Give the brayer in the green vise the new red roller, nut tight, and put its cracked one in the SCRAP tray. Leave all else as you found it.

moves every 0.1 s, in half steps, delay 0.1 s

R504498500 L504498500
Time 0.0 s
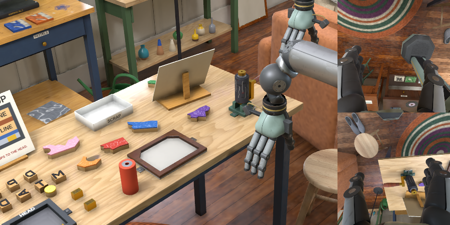C531 R596690656501600500424500435126t500425645i523574647m500574647r477574647e671624632 L556712541501600500576500565126t500576645i523426647m500426647r477426647e597627479

R504500500
hold
Re498498506 Le494496502
hold
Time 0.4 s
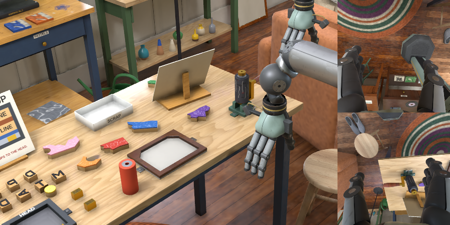C531 R596690656501600500424501435126t500425645i523574647m500574647r477574647e671624632 L556712541501600500576500565126t500576645i523426647m500426647r477426647e597627479

Re500492512 L502500500e490492500
Re499488514 Le486490499
Re499486516 Le486488499
Re499488518 Le486490499
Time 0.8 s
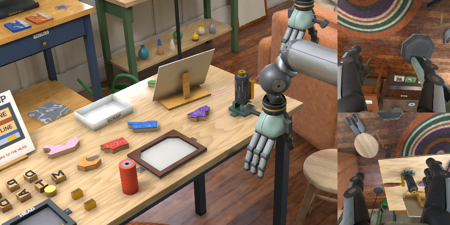C531 R596690656501600500424501435126t500425645i523574647m500574647r477574647e672622634 L556712541501600500576500565126t500576645i523426647m500426647r477426647e595625478

Re499486518 Le486488499
Re499484520 L504500498e484486499
Re499482522 Le482484499
Re497482522 Le482482501
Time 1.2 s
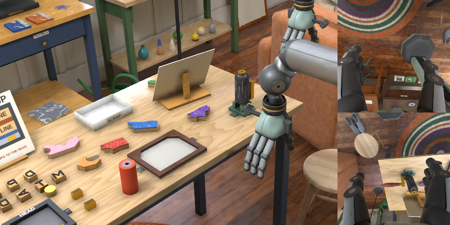C531 R596690656501600500424501435126t500425645i523574647m500574647r477574647e672618638 L556712541501600500576499565126t500576645i523426647m500426647r477426647e593623478

Re497482522 Le480480501
Re497478522 Le478480501
Re497478522 Le478480501
Re497480520 L502500500e478480503
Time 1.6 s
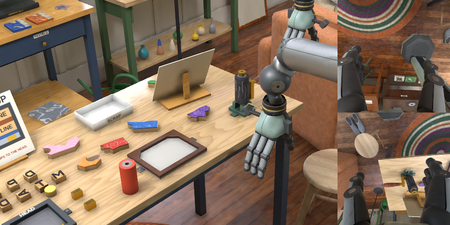C531 R596690656501600500424501435126t500425645i523574647m500574647r477574647e673613644 L556712541501600500576499565126t500576645i523426647m500426647r477426647e589618477

Re495480520 Le478478503
Re495478520 Le476478503
Re493478520 L504498498e476478503
Re493478518 Le476478505
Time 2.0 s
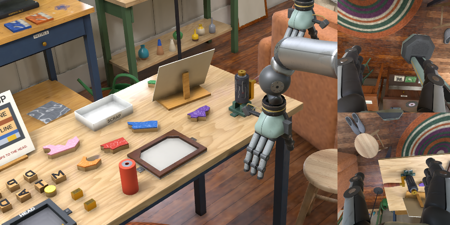C531 R596690656501600500424501435126t500425645i523574647m500574647r477574647e672608648 L556712541501600500576499565126t500576645i523426647m500426647r477426647e585613478

Re493480516 L502500498e476478507
R502498500e491480516 Le476480507
Re491480514 Le476482507
Re491480514 L504498498e476482505
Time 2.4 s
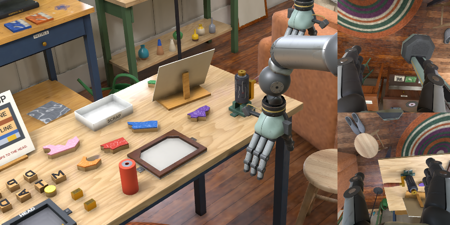C531 R596690656501600500424501434126t500425645i523574647m500574647r477574647e671603652 L556712541501600500576499565126t500576645i523426647m500426647r477426647e580608478

Re491480514 Le476482507
Re492480512 L504498500500500502500e476484507
Re492482512 Le476486507
Re490482510 L502498498e478486507
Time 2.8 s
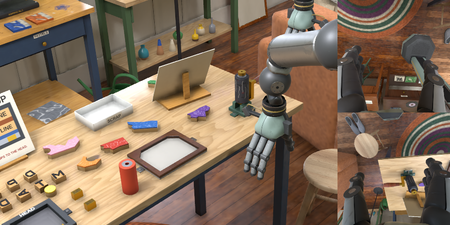C531 R596690656501600500424501435126t500425645i523574647m500574647r477574647e670598655 L556712541501600500576500565126t500576645i523426647m500426647r477426647e575604479

Re490482510 Le478486507
Re490482508 Le478490507
Re490482508 L504498498e480490507
Re490482508 Le480492505
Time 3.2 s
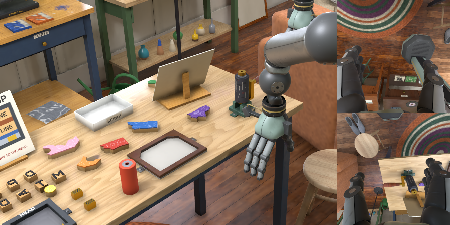C531 R596690656501600500424501435126t500425645i523574647m500574647r477574647e669594658 L556712541501600500576500565126t500576645i523426647m500426647r477426647e571601480

Re488484506 Le480494505
Re488482506 Le480496505
R502498500e490486504 Le484498503
Re490490502 Le488500504
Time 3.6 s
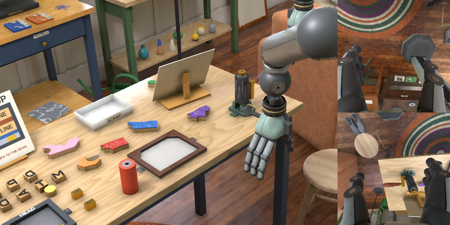C531 R596690656501600500425501434126t500425645i523574647m500574647r477574647e667589660 L556712541501600500576500565126t500576645i523426647m500426647r477426647e567598481

Re492490502 L504496498500500500500e490500504
R504496500e494490502 Le490502502
Re494492502 Le492504500
hold
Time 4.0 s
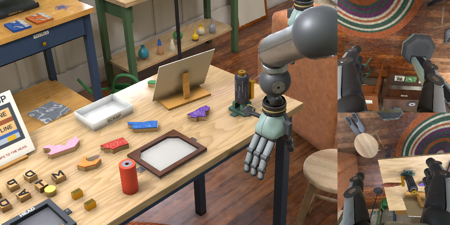C531 R596690656501600500424501434126t500425645i523574647m500574647r477574647e665587661 L556712541501600500576499565126t500576645i523426647m500426647r477426647e565598481

Re494496500 Le494502502
R504496500
Re494496498 Le496504500
hold
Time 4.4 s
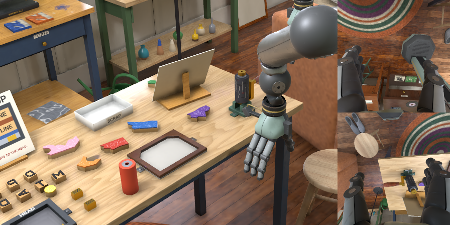C531 R596690656501600500425501434126t500425645i523574647m500574647r477574647e665585661 L556712541501600500576499565126t500576645i523426647m500426647r477426647e564597481

hold
hold
hold
hold
B503501500
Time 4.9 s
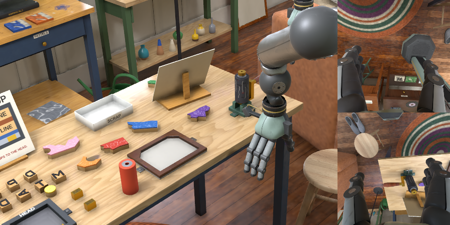C531 R596690656501600500425501434126t500425645i523574647m500574647r477574647e665585661 L556712541501600500576499565126t500576645i523426647m500426647r477426647e564598481

B508504501
B515508502
B522511502
B528514502
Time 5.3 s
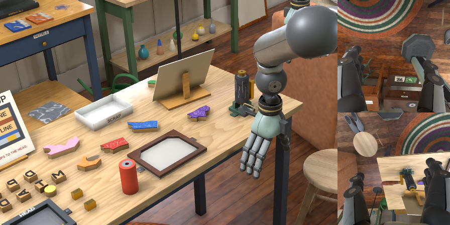C531 R592690657501600500425500434126t500425645i523574647m500574647r477574647e661585662 L552712542500600500576500565126t500576645i523426647m500426647r477426647e560598482

B533517503
B538520504
B542522504
B546524504
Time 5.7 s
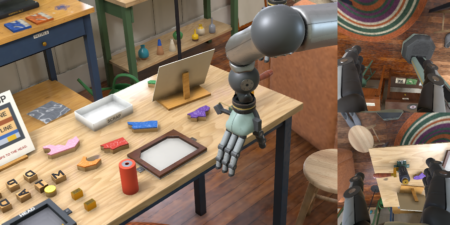C531 R574690663501600500425501433126t500425645i523574647m500574647r477574647e645585668 L535712548501600500575499566126t500576645i523426647m500426647r477426647e546598487

B550525505
B553527505
B555528505
B555528505
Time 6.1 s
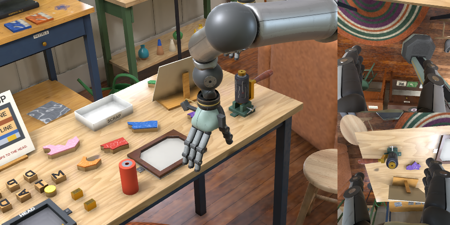C531 R549690670501600500426501432126t500425645i523574647m500574647r477574647e621585676 L512712555501600500574500567126t500576645i523426647m500426647r477426647e525598494

B555528506
B556529506
B555529505
R472512497500500498500 B553527505
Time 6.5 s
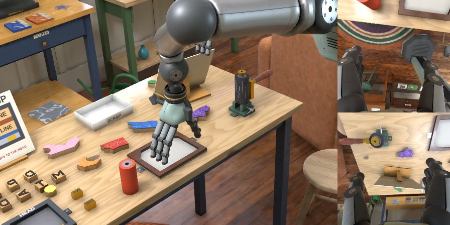C531 R526688678500600500427500431126t500425645i523574647m500574647r477574647e593585685 L491710561499600500573500568126t500576645i523426647m500426647r477426647e500598501

B550526505
B546524505
B540520504
B535517503
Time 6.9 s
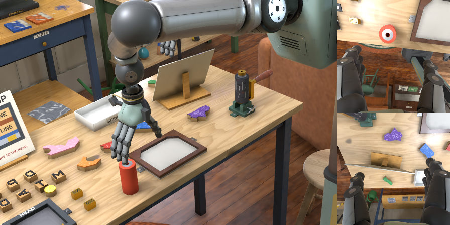C531 R497690684501600500429501430126t500425645i523574647m500574647r477574647e566586691 L464712567501600500572499570126t500576645i523426647m500426647r477426647e477599507

B531515503
B526513502
B520511502
B515508502
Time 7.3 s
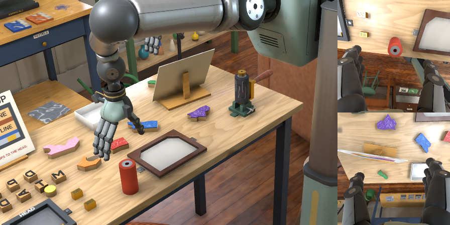C531 R484690688500600500429500430126t500425645i523574647m500574647r477574647e551586696 L451711571500600500571500570126t500576645i523426647m500426647r477426647e463599511

B508504501
hold
hold
hold
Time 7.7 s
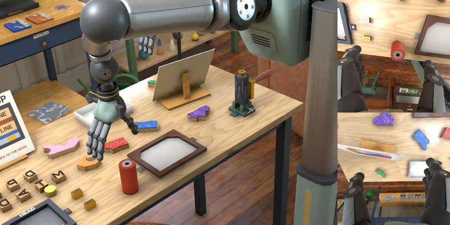C531 R481689689500600500429500429126t500425645i523574647m500574647r477574647e546586698 L448711572500600500571500570126t500576645i523426647m500426647r477426647e459599512

hold
hold
hold
hold
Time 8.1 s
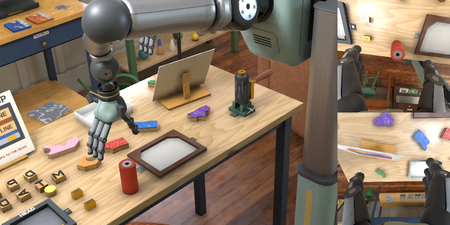C531 R480690689500600500429500429126t500425645i523574647m500574647r477574647e546586697 L448711571500600500571500570126t500576645i523426647m500426647r477426647e459599512

hold
hold
hold
Ri500502499r500502499
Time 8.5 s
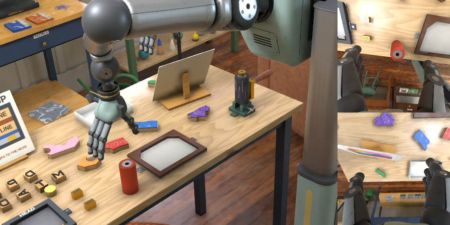C531 R481689689500600500429500429126t500425645i523574647m500574647r477574647e546586698 L449711571500600500571500570126t500576645i523426647m500426647r477426647e459599512

Ri500509496r500509496
Ri500514493r500514493
Ri500522487r500522487
hold
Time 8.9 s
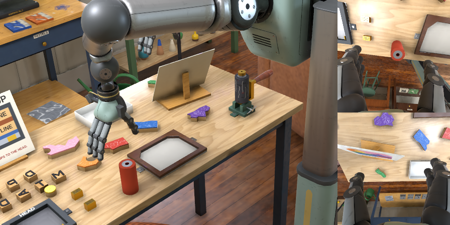C531 R481690689500600500429500429126t500425645i523584642m500574647r477584642e546586697 L448711571500600500571500570126t500576645i523426647m500426647r477426647e459599512

Ri500513491r500513491
Ri500508494r500508494
Ri500506495r500506495
hold
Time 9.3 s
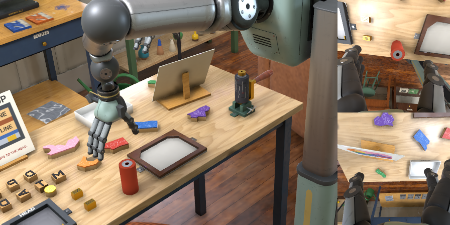C531 R481690689500600500429500429126t500424645i523601631m500574647r477601631e546586697 L448711571500600500571500570126t500576645i523426647m500426647r477426647e459599512

R500504500500502500500t500503500m500497500
R510504498500506500500t500507500m500494500
R526506495500514500500t500509500m500491500
R540508494500522500500t500511500m500490500
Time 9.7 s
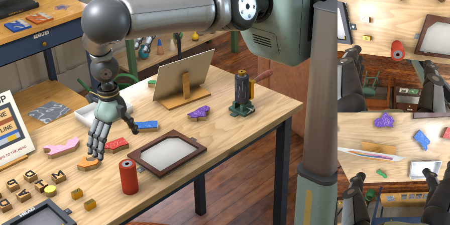C531 R483690688500600500427500432122t500429645i523603629m500569647r477603629e547586699 L448711571500600500571500570126t500576645i523426647m500426647r477426647e459599512

R552512490500528500500t500510500m500489500
R567514489500530500500t500508500m500489500
R575514487498530498500t500506499m500489499
R575514485498530498500t500506499m500489499e554496544
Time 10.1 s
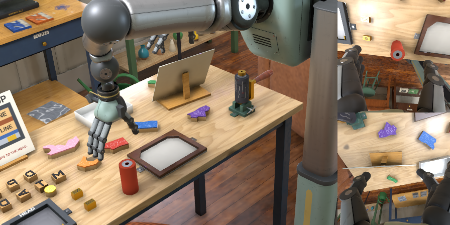C531 R496692686500600500414500449098t500440646i523603629m500556647r477603629e555586707 L448711571500600500571500570126t500576645i523426647m500426647r477426647e459599512

R575514485500530500500t500506500m500489500e554496540
R577514487500530500500t500507500m500489500e556500540
R577514487500530498500t500508500m500489500
R577514487500532498500t500509500m500495500
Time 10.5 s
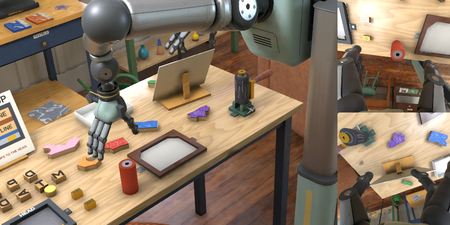C531 R514694683500600500405500470079t500446645i523603629m500543646r477603629e565586715 L448711571500600500571500570126t500576645i523426647m500426647r477426647e459599512

R577516487498532498500t500509499m500495500
R577518485498530500500t500509499
R573520487500530500500t500509500e547508526
R569522487500530498500t500499500i500500501m500496500r500500501
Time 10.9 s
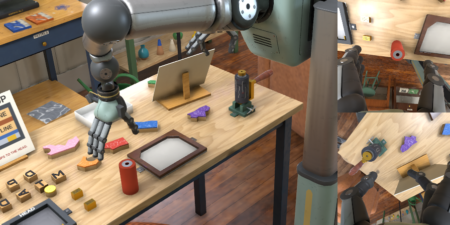C531 R532697679499600500400499493064t500456645i523603629m500537646r477603629e575589722 L448711571500600500571500570126t500576645i523426647m500426647r477426647e459599512

R561522488500530498500t500511499i500496503m500480496r500496503
R552526490500528498500t500502500i500499501m500500501r500499501
R542528492500524500500t500504500m500499500
R530532495500516500500m500510501
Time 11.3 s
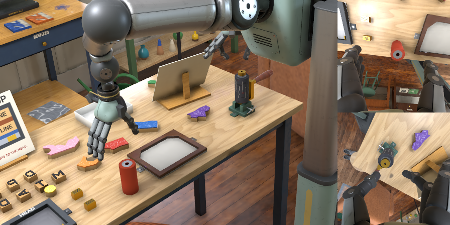C531 R545702677500600500401500515049t500462645i523599632m500528646r477599632e581592725 L448711571500600500571500570126t500576645i523426647m500426647r477426647e459599512

R520530497500508500500i500504496r500504496
R510528498
R500522498
Ri500504496r500504496
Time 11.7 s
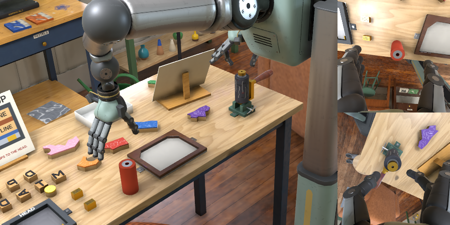C531 R550708676500600500402500521056t500462645i523600632m500535646r477600632e582597727 L448711571500600500571500570126t500576645i523426647m500426647r477426647e459599512

R496504500i500504496r500504496
hold
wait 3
R494502500
R492504500
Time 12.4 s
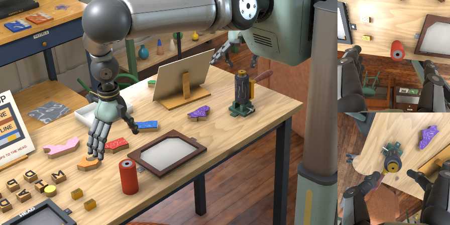C531 R550709676500600500402500521056t500462645i523600632m500536646r477600632e581598727 L448711571500600500571500570126t500576645i523426647m500426647r477426647e459599512

hold
hold
hold
R500510500t500503500i500503497m500497500r500503497e508500502
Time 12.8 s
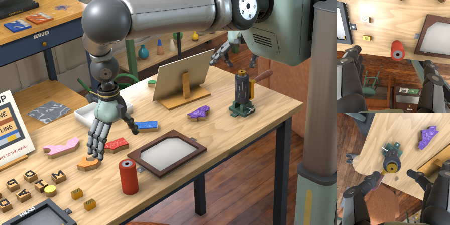C531 R549709676500600500402500521057t500462645i523600632m500536646r477600632e581598727 L448711571500600500571500570126t500576645i523426647m500426647r477426647e459599512

R502520498t500505500m500495500
R500526496
R498528498t500505500i500503497m500495500r500503497e512534510
R498524500t500505500m500496500e518536513
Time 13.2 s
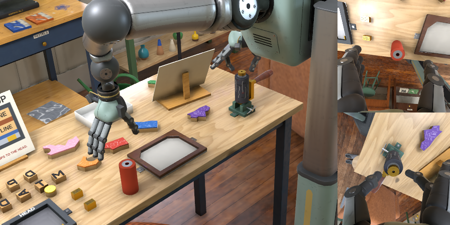C531 R550713675500600500402500521049t500465645i523599632m500532646r477599632e580600727 L448711571500600500571500570126t500576645i523426647m500426647r477426647e459599512

R498518500t500505500m500496500e518530511
Rt500505500m500496500e514520507
Rt500505500m500496500
Rt500505500m500496500
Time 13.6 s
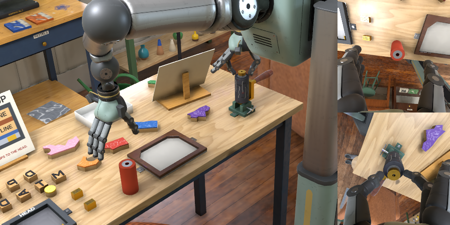C531 R550716675500600500402500521039t500471645i523599632m500527646r477599632e581607728 L449711572500600500571500570126t500576645i523426647m500426647r477426647e459599512

R496502500t500505500m500496500
Rt500505500m500496500
Rt500505500m500496500
Rt500505500m500496500
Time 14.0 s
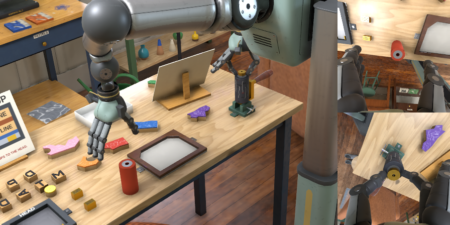C531 R550716675500600500402500521029t500476645i523599632m500523646r477599632e581607728 L448711571500600500571500570126t500576645i523426647m500426647r477426647e459599512

Rt500505500m500496500
Rt500501500m500501500
Rt500511496i500502498m500483494r500502498
R496502500500492498500t500523489i500499501m500466482r500499501
R496502500500480498500t500531483i500496503m500455472r500496503
R496502500500466500500i500495504m500457473r500495504
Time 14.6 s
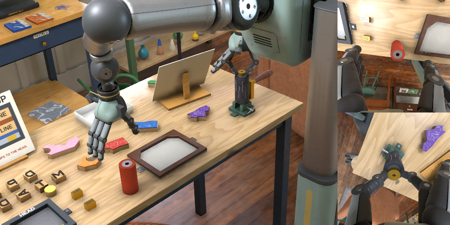C531 R550716675500600500402500518022t500480644i523598633m500519646r477598633e580607728 L448711571500600500571500570126t500576645i523426647m500426647r477426647e459599512

R496500500500452500500t500531484i500494504m500457473r500494504
R496500500500438500500i500494504r500494504e506488500
R496500500500424500500t500530484
R496500500500410498500i500494504r500494504
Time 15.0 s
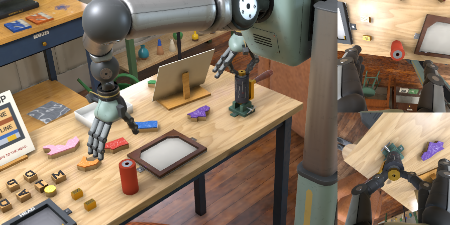C531 R550716675500600500401500484020t500481644i523591638m500518645r477591638e580606728 L449711572500600500571500570126t500576645i523426647m500426647r477426647e459599512

R496500500500406498500i500494504r500494504
R496500500500440500500e510490502
R496500500500478500500
hold
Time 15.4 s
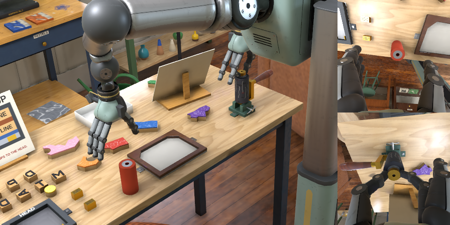C531 R550716675500600500427500432020t500481644i523585642m500518645r477585642e580604728 L448711571500600500571500570126t500576645i523426647m500426647r477426647e459599512

hold
hold
hold
R496500500502454500500t500527487i500501499m500461478r500501499
R496500500502408500500t500525489m500464481
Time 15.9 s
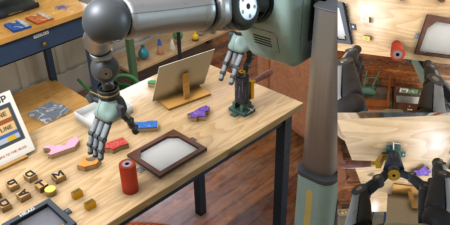C531 R550716675500600500432500427020t500481644i523584643m500518645r477584643e579604728 L448711571500600500571500570126t500576645i523426647m500426647r477426647e459599512

R496502500502392500500t500523490m500466483e502486498
R496502500500390498500t500522491i500498501m500468485r500498501
R496500500500388498500t500521491i500497501m500470485r500497501e516512507
R496502500502388500500t500520492m500471487
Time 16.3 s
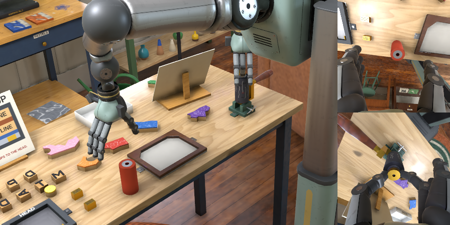C531 R550716675500600500506500400021t500480644i523584643m500519646r477584643e578602727 L448711571500600500571500570126t500576645i523426647m500426647r477426647e459599512

R498502500502390500500t500519492i500497501m500472487r500497501
R498502500502390500500i500496502m500473488r500496502
R496502500502390498500t500518493m500474489e506488502
R496502500502388498500
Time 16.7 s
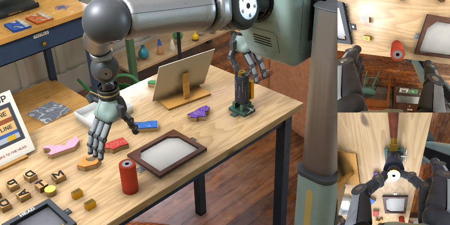C531 R550716675500600500578500438021t500480644i523580644m500519646r477580644e579603727 L448711571500600500571500570126t500576645i523426647m500426647r477426647e459599512

R498502500500390500500e518510507
R498502500500390500500t500517493m500475489
R498502500500388500500
R498502500502388500500m500476490
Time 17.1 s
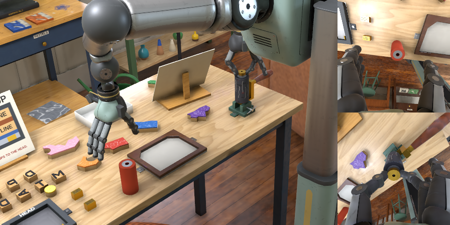C531 R550716675500600500599500517021t500480644i523578645m500519646r477578645e579603727 L448711571500600500571500570126t500576645i523426647m500426647r477426647e459599512

R496502500502390500500t500516494
R496502500500390500500
R498502500500392500500e520512509
R498502500502390500500
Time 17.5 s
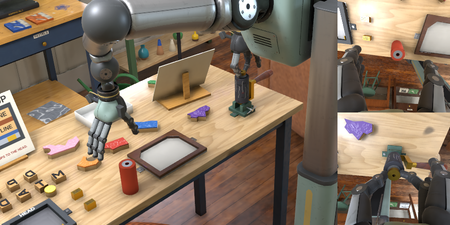C531 R550716675500600500554500584021t500480644i523578645m500519646r477578645e579602727 L448711571500600500571500570126t500576645i523426647m500426647r477426647e459599512

R496502500500388500500
R496502500500390498500
R496502500502390500500
R496502500500398500500e506486500
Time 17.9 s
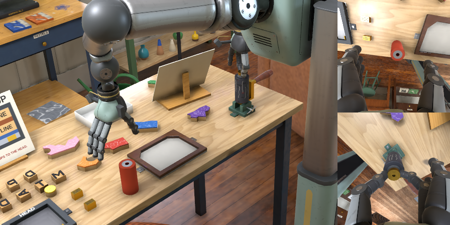C531 R550716675500600500474500597021t500480644i523578645m500519646r477578645e579603727 L448711571500600500571500570126t500576645i523426647m500426647r477426647e459599512

R498502500500434500500m500477491
hold
hold
R496502500500500498500t500515494
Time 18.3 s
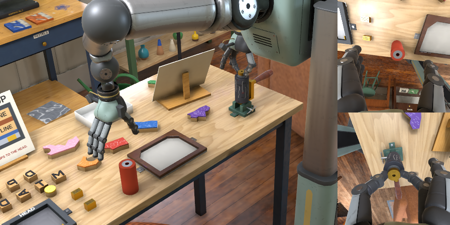C531 R550716675499600500439500579021t500480644i523578645m500519646r477578645e578601727 L448711571500600500571500570126t500576645i523426647m500426647r477426647e459599512

Rm500478491
hold
Rt500511496m500483494
R496504500500504500500t500504499m500494498
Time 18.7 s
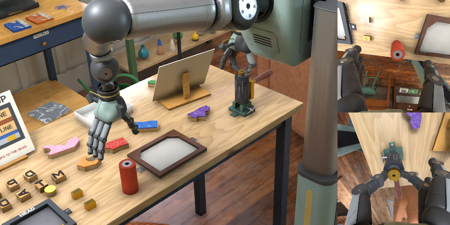C531 R550716675500600500439500579021t500480644i523578645m500519646r477578645e578601726 L448711571500600500571500570126t500576645i523426647m500426647r477426647e459599512

R496504500500510500500t500499500m500500501
R496502500500532500500m500501500
R496502500498558500500t500499500
R496504500498582500500m500500499
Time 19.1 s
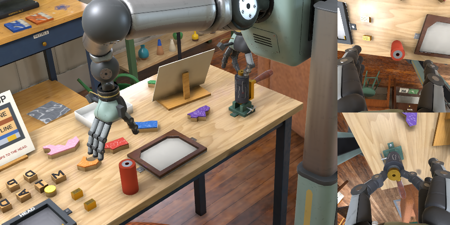C531 R550716675500600500454500589025t500478645i523578645m500521647r477578645e578601727 L448711571500600500571500570126t500576645i523426647m500426647r477426647e459599512

R498504502500598500500t500498500m500501500
R498502502500606500500m500501500e516508507
R496500500500608500500m500501500
R496502500500608500500
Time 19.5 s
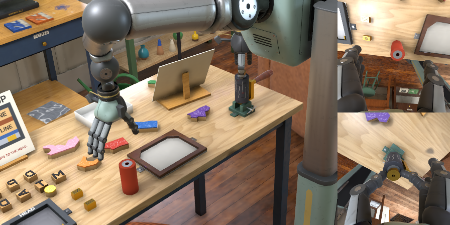C531 R550716675500600500526500596028t500476645i523578645m500522646r477578645e579604728 L448711571500600500571500570126t500576645i523426647m500426647r477426647e459599512

R498502500498608500500i500506497r500506497e518512507
R496502500498608500500t500499500i500514492m500501500r500514492
R496502500500608500500i500517490r500517490
R498502500500610500500i500513491r500513491e512508504
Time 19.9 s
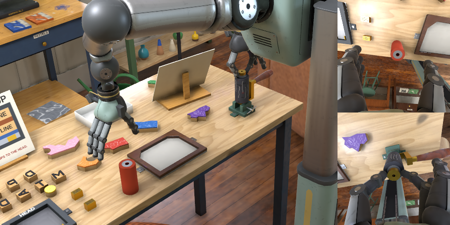C531 R550716675500600500588500547029t500476645i523586641m500523646r477586641e581606728 L448711571500600500571500570126t500576645i523426647m500426647r477426647e459599512

R496502500500610500500i500512491r500512491
R496502500500608500500i500509493
R496502500498608500500r500506495e518508507
R498502500498608500500r500503497
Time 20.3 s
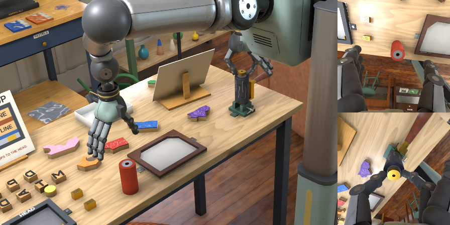C531 R550716675500600500594500467030t500475645i523601630m500523646r477600631e581609729 L448711571500600500571500570126t500576645i523426647m500426647r477426647e459599512

R496502500500608500500
R496502500500608500500
R496502500500608500500e518506507
R496502500498608500500r500501500
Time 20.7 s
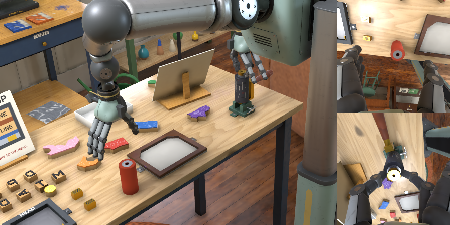C531 R550716675500600500539500408030t500475645i523602629m500523646r477602629e583611729 L448711571500600500571500570126t500576645i523426647m500426647r477426647e459599512

R496502500498608500500
R498502500500608500500e512508504
R498502500500608500500
R496502500498608500500e516504505
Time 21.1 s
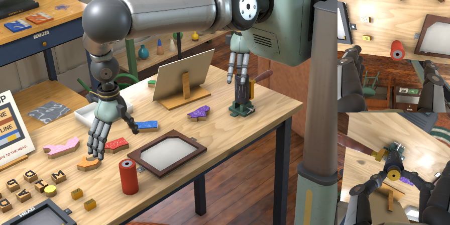C531 R550716675500600500460500408030t500475645i523602629m500523646r477603629e583613730 L448711572500600500571500570126t500576645i523426647m500426647r477426647e459599512

R496502500498608500500
R496500500500608500500
R498502500498608500500
R498502500498608500500e518508505
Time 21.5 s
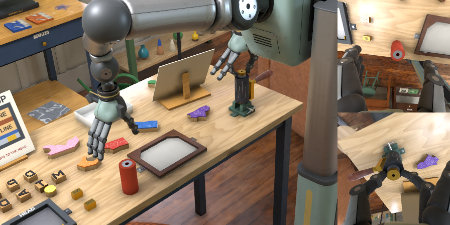C531 R550716675500600500406500467030t500475645i523602629m500523646r477603629e584615730 L448711571500600500571500570126t500576645i523426647m500426647r477426647e459599512

R498502500500602500500
R496502500500564500500
hold
hold
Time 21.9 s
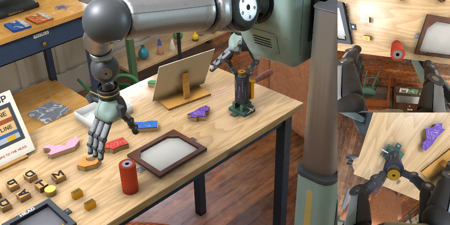C531 R550716675500600500403500524030t500475645i523602629m500523646r477603629e585616730 L448711571500600500571500570126t500576645i523426647m500426647r477426647e459599512

R498502500500500498500
hold
R496502500500500500500
Rt500502500m500499500
R496502500500498500500t500505500m500496500
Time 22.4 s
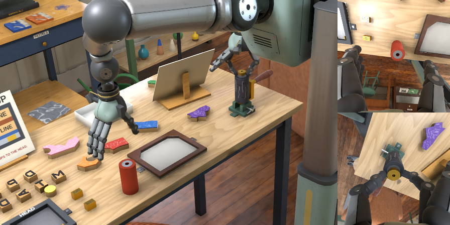C531 R550716675500600500403500525030t500475645i523602629m500523646r477603629e585616730 L448711571500600500571500570126t500576645i523426647m500426647r477426647e459599512

R496502500500494500500
R496502500500482500500t500504499m500495499
R496502500500466500500t500513495i500498502m500481492r500497502
R496502502500434500500t500522490i500495505m500467484r500494505e510488504
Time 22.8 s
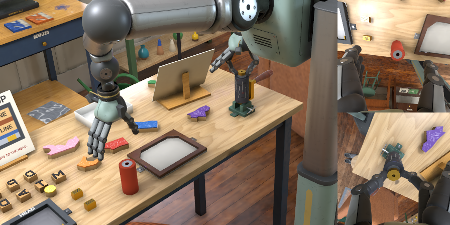C531 R550716675500600500401500515025t500478645i523602629m500520646r477603629e585616730 L448711571500600500571500570126t500576645i523426647m500426647r477426647e459599512

R496502502500406498500t500524488i500493506m500465481r500494505
R496500500502392498500t500525489i500493506r500494505
R496500500502390500500t500524490i500494505m500466483r500494505
R496500500500390500500t500523490i500493505r500493505e508488502
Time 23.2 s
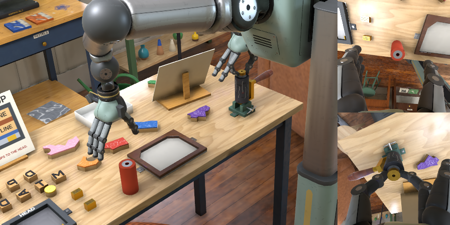C531 R550716675500600500415500447021t500480644i523595635m500518645r477596635e584615730 L448711571500600500571500570126t500576645i523426647m500426647r477426647e459599512

R496500500500390500500m500467483r500493505
R496502500502390500500
R496500500502390500500t500521491m500468484r500495503e504488500
R496500500502390498500m500469485r500497502
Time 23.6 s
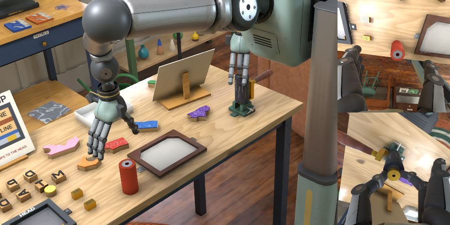C531 R550716675500600500482500402021t500480644i523587641m500519645r477589640e583613730 L448711571500600500571500570126t500576645i523426647m500426647r477426647e459599512

R496502500500390498500i500502499
R496502500500390500500t500520492m500470486r500498501e510490502
R498500500502390500500r500499500
R498500500502390500500
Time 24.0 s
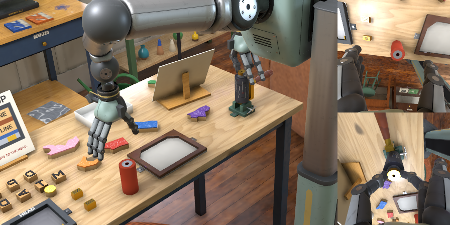C531 R550716675500600500561500421021t500480644i523588641m500519646r477585642e583610729 L448711571500600500571500570126t500576645i523426647m500426647r477426647e459599512

R496502500502390500500m500471486r500498501e508490502
R496502502502390500500t500520492r500496502
R496502502502388500500t500519492m500472487
R496502500500390498500e510488504
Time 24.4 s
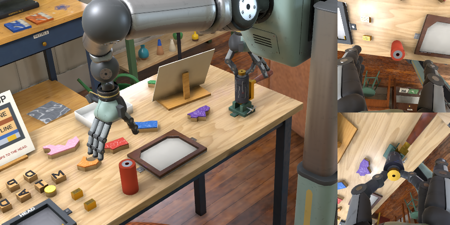C531 R550716675500600500600500492021t500480644i523589640m500519646r477583643e581608729 L448711571500600500571500570126t500576645i523426647m500426647r477426647e459599512

R496502500500390498500r500498501
R496502500502390500500e506484502
R496502500500390500500
R496502500500390500500
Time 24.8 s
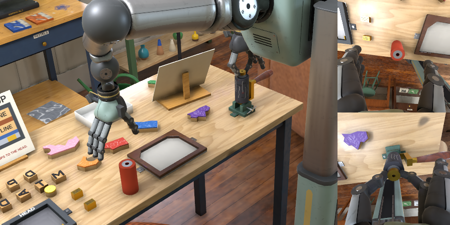C531 R550716675500600500573500569021t500480644i523589640m500519646r477581644e580606728 L448711571500600500571500570126t500576645i523426647m500426647r477426647e459599512

R496502500500390500500
R496502500500390500500e506486500
R496502500500390500500
R496502500502390500500t500518493m500473488r500499500
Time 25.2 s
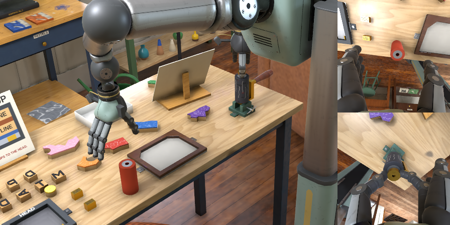C531 R550716675500600500498500600021t500480644i523589640m500519646r477580644e579604727 L449711571500600500571500570126t500576645i523426647m500426647r477426647e459599512

R496502500502396500500
R496502500500436500500
Rr500498501
hold
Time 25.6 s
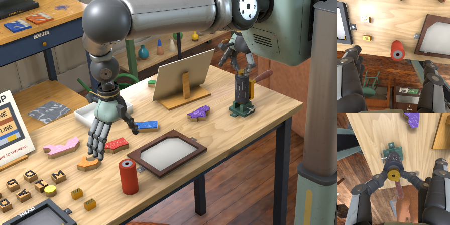C531 R550716675499600500442500581021t500480644i523589640m500519646r477579644e578602727 L448711571500600500571500570126t500576645i523426647m500426647r477426647e459599512

R496502500500500498500
hold
Rm500474488
Rt500514495m500480492
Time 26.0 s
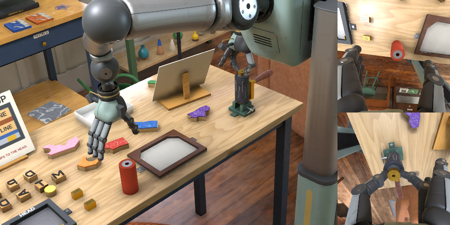C531 R550716675500600500442500581021t500480644i523589640m500519646r477578645e578602727 L448711571500600500571500570126t500576645i523426647m500426647r477426647e459599512

R496502500500504500500t500505499m500493498
R496502500500510500500t500499500m500500501
R496502500500532500500m500501500e514500507
R496502500500558500500t500499500
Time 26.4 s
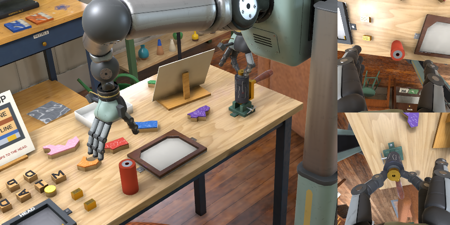C531 R550716675500600500447500585024t500478645i523589640m500520646r477577645e578602727 L448711571500600500571500570126t500576645i523426647m500426647r477426647e459599512

R498504502498582500500m500500499e518506507
R498502502498598500500t500499499m500501499
R498502500500606500500t500499499
R496502500500608500500m500501500
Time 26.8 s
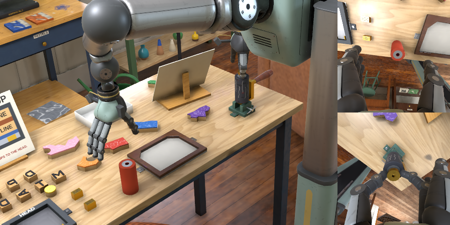C531 R550716675500600500509500600027t500477645i523589640m500521646r477577645e579603728 L448711571500600500571500570126t500576645i523426647m500426647r477426647e459599512

R496502500500608500500e516508509
R496502500500608500500i500501499r500502499
R496502500498606500500i500503498r500505498
R496502500498606500500r500506497e518510507
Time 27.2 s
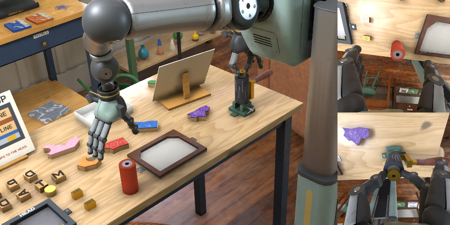C531 R550716675500600500579500561028t500476644i523589640m500522646r477578645e580606728 L448711571500600500571500570126t500576645i523426647m500426647r477426647e459599512

R498502500500608500500
R498502500500608500500t500499501i500506495m500501501r500511493
R496502500498606500500r500513492e514504505
R496502500500608500500i500508494r500513491
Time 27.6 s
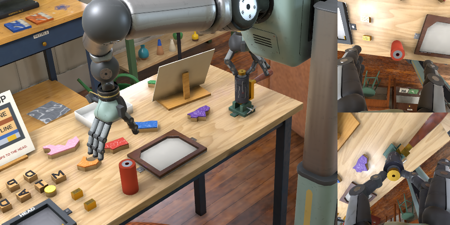C531 R550716675500600500599500485029t500476644i523593637m500523646r477587640e582608729 L448711571500600500571500570126t500576645i523426647m500426647r477426647e459599512

R496502500500608500500r500511492
R498502500498608500500r500508494
R496502500498606500500i500507494
R498502500500606500500i500504496r500502498e512504504
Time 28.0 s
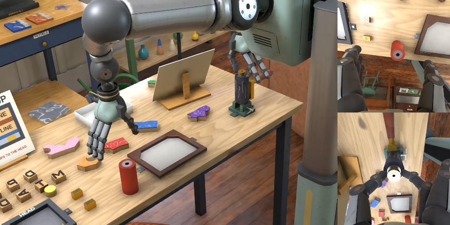C531 R550716675500600500557500417030t500475645i523598633m500523647r477601631e583610729 L448711571500600500571500570126t500576645i523426647m500426647r477426647e459599512

R496502500500608500500i500504496r500501499
R496502500498608500500i500502498
R496502500498608500500t500499500r500503497
R498502500500608500500e514506505 Le502494500
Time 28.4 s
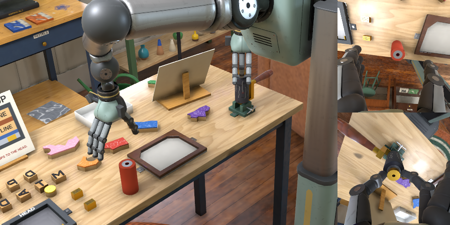C531 R550716675500600500478500402030t500475645i523602629m500523647r477600631e583612730 L448711571500600500571500570126t500576645i523426647m500426647r477426647e459599512

R498502500500608500500
R496502500498608500500
R496502500498608500500e516506505
R496502500498608500500
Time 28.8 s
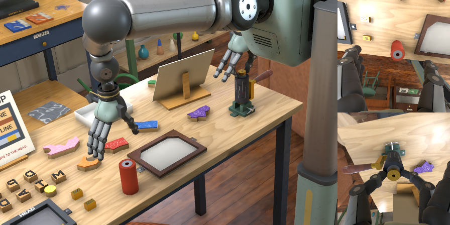C531 R550716675500600500414500449031t500475645i523603629m500523647r477600631e584615730 L448711571500600500571500570126t500576645i523426647m500426647r477426647e459599512

R496502500498608500500
R498502500500600500500e514508505
R498502500500562500500
R496502500500522500500
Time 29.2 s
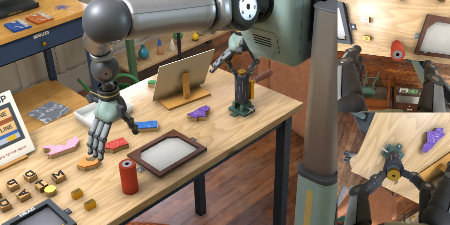C531 R550716675500600500402500521031t500475645i523603629m500523647r477600631e585616730 L448711571500600500571500570126t500576645i523426647m500426647r477426647e459599512

hold
hold
R496502500500496498500t500502500m500498500r500502498
R498502500500492498500t500505500m500495500
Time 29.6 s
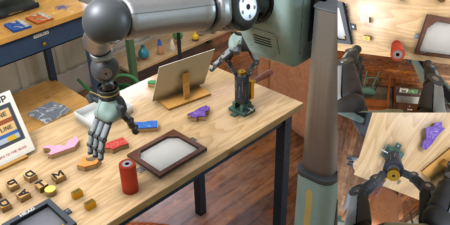C531 R550716675500600500403500525031t500475645i523603629m500523647r477600631e585616730 L448711571500600500571500570126t500576645i523426647m500426647r477426647e459599512

R496500500500482500500
R496500500500466500500t500504499i500499501m500494498
R498502500500436500500t500512496i500495504m500481493r500500499
R498502500500406500500t500520492i500494505m500470486r500497502e510488504
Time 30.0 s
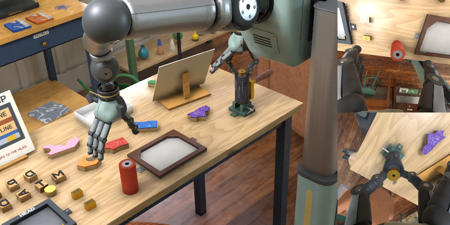C531 R550716675500600500400500504024t500478645i523602629m500519646r477599632e585616730 L448711571500600500571500570126t500576645i523426647m500426647r477426647e459599512

R498502500500392500500t500519492i500494505m500471486r500495504
R496502500502390500500t500519492i500494505r500495504
R496500500502390498500t500517493i500494505m500474488r500497502
R496500500502390498500t500516494i500493505m500475489r500498502e504484502
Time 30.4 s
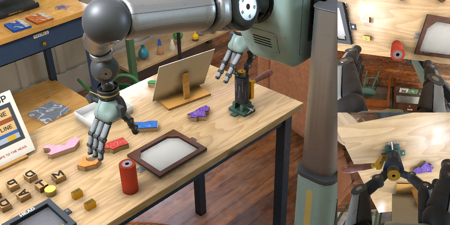C531 R550716675500600500428500431021t500480644i523595635m500518646r477592638e584614730 L448711571500600500571500570126t500576645i523426647m500426647r477426647e459599512

R496502500500390500500t500515494i500493504m500476490r500498501
R498502500500388500500t500514495i500495503m500477491r500498501
R498500502502390500500i500494503e506488500
R496500502502390500500i500493504m500478491
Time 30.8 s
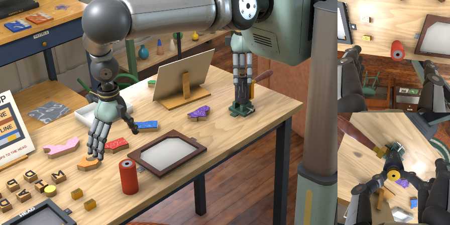C531 R550716675500600500502500400021t500480644i523588640m500518646r477586642e584612730 L448711571500600500571500570126t500576645i523426647m500426647r477426647e459599512

R496502500502388498500t500513495m500478491
R496502500502390498500i500494503m500479492e504488502
R496500502502390500500t500512496m500480492
R496502502500390500500
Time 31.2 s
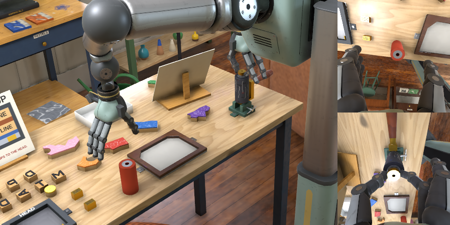C531 R550716675500600500576500435022t500480644i523580644m500519646r477584643e582610729 L448711571500600500571500570126t500576645i523426647m500426647r477426647e459599512

R496502500500390500500i500498501e510490502
R496500500502390500500
R496500502502388500500
R496502502500390500500t500512496m500481493e508488500
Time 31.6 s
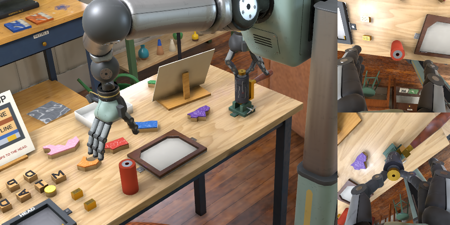C531 R550716675500600500599500513022t500479644i523578645m500519646r477584643e581608729 L449711571500600500571500570126t500576645i523426647m500426647r477426647e459599512

R496502500500390500500m500482493
R496500500502390500500t500511496
R496502500502390500500
R496502500500390500500e510486502
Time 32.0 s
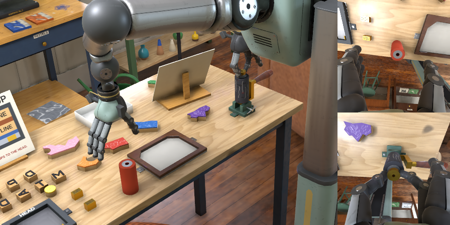C531 R550716675500600500557500582022t500479644i523578645m500519646r477584643e580605728 L448711571500600500571500570126t500576645i523426647m500426647r477426647e459599512

R496500500500390500500
R496500500500388500500
R496502500500388498500
R496502500502398498500e504486502
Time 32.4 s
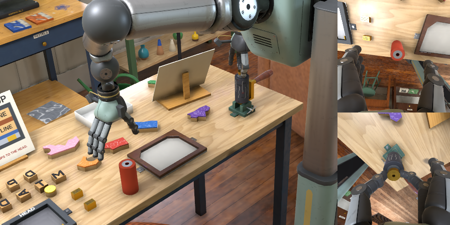C531 R550716675500600500477500597022t500479644i523578645m500519646r477584643e579603727 L448711571500600500571500570126t500576645i523426647m500426647r477426647e459599512

R496500500502436500500
R496502500500476500500
hold
hold
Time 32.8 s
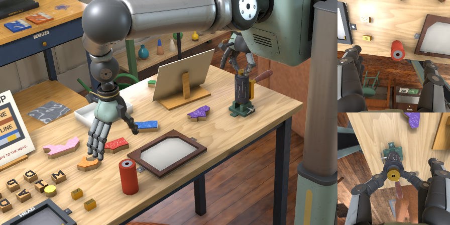C531 R550716675500600500442500581022t500479644i523578645m500518646r477584643e578602727 L448711571500600500571500570126t500576645i523426647m500426647r477426647e459599512

R496502500500504500500t500509497m500486495r500504498
R496502500500512500500t500503499m500495499r500501499
R496500500500532500500t500499500m500501500r500499500
R496502500500558500500r500499501
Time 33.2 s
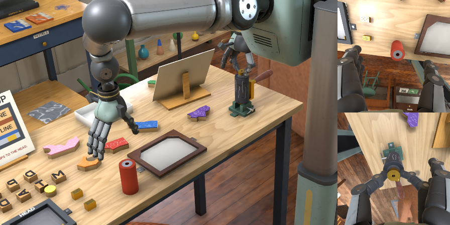C531 R550716675500600500448500585023t500478645i523578645m500519647r477585642e578602727 L448711571500600500571500570126t500576645i523426647m500426647r477426647e459599512

R496502500498582500500t500499500m500501500r500497502e514508505
R498502500498598500500
R498502500500606500500t500498500i500505498m500502500r500503498
R498502500500608500500e514508507
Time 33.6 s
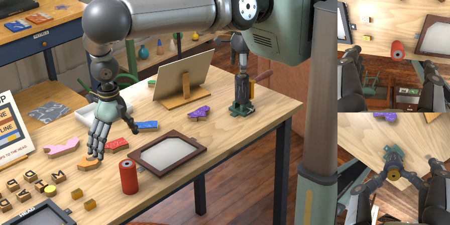C531 R550716675500600500510500600026t500477645i523578645m500521647r477582644e580603728 L448711571500600500571500570126t500576645i523426647m500426647r477426647e459599512

R498502500498608500500t500498500m500503500r500505497
R496502500498606500500t500499500i500507496m500501500r500507496
R496502500500606500500i500511493r500511493e516508509
R496502500500608500500i500515490r500511492
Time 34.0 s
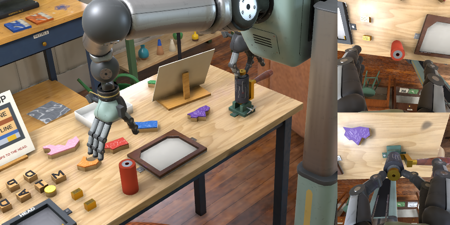C531 R550716675499600500579501562031t500475645i523585642m500523647r477590639e581606728 L448711571500600500571500570126t500576645i523426647m500426647r477426647e459599512

R496502500498608500500i500513490
R496502500498608500500i500509493r500507494e514506505
R496502502500610500500i500504496r500505496
R496502500500608500500
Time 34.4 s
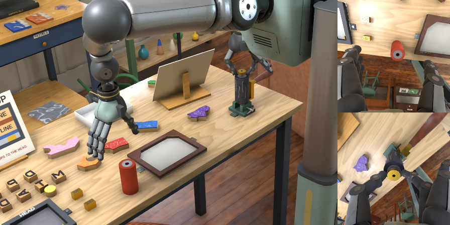C531 R550716675499600500599501484031t500475645i523598633m500523647r477600632e582608729 L448711571500600500571500570126t500576645i523426647m500426647r477426647e459599512

R498502500498608500500i500504496
R498502500498606500500i500504496r500501499e518508507
R496502500500606500500i500507494
R496502500500608498500
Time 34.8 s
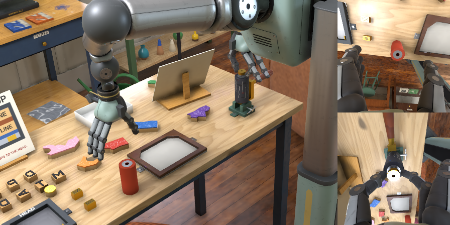C531 R550716675499600500556500417031t500475645i523598634m500523647r477602630e583610729 L448711571500600500571500570126t500576645i523426647m500426647r477426647e459599512

R496502500498608500500i500504496e514508505
R496502500498608500500
R498502500498608500500
R498502500500608500500e516508505 Le502496500
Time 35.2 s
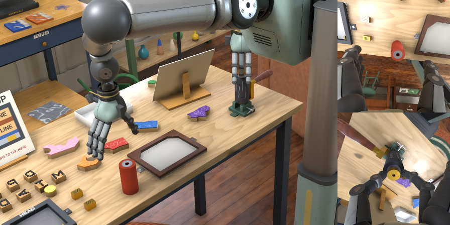C531 R550716675500600500478500402031t500475645i523602630m500523647r477603629e583612730 L448711571500600500571500570126t500576645i523426647m500426647r477426647e459599512

R498502500500608500500
R496502500498608500500
R496502500498608500500e518508507
R496502500500606500500
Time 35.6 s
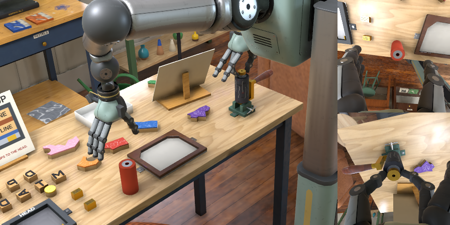C531 R550716675500600500414500449031t500475645i523602629m500523647r477603629e584614730 L448711571500600500571500570126t500576645i523426647m500426647r477426647e459599512

R496500500500608500500
R498502500498600500500e518504505
R498502500498562500500
R496502500500522500500
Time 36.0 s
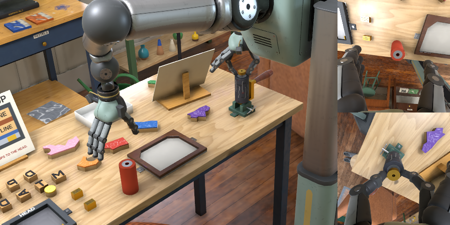C531 R550716675500600500402500521031t500475645i523602629m500523647r477603629e585616730 L448711571500600500571500570126t500576645i523426647m500426647r477426647e459599512

hold
hold
R498502500500498500500t500502500m500498500
R498502500500494500500t500505500m500495500
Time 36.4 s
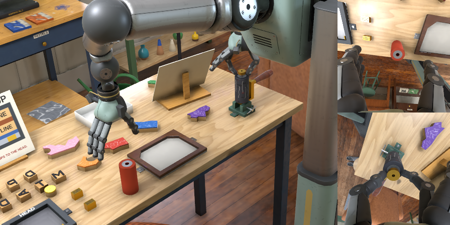C531 R550716675500600500403500525031t500475645i523602629m500523647r477603629e585616730 L448711571500600500571500570126t500576645i523426647m500426647r477426647e459599512

R496502500500482498500t500508498i500498502m500487496r500498502
R496502500500466498500t500501500i500501500m500498500r500500499
R496502500500434500500t500507498i500499501m500488496r500499501
R496500500500404500500t500517494i500495504m500475489r500497503
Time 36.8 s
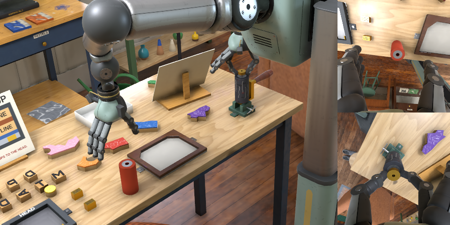C531 R550716675500600500400500505025t500478645i523602629m500520647r477602630e585615730 L448711571500600500571500570126t500576645i523426647m500426647r477426647e459599512

R498500500502392500500t500524490i500494505m500465482r500495504e506488502
R498502500502390500500t500521491i500494505m500469485r500493506
R496500500502392500500t500518492i500494505m500472487r500493505
R496500500500390498500t500515494i500493505m500476490r500493505e506486502
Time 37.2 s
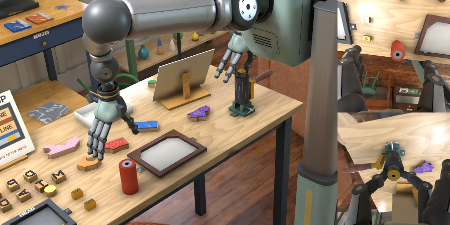C531 R550716675500600500427500431021t500480644i523596634m500518646r477595635e584614730 L448711571500600500571500570126t500576645i523426647m500426647r477426647e459599512

R496500500500388498500t500514495i500493505m500479491r500493504
R496502500502390500500t500512495i500493504m500480492r500493504
R498500500502390500500t500511496i500493504m500482493r500493504
R498500500500390500500i500493504r500493504e508488500
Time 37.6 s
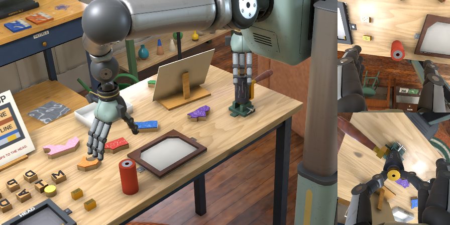C531 R550716675500600500502500400021t500480645i523588640m500519646r477587641e583612730 L448711571500600500571500570126t500576645i523426647m500426647r477426647e459599512

R496502502500390498500t500511496i500493504m500483494r500494503
R496500502502390500500i500494503
R496500502502390500500e508490502
R496502500502390500500m500483494r500497501
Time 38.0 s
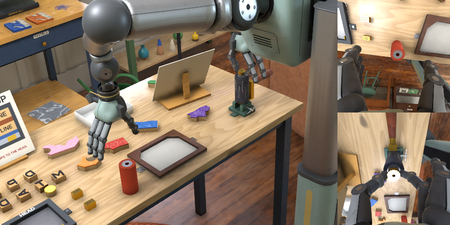C531 R550716675500600500576500434022t500479645i523580644m500519646r477580644e583610729 L448711571500600500571500570126t500576645i523426647m500426647r477426647e459599512

R496502500502390500500t500510497i500498501m500484494e504488500
R496500502500388500500
R496500502500390500500
R496502500502390500500e504488500
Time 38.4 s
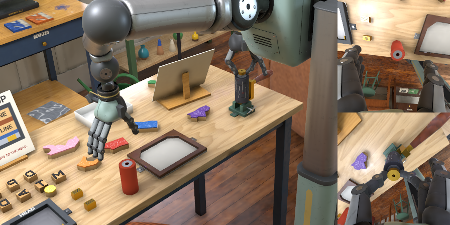C531 R550715675500600500599500512022t500479645i523578645m500519646r477578645e582608729 L448711571500600500571500570126t500576645i523426647m500426647r477426647e459599512

R496502500502388500500t500509497m500486495
R496500500500390500500
R496500500500390500500m500487495e508486500
R496502500502390500500
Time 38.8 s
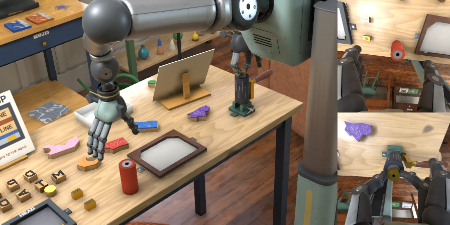C531 R550715675500600500558500582022t500479645i523578645m500519646r477578645e581606728 L448711571500600500571500570126t500576645i523426647m500426647r477426647e459599512

R496502500502390500500t500508497m500487496
R496500500500388498500t500509497
R496500500500390498500m500486495e506486500
R496502500500398500500
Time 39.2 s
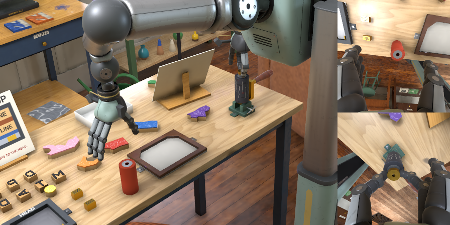C531 R550715675500600500478500598022t500479645i523578645m500519647r477578645e579603727 L448711571500600500571500570126t500576645i523426647m500426647r477426647e459599512

R496502500500436500500
R496502500500478500500
R496502500500496500500
hold
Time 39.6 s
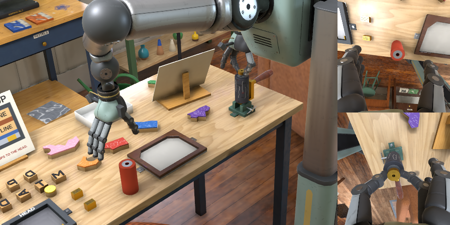C531 R550715675500600500442500582022t500479645i523578645m500519646r477578645e579602727 L448711571500600500571500570126t500576645i523426647m500426647r477426647e459599512

hold
R496500500500504500500t500506498m500490497
R496500500500512500500t500502499m500497499
R496502500500532500500t500499500m500501500
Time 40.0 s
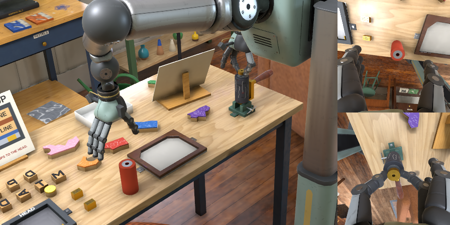C531 R550715675500600500444500583023t500479645i523578645m500519647r477578645e579602727 L448711571500600500571500570126t500576645i523426647m500426647r477426647e459599512

R496502500500556500500
R496502500500582500500t500499500m500501500e516504509
R498502500498598500500t500499500
R498502500498606500500t500497500m500502500
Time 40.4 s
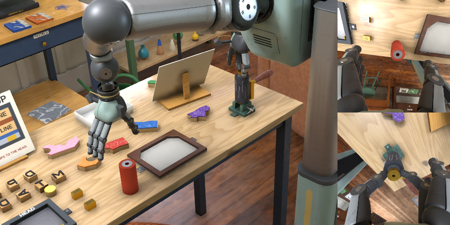C531 R550715675499600500490500600026t500477645i523578645m500521647r477578645e579603727 L448711571500600500571500570126t500576645i523426647m500426647r477426647e459599512

R498502500500608500500t500498500e512506506
R496502500500608498500
R496502500498608498500i500509495r500509495
R496502500498608500500i500514492r500516491
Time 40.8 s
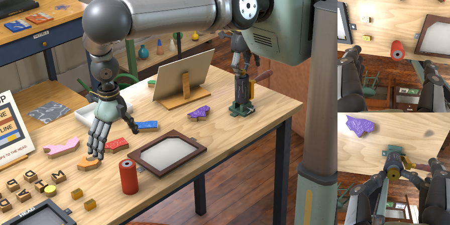C531 R550715675500600500565500576030t500475645i523578645m500523647r477578645e580605728 L448711571500600500571500570126t500576645i523426647m500426647r477426647e459599512

R498502500500606500500i500514492r500517491e518506509
R498502500500608500500i500513491r500512492
R496502500500608500500i500512491r500510492
R496502500500608500500r500507494e518508509
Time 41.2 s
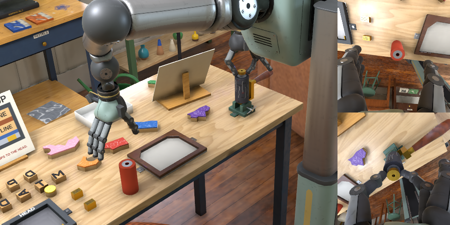C531 R550715675500600500600500504030t500475645i523594636m500523647r477595635e581607729 L448711571500600500571500570126t500576645i523426647m500426647r477426647e459599512

R496502502500608500500i500506495r500506495
R496502500500606500500
R496502500498608500500e512506502
R496502500498610500500i500501499
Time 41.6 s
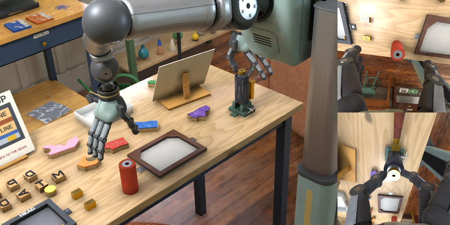C531 R550715675500600500572500431030t500475645i523602630m500523647r477602630e582610729 L448711571500600500571500570126t500576645i523426647m500426647r477426647e459599512

R496502500500608500500
R498502500500606500500
R496502500498608500500e516508505
R498502500498608500500
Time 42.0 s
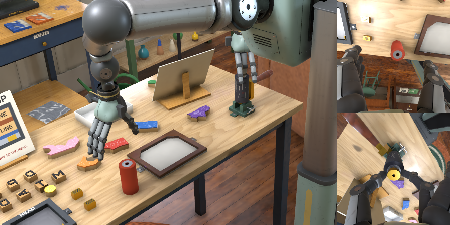C531 R550715675500600500499500400030t500475645i523602629m500523647r477602629e583612730 L448711571500600500571500570126t500576645i523426647m500426647r477426647e459599512

R496500502500610500500
R496502500500608500500e512508504
R496502500498606500500
R498502500498606500500
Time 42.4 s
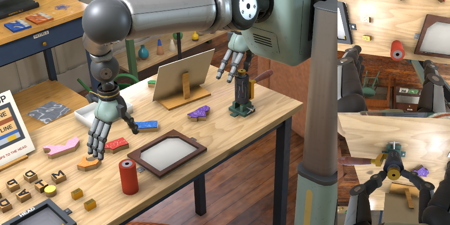C531 R550715675500600500426500433030t500475645i523602629m500523647r477602629e584613730 L448711571500600500571500570126t500576645i523426647m500426647r477426647e459599512

R498502500500608500500e516506505 Le502496500
R498502500500606500500
R496502498498600500500
R496502500498564500500
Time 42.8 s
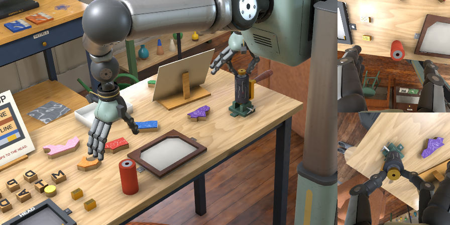C531 R550715675500600500400500507030t500475645i523602629m500523647r477602629e585615730 L448711571500600500571500570126t500576645i523426647m500426647r477426647e459599512

hold
hold
hold
Rt500504500m500496500
R496502500500494500500t500504499i500500501m500493498
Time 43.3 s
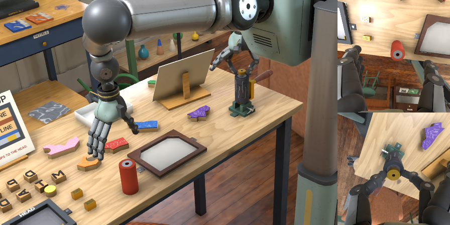C531 R550715675500600500403500525030t500475645i523602629m500523647r477602629e586616730 L448711571500600500571500570126t500576645i523426647m500426647r477426647e459599512

R496502500500482500500t500514495i500497503m500478492r500497503e506490504
R498502500502466500500t500503499i500500501m500496499r500501500
R498500498502434500500t500512496i500496503m500483494r500497503
R498500500500404498500t500520492i500495504m500470486r500494505
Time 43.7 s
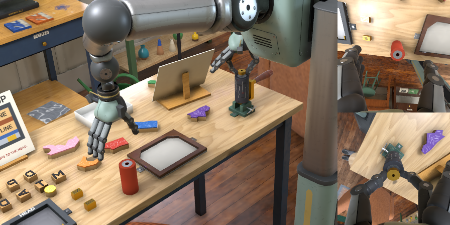C531 R550715675500600500400500505024t500478644i523602630m500520646r477602630e585615730 L448711571500600500571500570126t500576645i523426647m500426647r477426647e460599512

R496502500500394498500t500524490i500493506m500464481
R496500500502392500500t500522490i500495504m500466482r500494505e506488502
R498500500502388500500t500520492i500496503m500470485r500494505
R498502500500388498500t500517493m500473487r500493505
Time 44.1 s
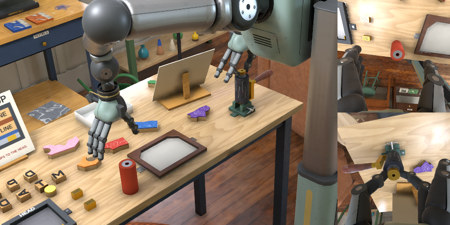C531 R550715675499600500427500432021t500480644i523593637m500518646r477595635e584614730 L448711571500600500571500570126t500576645i523426647m500426647r477426647e459599512

R498500500500390498500t500516494i500497502m500475489e508486502
R498500500502390500500t500515495m500476490
R498502500502390500500t500514495m500477490r500497502
R498500502502390498500i500499501m500478491r500497502
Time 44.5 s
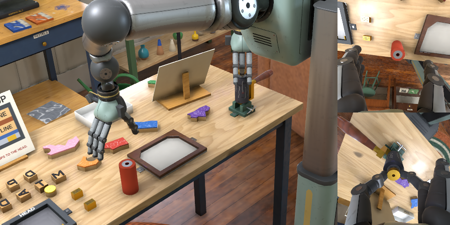C531 R550715675500600500502500400021t500479644i523589640m500518646r477589640e583611730 L448711571500600500571500570126t500576645i523426647m500426647r477426647e459599512

R496500502502390498500t500513496i500498501m500480492r500497502e506486502
R496502502500388500500i500499501
R496500502500390500500t500512496m500481492
R496500502502390500500m500482493e504486500
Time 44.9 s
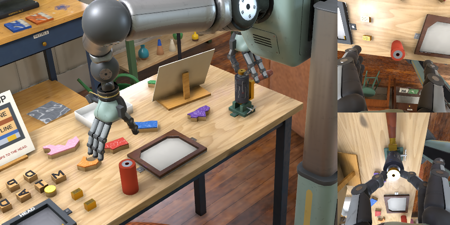C531 R550715675500600500575500434022t500479645i523586642m500518646r477586642e583610729 L448711571500600500571500570126t500576645i523426647m500426647r477426647e459599512

R496502502502388500500t500511496m500483493
R496502500502388500500m500483494r500501499
R496500502502390500500t500510497m500484494e506488500
R496500502500390500500r500500499
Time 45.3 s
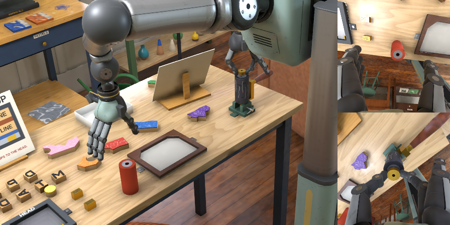C531 R550715675500600500599500512022t500479645i523587641m500519646r477586642e582608729 L448711571500600500571500570126t500576645i523426647m500426647r477426647e459599512

R496502500500390500500r500498501
R496502500502390500500r500496502e504488500
R496502500502390500500m500485494r500495503
R496502500500390498500t500510497
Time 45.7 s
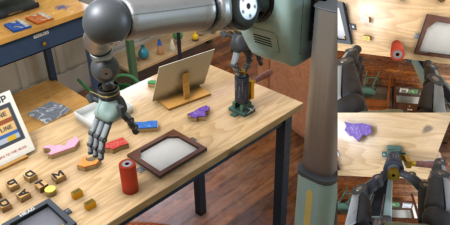C531 R550715675499600500558500582022t500479645i523587641m500519646r477584643e580605728 L449711571500600500571500570126t500576645i523426647m500426647r477426647e459599512

R496500500500388498500m500485495e506484500
R496500500500388500500
R496502500500388500500
R496502500500398500500
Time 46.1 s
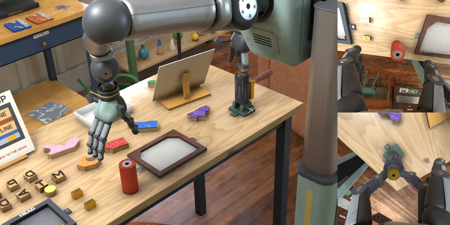C531 R550715675500600500478500598022t500479645i523587641m500519647r477581644e579602727 L448711571500600500571500570126t500576645i523426647m500426647r477426647e459599512

R496502500500436500500t500508497m500486495
R496502500500478500500m500487495
hold
hold
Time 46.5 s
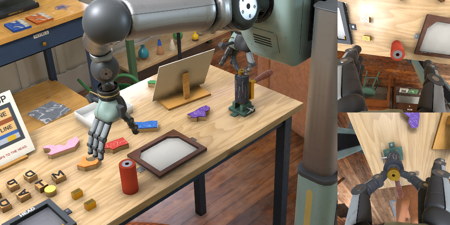C531 R550715675500600500442500582022t500479645i523587641m500519646r477580644e579602727 L448711571500600500571500570126t500576645i523426647m500426647r477426647e459599512

R496502500500504500500t500504499m500493498
R496502500500510500500t500501500i500501500m500500501
R496502500500532500500t500499500m500501500
R496502500500558500500e512502504
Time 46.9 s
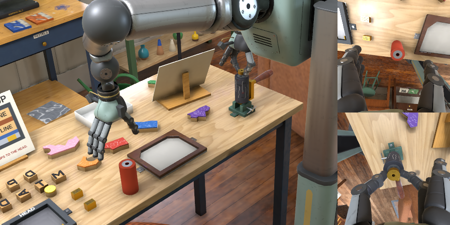C531 R550715675500600500448500585025t500478645i523587641m500520647r477580644e579602727 L448711571500600500571500570126t500576645i523426647m500426647r477426647e459599512

R496502500500582500500t500499499m500500499
R496502500500598498500t500499500i500499501m500501500
R496502500498606500500t500497500i500498501m500503500e516508507
R498502500498608500500t500498500i500499501
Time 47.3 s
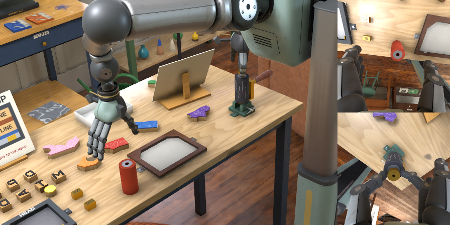C531 R550715675500600500510500599027t500477645i523587641m500521647r477580645e580603728 L448711571500600500571500570126t500576645i523426647m500426647r477426647e459599512

R498502500500606500500i500501499r500501499
R498502500500606500500i500509494r500511493
R496502500500608500500i500507495r500513492e514508507
R496502500498608500500i500513490r500513491
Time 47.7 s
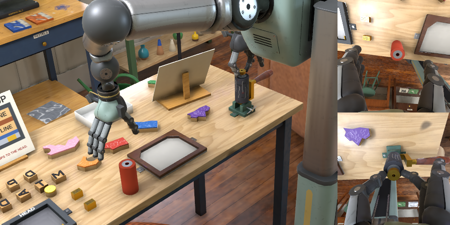C531 R550715675500600500579500561031t500475645i523589640m500523647r477585641e581606728 L448711571500600500571500570126t500576645i523426647m500426647r477426647e459599512

R496502500498608500500i500509493r500512491e514506505
R498502500500606500500i500507494r500510493
R496502500500608500500i500505496
R496502500498608500500r500504497
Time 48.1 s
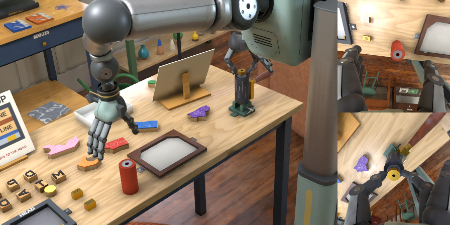C531 R550715675500600500599501484031t500475645i523600632m500524647r477600631e581607729 L448711571500600500571500570126t500576645i523426647m500426647r477426647e459599512

R496502500498608500500i500504496e518508507
R498502500500608500500i500503498
R496502500500608500500i500502498
R496502500498606500500e518506507
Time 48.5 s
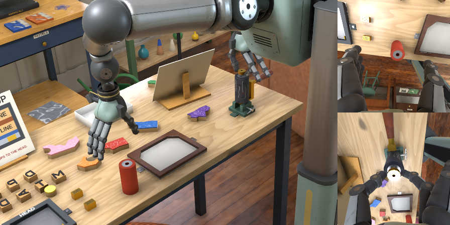C531 R550715675500600500555501417031t500475645i523601630m500524647r477603629e582610729 L448711571500600500571500570126t500576645i523426647m500426647r477426647e459599512

R496502500498608500500
R498502500500608500500
R498502500500608500500e516508505
R496500502498608500500
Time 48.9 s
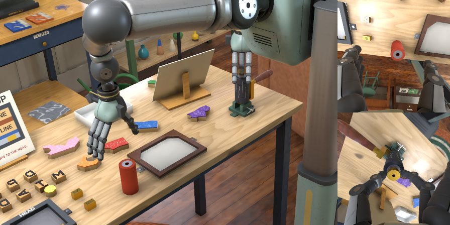C531 R550715675500600501477500403031t500475645i523603629m500524647r477603629e583612730 L448711571500600500571500570126t500576645i523426647m500426647r477426647e459599512

R496502500498608500500
R496502500498608500500e516508505
R498502500498608500500
R496502500500608500500
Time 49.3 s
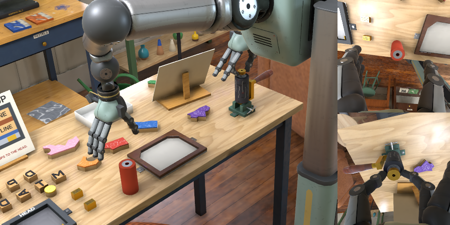C531 R550715675500600500413500450031t500475645i523603629m500524647r477603629e584614730 L448711571500600500571500570126t500576645i523426647m500426647r477426647e459599512

R496502500500608500500e510504504
R496502500498602500500
R498502500498564500500
R498502500
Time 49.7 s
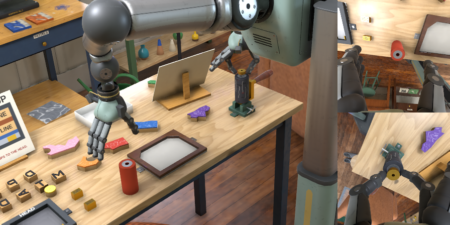C531 R550715675500600500403500523031t500475645i523603629m500524647r477603629e585615730 L448711571500600500571500570126t500576645i523426647m500426647r477426647e459599512

hold
hold
R496502500500498498500t500503500m500496500
R496504500500494498500t500505500m500495500
R496504500500482500500t500501500m500499500
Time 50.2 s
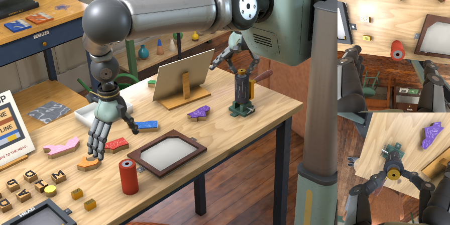C531 R550715675500600500404500526030t500475645i523603629m500523647r477603629e585615730 L448711571500600500571500570126t500576645i523426647m500426647r477426647e459599512

R498502500500466500500t500508498i500498502m500487496r500499501
R498502500502434500500t500518493i500494505m500473488r500496503
R496502500502406500500t500525489m500463480r500493506e506488502
R496502500500394500500t500522490i500494505m500467482
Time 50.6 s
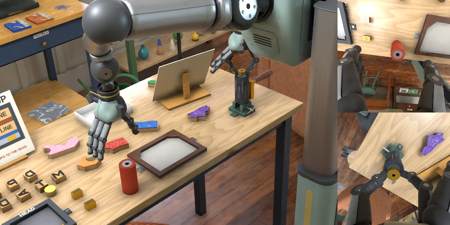C531 R550715675500600500400500498023t500479644i523601631m500519646r477601630e585615730 L448711571500600500571500570126t500576645i523426647m500426647r477426647e459599512

R498500498500392498500t500521491i500494505m500468484r500494505
R498500500502390498500t500520492i500494505m500471486r500494505e506490502
R498500500502388500500t500519493i500493505r500494505
R498500500500390500500m500472487e510488502
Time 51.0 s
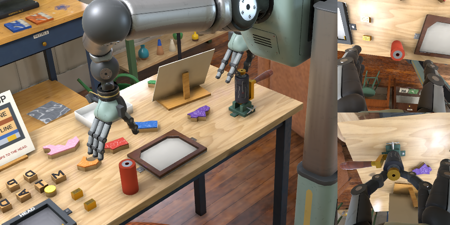C531 R550715675500600500433500426021t500480644i523594636m500518646r477594636e584613730 L448711572500600500571500570126t500576645i523426647m500426647r477426647e460599512

R498500500500392498500t500518493r500497502
R498500500502392498500i500497502m500473488
R498502500502390500500t500517494i500496502m500474489e508490502
R498502502500390500500t500516494i500497502m500475489r500501499
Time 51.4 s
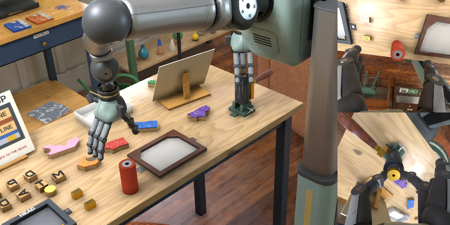C531 R550715675500600500509500400022t500479644i523589640m500518646r477588641e583611730 L448711571500600500571500570126t500576645i523426647m500426647r477426647e459599512

R498500502500390500500i500498501m500476490
R498500502502390500500t500515494i500497501m500477490e508488502
R496502502502390500500i500498501m500478491
R496502502502392500500t500515495i500498501
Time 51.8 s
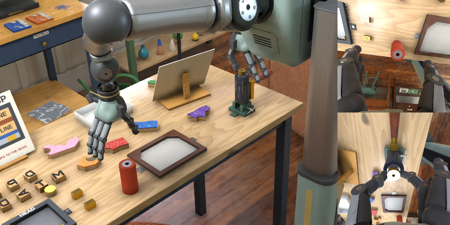C531 R550715675500600500580500440022t500479644i523585642m500519646r477585643e583609729 L448711571500600500571500570126t500576645i523426647m500426647r477426647e459599512

R496500502502392500500i500497502e506488500
R496500502502390500500
R496500502502390500500
R496502502500390500500t500514495i500500499m500479492e508488500
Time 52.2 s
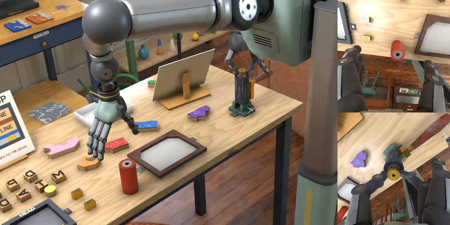C531 R550715675500600500598500517022t500479645i523582644m500519646r477584643e581607729 L448711571500600500571500570126t500576645i523426647m500426647r477426647e459599512

R496502502500392500500i500501499m500480492
R496500502502392500500t500513495i500500499
R496500500502390500500i500497501m500481492e502488498
R494502500500390498500m500481493
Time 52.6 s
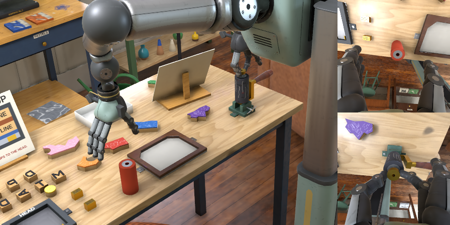C531 R550715675500600500554500584022t500479645i523581644m500519646r477584643e581605728 L448711571500600500571500570126t500576645i523426647m500426647r477426647e459599512

R494502500500390498500
R496502500500390500500
R496500500500400500500e506484500
R496500500500438500500
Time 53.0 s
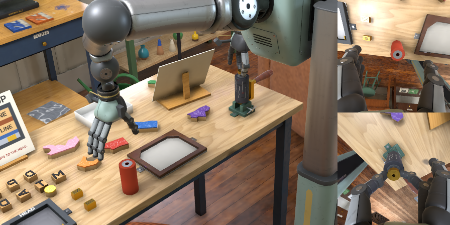C531 R550715675500600500474500596022t500479644i523578645m500519646r477584643e579603727 L448711571500600500571500570126t500576645i523426647m500426647r477426647e459599512

R496500500500476500500
R496498500500496500500t500512496
Rm500481493
hold
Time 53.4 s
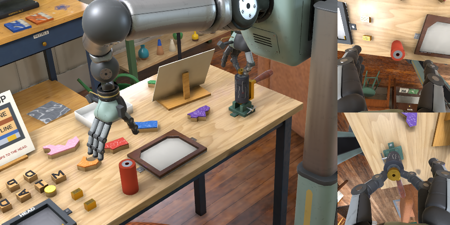C531 R550714675500600500448500585022t500479644i523578645m500519646r477584643e579601727 L448711571500600500571500570126t500576645i523426647m500426647r477426647e459599512

Rm500482493
hold
hold
Le502504498
Le507524486
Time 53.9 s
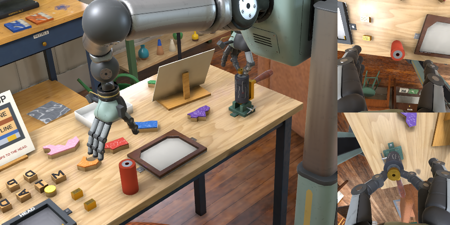C531 R550714675500600500448500585022t500479644i523578645m500519647r477584643e579601727 L448711571500600500571500570126t500576645i523426647m500426647r477426647e459599512

L496504500e511536476
Le511538478
L498504500e509532484
Le504522494
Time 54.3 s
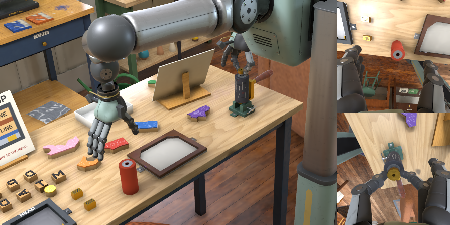C531 R550714675500600500448500585022t500479644i523578645m500519647r477584643e579601727 L448711571500600501571499570126t500576645i523426647m500426647r477426647e461607508

Le504518494
hold
hold
Le502506496
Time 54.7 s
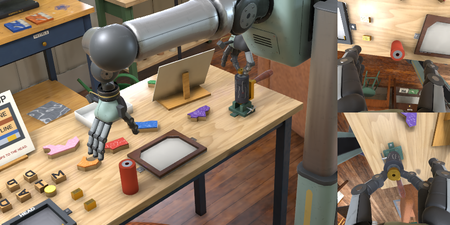C531 R550714675500600500448500585022t500479644i523578645m500519647r477584643e579601727 L448711571500600500571500570126t500576645i523426647m500426647r477426647e462612507

hold
hold
Le500506498
hold
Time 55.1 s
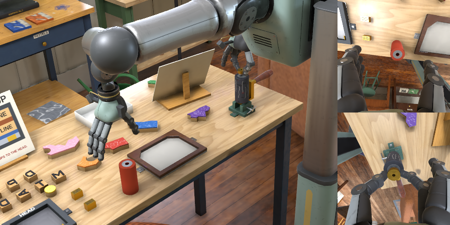C531 R550714675500600500448500585022t500479644i523578645m500519647r477584643e579601727 L448711571500600500571500570126t500576645i523426647m500426647r477426647e462613506

Le502508498
hold
hold
hold
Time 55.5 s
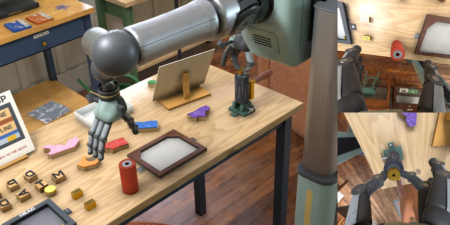C531 R550714675500600500448500585022t500479644i523578645m500519647r477584643e579601727 L448711571500600500571500570126t500576645i523426647m500426647r477426647e463615506

hold
hold
Le500502498
hold
hold
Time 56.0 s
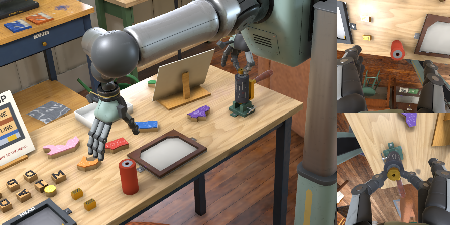C531 R550714675500600500448500585022t500479644i523578645m500519647r477584643e579601727 L449711571500600500571500570126t500576645i523426647m500426647r477426647e463615506

Le500500500
Le500500500
Le500500500
Le500502498
Le502504498
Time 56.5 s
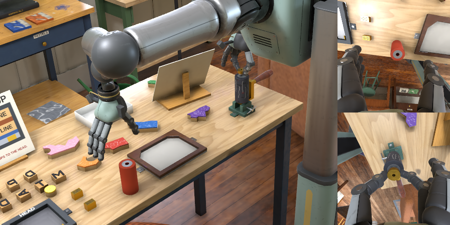C531 R550714675500600500448500585022t500479644i523578645m500519647r477584643e579601727 L448711571500600500571500570126t500576645i523426647m500426647r477426647e463615506

Le500502498
Le500500500
Le500498500
Le502498500
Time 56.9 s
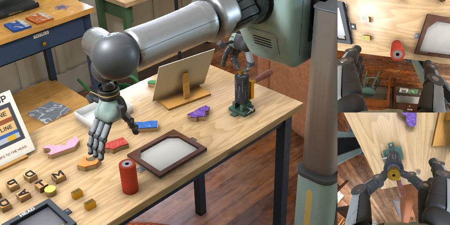C531 R550714675500600500448500585022t500479644i523578645m500519647r477584643e579601727 L448711571500600500571500570126t500576645i523426647m500426647r477426647e463616506

R498498500 L502502506t500497500i500503500m500503500r500503500e498500502
R498492500 L511500516500496500500t500493500i500507500m500507500r500507500e492504508
R496484500 L525500531500492500500t500490500i500510500m500510500r500510500e483508515
R496474500 L542498550500488500500t500489500i500510500m500510500r500510500e473518531
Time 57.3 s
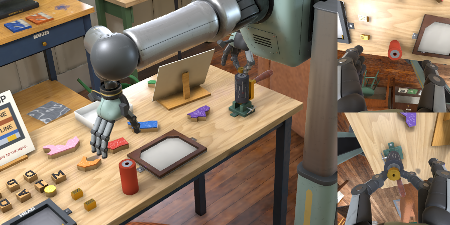C531 R550713675500600500448500586022t500479644i523578645m500519647r477584643e579600727 L451711574500600500570500572122t500571645i523431647m500431647r477431647e462617506

R498466502500504500500 L555498564500484500500t500490500i500510500m500510500r500510500e462524547
R498464506500510500500 L561496572500480500500t500492500i500510500m500510500r500510500e451516566
R500466512500518500500 L565494577500478500500t500494500i500511500m500511500r500511500
R503470520500528498500 L569494579500476500500t500494500i500511500m500511500r500511500e440486608
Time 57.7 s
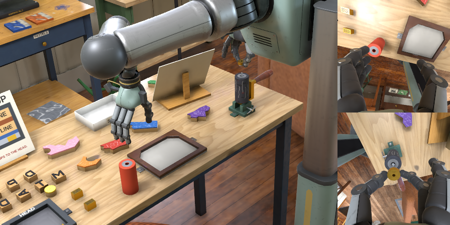C531 R550705676500600500453500588022t500479644i523578645m500519647r477584643e582594727 L464710587500600500560500580098t500560646i523444647m500444647r477444647e455620516

R507476532500534498500 L571496577500478498500t500494500i500510500m500510500r500510500
R512484543500536500500 L571494581500476498500t500493499i500504500m500504500r500504500
R516490555500536500500 L573496579500476498500t500492499i500503500m500503500r500503500
R519494565500534500500 L569494577502476500500t500499500
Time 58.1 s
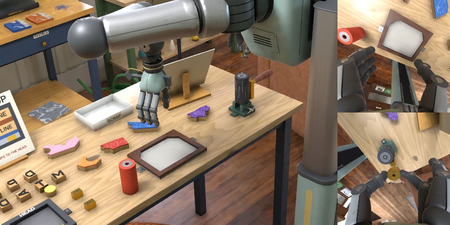C531 R553700684500600500477500597022t500479644i523578645m500519647r477584643e592591729 L480708604500600500545500589082t500553645i523453647m500453647r477453647e444620540

R519496573500536500500 L569494575502478500500t500490500i500508499m500508499r500508499
R521498579500536500500e606526512 L571494577502478498500t500499500i500501500m500501500r500501500e505392684
R523498581500536498500e604532508 L569496575500476498500t500496500e521374687
R527498583500536498500e596522500 L567492579500474500500
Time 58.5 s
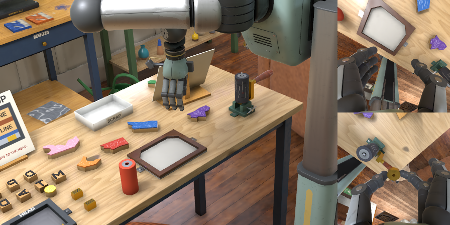C531 R558699700500600500504500600022t500479644i523578645m500519647r477584643e610593732 L495706620500600501531499595073t500548645i523457647m500457647r477457647e441616570

R525498579500536500500 L571494579500476498500e550466648
R517498567502536500500 L571494575500476498500e559470636
R512498553502530498500 L567494573500478498500e563478623
R508498538502522498500 L567494573502478498500e566492609
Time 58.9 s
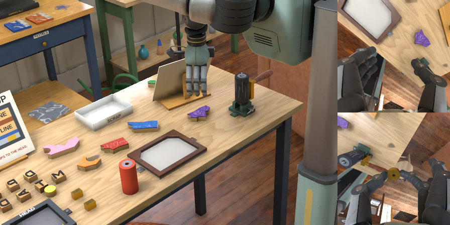C531 R564699716500600500530500595022t500479644i523578645m500519647r477584643e625596731 L512704637499600500512500599074t500547645i523455647m500455647r477455647e450603602

R503500522500514500500 L567494573502478498500
R500500510 L569496575500478498500
L569498575500478500500e586492592
L569498575500478500500e595478586
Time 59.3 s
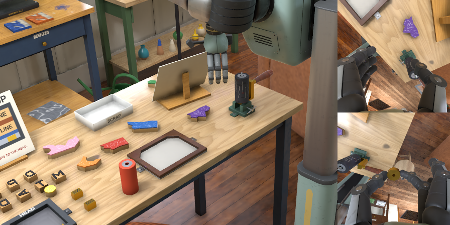C531 R566698720500600499539500592022t500479644i523578645m500519647r477584643e629597731 L528703653500600500495500600074t500547645i523455647m500455647r477455647e463603621

L563500571500478498500e589488572
L558504562502480498500
L548510552502482500500
L538516544500488500500
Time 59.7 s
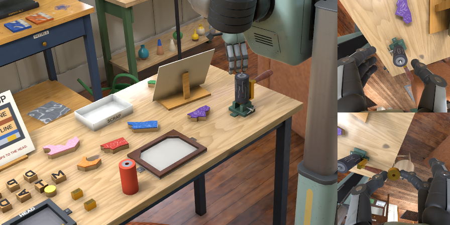C531 R566698721500600500538500592022t500479644i523578645m500519647r477584643e628597731 L542703668500600500480500598074t500547645i523455647m500455647r477455647e479601635

L531522535500492498500
L521530527
L513542517
L504552508502500500500e531542519
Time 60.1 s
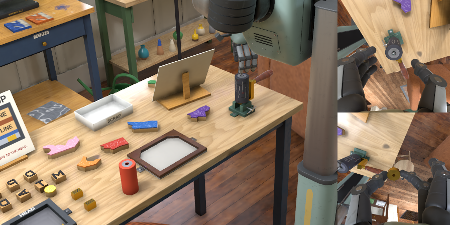C531 R566698720500600500538500592022t500479644i523578645m500519647r477584643e628597731 L549709675500600499474501597074t500547645i523455647m500455647r477455647e488605641

Re524510497 L498556502e525546515
L496556500
L496550500
L498540500
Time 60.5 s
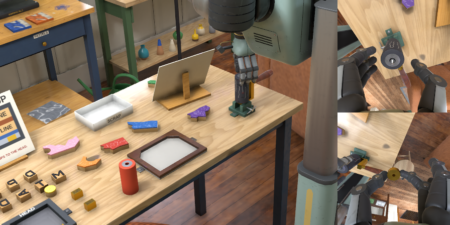C531 R566698720500600500538500592022t500479644i523578645m500519647r477584643e628598731 L550720676500600500474500597074t500547645i523455647m500455647r477455647e491614643

L498530498
hold
L496504500
hold
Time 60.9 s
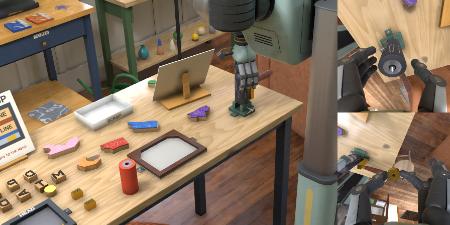C531 R566698720500600500538500592022t500479644i523578645m500519647r477584643e628598731 L550725676500600500474500597074t500547645i523455647m500455647r477455647e492618643

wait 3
L494502500
L492504500
hold
hold
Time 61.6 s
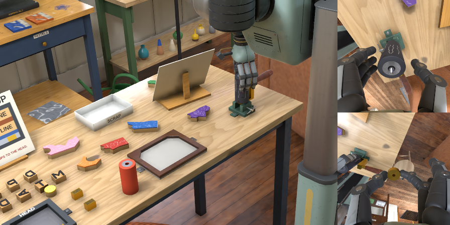C531 R566698720500600500538500592022t500479644i523578645m500519647r477584643e628598731 L549725676500600500474500597074t500547645i523455647m500455647r477455647e492618643

hold
L496498496t500498500i500503500m500503500r500503500
L494494494t500496500i500505500m500505500r500505500
L494496496
Lt500496500i500504500m500504500r500504500
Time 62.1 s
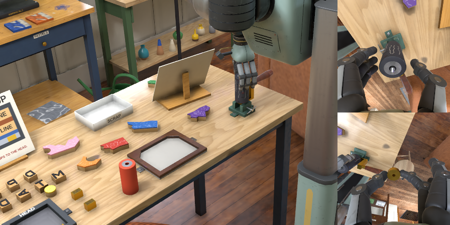C531 R566698720500600500538500592022t500479644i523578645m500519647r477584643e628598731 L549724675500600500474500597069t500545645i523458647m500458647r477458647e491617642

Lt500496500
hold
Lt500500499i500501500m500501500r500501500
Lt500497500i500504500m500504500r500504500
Lt500495500i500505500m500505500r500505500
L496502498t500495500i500505500m500505500r500505500
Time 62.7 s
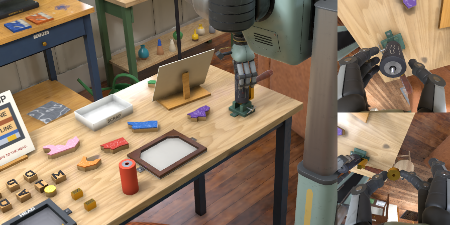C531 R566698720500600500538500592022t500479644i523578645m500519647r477584643e628598731 L549724675500600500474500597061t500541645i523463647m500463647r477463647e491617642

Lt500495500i500505500m500505500r500505500
Lt500495500i500505500m500505500r500505500
Lt500495500i500505500m500505500r500505500
Lt500495500i500506500m500501500r500506500
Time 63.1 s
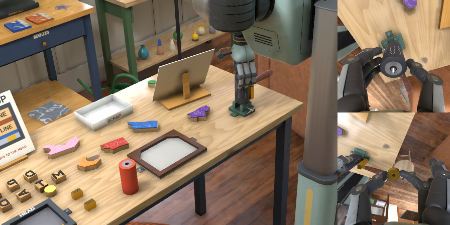C531 R566698720500600500538500592022t500479644i523578645m500519647r477584643e628598731 L549724675500600500474500597050t500536645i523468647m500468647r477468647e491617642

Lt500495500i500506500r500506500
Lt500498500i500506500r500506500
Lt500500499i500506500r500506500
Li500506500r500506500
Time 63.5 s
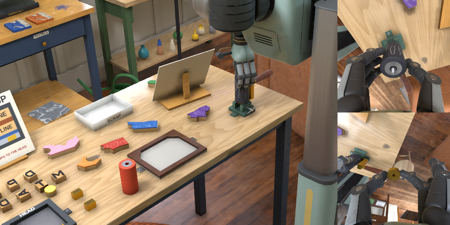C531 R566698720500600500538500592022t500479644i523578645m500519647r477584643e628598731 L549724675500600500474500597047t500533645i523475647m500467647r477475647e491617642

Li500506500r500506500
Li500506500r500506500
Lt500498500i500502499m500502499r500502499
Lt500485497i500507497m500508498r500507497
Lt500472492i500513495m500515497r500513495
Lt500466486i500517493m500518495r500517493
Lt500468487
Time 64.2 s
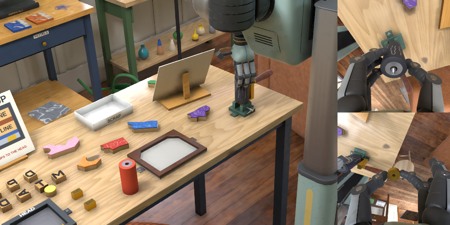C531 R566698720500600500538500592022t500479644i523578645m500519647r477584643e628598731 L549724675500600500474500597043t500531645i523480646m500469646r477480646e491617642

Lt500467487i500518494m500520495r500519493
L496498500t500468487
L496484500
L498466500
L498448500
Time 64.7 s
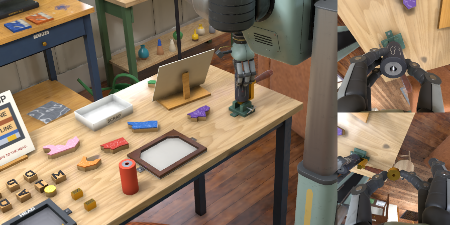C531 R566698720500600500538500592022t500479644i523578645m500519647r477585643e628598731 L549722675500600500474500597043t500530644i523481646m500469646r477480646e490616642

L496434500
L496426500
L496426500
L496426502e516444501
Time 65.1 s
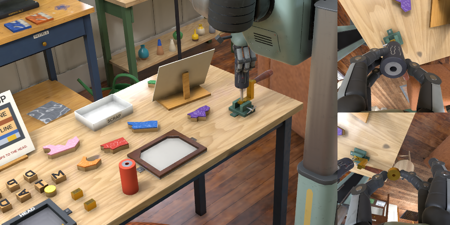C531 R566698720500600500538500592022t500479644i523578645m500519647r477585643e628598731 L549707675500600500474500597043t500530644i523481647m500469646r477480646e488608641

L496428502e524428499
L494436500e520436497
L488446500e510456494
L474456501e502470492
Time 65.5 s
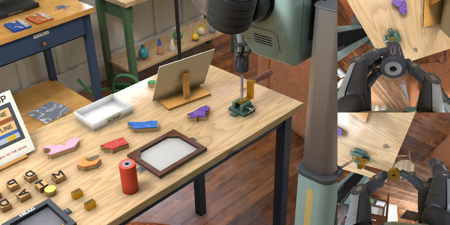C531 R566698720500600500538500592022t500479644i523578645m500519647r477585643e628598731 L548693675500600500474500597043t500530644i523481647m500469646r477480646e488595638

L460462500e494470488
L444470502e495458482
L432478501e489456476
L420484501e481470473
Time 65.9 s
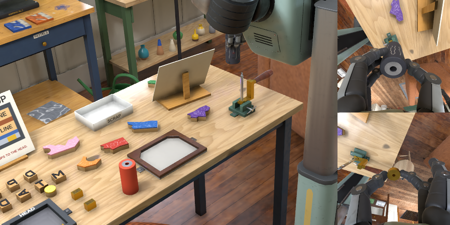C531 R566698720500600500538500592022t500479644i523578645m500519647r477585643e628598731 L539685675500600500474500597043t500530644i523481647m500469646r477480646e483587633

L410486502
L400490502
L394494504
L388496504
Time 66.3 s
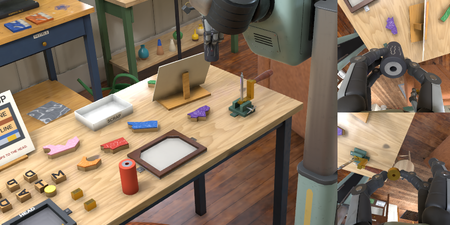C531 R566698720500600500538500592022t500479644i523578645m500519647r477585643e629598731 L520682676500600500474500597043t500530644i523481647m500469646r477480646e474583624

L390498502
L394500502
L392502502
L392502502e489494482
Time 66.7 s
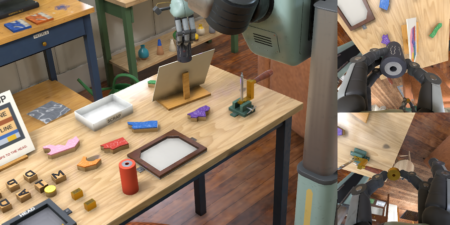C531 R566698720500600500538500592022t500479644i523578645m500519647r477585643e629598731 L497681676500600500474500597043t500530644i523481647m500470646r477480646e465583614

L392500502e491496486
L396500504e490508492
L400502502500500502500
L412506500
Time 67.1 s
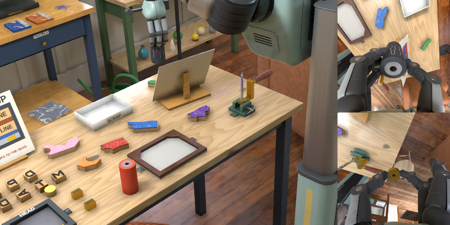C531 R566698720500600500538500592022t500479644i523578645m500519647r477585643e629598731 L474681677501600500474500597043t500530644i523481647m500470646r477480646e460584608

L424508501
L430514501
L430520501
L432526501
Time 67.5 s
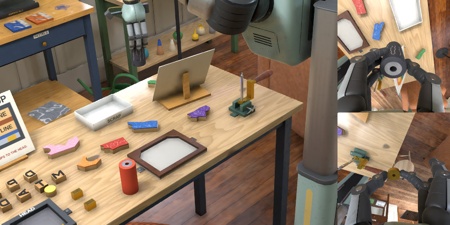C531 R566698720500600500538500592022t500479644i523578645m500519647r477585643e629598731 L458683678500600500474500597043t500530644i523481647m500470646r477480646e458586607

L434536501
L436544501
L436552501
L438562502e499554522
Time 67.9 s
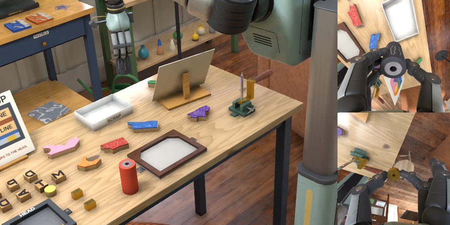C531 R566698720500600500538500592022t500479644i523578645m500519647r477585643e629598731 L444691678500600500474500597043t500530644i523481647m500470646r477480646e457592609

L440572500e501564524
L444580500e507564526
L450582500e513572529
L462576498e513568525
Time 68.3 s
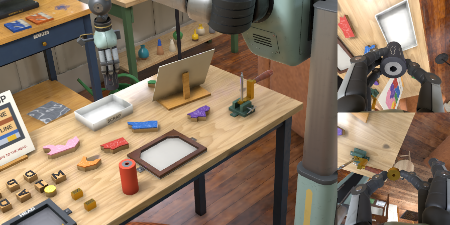C531 R566698720500600500538500592022t500479644i523578645m500519647r477585643e629598731 L431707679500600500475500597043t500530644i523481647m500470646r477480646e457606614

L474568499e515554523
L484558499e515540519
L492542502e513530515
L494522500
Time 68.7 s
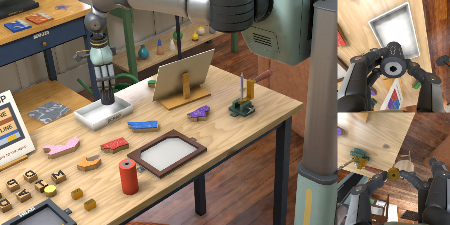C531 R566698720500600500538500592022t500479644i523578645m500519647r477585643e629598731 L427721679500600500475500597043t500530644i523481647m500470646r477480646e460619618

L496508500
hold
hold
L496514502
L496528502
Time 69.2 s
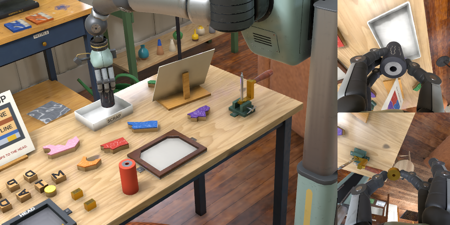C531 R566698720500600500538500592022t500479644i523578645m500519647r477585643e629598731 L427722679500600500474500597043t500530644i523481647m500470646r477480646e461622619

L498538500
L496542500
L496540500
L498532502
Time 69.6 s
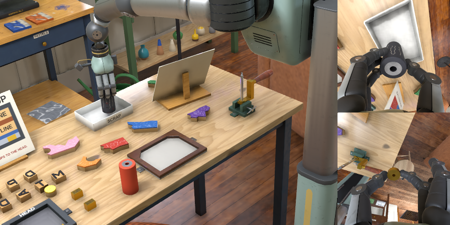C531 R566698720500600500538500592022t500479644i523578645m500519647r477585643e629598731 L427730679500600500475500597043t500530644i523481647m500470646r477480646e463627621

L496524502
L496518500
hold
L496506500
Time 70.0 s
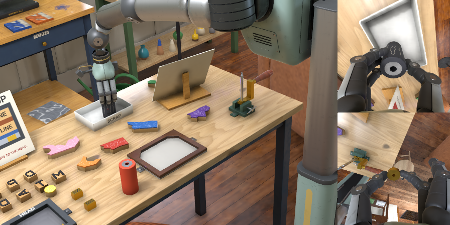C531 R566698720500600500538500592022t500479644i523578645m500519647r477585643e629598731 L427735679500600500475500597043t500530644i523481647m500470646r477480646e466632622

hold
hold
L496502502
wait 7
L496504500t500477492i500513496m500514497r500513496
Rt500511496 L496506500t500493498i500504499m500504499r500504499
Lt500501500i500499500m500499500r500499500
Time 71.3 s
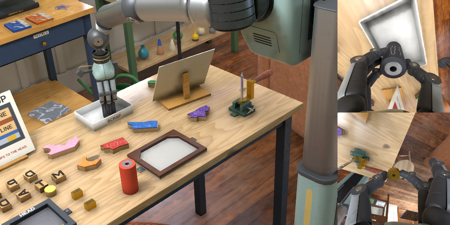C531 R566698720500600500538500592022t500479644i523578645m500519647r477585642e629598731 L427735679500600500474500597043t500530644i523481647m500470646r477480646e466632622

L498508500
Li500499500m500499500r500499500
Lt500499500i500499500m500499500r500499500
Lt500502500i500496500m500496500r500496500
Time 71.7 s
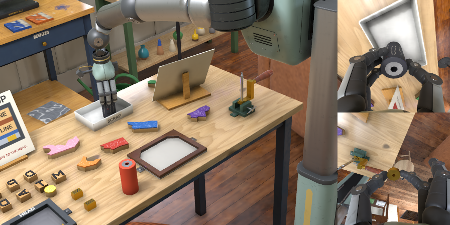C531 R566698720500600500538500592022t500479644i523578645m500519647r477585642e629598731 L427735679500600500474499597047t500533644i523479647m500468646r477479647e466632622

Lt500507500i500490500m500493500r500489500
L496504502t500512500i500481499m500490500r500482499
Lt500513500i500481499m500489500r500482499
Lt500512500i500484500m500489500r500485500
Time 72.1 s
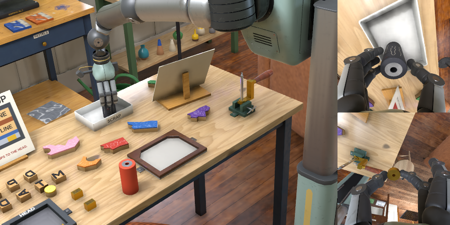C531 R566698720500600500538500592022t500479644i523578645m500519647r477585642e629598731 L427735679500600500474500597062t500540645i523467647m500460646r477466646e466632622

Lt500507500m500493500r500492500
Lt500503500i500496500m500497500
Lt500500501m500501500
Lt500499500m500502500
hold
Lt500499500
Lm500501500
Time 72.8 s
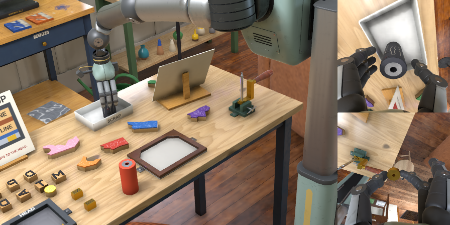C531 R566698720500600500538500592022t500479644i523578645m500519647r477585642e629598731 L427735679500600500475500597075t500547645i523455646m500454646r477455646e466632623

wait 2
L496500502
L496486502
L496470502
L496458500
L496454496
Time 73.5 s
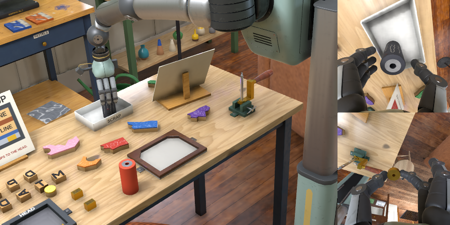C531 R566698720500600500538500592022t500479644i523578645m500519647r477586642e629598731 L427731679500600501475499597074t500547645i523455646m500454647r477455646e464629621

L498454492
Rm500481492 L501464480
L503474466
L508482450
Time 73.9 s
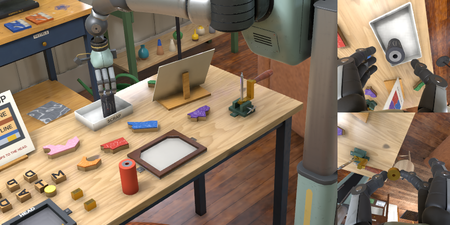C531 R566698720500600500538500592022t500479644i523578645m500519646r477586642e629598731 L427721677499600501475499597074t500547645i523455646m500454647r477455646e458620615

L510490438
Rt500512496m500480492 L515496427
L519502415
L520506405
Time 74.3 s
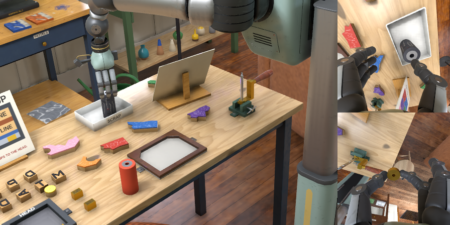C531 R566698720500600500538500592022t500479644i523578645m500519646r477586642e629598731 L430718663499600501474499597074t500547645i523455646m500454647r477455646e448614599

L522510399
L522510401
L522510399
L522510399e493488414
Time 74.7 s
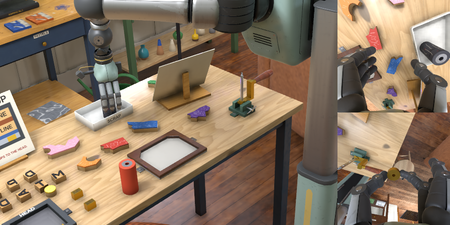C531 R566698720500600500538500592022t500479644i523578645m500519646r477586642e629598731 L436719642499600501474499597074t500547645i523455646m500454647r477455646e442612577

L522510397498500500500
L522508397
L522510397498500498500e510518400
L520510397
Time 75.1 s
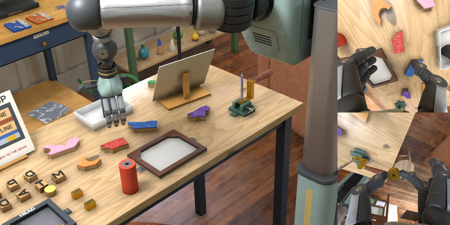C531 R566698720500600500538500592022t500479644i523578645m500519646r477586642e629597731 L441720619499600501474499597074t500547645i523455646m500454647r477455646e441611556

L522510395
L522508399
L522510397
L522508401
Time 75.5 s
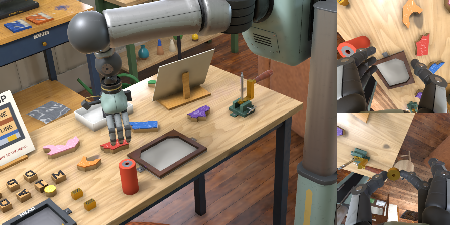C531 R566698720500600500538500592022t500479644i523578645m500519646r477586642e629598731 L447721596500600501474499597074t500547645i523455646m500454647r477455646e447615532

L520508405498500500500
L517508415
L513508436
L508506458
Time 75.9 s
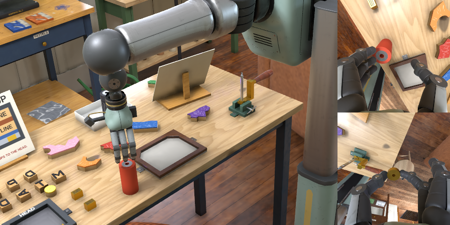C531 R566698720500600500538500592022t500479644i523578645m500519646r477586642e629598731 L452722576500600500474499597074t500547645i523455646m500454647r477455646e458617511

L501504482
L496504496
L496504500
hold
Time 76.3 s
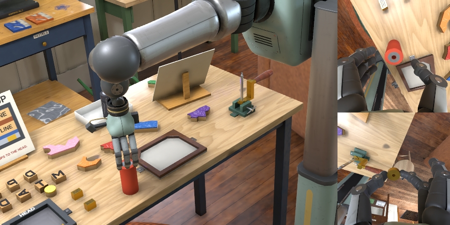C531 R566698720500600500538500592022t500479644i523578645m500519646r477586642e629598731 L453723570500600500474500597074t500547645i523455646m500454647r477455646e462618506

hold
hold
hold
L496506498
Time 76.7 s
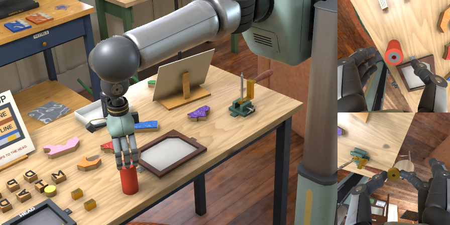C531 R566698720500600500538500592022t500479644i523578645m500519646r477586642e629598731 L453723570500600500474500597074t500547645i523455646m500454647r477455646e462618506

hold
hold
L498506502
L502516504
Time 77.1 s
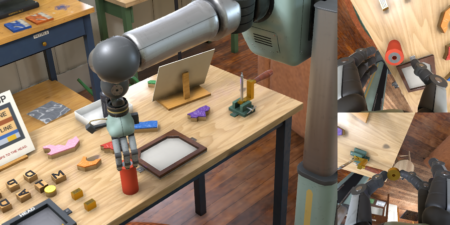C531 R566698720500600500538500592022t500479644i523578645m500519646r477586642e629598731 L453723570500600500474500597074t500547645i523455646m500454647r477455646e462618506

L504530506
L502546506
L500552504
L498546502
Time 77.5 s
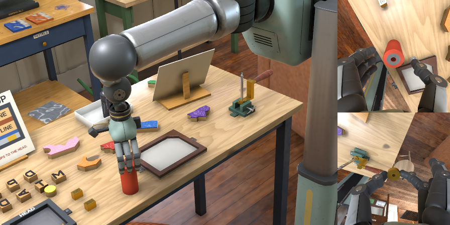C531 R566698720500600500538500592022t500479644i523578645m500519646r477586642e629598731 L454729571500600500474500597074t500547645i523455646m500454647r477455646e460619509

L498534500
L498520498
hold
hold
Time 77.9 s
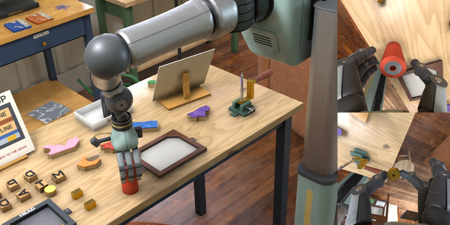C531 R566698720500600500538500592022t500479644i523578645m500519646r477586642e629598731 L455736571500600500474500597074t500547645i523455646m500454647r477455646e457620513

hold
hold
hold
L496504502
L496504504
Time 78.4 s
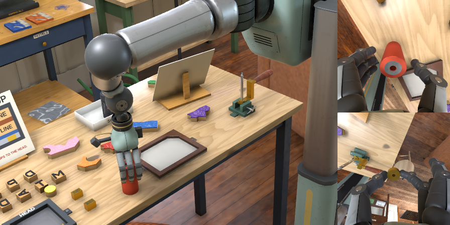C531 R566698720500600500538500592022t500479644i523578645m500519646r477587642e629598731 L455736571500600500474500597074t500547645i523455646m500454647r477455646e457620512

hold
hold
hold
L496502496t500497500i500504500m500504500r500504500
Lt500495500i500505500m500505500r500505500
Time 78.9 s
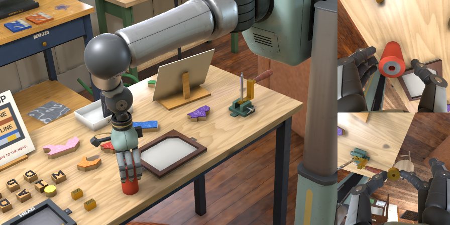C531 R566698720500600500538500592022t500479644i523578645m500519646r477587642e629598731 L454736572500600500474500597074t500547645i523455646m500455647r477455646e457620513

L496502498i500505500m500505500r500505500
Lt500495500i500504500m500504500r500504500
Lt500492500i500504500m500504500r500504500
Lt500499500i500501500m500501500r500501500
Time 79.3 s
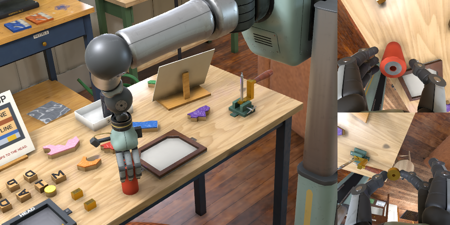C531 R566698720500600500538500592022t500479644i523578645m500519646r477587642e629598731 L454735571500600500474500597064t500542645i523460646m500460647r477461646e458620512

Lt500496500i500502500m500502500r500502500
Lt500499500
Lt500495500i500505500m500505500r500505500
Lt500495500i500505500m500505500
Lt500495500i500505500m500505500r500505500
Lt500495500i500505500m500505500r500505500
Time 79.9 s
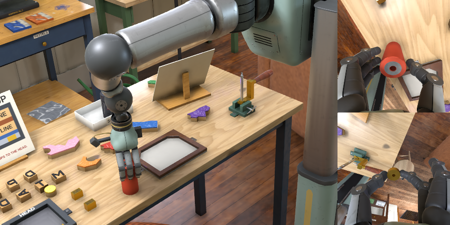C531 R566698720500600500538500592022t500479644i523578645m500519646r477587642e629598731 L454735571500600500474500597052t500536645i523466646m500465647r477466646e458620512

Lt500495500i500505500m500505500r500505500
Lt500495500i500505500m500505500r500505500
Lt500499500i500505500m500499500r500505500
Li500505500m500499500r500505500
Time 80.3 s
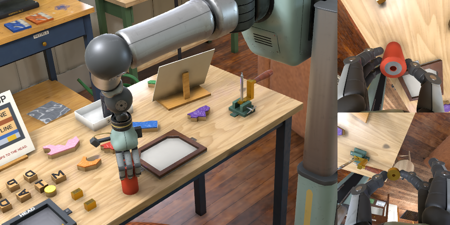C531 R566698720500600500538500592022t500479644i523578645m500519646r477587642e629598731 L454735571500600500474500597046t500532645i523471647m500468647r477471646e458620512

Li500505500r500505500
Li500505500r500505500
Li500505500r500505500
Li500505500r500505500
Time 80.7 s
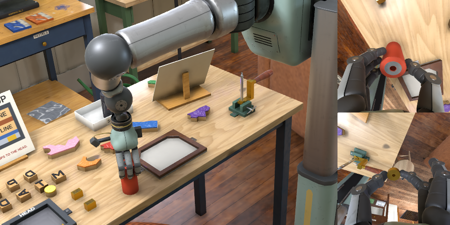C531 R566698720500600500538500592022t500479644i523578645m500519646r477587642e629598731 L454735571500600500474500597047t500532645i523477647m500467647r477477647e458620512

Li500505500r500499500
Lt500487497i500505499m500507499r500505499
Lt500474491i500511496m500514497r500511496
Lt500472490i500512496m500514497r500514496
Lt500476492m500512497r500511496
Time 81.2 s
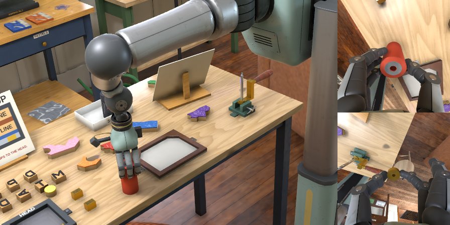C531 R566698720500600500538500592022t500479644i523578645m500519646r477587642e629598731 L454735571500600500474500597044t500530645i523479647m500469647r477479646e458620512

Lt500476492i500513495m500514497r500512496
L498502498
L498488498
L498472500t500475491i500514495m500515496r500513496
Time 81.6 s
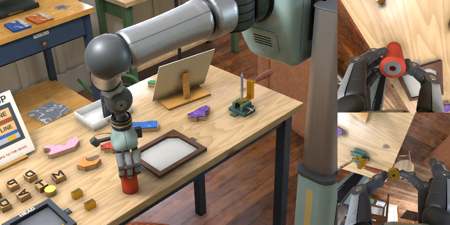C531 R566698720500600500538500592022t500479644i523578645m500519646r477587642e629598731 L454735571500600500474500597043t500529644i523479646m500469647r477479646e458620512

L500462504t500473490i500515495m500516496r500514495
L504458510t500472489i500516494m500517496r500515495
L511458520t500469488i500518494m500519496r500516495
L521460529t500467486i500518493m500519495r500517494
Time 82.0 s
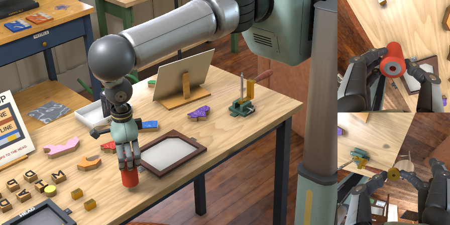C531 R566698720500600500538500592022t500479644i523578645m500519646r477587642e629598731 L455727572500600500474500597043t500529644i523479646m500469646r477480646e460619509

L530464541
L538466550
L546470558500500498500
L553472564
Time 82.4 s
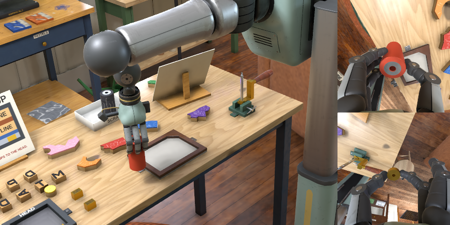C531 R566698720500600500538500592022t500479644i523578645m500519646r477587642e629598731 L462719580499600500474500597042t500529644i523479646m500469647r477480646e456617514

L559472570
L561472574
L563472575
Re518504497 L563472577e462468643
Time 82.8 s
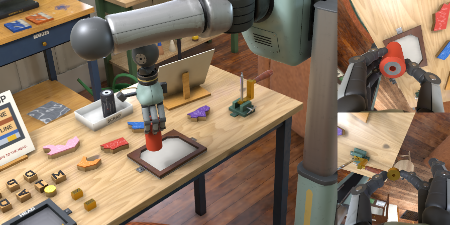C531 R566698720500600500538500592022t500479644i523578645m500519646r477587642e629598731 L476712595500600500474500597042t500529644i523479646m500469647r477480646e446616533

L563472577502500498500e474450653
L563470577e488452656
L563470573e506450656
L565470575e520446657
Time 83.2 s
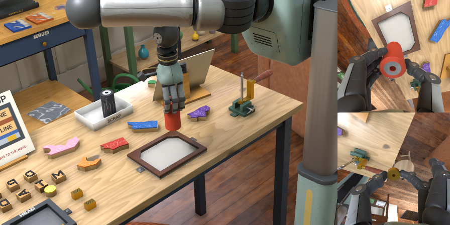C531 R566698721500600500538500592022t500479644i523578645m500519646r477587642e629597731 L490705611500600500474500597042t500529644i523479646m500469647r477480646e441608562

L563470573e530458643
L563472575e539470632
L563472573e549466624
L563470573502500498500e563448617
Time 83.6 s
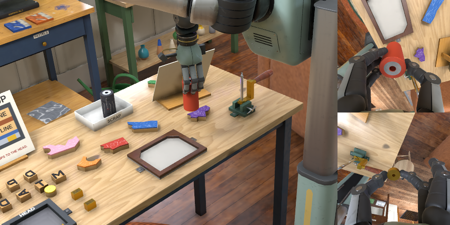C531 R566698721500600500538500592022t500479644i523578645m500519646r477587642e629598731 L505699627500600499474500597042t500529644i523479646m500469647r477480646e446599590

L563472575e572448609
L565476575e572468601
L565480575e570484593
L563484575500500498500e571490585
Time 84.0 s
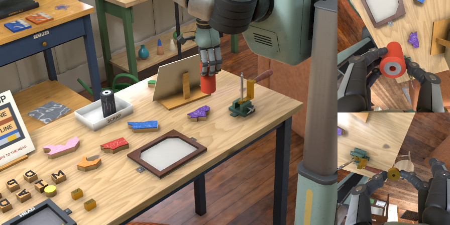C531 R566698720500600500538500592022t500479644i523578645m500519646r477587642e629597731 L520693643500600500474500597042t500529644i523479646m500469647r477480646e459591611

L561490574e577496581
L561494572e581500577
L563496573e585502573
L563500573e583502565
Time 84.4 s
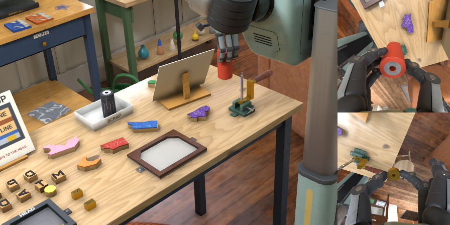C531 R566698720500600500538500592022t500479644i523578645m500519646r477587642e628597731 L534690659500600499474501597042t500529644i523479646m500469647r477480646e473590626

L553506564
L542510550
L523516531
L507522514
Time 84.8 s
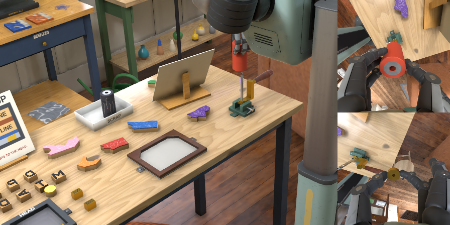C531 R566698721500600500538500592022t500479644i523578645m500519646r477587642e628597731 L547691673500600499474501597042t500529644i523479646m500469647r477480646e487591637

L500516504
hold
L496500500t500468487i500519493m500520495
hold
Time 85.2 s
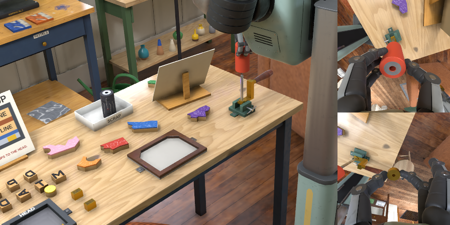C531 R565698720500600500538500592022t500479644i523578645m500519646r477587642e628597731 L549694675500600500474500597042t500529644i523479646m500469647r477480646e489594639

hold
hold
L494502498
L492504498496500498500
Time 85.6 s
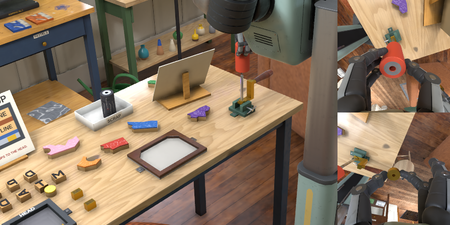C531 R566698720500600500538500592022t500479644i523578645m500519646r477587642e628597731 L549694675500600500474500597042t500529644i523479646m500469647r477480646e489594639

L492504498
L494506500
L496508500
L498510500
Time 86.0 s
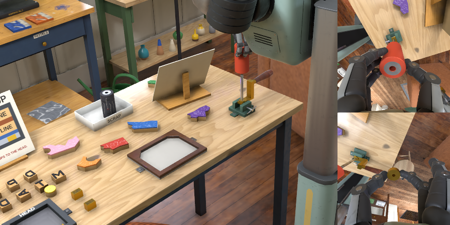C531 R566698720500600500538500592022t500479644i523578645m500519646r477587642e628597731 L548695675501600498474502597042t500529644i523479646m500469647r477480646e488594639

L496512500
L496512498
L496512498
L496512500
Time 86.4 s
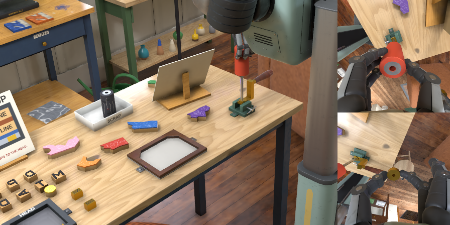C531 R566698720500600500538500592022t500479644i523578645m500519646r477587642e628597731 L548697675501600498474502597042t500529644i523479646m500469647r477480646e489596639

L496512500
L496512500
L496508500
hold
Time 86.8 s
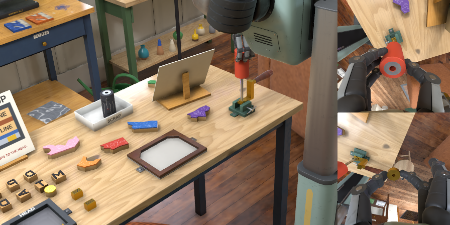C531 R566698720500600500538500592022t500479644i523578645m500519646r477587642e628597731 L548700675501600498474502597042t500529644i523479646m500469647r477480646e489597640

hold
L498518500
L498536500
L496548500
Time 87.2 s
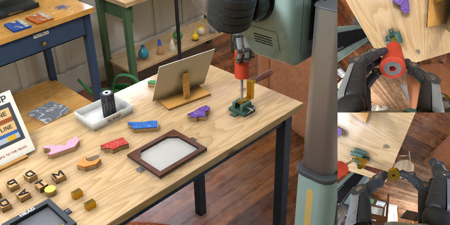C531 R566698720500600500538500592022t500479644i523578645m500519646r477587642e628597731 L548702675501600498474502597042t500529644i523479646m500469647r477480646e489599640

L496554500
L496556500
L496556500
L496554498
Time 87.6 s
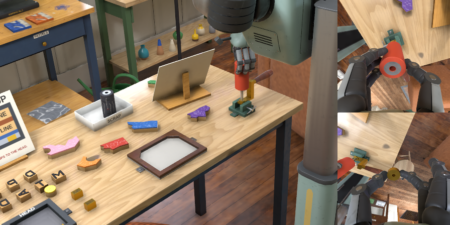C531 R566698720500600500538500592022t500479644i523578645m500519646r477587642e628597731 L548713675501600498474502597042t500529644i523479646m500469647r477480646e490606642

L496550500
L498536500
L496524500
L496512498
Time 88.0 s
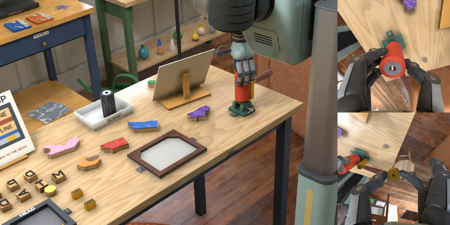C531 R566698720500600500538500592022t500479644i523578645m500519646r477587642e628597731 L548723675501600498474502597042t500529644i523479646m500469647r477480646e492613643

Le518510509
hold
hold
L496504500t500476492i500514495m500515496r500513496
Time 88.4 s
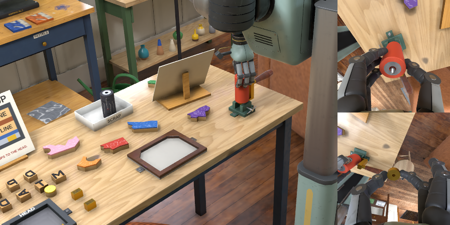C531 R566698720500600500538500592022t500479644i523578645m500519646r477587642e628597731 L548724675501600498474502597042t500529644i523479646m500469647r477480646e492614643

Lt500491498i500505499m500505499r500504499
Lt500501500i500499500m500499500r500499500
hold
Li500499500m500499500r500499500
Lt500500499i500499500m500499500r500499500
Lt500502500i500497500m500497500r500497500
Lt500507500i500491500m500493500r500490500
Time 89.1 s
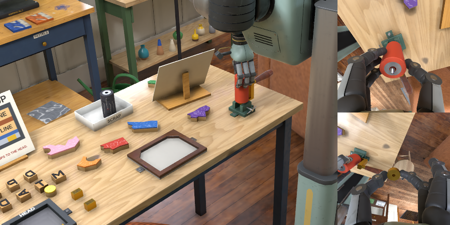C531 R566698720500600500538500592022t500479644i523578645m500519646r477587642e628597731 L548725675501600498474502597047t500532644i523477647m500467647r477478646e492614643

Lt500512500i500483499m500491500r500481499
Lt500513501i500483500m500489500r500482500
Lt500512501i500485500m500489500r500485500
Lt500507500i500492500m500493500r500492500
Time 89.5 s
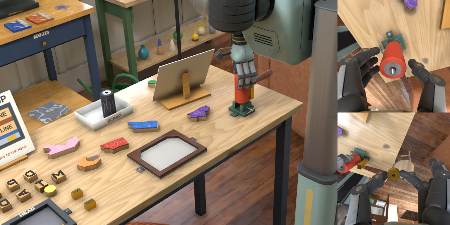C531 R566698720500600500538500592022t500479644i523578645m500519646r477587642e628597731 L548725675501600498474502597068t500542645i523461646m500457647r477460646e492614643

Lt500503500i500496500m500497500
Lm500501500
Lm500502500
Lm500503500
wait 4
L496498500
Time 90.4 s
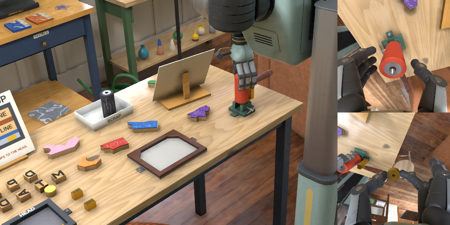C531 R566698720500600500538500592022t500479644i523578645m500519646r477587642e628597731 L548725675501600498474502597074t500547645i523455647m500455647r477455646e492614643

L496484500
L496468500
L498454500
L496446498
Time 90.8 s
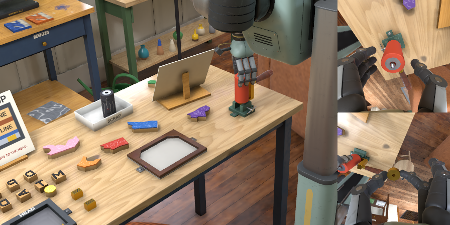C531 R566698720500600500538500592022t500479644i523578645m500519646r477587642e628597731 L548719675501600498474502597074t500547645i523455647m500455647r477455646e491612643

L492446496
L488452492
R492502494500494500500 L479462485
R491504484500486500500 L467472477
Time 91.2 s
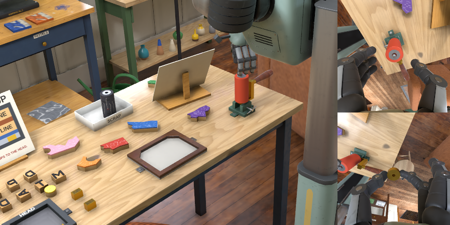C531 R566698720500600500538500593022t500479644i523578645m500519646r477587642e628597731 L547708673501600498474502597074t500547645i523455647m500455647r477455646e488604641

R487508473502478500500 L457480466
R483508465502470500500 L448486458
R480510455500466498500 L434494445500500502500
R478512447500466498500 L422500437
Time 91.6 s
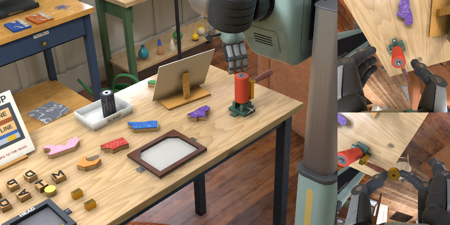C531 R563700714500600500519500598022t500479644i523578645m500519646r477587642e625597731 L538703665501600499474502597074t500547645i523455647m500455647r477455646e479600634

R476512441500466500500 L417500433500500500500
R476514439500464500500 L415500431
R476514437500464500500 L415502431500500500500e445486434
R476514437498466500500 L415502433e451486430
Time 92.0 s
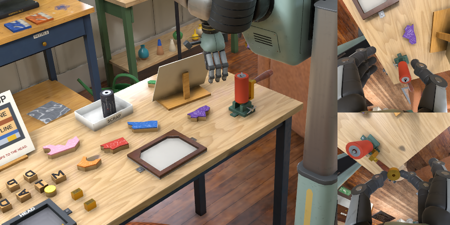C531 R559702701500600501493499600022t500479644i523578645m500519646r477587642e613597732 L520703650500600499474501597074t500547645i523455647m500455647r477455646e463599620

R476514437498466500500 L419502433500500502500e457488430
R476514437500466500500 L426502439e465492435
R476514439500466500500 L444502456500500500500e478494451
R478514443500464500500 L461502470
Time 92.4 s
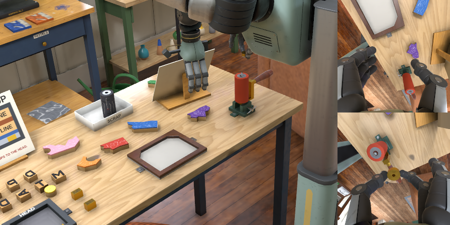C531 R554705687500600500467500594022t500479644i523578645m500519646r477587642e599597732 L504703637500600500474500597074t500547645i523455647m500455647r477455646e451597601

R482516451500466500500e452506488 L479502485
R486518459500468500500
R487520471498476500500
R491520480498484500500
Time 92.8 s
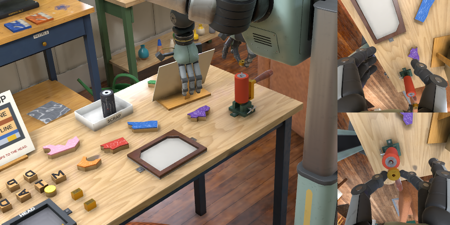C531 R551708677500600500445500583022t500479644i523578645m500519646r477587642e585599729 L501703634500600500474500597074t500547645i523455647m500455647r477455646e448596594

R494518490
R494516498
R496510500
R496504500
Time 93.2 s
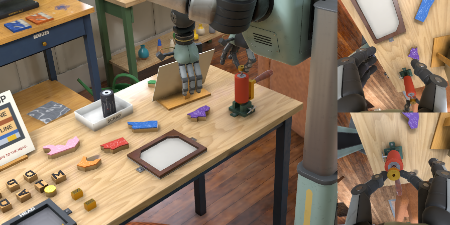C531 R550712675500600500441500581022t500479644i523578645m500519646r477587642e581602728 L501703634500600500474500597074t500547645i523455647m500455647r477455646e448596594

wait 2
R498504500
R496508502
R496510502
R496510500
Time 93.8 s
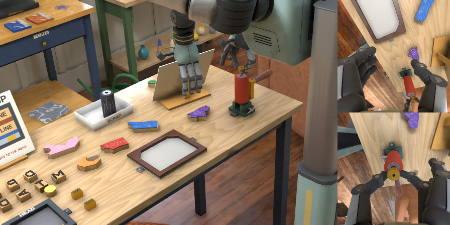C531 R550713675500600500441500581022t500479644i523578645m500519646r477587642e581603728 L501703634500600500474500597074t500547645i523455647m500455647r477455646e448596594

R498510500
R498510500
R496510500
R496510500
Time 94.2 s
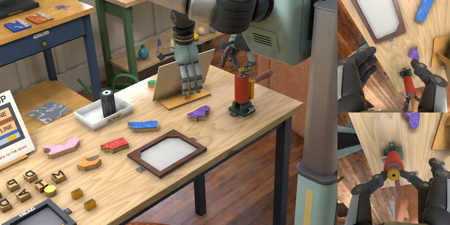C531 R550715675500600500441500581022t500479644i523578645m500519646r477587642e580604728 L501703634500600500474500597074t500547645i523455647m500455647r477455646e448596594

hold
R496504500
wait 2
R496504500500532500500
R496504500500568500500
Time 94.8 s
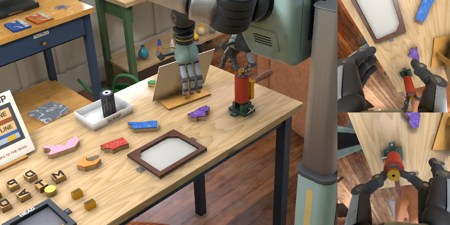C531 R550715675500600500441500581022t500479645i523578645m500519646r477587642e580605728 L501703634500600500474500597074t500547645i523455647m500455647r477455646e448596594

R498504500500592500500e516504507
R498504500500606500500t500513495
R496504500500610500500
R496504500498610500500
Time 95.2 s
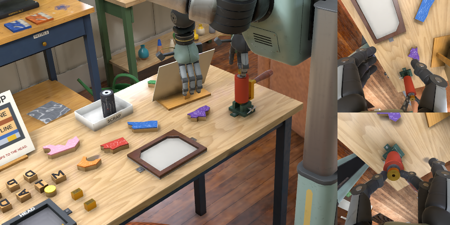C531 R550715675500600500500500600022t500479645i523578645m500519646r477587642e580606728 L501703634500600500474500597074t500547645i523455647m500455647r477455646e448596594

R496504502498610500500t500513495m500480492
R496504502500610500500t500514495m500479492e520508509
R496504502500610500500
R496504502500610500500t500516494m500477491
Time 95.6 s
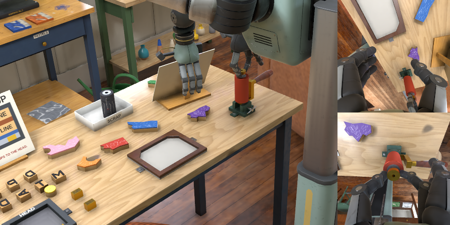C531 R550715675500600500573500568022t500479644i523578645m500518646r477587642e582609729 L501702634500600500474500597074t500547645i523455647m500455647r477455646e448596594

R496504502498612500500e520506507
R496504502498612500500m500478491
R498504502500610500500t500515494
R498504502500610500500
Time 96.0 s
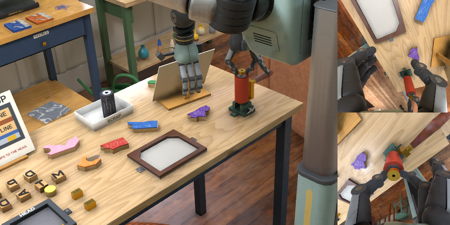C531 R550715675500600500600500493022t500479644i523578645m500518646r477587642e582610729 L501702634500600500474500597074t500547645i523455647m500455647r477455646e448596594

R498504502500610500500
R498504502498612500500e520508507
R498504502498610500500
R498502502498610500500
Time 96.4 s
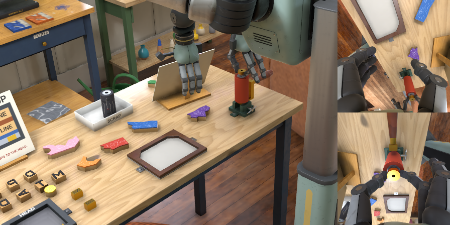C531 R550715675500600500562500421022t500479644i523578645m500519646r477587642e583613730 L501703634500600500474500597074t500547645i523455647m500455647r477455646e448596594

R498504502500608500500t500516494m500476490
R498504502500608498500e516508507
R498504502500610498500
R498504500500608500500e518508507
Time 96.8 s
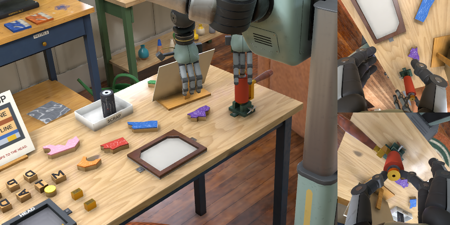C531 R550715675500600500484500401021t500480644i523578645m500519646r477587642e585615730 L501703634500600500474500597074t500547645i523455647m500455647r477455646e448596594

R498504500498608500500e512486504
R498504500498608500500e510482502
R498504500500610500500t500514495m500477491
R498504500500610500500e518506507 Le507500516
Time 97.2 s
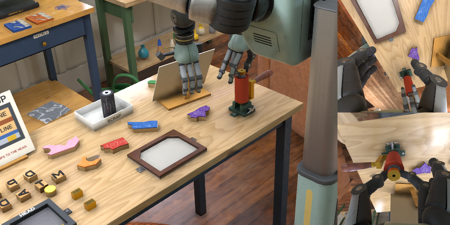C531 R550715675500600500417499444021t500480644i523578645m500519646r477587642e584613730 L501702634500600500474500597074t500547645i523455647m500455647r477455646e448596594

R498504500498610500500
R498504500498600500500
R498504500500562500500
R498504500500522498500
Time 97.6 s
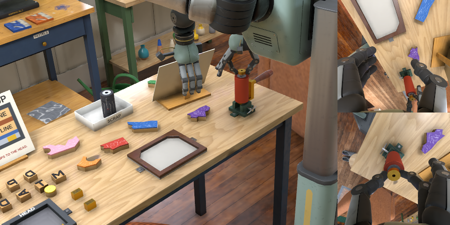C531 R550716675499600500402499522021t500480644i523578645m500519646r477587642e585615730 L501703634500600500474500597074t500547645i523455647m500455647r477455646e448597594

hold
Rm500478491
R496502500500500500500
hold
hold
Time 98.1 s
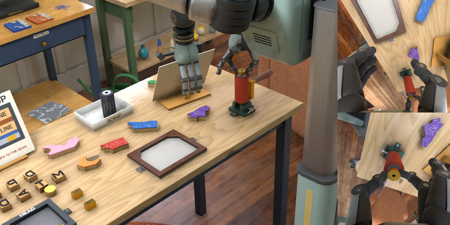C531 R550715675500600500405500532022t500480644i523578645m500519646r477587642e585616730 L501703634500600500474500597074t500547645i523455647m500455647r477455646e448597594

hold
R496502500500500500500
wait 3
Rt500513496m500479492
R496504500500496500500t500506498m500490497r500501499
R498504500500488498500t500500499m500500501r500501500
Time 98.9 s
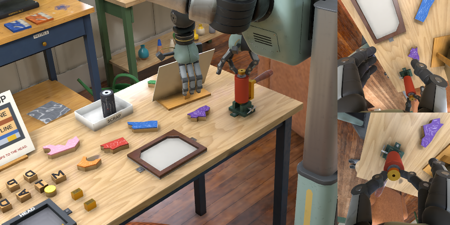C531 R550715675499600500405499532022t500479644i523578645m500519646r477587642e585616730 L501703634500600500474500597074t500547645i523455647m500455647r477455646e448597594

R498504500500466498500t500499500m500501500
R496504500500442500500r500501499
R496504500500418500500t500499500m500500499
R498502500502400500500t500499500m500501500r500499501e512488504
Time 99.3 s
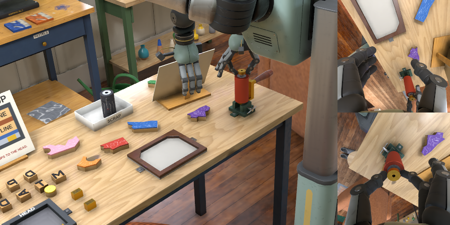C531 R550716675499600500400499499026t500478644i523578645m500521647r477586642e585616730 L501703634500600500474500597074t500547645i523455647m500455647r477455646e448597594

R498502500502394500500t500498500m500502500r500498502
R496502500500392498500r500498501
R496502500500392498500t500499500r500501500
R496502500502390500500i500510495r500509494e508488502
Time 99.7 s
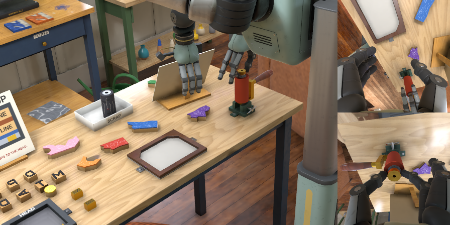C531 R550716675500600500431500427029t500476645i523578645m500523647r477584643e584614730 L501703634500600500474500597074t500547645i523455647m500455647r477455646e448596594

R498502500502392500500i500516491r500512492
R496500500500392500500t500499500i500516490r500510493
R496502500500390498500i500513491r500507494e512488504
R496502502502390500500i500510492m500501500r500505495
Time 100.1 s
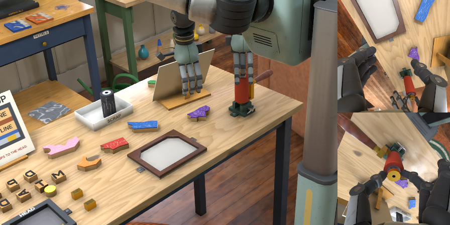C531 R550716675500600499506499400030t500476645i523593636m500523647r477596635e583612730 L501703634500600500474500597074t500547645i523455647m500455647r477455646e448597594

R496502500502390500500 L496504500
R498502498500392498500i500505496r500508493
R496502500500392498500e510490502
R496502500502392500500
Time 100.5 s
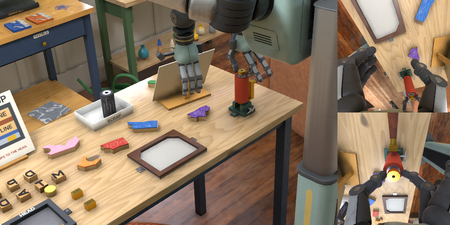C531 R550716675501600500578499437031t500475645i523602630m500524647r477598633e582610729 L501703634500600500474500597074t500547645i523455647m500455647r477455646e448596594

R498502500502392500500r500504496e512488504
R496500500500392500500
R496502500500392500500
R498504500500392500500r500502498e508486500
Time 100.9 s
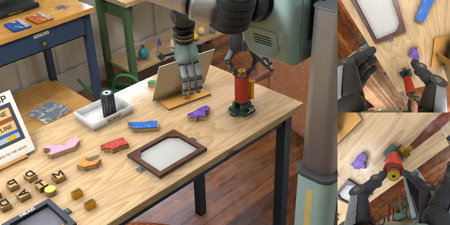C531 R550716675500600500599500514031t500475645i523603629m500524647r477600631e581608729 L501703634500600500474500597074t500547645i523455647m500455647r477455646e448597594

R496502500502390500500
R496500500502392500500
R496502500500392498500
R496502500500392498500
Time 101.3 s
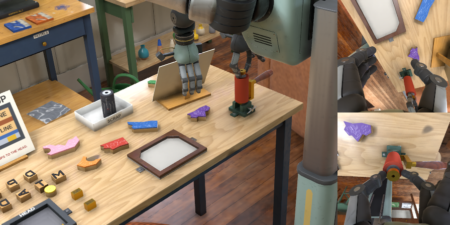C531 R550716675500600500557500582031t500475645i523603629m500524647r477600632e579605728 L501703634500600500474500597074t500547645i523455647m500455647r477455646e448597594

R496502500500390500500e508488500
R498502500502392500500
R498502500502392500500
R496502500500398500500
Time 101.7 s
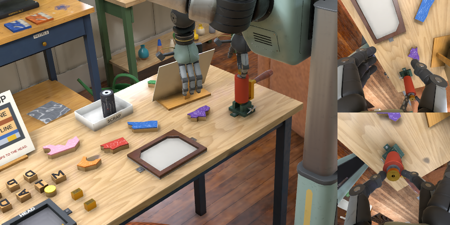C531 R550716675500600501479499598031t500475645i523603629m500524647r477600632e578603727 L501703634500600500474500597074t500547645i523455647m500455647r477455646e448596594

R496502500500436500500
hold
hold
R496502500500500498500
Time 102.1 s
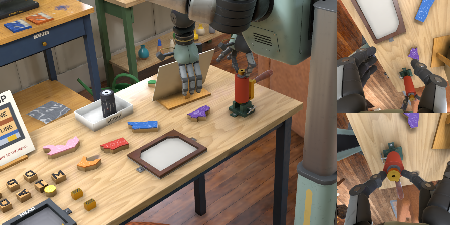C531 R550716675499600500443499582031t500475645i523603629m500524647r477600632e578602727 L501703634500600500474500597074t500547645i523455647m500455647r477455646e448597594

hold
hold
R498500500500502500500t500501501m500498500
R498498500500508500500t500504501m500495500
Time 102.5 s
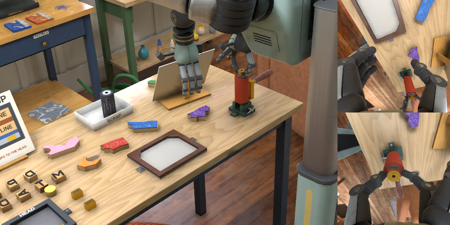C531 R550716675500600500443500582031t500475645i523603629m500524647r477600632e578602727 L501703634500600500474500597074t500547645i523455647m500455647r477455646e448597594

R496500502500518500500t500504500
R496502500500534500500t500505499i500499501m500493498
R496502500500566500500t500513495i500495504m500481492r500500499e516502507
R496502500500594500500t500519492i500494505m500472487r500496503
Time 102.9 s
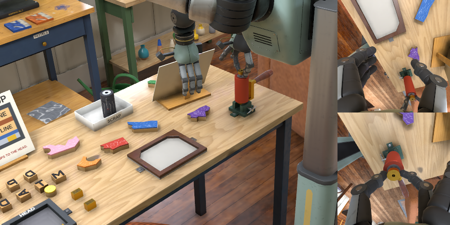C531 R550715675500600500462500593024t500478645i523602629m500520647r477600632e578602727 L501703634500600500474500597074t500547645i523455647m500455647r477455646e448597594

R496502500498606500500t500518493i500494505m500475489r500494505
R496502500498610500500t500518493i500494505m500475489r500495504e520508509
R496500500500612500500i500494505m500474489r500497502
R496500500500610500500i500493505r500497502
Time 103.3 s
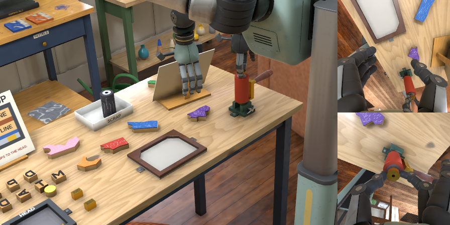C531 R550716675500600500540500592021t500479644i523595635m500518646r477592638e579604728 L501702634500600500474500597074t500547645i523455647m500455647r477455646e448597594

R496502500500610500500i500493504m500475489
R496502502500612500500t500517493i500495503r500497502e520506509
R496500502498610500500t500516494i500494503m500476490
R496502502498610500500i500493504m500477490
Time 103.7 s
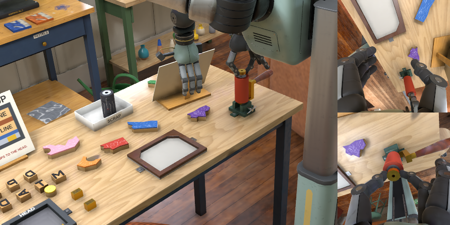C531 R550716675500600500595500531021t500479644i523588640m500518646r477589640e580606728 L501703634500600500474500597074t500547645i523455647m500455647r477455646e448596594

R496502502500610500500t500515495m500478491
R496500502500612500500i500494503e520510507
R496502502500610500500
R498502502500610500500e520506507
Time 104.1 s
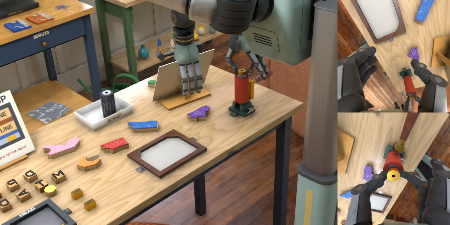C531 R550716675500600500587500451022t500479645i523580644m500518646r477587641e581609729 L501703634500600500474500597074t500547645i523455647m500455647r477455646e448597594

R498502502500612500500t500514495i500498501m500479492
R498502502500612500500t500513495m500480492
R498502502500610500500m500481493
R498502502500610500500t500512496m500482493e522506507 Le505498516
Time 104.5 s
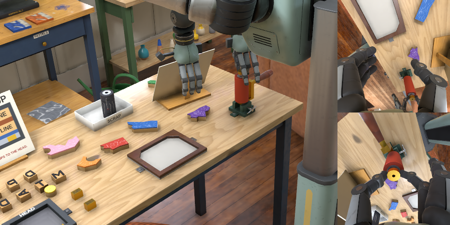C531 R550716675500600500522500402022t500479645i523578645m500519646r477587641e583611729 L501703634500600500474500597074t500547645i523455647m500455647r477455646e448597594

R498502502498610500500t500511496
R498502502500608500500m500482493
R498502500500610500500m500483493e518506507 Le507496516
R498502500500612500500
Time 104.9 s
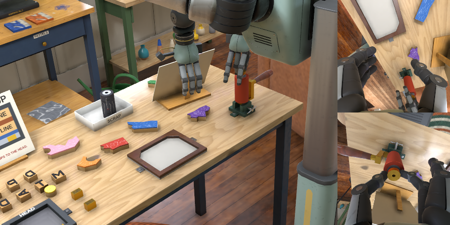C531 R550716675500600500443500418022t500479645i523578645m500519646r477587641e584613730 L501703634500600500474500597074t500547645i523455647m500455647r477455646e448597594

R498502500498612500500m500482493
R498502500498610500500m500481493e524510509
R498502500498608500500t500512495m500480492
R498502500500604500500t500512496
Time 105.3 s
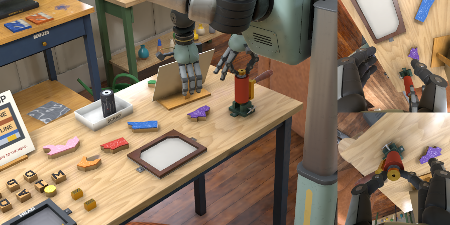C531 R550716675499600500401499488022t500479645i523578645m500519646r477587641e585615730 L501703634500600500474500597074t500547645i523455647m500455647r477455646e448597594

R498502500500564498500e514500507
R498502500500522498500
R498502500500504500500
hold
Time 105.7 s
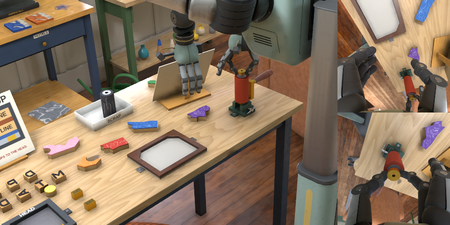C531 R550716675500600500404500527022t500480645i523578645m500519646r477587641e585616730 L501703634500600500474500597074t500547645i523455647m500455647r477455646e448597594

hold
R496502500500496500500t500509497m500485495
R496502500500488498500t500503499m500495498
R498502500500468498500t500499500m500501500
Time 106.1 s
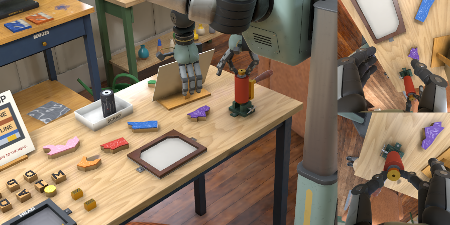C531 R550716675499600500403499525022t500480645i523578645m500519646r477587641e585616730 L501703634500600500474500597074t500547645i523455647m500455647r477455646e448597594

R496502500500444500500
R496502500500418500500t500499500
R496502500502400500500t500499500m500501500e512490504
R496502500502394500500t500498500m500502500
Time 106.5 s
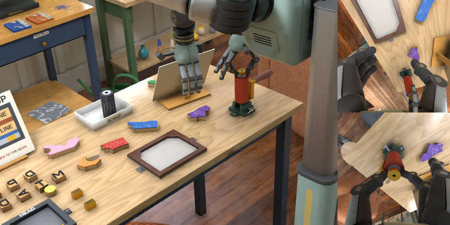C531 R550716675500600500403499476026t500478645i523578645m500522647r477587641e585616730 L501703634500600500474500597074t500547645i523455647m500455647r477455646e448597594

R496502498500392498500
R498502500500392498500e514488505
R498500502500394500500t500499500i500507496r500504497
R496500500502394500500t500499500i500514492r500508494
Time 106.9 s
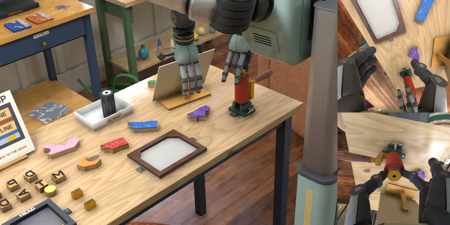C531 R550716675500600500451500413029t500476645i523578645m500523647r477587641e584613730 L501703634500600500474500597074t500547645i523455647m500455647r477455646e448597594

R496502500502392500500t500499500i500514492r500512491e508490502
R496502500500392500500i500513491r500510492
R496502500500392500500i500512492r500508494
R496502500502392500500i500510493e508488502
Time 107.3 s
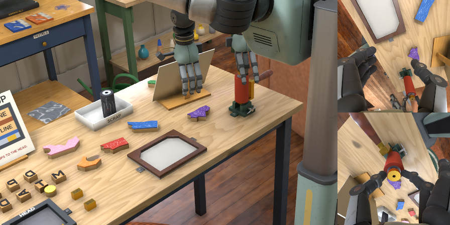C531 R550716675500600499529499404030t500475645i523593636m500523647r477598633e583611730 L501703634500600500474500597074t500547645i523455647m500455647r477455646e448597594

R496502500502392500500i500507495r500503497
R496502500502392498500
R496502500502392498500i500501499
R496502500500392500500e512490502
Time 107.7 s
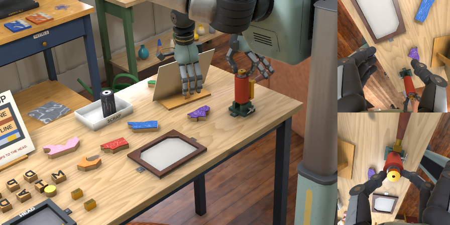C531 R550716675500600500590500456030t500475645i523602630m500523647r477602630e581609729 L501703634500600500474500597074t500547645i523455647m500455647r477455646e448597594

R498502500500394500500
R498502500500394500500
R496502500500392500500e508488500
R496502500502392500500
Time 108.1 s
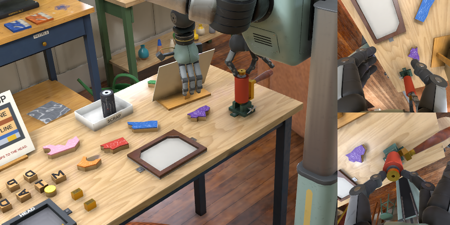C531 R550716675500600500594500535030t500475645i523602629m500523647r477602629e581607729 L501703634500600500474500597074t500547645i523455647m500455647r477455646e448597594

R496500500502392500500
R496502500500394498500
R496502500500392498500
R498502500502394500500e506486500
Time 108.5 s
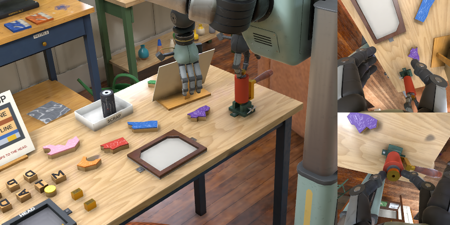C531 R550716675500600500538500592030t500475645i523603629m500523647r477602629e579605728 L501703634500600500474500597074t500547645i523455647m500455647r477455646e448597594

R498502500502394500500
R496502500500392500500
R496502500500400500500
R498502500500438500500
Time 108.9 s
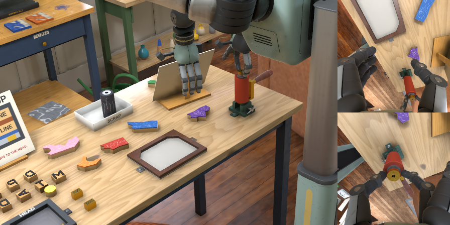C531 R550716675499600500460500592030t500475645i523603629m500523647r477602629e578603727 L501703634500600500474500597074t500547645i523455647m500455647r477455646e448597594

R498502500500478498500
hold
hold
R496500500500502500500t500502500m500498500
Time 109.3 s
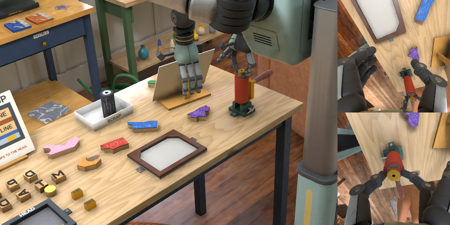C531 R550716675500600500444500583030t500475645i523603629m500523647r477602629e578602727 L501703634500600500474500597074t500547645i523455647m500455647r477455646e448597594

R494500500500506500500
R496500500500518500500t500508498i500498502m500487496r500498502
R496502500500534500500t500501500i500500499m500499500r500501500e516498507
R496502500500566500500t500502500m500497500
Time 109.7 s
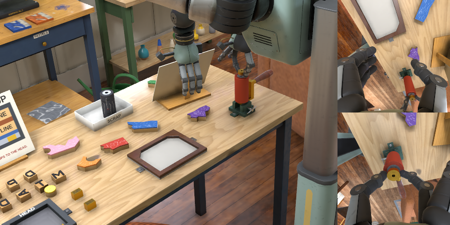C531 R550716675500600500453500588024t500478645i523602630m500519646r477602630e578602727 L501703634500600500474500597074t500547645i523455647m500455647r477455646e448597594

R496502500500594500500t500514495i500498501m500480492r500497503
R496502500500608500500t500525489i500497502m500464481r500494505e520510511
R496502500498610500500t500528487i500495504m500461477r500494505
R496502500498612500500t500525488i500495503m500464480r500494505
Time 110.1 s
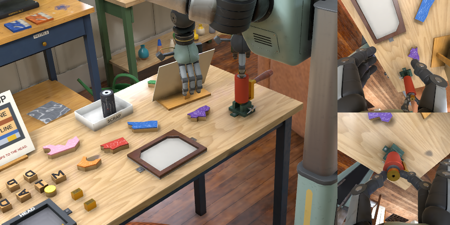C531 R550716675500600500521500598021t500479644i523595635m500518646r477599632e579604727 L501703634500600500474500597074t500547645i523455647m500455647r477455646e448597594

R496500500500610500500t500522490i500496503m500467483r500494505e522508511
R496500500500610500500t500520491m500470485r500494505
R496502500500610500500t500519493m500472487r500494504e522506511
R496502500498610500500t500518493i500500499m500473488r500496503
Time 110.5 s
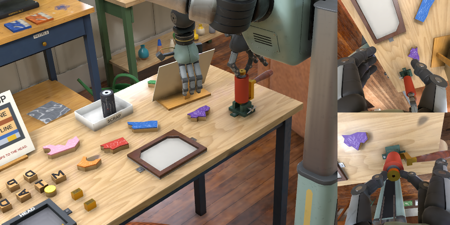C531 R550716675500600500586500550021t500479644i523589640m500518646r477592638e580606728 L501703634500600500474500597074t500547645i523455647m500455647r477455646e448597594

R496502500498612500500r500497502
R496502500500612500500t500517493m500474488r500497502e520506509
R496502500500610500500t500517494m500475489r500499501
R496502500500610500500t500516494r500499501
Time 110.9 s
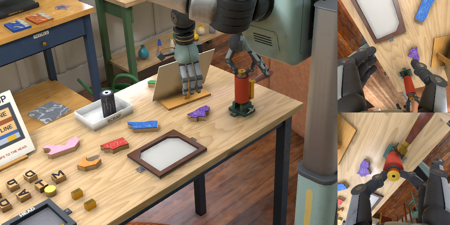C531 R550716675500600500595500469021t500479644i523585643m500518646r477588640e581608729 L501703634500600500474500597074t500547645i523455647m500455647r477455646e448597594

R496502502500610500500i500504497m500476489
R496502502500610500500m500476490r500500499e520506507
R496502502500610500500r500501499
R496502502498610500500t500515494m500476490r500499500
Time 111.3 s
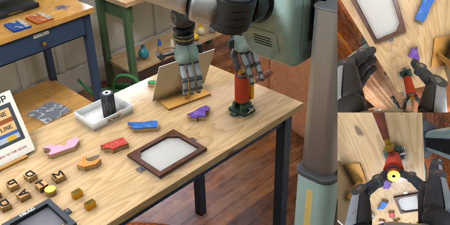C531 R550716675500600500541500409021t500480644i523584643m500518646r477587641e582611729 L501703634500600500474500597074t500547645i523455647m500455647r477455646e448597594

R496502502498610500500m500477490r500495503
R496502502500612500500t500515495e516508507
R496502502500612500500
R496502500500608500500e518508507
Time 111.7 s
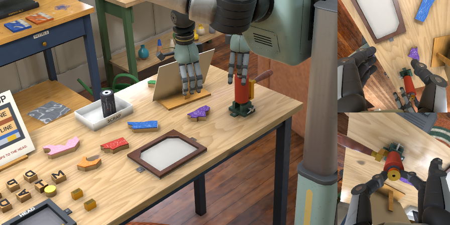C531 R550716675500600500460500409022t500480644i523584643m500519646r477584643e583613730 L501702634500600500474500597074t500547645i523455647m500455647r477455646e448597594

R496502502500610500500t500514495m500478491
R496502502500610500500e518506507
R496502502500610500500t500513495m500479492
R496502500498610500500m500480492
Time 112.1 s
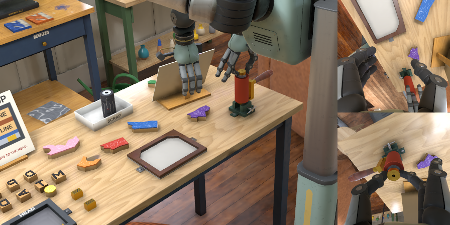C531 R550716675500600500405500468022t500479645i523584643m500519646r477583644e584615730 L501703634500600500474500597074t500547645i523455647m500455647r477455646e448597594

R496502502498604500500e520504505
R496502502500566500500
hold
hold
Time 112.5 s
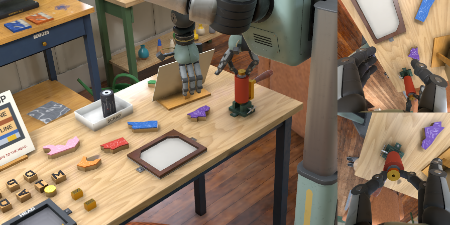C531 R550716675499600500404499528022t500479645i523584643m500518646r477583644e585616730 L501703634500600500474500597074t500547645i523455647m500455647r477455646e448597594

hold
R496502500500496500500t500510497i500504497m500485495
R496502500500488500500t500503499i500502499m500495499
R496502502500466500500t500499500i500501500m500501500
R496502502500442498500
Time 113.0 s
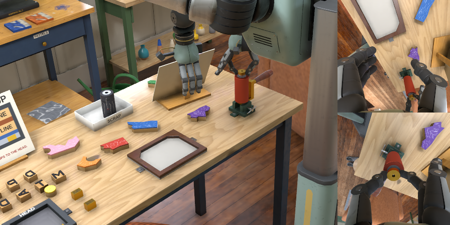C531 R550716675499600500403499524022t500479645i523583644m500519646r477583644e585616730 L501703634500600500474500597074t500547645i523455647m500455647r477455646e448597594

R498502500502418498500m500501500
R498502498502402500500t500499500m500501500e512490504
R496502498500394500500t500498500i500503498m500502500r500504498
R496502500500390498500m500502500
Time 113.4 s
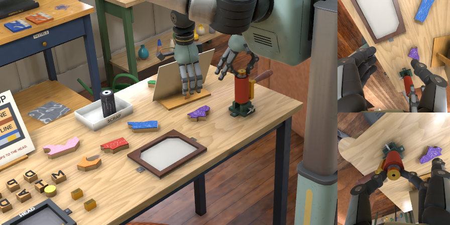C531 R550716675499600500405500468026t500477645i523584643m500521647r477583644e584615730 L501703634500600500474500597074t500547645i523455647m500455647r477455646e448597594

R498502500500392498500e512492504
R498502500500392500500i500506496r500505496
R496502500502392500500i500511493r500510493
R496502500502392500500i500511492r500512491e508490502
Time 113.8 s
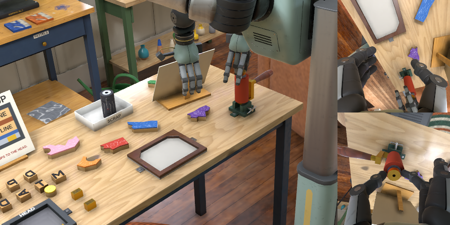C531 R550716675500600499459499409030t500475645i523587641m500523647r477587641e584613730 L501703634500600500474500597074t500547645i523455647m500455647r477455646e448596594

R496502500500392500500i500509493r500510492
R498502500500392498500i500504496r500507494
R496502500502394500500i500504497r500505496e508488502
R496502500502392500500i500504497
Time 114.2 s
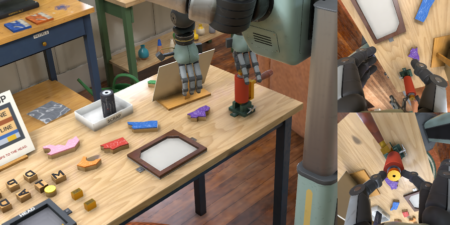C531 R550716675500600499539499408030t500475645i523597634m500523647r477599632e583611730 L501703634500600500474500597074t500547645i523455647m500455647r477455646e448597594

R496502500500392500500i500507494r500502499
R496502500500394498500i500504496e512488504
R496502500502392500500i500503497
R496500500502392500500r500501499
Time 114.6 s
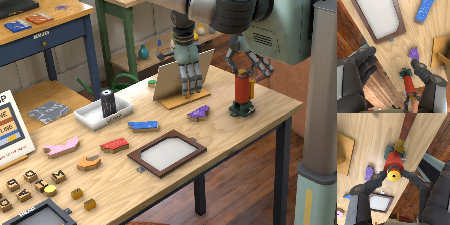C531 R550716675500600500594500465030t500475645i523601630m500523647r477602630e581609729 L501703634500600500474500597074t500547645i523455647m500455647r477455646e448597594

R498502500500392498500e510490502
R498502500500394498500
R496502500500392500500
R496502500500392500500e510488502
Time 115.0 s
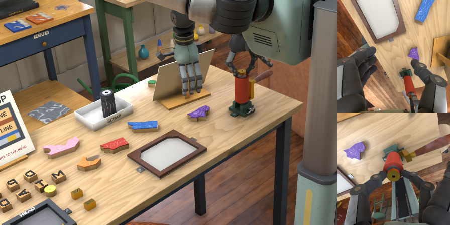C531 R550716675501600500590499544030t500475645i523603629m500523647r477601631e580607728 L501703634500600500474500597074t500547645i523455647m500455647r477455646e448597594

R498502500502392500500r500502498
R498502500502394500500
R496502500500394500500
R496502500500392500500e512486502
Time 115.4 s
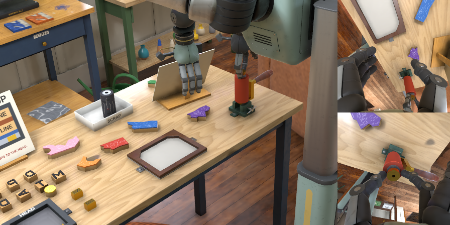C531 R550716675500600501529499596030t500475645i523603629m500523647r477601631e579604727 L501703634500600500474500597074t500547645i523455647m500455647r477455646e448597594

R496502500500392500500
R496500500500400498500
R496500500502438498500
R496502500500478500500
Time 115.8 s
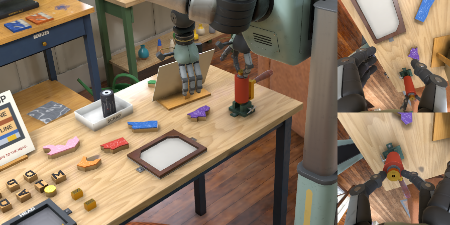C531 R550716675500600500452500588030t500475645i523603629m500523647r477601631e578602727 L501703634500600500474500597074t500547645i523455647m500455647r477455646e448597594

hold
hold
R498502500500504500500t500502500m500498500r500502498
R498502500500508500500
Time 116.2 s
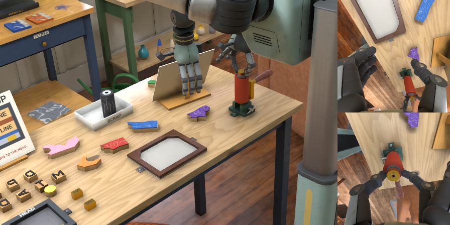C531 R550716675500600500443500582030t500475645i523603629m500523647r477601631e578602727 L501703634500600500474500597074t500547645i523455647m500455647r477455646e448597594

R496502498500518500500t500508498i500498502m500487496r500501499
R496502500500534500500t500520493i500494505m500471488r500498501
R496502500500564500500t500529486m500459476r500496504e516504507
R496502500500594500500i500494505m500461477r500494505
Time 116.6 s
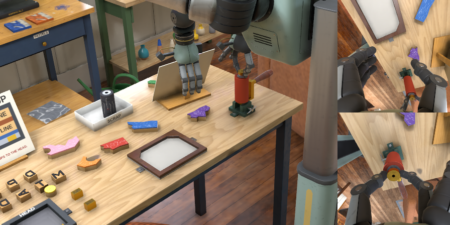C531 R550716675499600500456500590022t500479644i523601631m500518646r477599632e578602727 L501703634500600500474500597074t500547645i523455647m500455647r477455646e448597594

R496500500500608500500t500526488i500494505m500464480r500494504
R496500500498610500500t500523490i500494505m500467483r500494504e518508507
R496502500498610500500t500521492i500493505m500469485r500495503
R496502500498610500500t500520492i500494504m500471486r500494504
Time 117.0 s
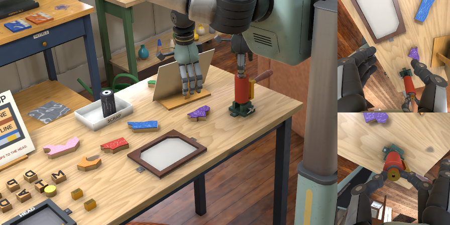C531 R550716675500600500531500595021t500480644i523594636m500518646r477591638e579604727 L501703634500600500474500597074t500547645i523455647m500455647r477455646e448597594

R496500500500612500500t500519493m500472487r500493504
R496502500500610500500t500518493i500496502m500473488e520508509
R496502500498610500500i500496502m500474488
R496500500498610500500t500517493i500496502m500475489r500497502
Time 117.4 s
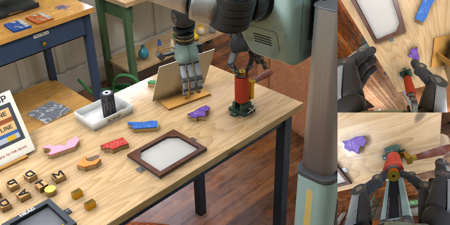C531 R550716675500600500591500541021t500479644i523588641m500518646r477584642e580607728 L501703634500600500474500597074t500547645i523455647m500455647r477455646e448597594

R496502502500610500500t500517494i500495502m500476490r500497501e518508507
R496502502500612500500t500516494i500495502
R496502500500612500500i500495502m500477490
R496502502500612500500t500515494i500496502r500497501
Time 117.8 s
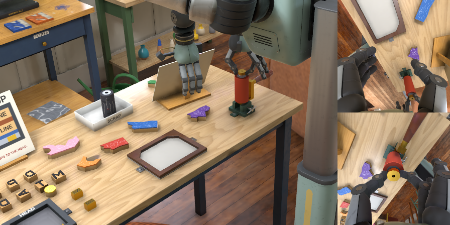C531 R550716675500600500592500460021t500479644i523581643m500518646r477580644e581609729 L501703634500600500474500597074t500547645i523455647m500455647r477455646e448597594

R496502502498612500500t500514495m500478491e520506507
R496502502498610500500m500479491
R496502502500610500500
R496502502500610500500
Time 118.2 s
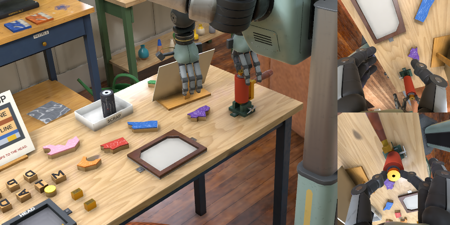C531 R550716675500600499531499405021t500479644i523578645m500518646r477578645e583611729 L501702634500600500474500597074t500547645i523455647m500455647r477455646e448596594

R496502500500612500500t500513495e520508507 Le509498516
R496502502500610500500
R496502502500608500500
R496502500500610500500e520506507 Le507494516
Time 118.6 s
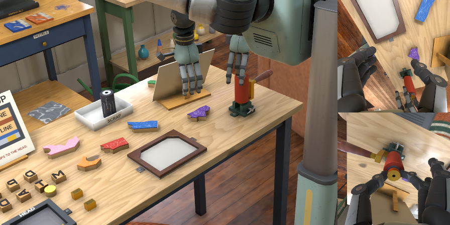C531 R550716675500600500450500413021t500480644i523577645m500519646r477578645e583614730 L501703634500600500474500597074t500547645i523455647m500455647r477455646e448597594

R496502500498612500500
R496502500498612500500
R496502500500610500500e518506509
R496502500500602500500
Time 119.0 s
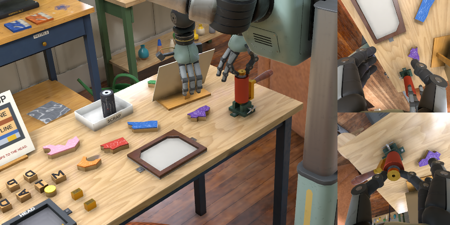C531 R550716675500600500402499478021t500479644i523577645m500518646r477578645e585616730 L501703634500600500474500597074t500547645i523455647m500455647r477455646e448596594

R496502500500564500500t500515495m500478491
R496502502500524500500
Rt500515494m500477490
hold
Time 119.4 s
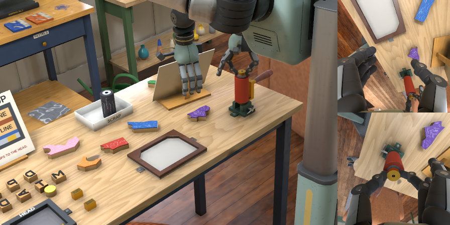C531 R550716675499600500404499527021t500479645i523577645m500518646r477578645e585617730 L501703634500600500474500597074t500547645i523455647m500455647r477455646e448596594

Rt500511496m500483494
R496502500500496500500t500504499m500494498
R496502500500488500500t500499500m500501500
R498502500500466498500
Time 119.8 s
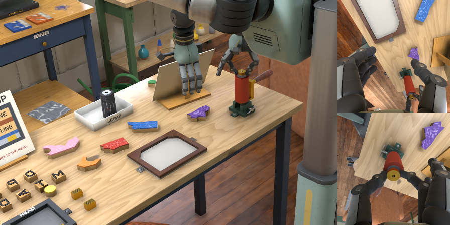C531 R550716675499600500403499526023t500478645i523577645m500519646r477578645e585617730 L501703634500600500474500597074t500547645i523455647m500455647r477455646e448596595

R498502500500442498500t500499500m500501500
R496502500500418500500e514490505 Le507500516
R496502500500402500500t500498500m500501500
R498502500502394500500
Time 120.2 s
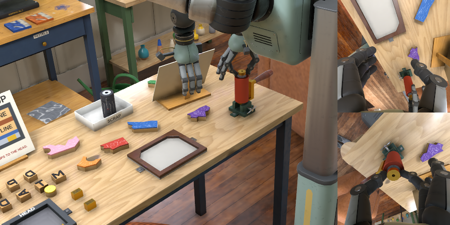C531 R550716675499600500403499476026t500477645i523577645m500521646r477578645e585616730 L501703634500600500474500597074t500547645i523455647m500455647r477455646e448596594

R498502500502394500500e510488504
R496502500500392498500
R496502500500392498500
R496502500500392500500
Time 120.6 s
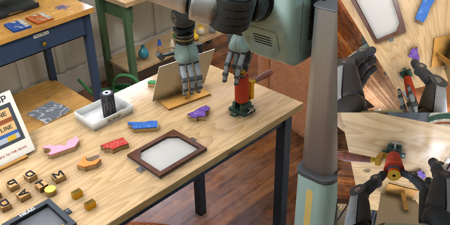C531 R550716675500600500450500413029t500475645i523577645m500522646r477578645e584613730 L501703634500600500474500597074t500547645i523455647m500455647r477455646e448596594

R498502500502392500500e508488502
R498502500502392500500i500506497r500506497
R496502500502392500500
R496502500500392498500
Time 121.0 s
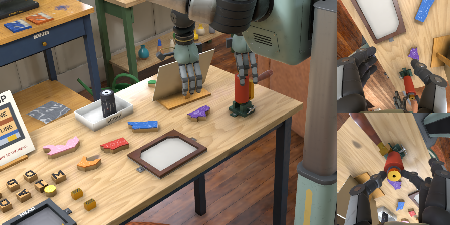C531 R550716675500600500529500404029t500475645i523580644m500522646r477580644e583612729 L501703634500600500474500597074t500547645i523455647m500455647r477455646e448596594

R496500500500392498500e506486500
R496500500500394500500i500503498m500501500r500503498
R496502500502394500500i500509495r500509495
R496502500502394500500e508492502
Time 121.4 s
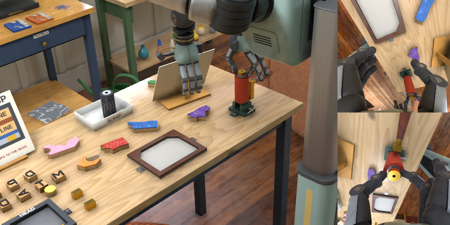C531 R550716675500600500590500456030t500475645i523584642m500522646r477585641e581609729 L501703634500600500474500597074t500547645i523455647m500455647r477455646e448597594

R498502500500392500500i500510493r500510494
R498502500500392500500i500510493r500510493e512488502
R498502500502392500500i500509493r500509493
R496502500502394500500i500507495r500506495
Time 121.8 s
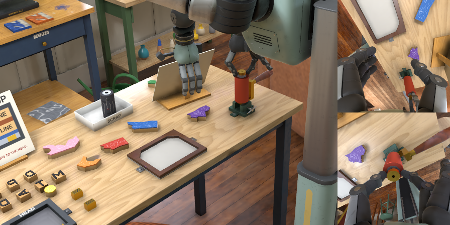C531 R550716675500600500594500535030t500475645i523597634m500523647r477597634e580607728 L501703634500600500474500597074t500547645i523455647m500455647r477455646e448596594

R496502500500394498500i500503497r500504497
R496502500500392498500i500504496e510488502
R496502500500392500500r500501499
R496502500500392500500
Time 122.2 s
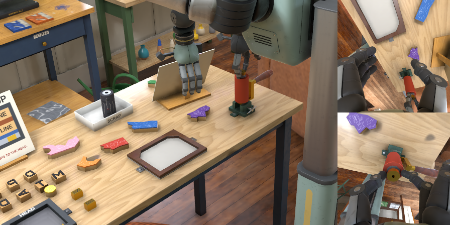C531 R550716675500600500539500592030t500475645i523599632m500523647r477602630e579605728 L501703634500600500474500597074t500547645i523455647m500455647r477455646e448596594

R498502500502394500500r500502498e506486500
R498502500502392500500
R496502500500400500500
R496502500500436498500
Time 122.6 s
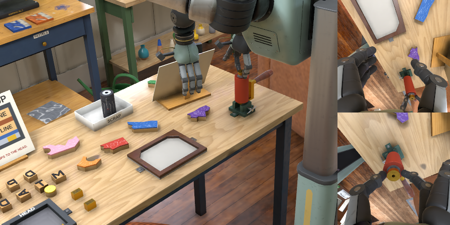C531 R550716675499600500461500592030t500475645i523600632m500523647r477601631e578602727 L501703634500600500474500597074t500547645i523455647m500455647r477455646e448596594

hold
R496500500500496500500
hold
hold
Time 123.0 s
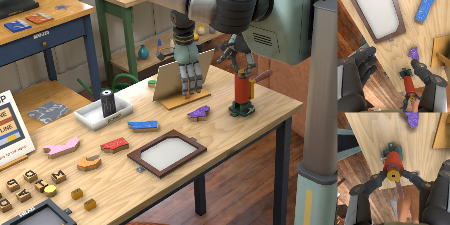C531 R550716675500600500444500583030t500475645i523600632m500523647r477601631e578602727 L501703634500600500474500597074t500547645i523455647m500455647r477455646e448596594

R496502500500504500500t500502500i500503497m500498500r500502498
R496502500500508500500
R496502500500518500500t500508497i500502498m500488496r500501499
R498502500500534500500t500519493i500499500m500472488r500499501
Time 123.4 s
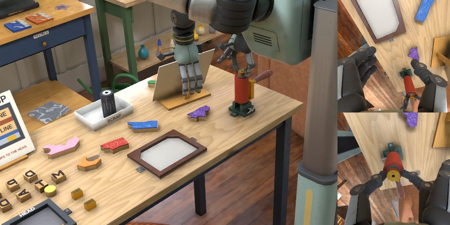C531 R550716675499600500448500585027t500476645i523599632m500521646r477600631e578602727 L501703634500600500474500597074t500547645i523455647m500455647r477455646e448596594

R496502500500566500500t500529486i500497502m500459476r500496503
R496502500500594500500t500531484i500495504m500458473r500494505e514504507
R496502500498606500500i500496503m500458474r500493505
R496502500498610500500t500529486i500498502m500461476r500493505
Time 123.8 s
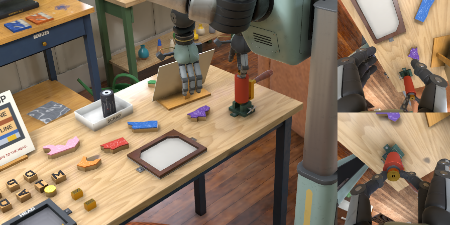C531 R550716675500600500500500600021t500479644i523592638m500518645r477596635e578603727 L501703634500600500474500597074t500547645i523455647m500455647r477455646e448596594

R496500500498612500500t500527487i500498501m500461477r500494504
R496500500500610500500t500527488m500462478r500494504e516508507
R496502500500612500500t500526488i500498501m500463479r500494503
R496500500498610500500i500496503
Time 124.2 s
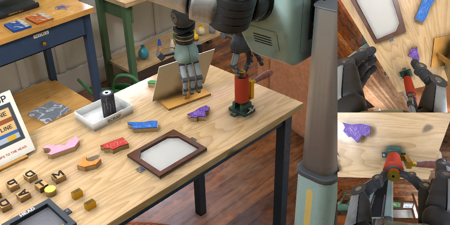C531 R550716675500600501574500567021t500480644i523589640m500518645r477588640e579606728 L501703634500600500474500597074t500547645i523455647m500455647r477455646e448596594

R496500500498610500500i500495503m500463480r500496502e524510509
R496502500500610500500t500525489i500497502m500464480r500495502
R496500500500610500500i500500499r500495503
R496500502498610500500i500500499r500495502e522506507
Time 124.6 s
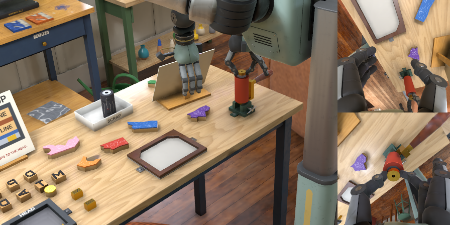C531 R550716675500600500599500489021t500480644i523585642m500518645r477582643e580608728 L501703634500600500474500597074t500547645i523455647m500455647r477455646e448597594

R496500502498610500500t500524489i500499500m500465481
R496500502500612500500i500495502
R496500502500610500500t500523490i500494503m500466482
R496500502500608500500e520506507
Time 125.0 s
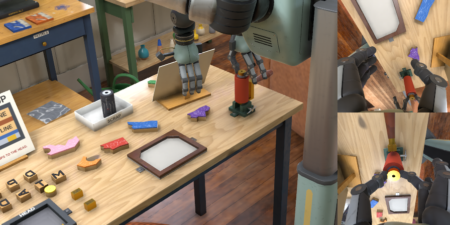C531 R550716675500600500559499419021t500480644i523582643m500518645r477578645e582611729 L501703634500600500474500597074t500547645i523455647m500455647r477455646e448596594

R496500502500610500500
R496500502500612500500
R496500502500612500500e520508507
R496500502500610500500t500522491i500499501m500467483
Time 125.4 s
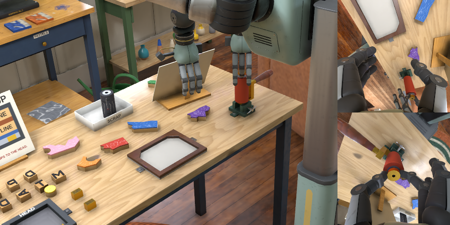C531 R550716675500600499479499402021t500480644i523579645m500518646r477578645e583613730 L501703634500600500474500597074t500547645i523455647m500455647r477455646e448596594

R496500502500610500500
R496500502500610500500e518504505
R496500502500610500500
R496500502500612500500t500521491i500500499m500468484
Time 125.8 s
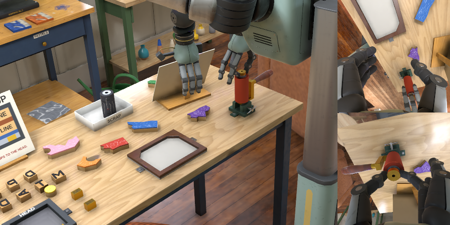C531 R550716675500600500414499449021t500479644i523578645m500518646r477578645e584615730 L501702634500600500474500597074t500547645i523455647m500455647r477455646e448596594

R498500502500612500500e522508509
R498500500500602500500m500470485
R496500500500564500500
Rt500520492
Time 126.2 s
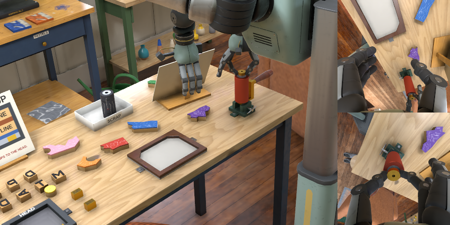C531 R550716675499600500403499524021t500479644i523578645m500518646r477578645e585617730 L501703634500600500474500597074t500547645i523455647m500455647r477455646e448596594

Ri500499501
hold
Rt500515494m500477490
R498500502500496498500t500505498i500500499m500492497
R498500502500490498500t500499500i500501499m500501500
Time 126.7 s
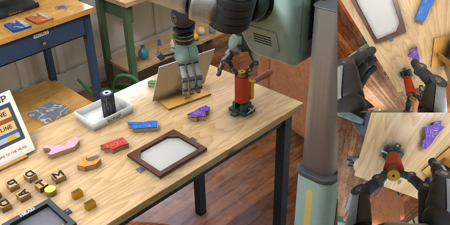C531 R550716675499600500404499527022t500479644i523577645m500518646r477578645e585617730 L501703634500600500474500597074t500547645i523455647m500455647r477455646e448596594

R496502500500468500500
R496502500500442500500t500499500e516492507
R498502500500418500500m500501500
R498502500500400498500t500499500i500502499m500502500r500502499
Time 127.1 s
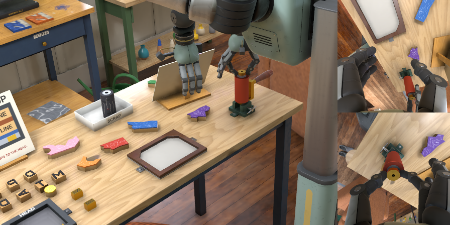C531 R550716675499600500400499495026t500477644i523578644m500520646r477578645e585616730 L501703634500600500474500597074t500547645i523455647m500455647r477455646e448596594

R496502500500392498500e512488504
R496502498502390500500
R498502498502390500500i500502499r500502499
R498502500500390498500i500512494m500501500r500511494e512490504
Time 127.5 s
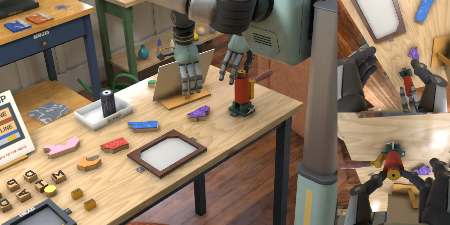C531 R550716675500600500435500424028t500476644i523580644m500522646r477580644e584614730 L501703634500600500474500597074t500547645i523455647m500455647r477455646e448596594

R496502502500390498500t500499500i500516491r500517490
R496502500500390500500i500513492r500516490
R496502500500390500500i500511492r500511492e510490502
R496500500502390500500i500508494r500507494
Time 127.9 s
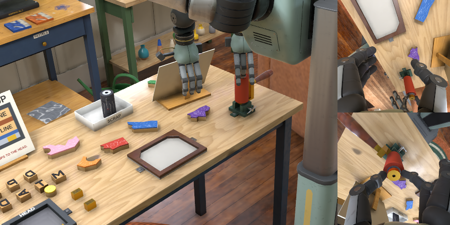C531 R550716675500600499512499401029t500476645i523594636m500523646r477595635e583613730 L501703634500600500474500597074t500547645i523455647m500455647r477455646e448596595

R496500500502390500500i500506495r500505496
R496502500500390500500i500503497e514488505
R498502500500390500500i500502498
R498502500502390500500m500501500r500501499
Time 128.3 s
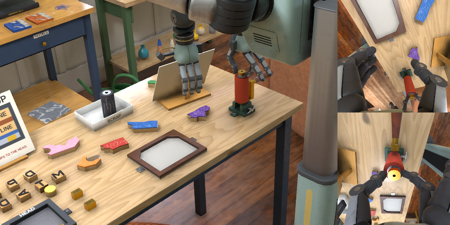C531 R550716675500600500582500443030t500476645i523601630m500523646r477602630e582610729 L501703634500600500474500597074t500547645i523455647m500455647r477455646e448596594

R496502500502390500500
R496502500502390498500e506484502
R496502500500390498500t500499500
R496502500500390500500
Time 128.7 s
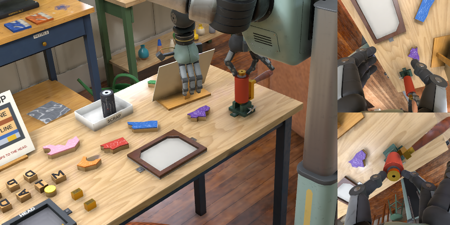C531 R550716675500600500598500522031t500475645i523602629m500524646r477602629e580608728 L501703634500600500474500597074t500547645i523455647m500455647r477455646e448596594

R496502500500390500500
R498502500502390500500e506486500
R498502500502390500500
R496500500500390500500
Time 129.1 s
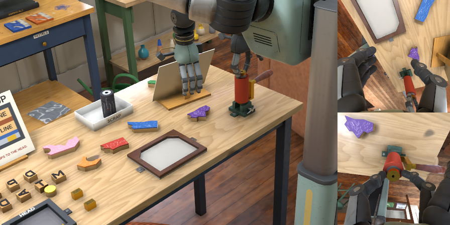C531 R550716675500600500549500587031t500475645i523602629m500524646r477602629e579605728 L501703634500600500474500597074t500547645i523455647m500455647r477455646e448596594

R496502500500390498500
R498502500502396498500e510488504
R498502500500436500500
R496502500500478500500
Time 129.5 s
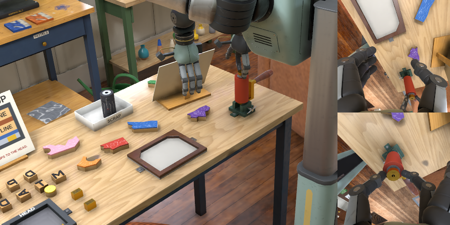C531 R550716675500600500475500597031t500475645i523602629m500524646r477602629e578603727 L501703634500600500474500597074t500547645i523455647m500455647r477455646e448596594

R496502500
hold
Rt500501500m500499500
Rt500504500m500496500
hold
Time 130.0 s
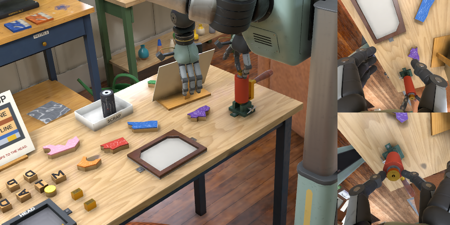C531 R550716675500600500471500596031t500475645i523602629m500523646r477602629e578603727 L501703634500600500474500597074t500547645i523455647m500455647r477455646e448596594

Rt500504500m500496500
Rt500499500m500496500
Rt500501500m500500501
Rt500512496i500497502m500482493r500497503
Rt500525490i500495504m500466482r500495504
R496502500500508500500t500532483i500494505m500456471r500494505
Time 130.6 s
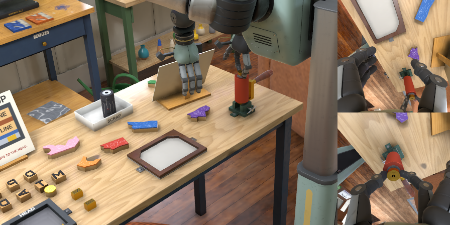C531 R550716675500600500472500596022t500478644i523601630m500518646r477601630e578603727 L501703634500600500474500597074t500547645i523455647m500455647r477455646e448596594

R496502500500546500500t500531484i500494505r500494505
R496500500500586500500t500531484i500494505m500457472r500494505e518504509
R496500500498604500500i500493505r500493505
R496500500498608500500i500493504r500493504
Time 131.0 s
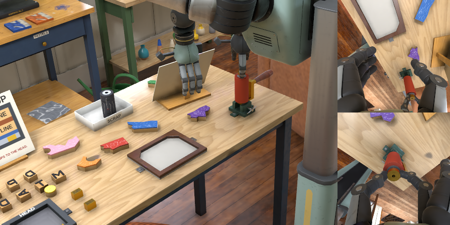C531 R550716675500600500515500599020t500480644i523594636m500518646r477594636e578604727 L501703634500600500474500597074t500547645i523455647m500455647r477455646e448596594

R496500500500608500500i500493504r500493504e522508511
R496500500500608500500i500493504r500493504
R496500500500608500500i500494504r500493504e520506509
R496500500498608500500i500494503m500456472r500493504
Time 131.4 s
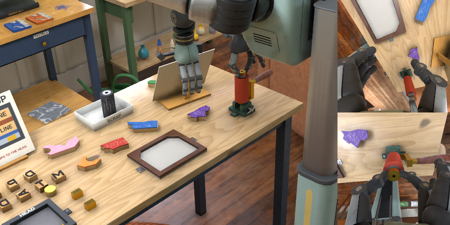C531 R550716675500600500582500557020t500480644i523586641m500518646r477586641e579606728 L501703634500600500474500597074t500547645i523455647m500455647r477455646e448596594

R496500500498610500500i500493503r500493503
R496500500500610500500e524506511
R496500500500608500500
R496498500500608500500
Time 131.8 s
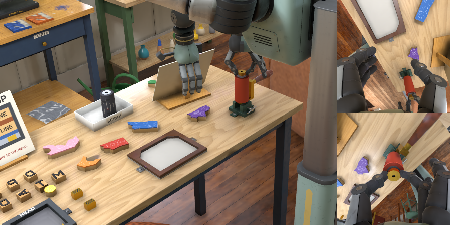C531 R550716675500600500598500478020t500480644i523579644m500518646r477578645e581609729 L501703634500600500474500597074t500547645i523455647m500455647r477455646e448597594

R496498500500610500500e522504509
R496500500500610500500
R496500500500608500500
R496498502500608502500
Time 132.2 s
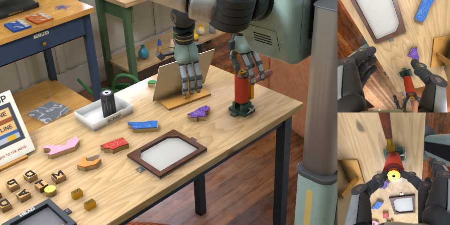C531 R550716675501600500550500413020t500480644i523578644m500518646r477578645e581611729 L501703634500600500474500597074t500547645i523455647m500455647r477455646e448596594

R496498500500608502500e524504509 Le509498516
R496498500500608500500
R496498502498608500500
R496498502498608500500e522506509
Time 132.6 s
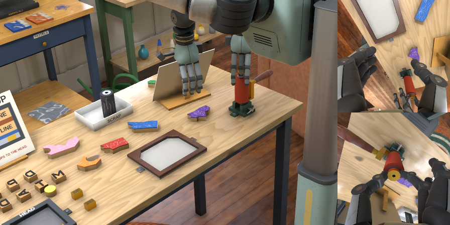C531 R550716675500600500471500404020t500480644i523578644m500518646r477578645e583613730 L501703634500600500474500597074t500547645i523455647m500455647r477455646e448596594

R496498500500594500500
R496498500500580500500
R496498502500566500500
R494498504500556500500
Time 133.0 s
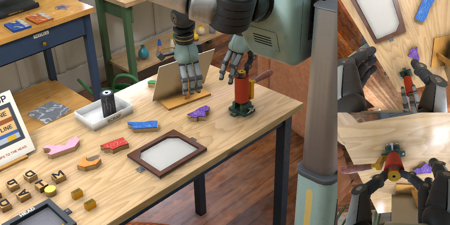C531 R551716675500600499418499443020t500481644i523578644m500518646r477578645e584615730 L501703634500600500474500597074t500547645i523455647m500455647r477455646e448596594

R492500506502538500500
R492500508502522500500
R494500506500516500500e516490505
R494500504500514500500
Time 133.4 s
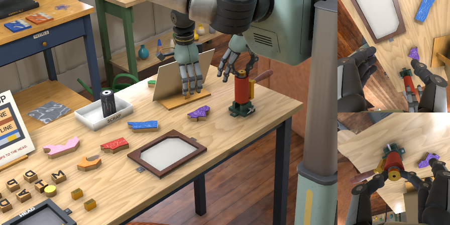C531 R550716675499600500407499465020t500481644i523578644m500519646r477578645e585616730 L501703634500600500474500597074t500547645i523455647m500455647r477455646e448596594

R494500504500512500500
R494500504500514500500
R496502500500498500500
hold
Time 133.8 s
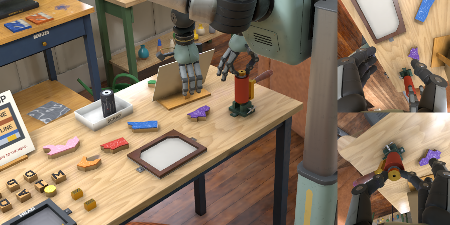C531 R550716675499600499404499472020t500481644i523578644m500519646r477578645e585615730 L501703634500600500474500597074t500547645i523455647m500455647r477455646e448596594

hold
hold
hold
R496502500500490498500t500524489m500462478
R496502500500480498500t500510497m500484494
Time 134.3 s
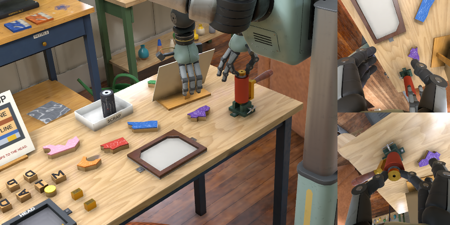C531 R550716675499600499405499468020t500481644i523578644m500519646r477578645e585615730 L501703634500600500474500597074t500547645i523455647m500455647r477455646e448596594

R496502500500476500500t500499500m500500501
R496500500500476500500m500501500
R496490500500486500500
R498476500t500500499m500500499
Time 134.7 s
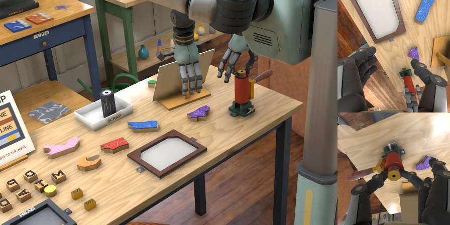C531 R550716675499600499412499453024t500479644i523578644m500520647r477578645e585615730 L501703634500600500474500597074t500547645i523455647m500455647r477455646e448596594

R498458500t500498500i500503499m500502500r500503499
R496442500t500493500i500509496m500506500r500509496e518438501
R496432498t500489500i500516491m500510500r500514493e518416497
R498430498500498498500t500487501i500516490m500512500r500514492e526426497
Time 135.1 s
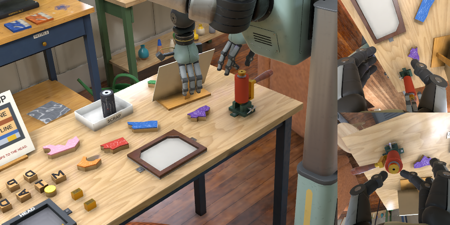C531 R550707675499600499413499451028t500477644i523581643m500522646r477581644e586607730 L501703634500600500474500597074t500547645i523455647m500455647r477455646e448596594

R498444500t500487501i500514490m500512500r500513491e530450499
R496464502m500509500r500511491
R496482502t500494500i500506495r500508493
Ri500504497r500505496
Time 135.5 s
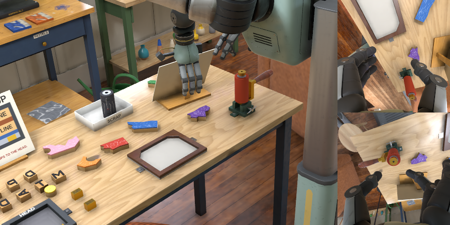C531 R550694675499600499413499451054t500464645i523598632m500535646r477597634e588594729 L501703634500600500474500597074t500547645i523455647m500455647r477455646e448596594

R496502500r500503498
hold
hold
hold
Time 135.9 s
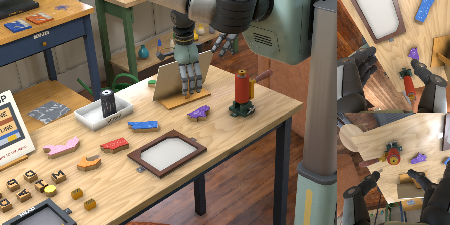C531 R550694675500600499413499451059t500461645i523602629m500538646r477603629e588594729 L501703634500600500474500597074t500547645i523455647m500455647r477455646e448596594

hold
hold
hold
hold
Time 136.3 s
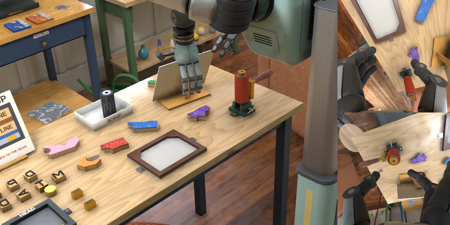C531 R550694675500600499413499451059t500461645i523602629m500538646r477602629e588594729 L501703634500600500474500597074t500547645i523455647m500455647r477455646e448596594

hold
hold
hold
hold
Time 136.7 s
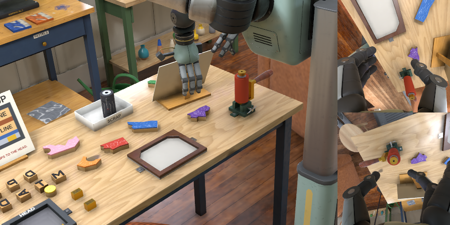C531 R550694675500600499413499451059t500461645i523602629m500538646r477602629e588594729 L501703634500600500474500597074t500547645i523455647m500455647r477455646e448596594

done
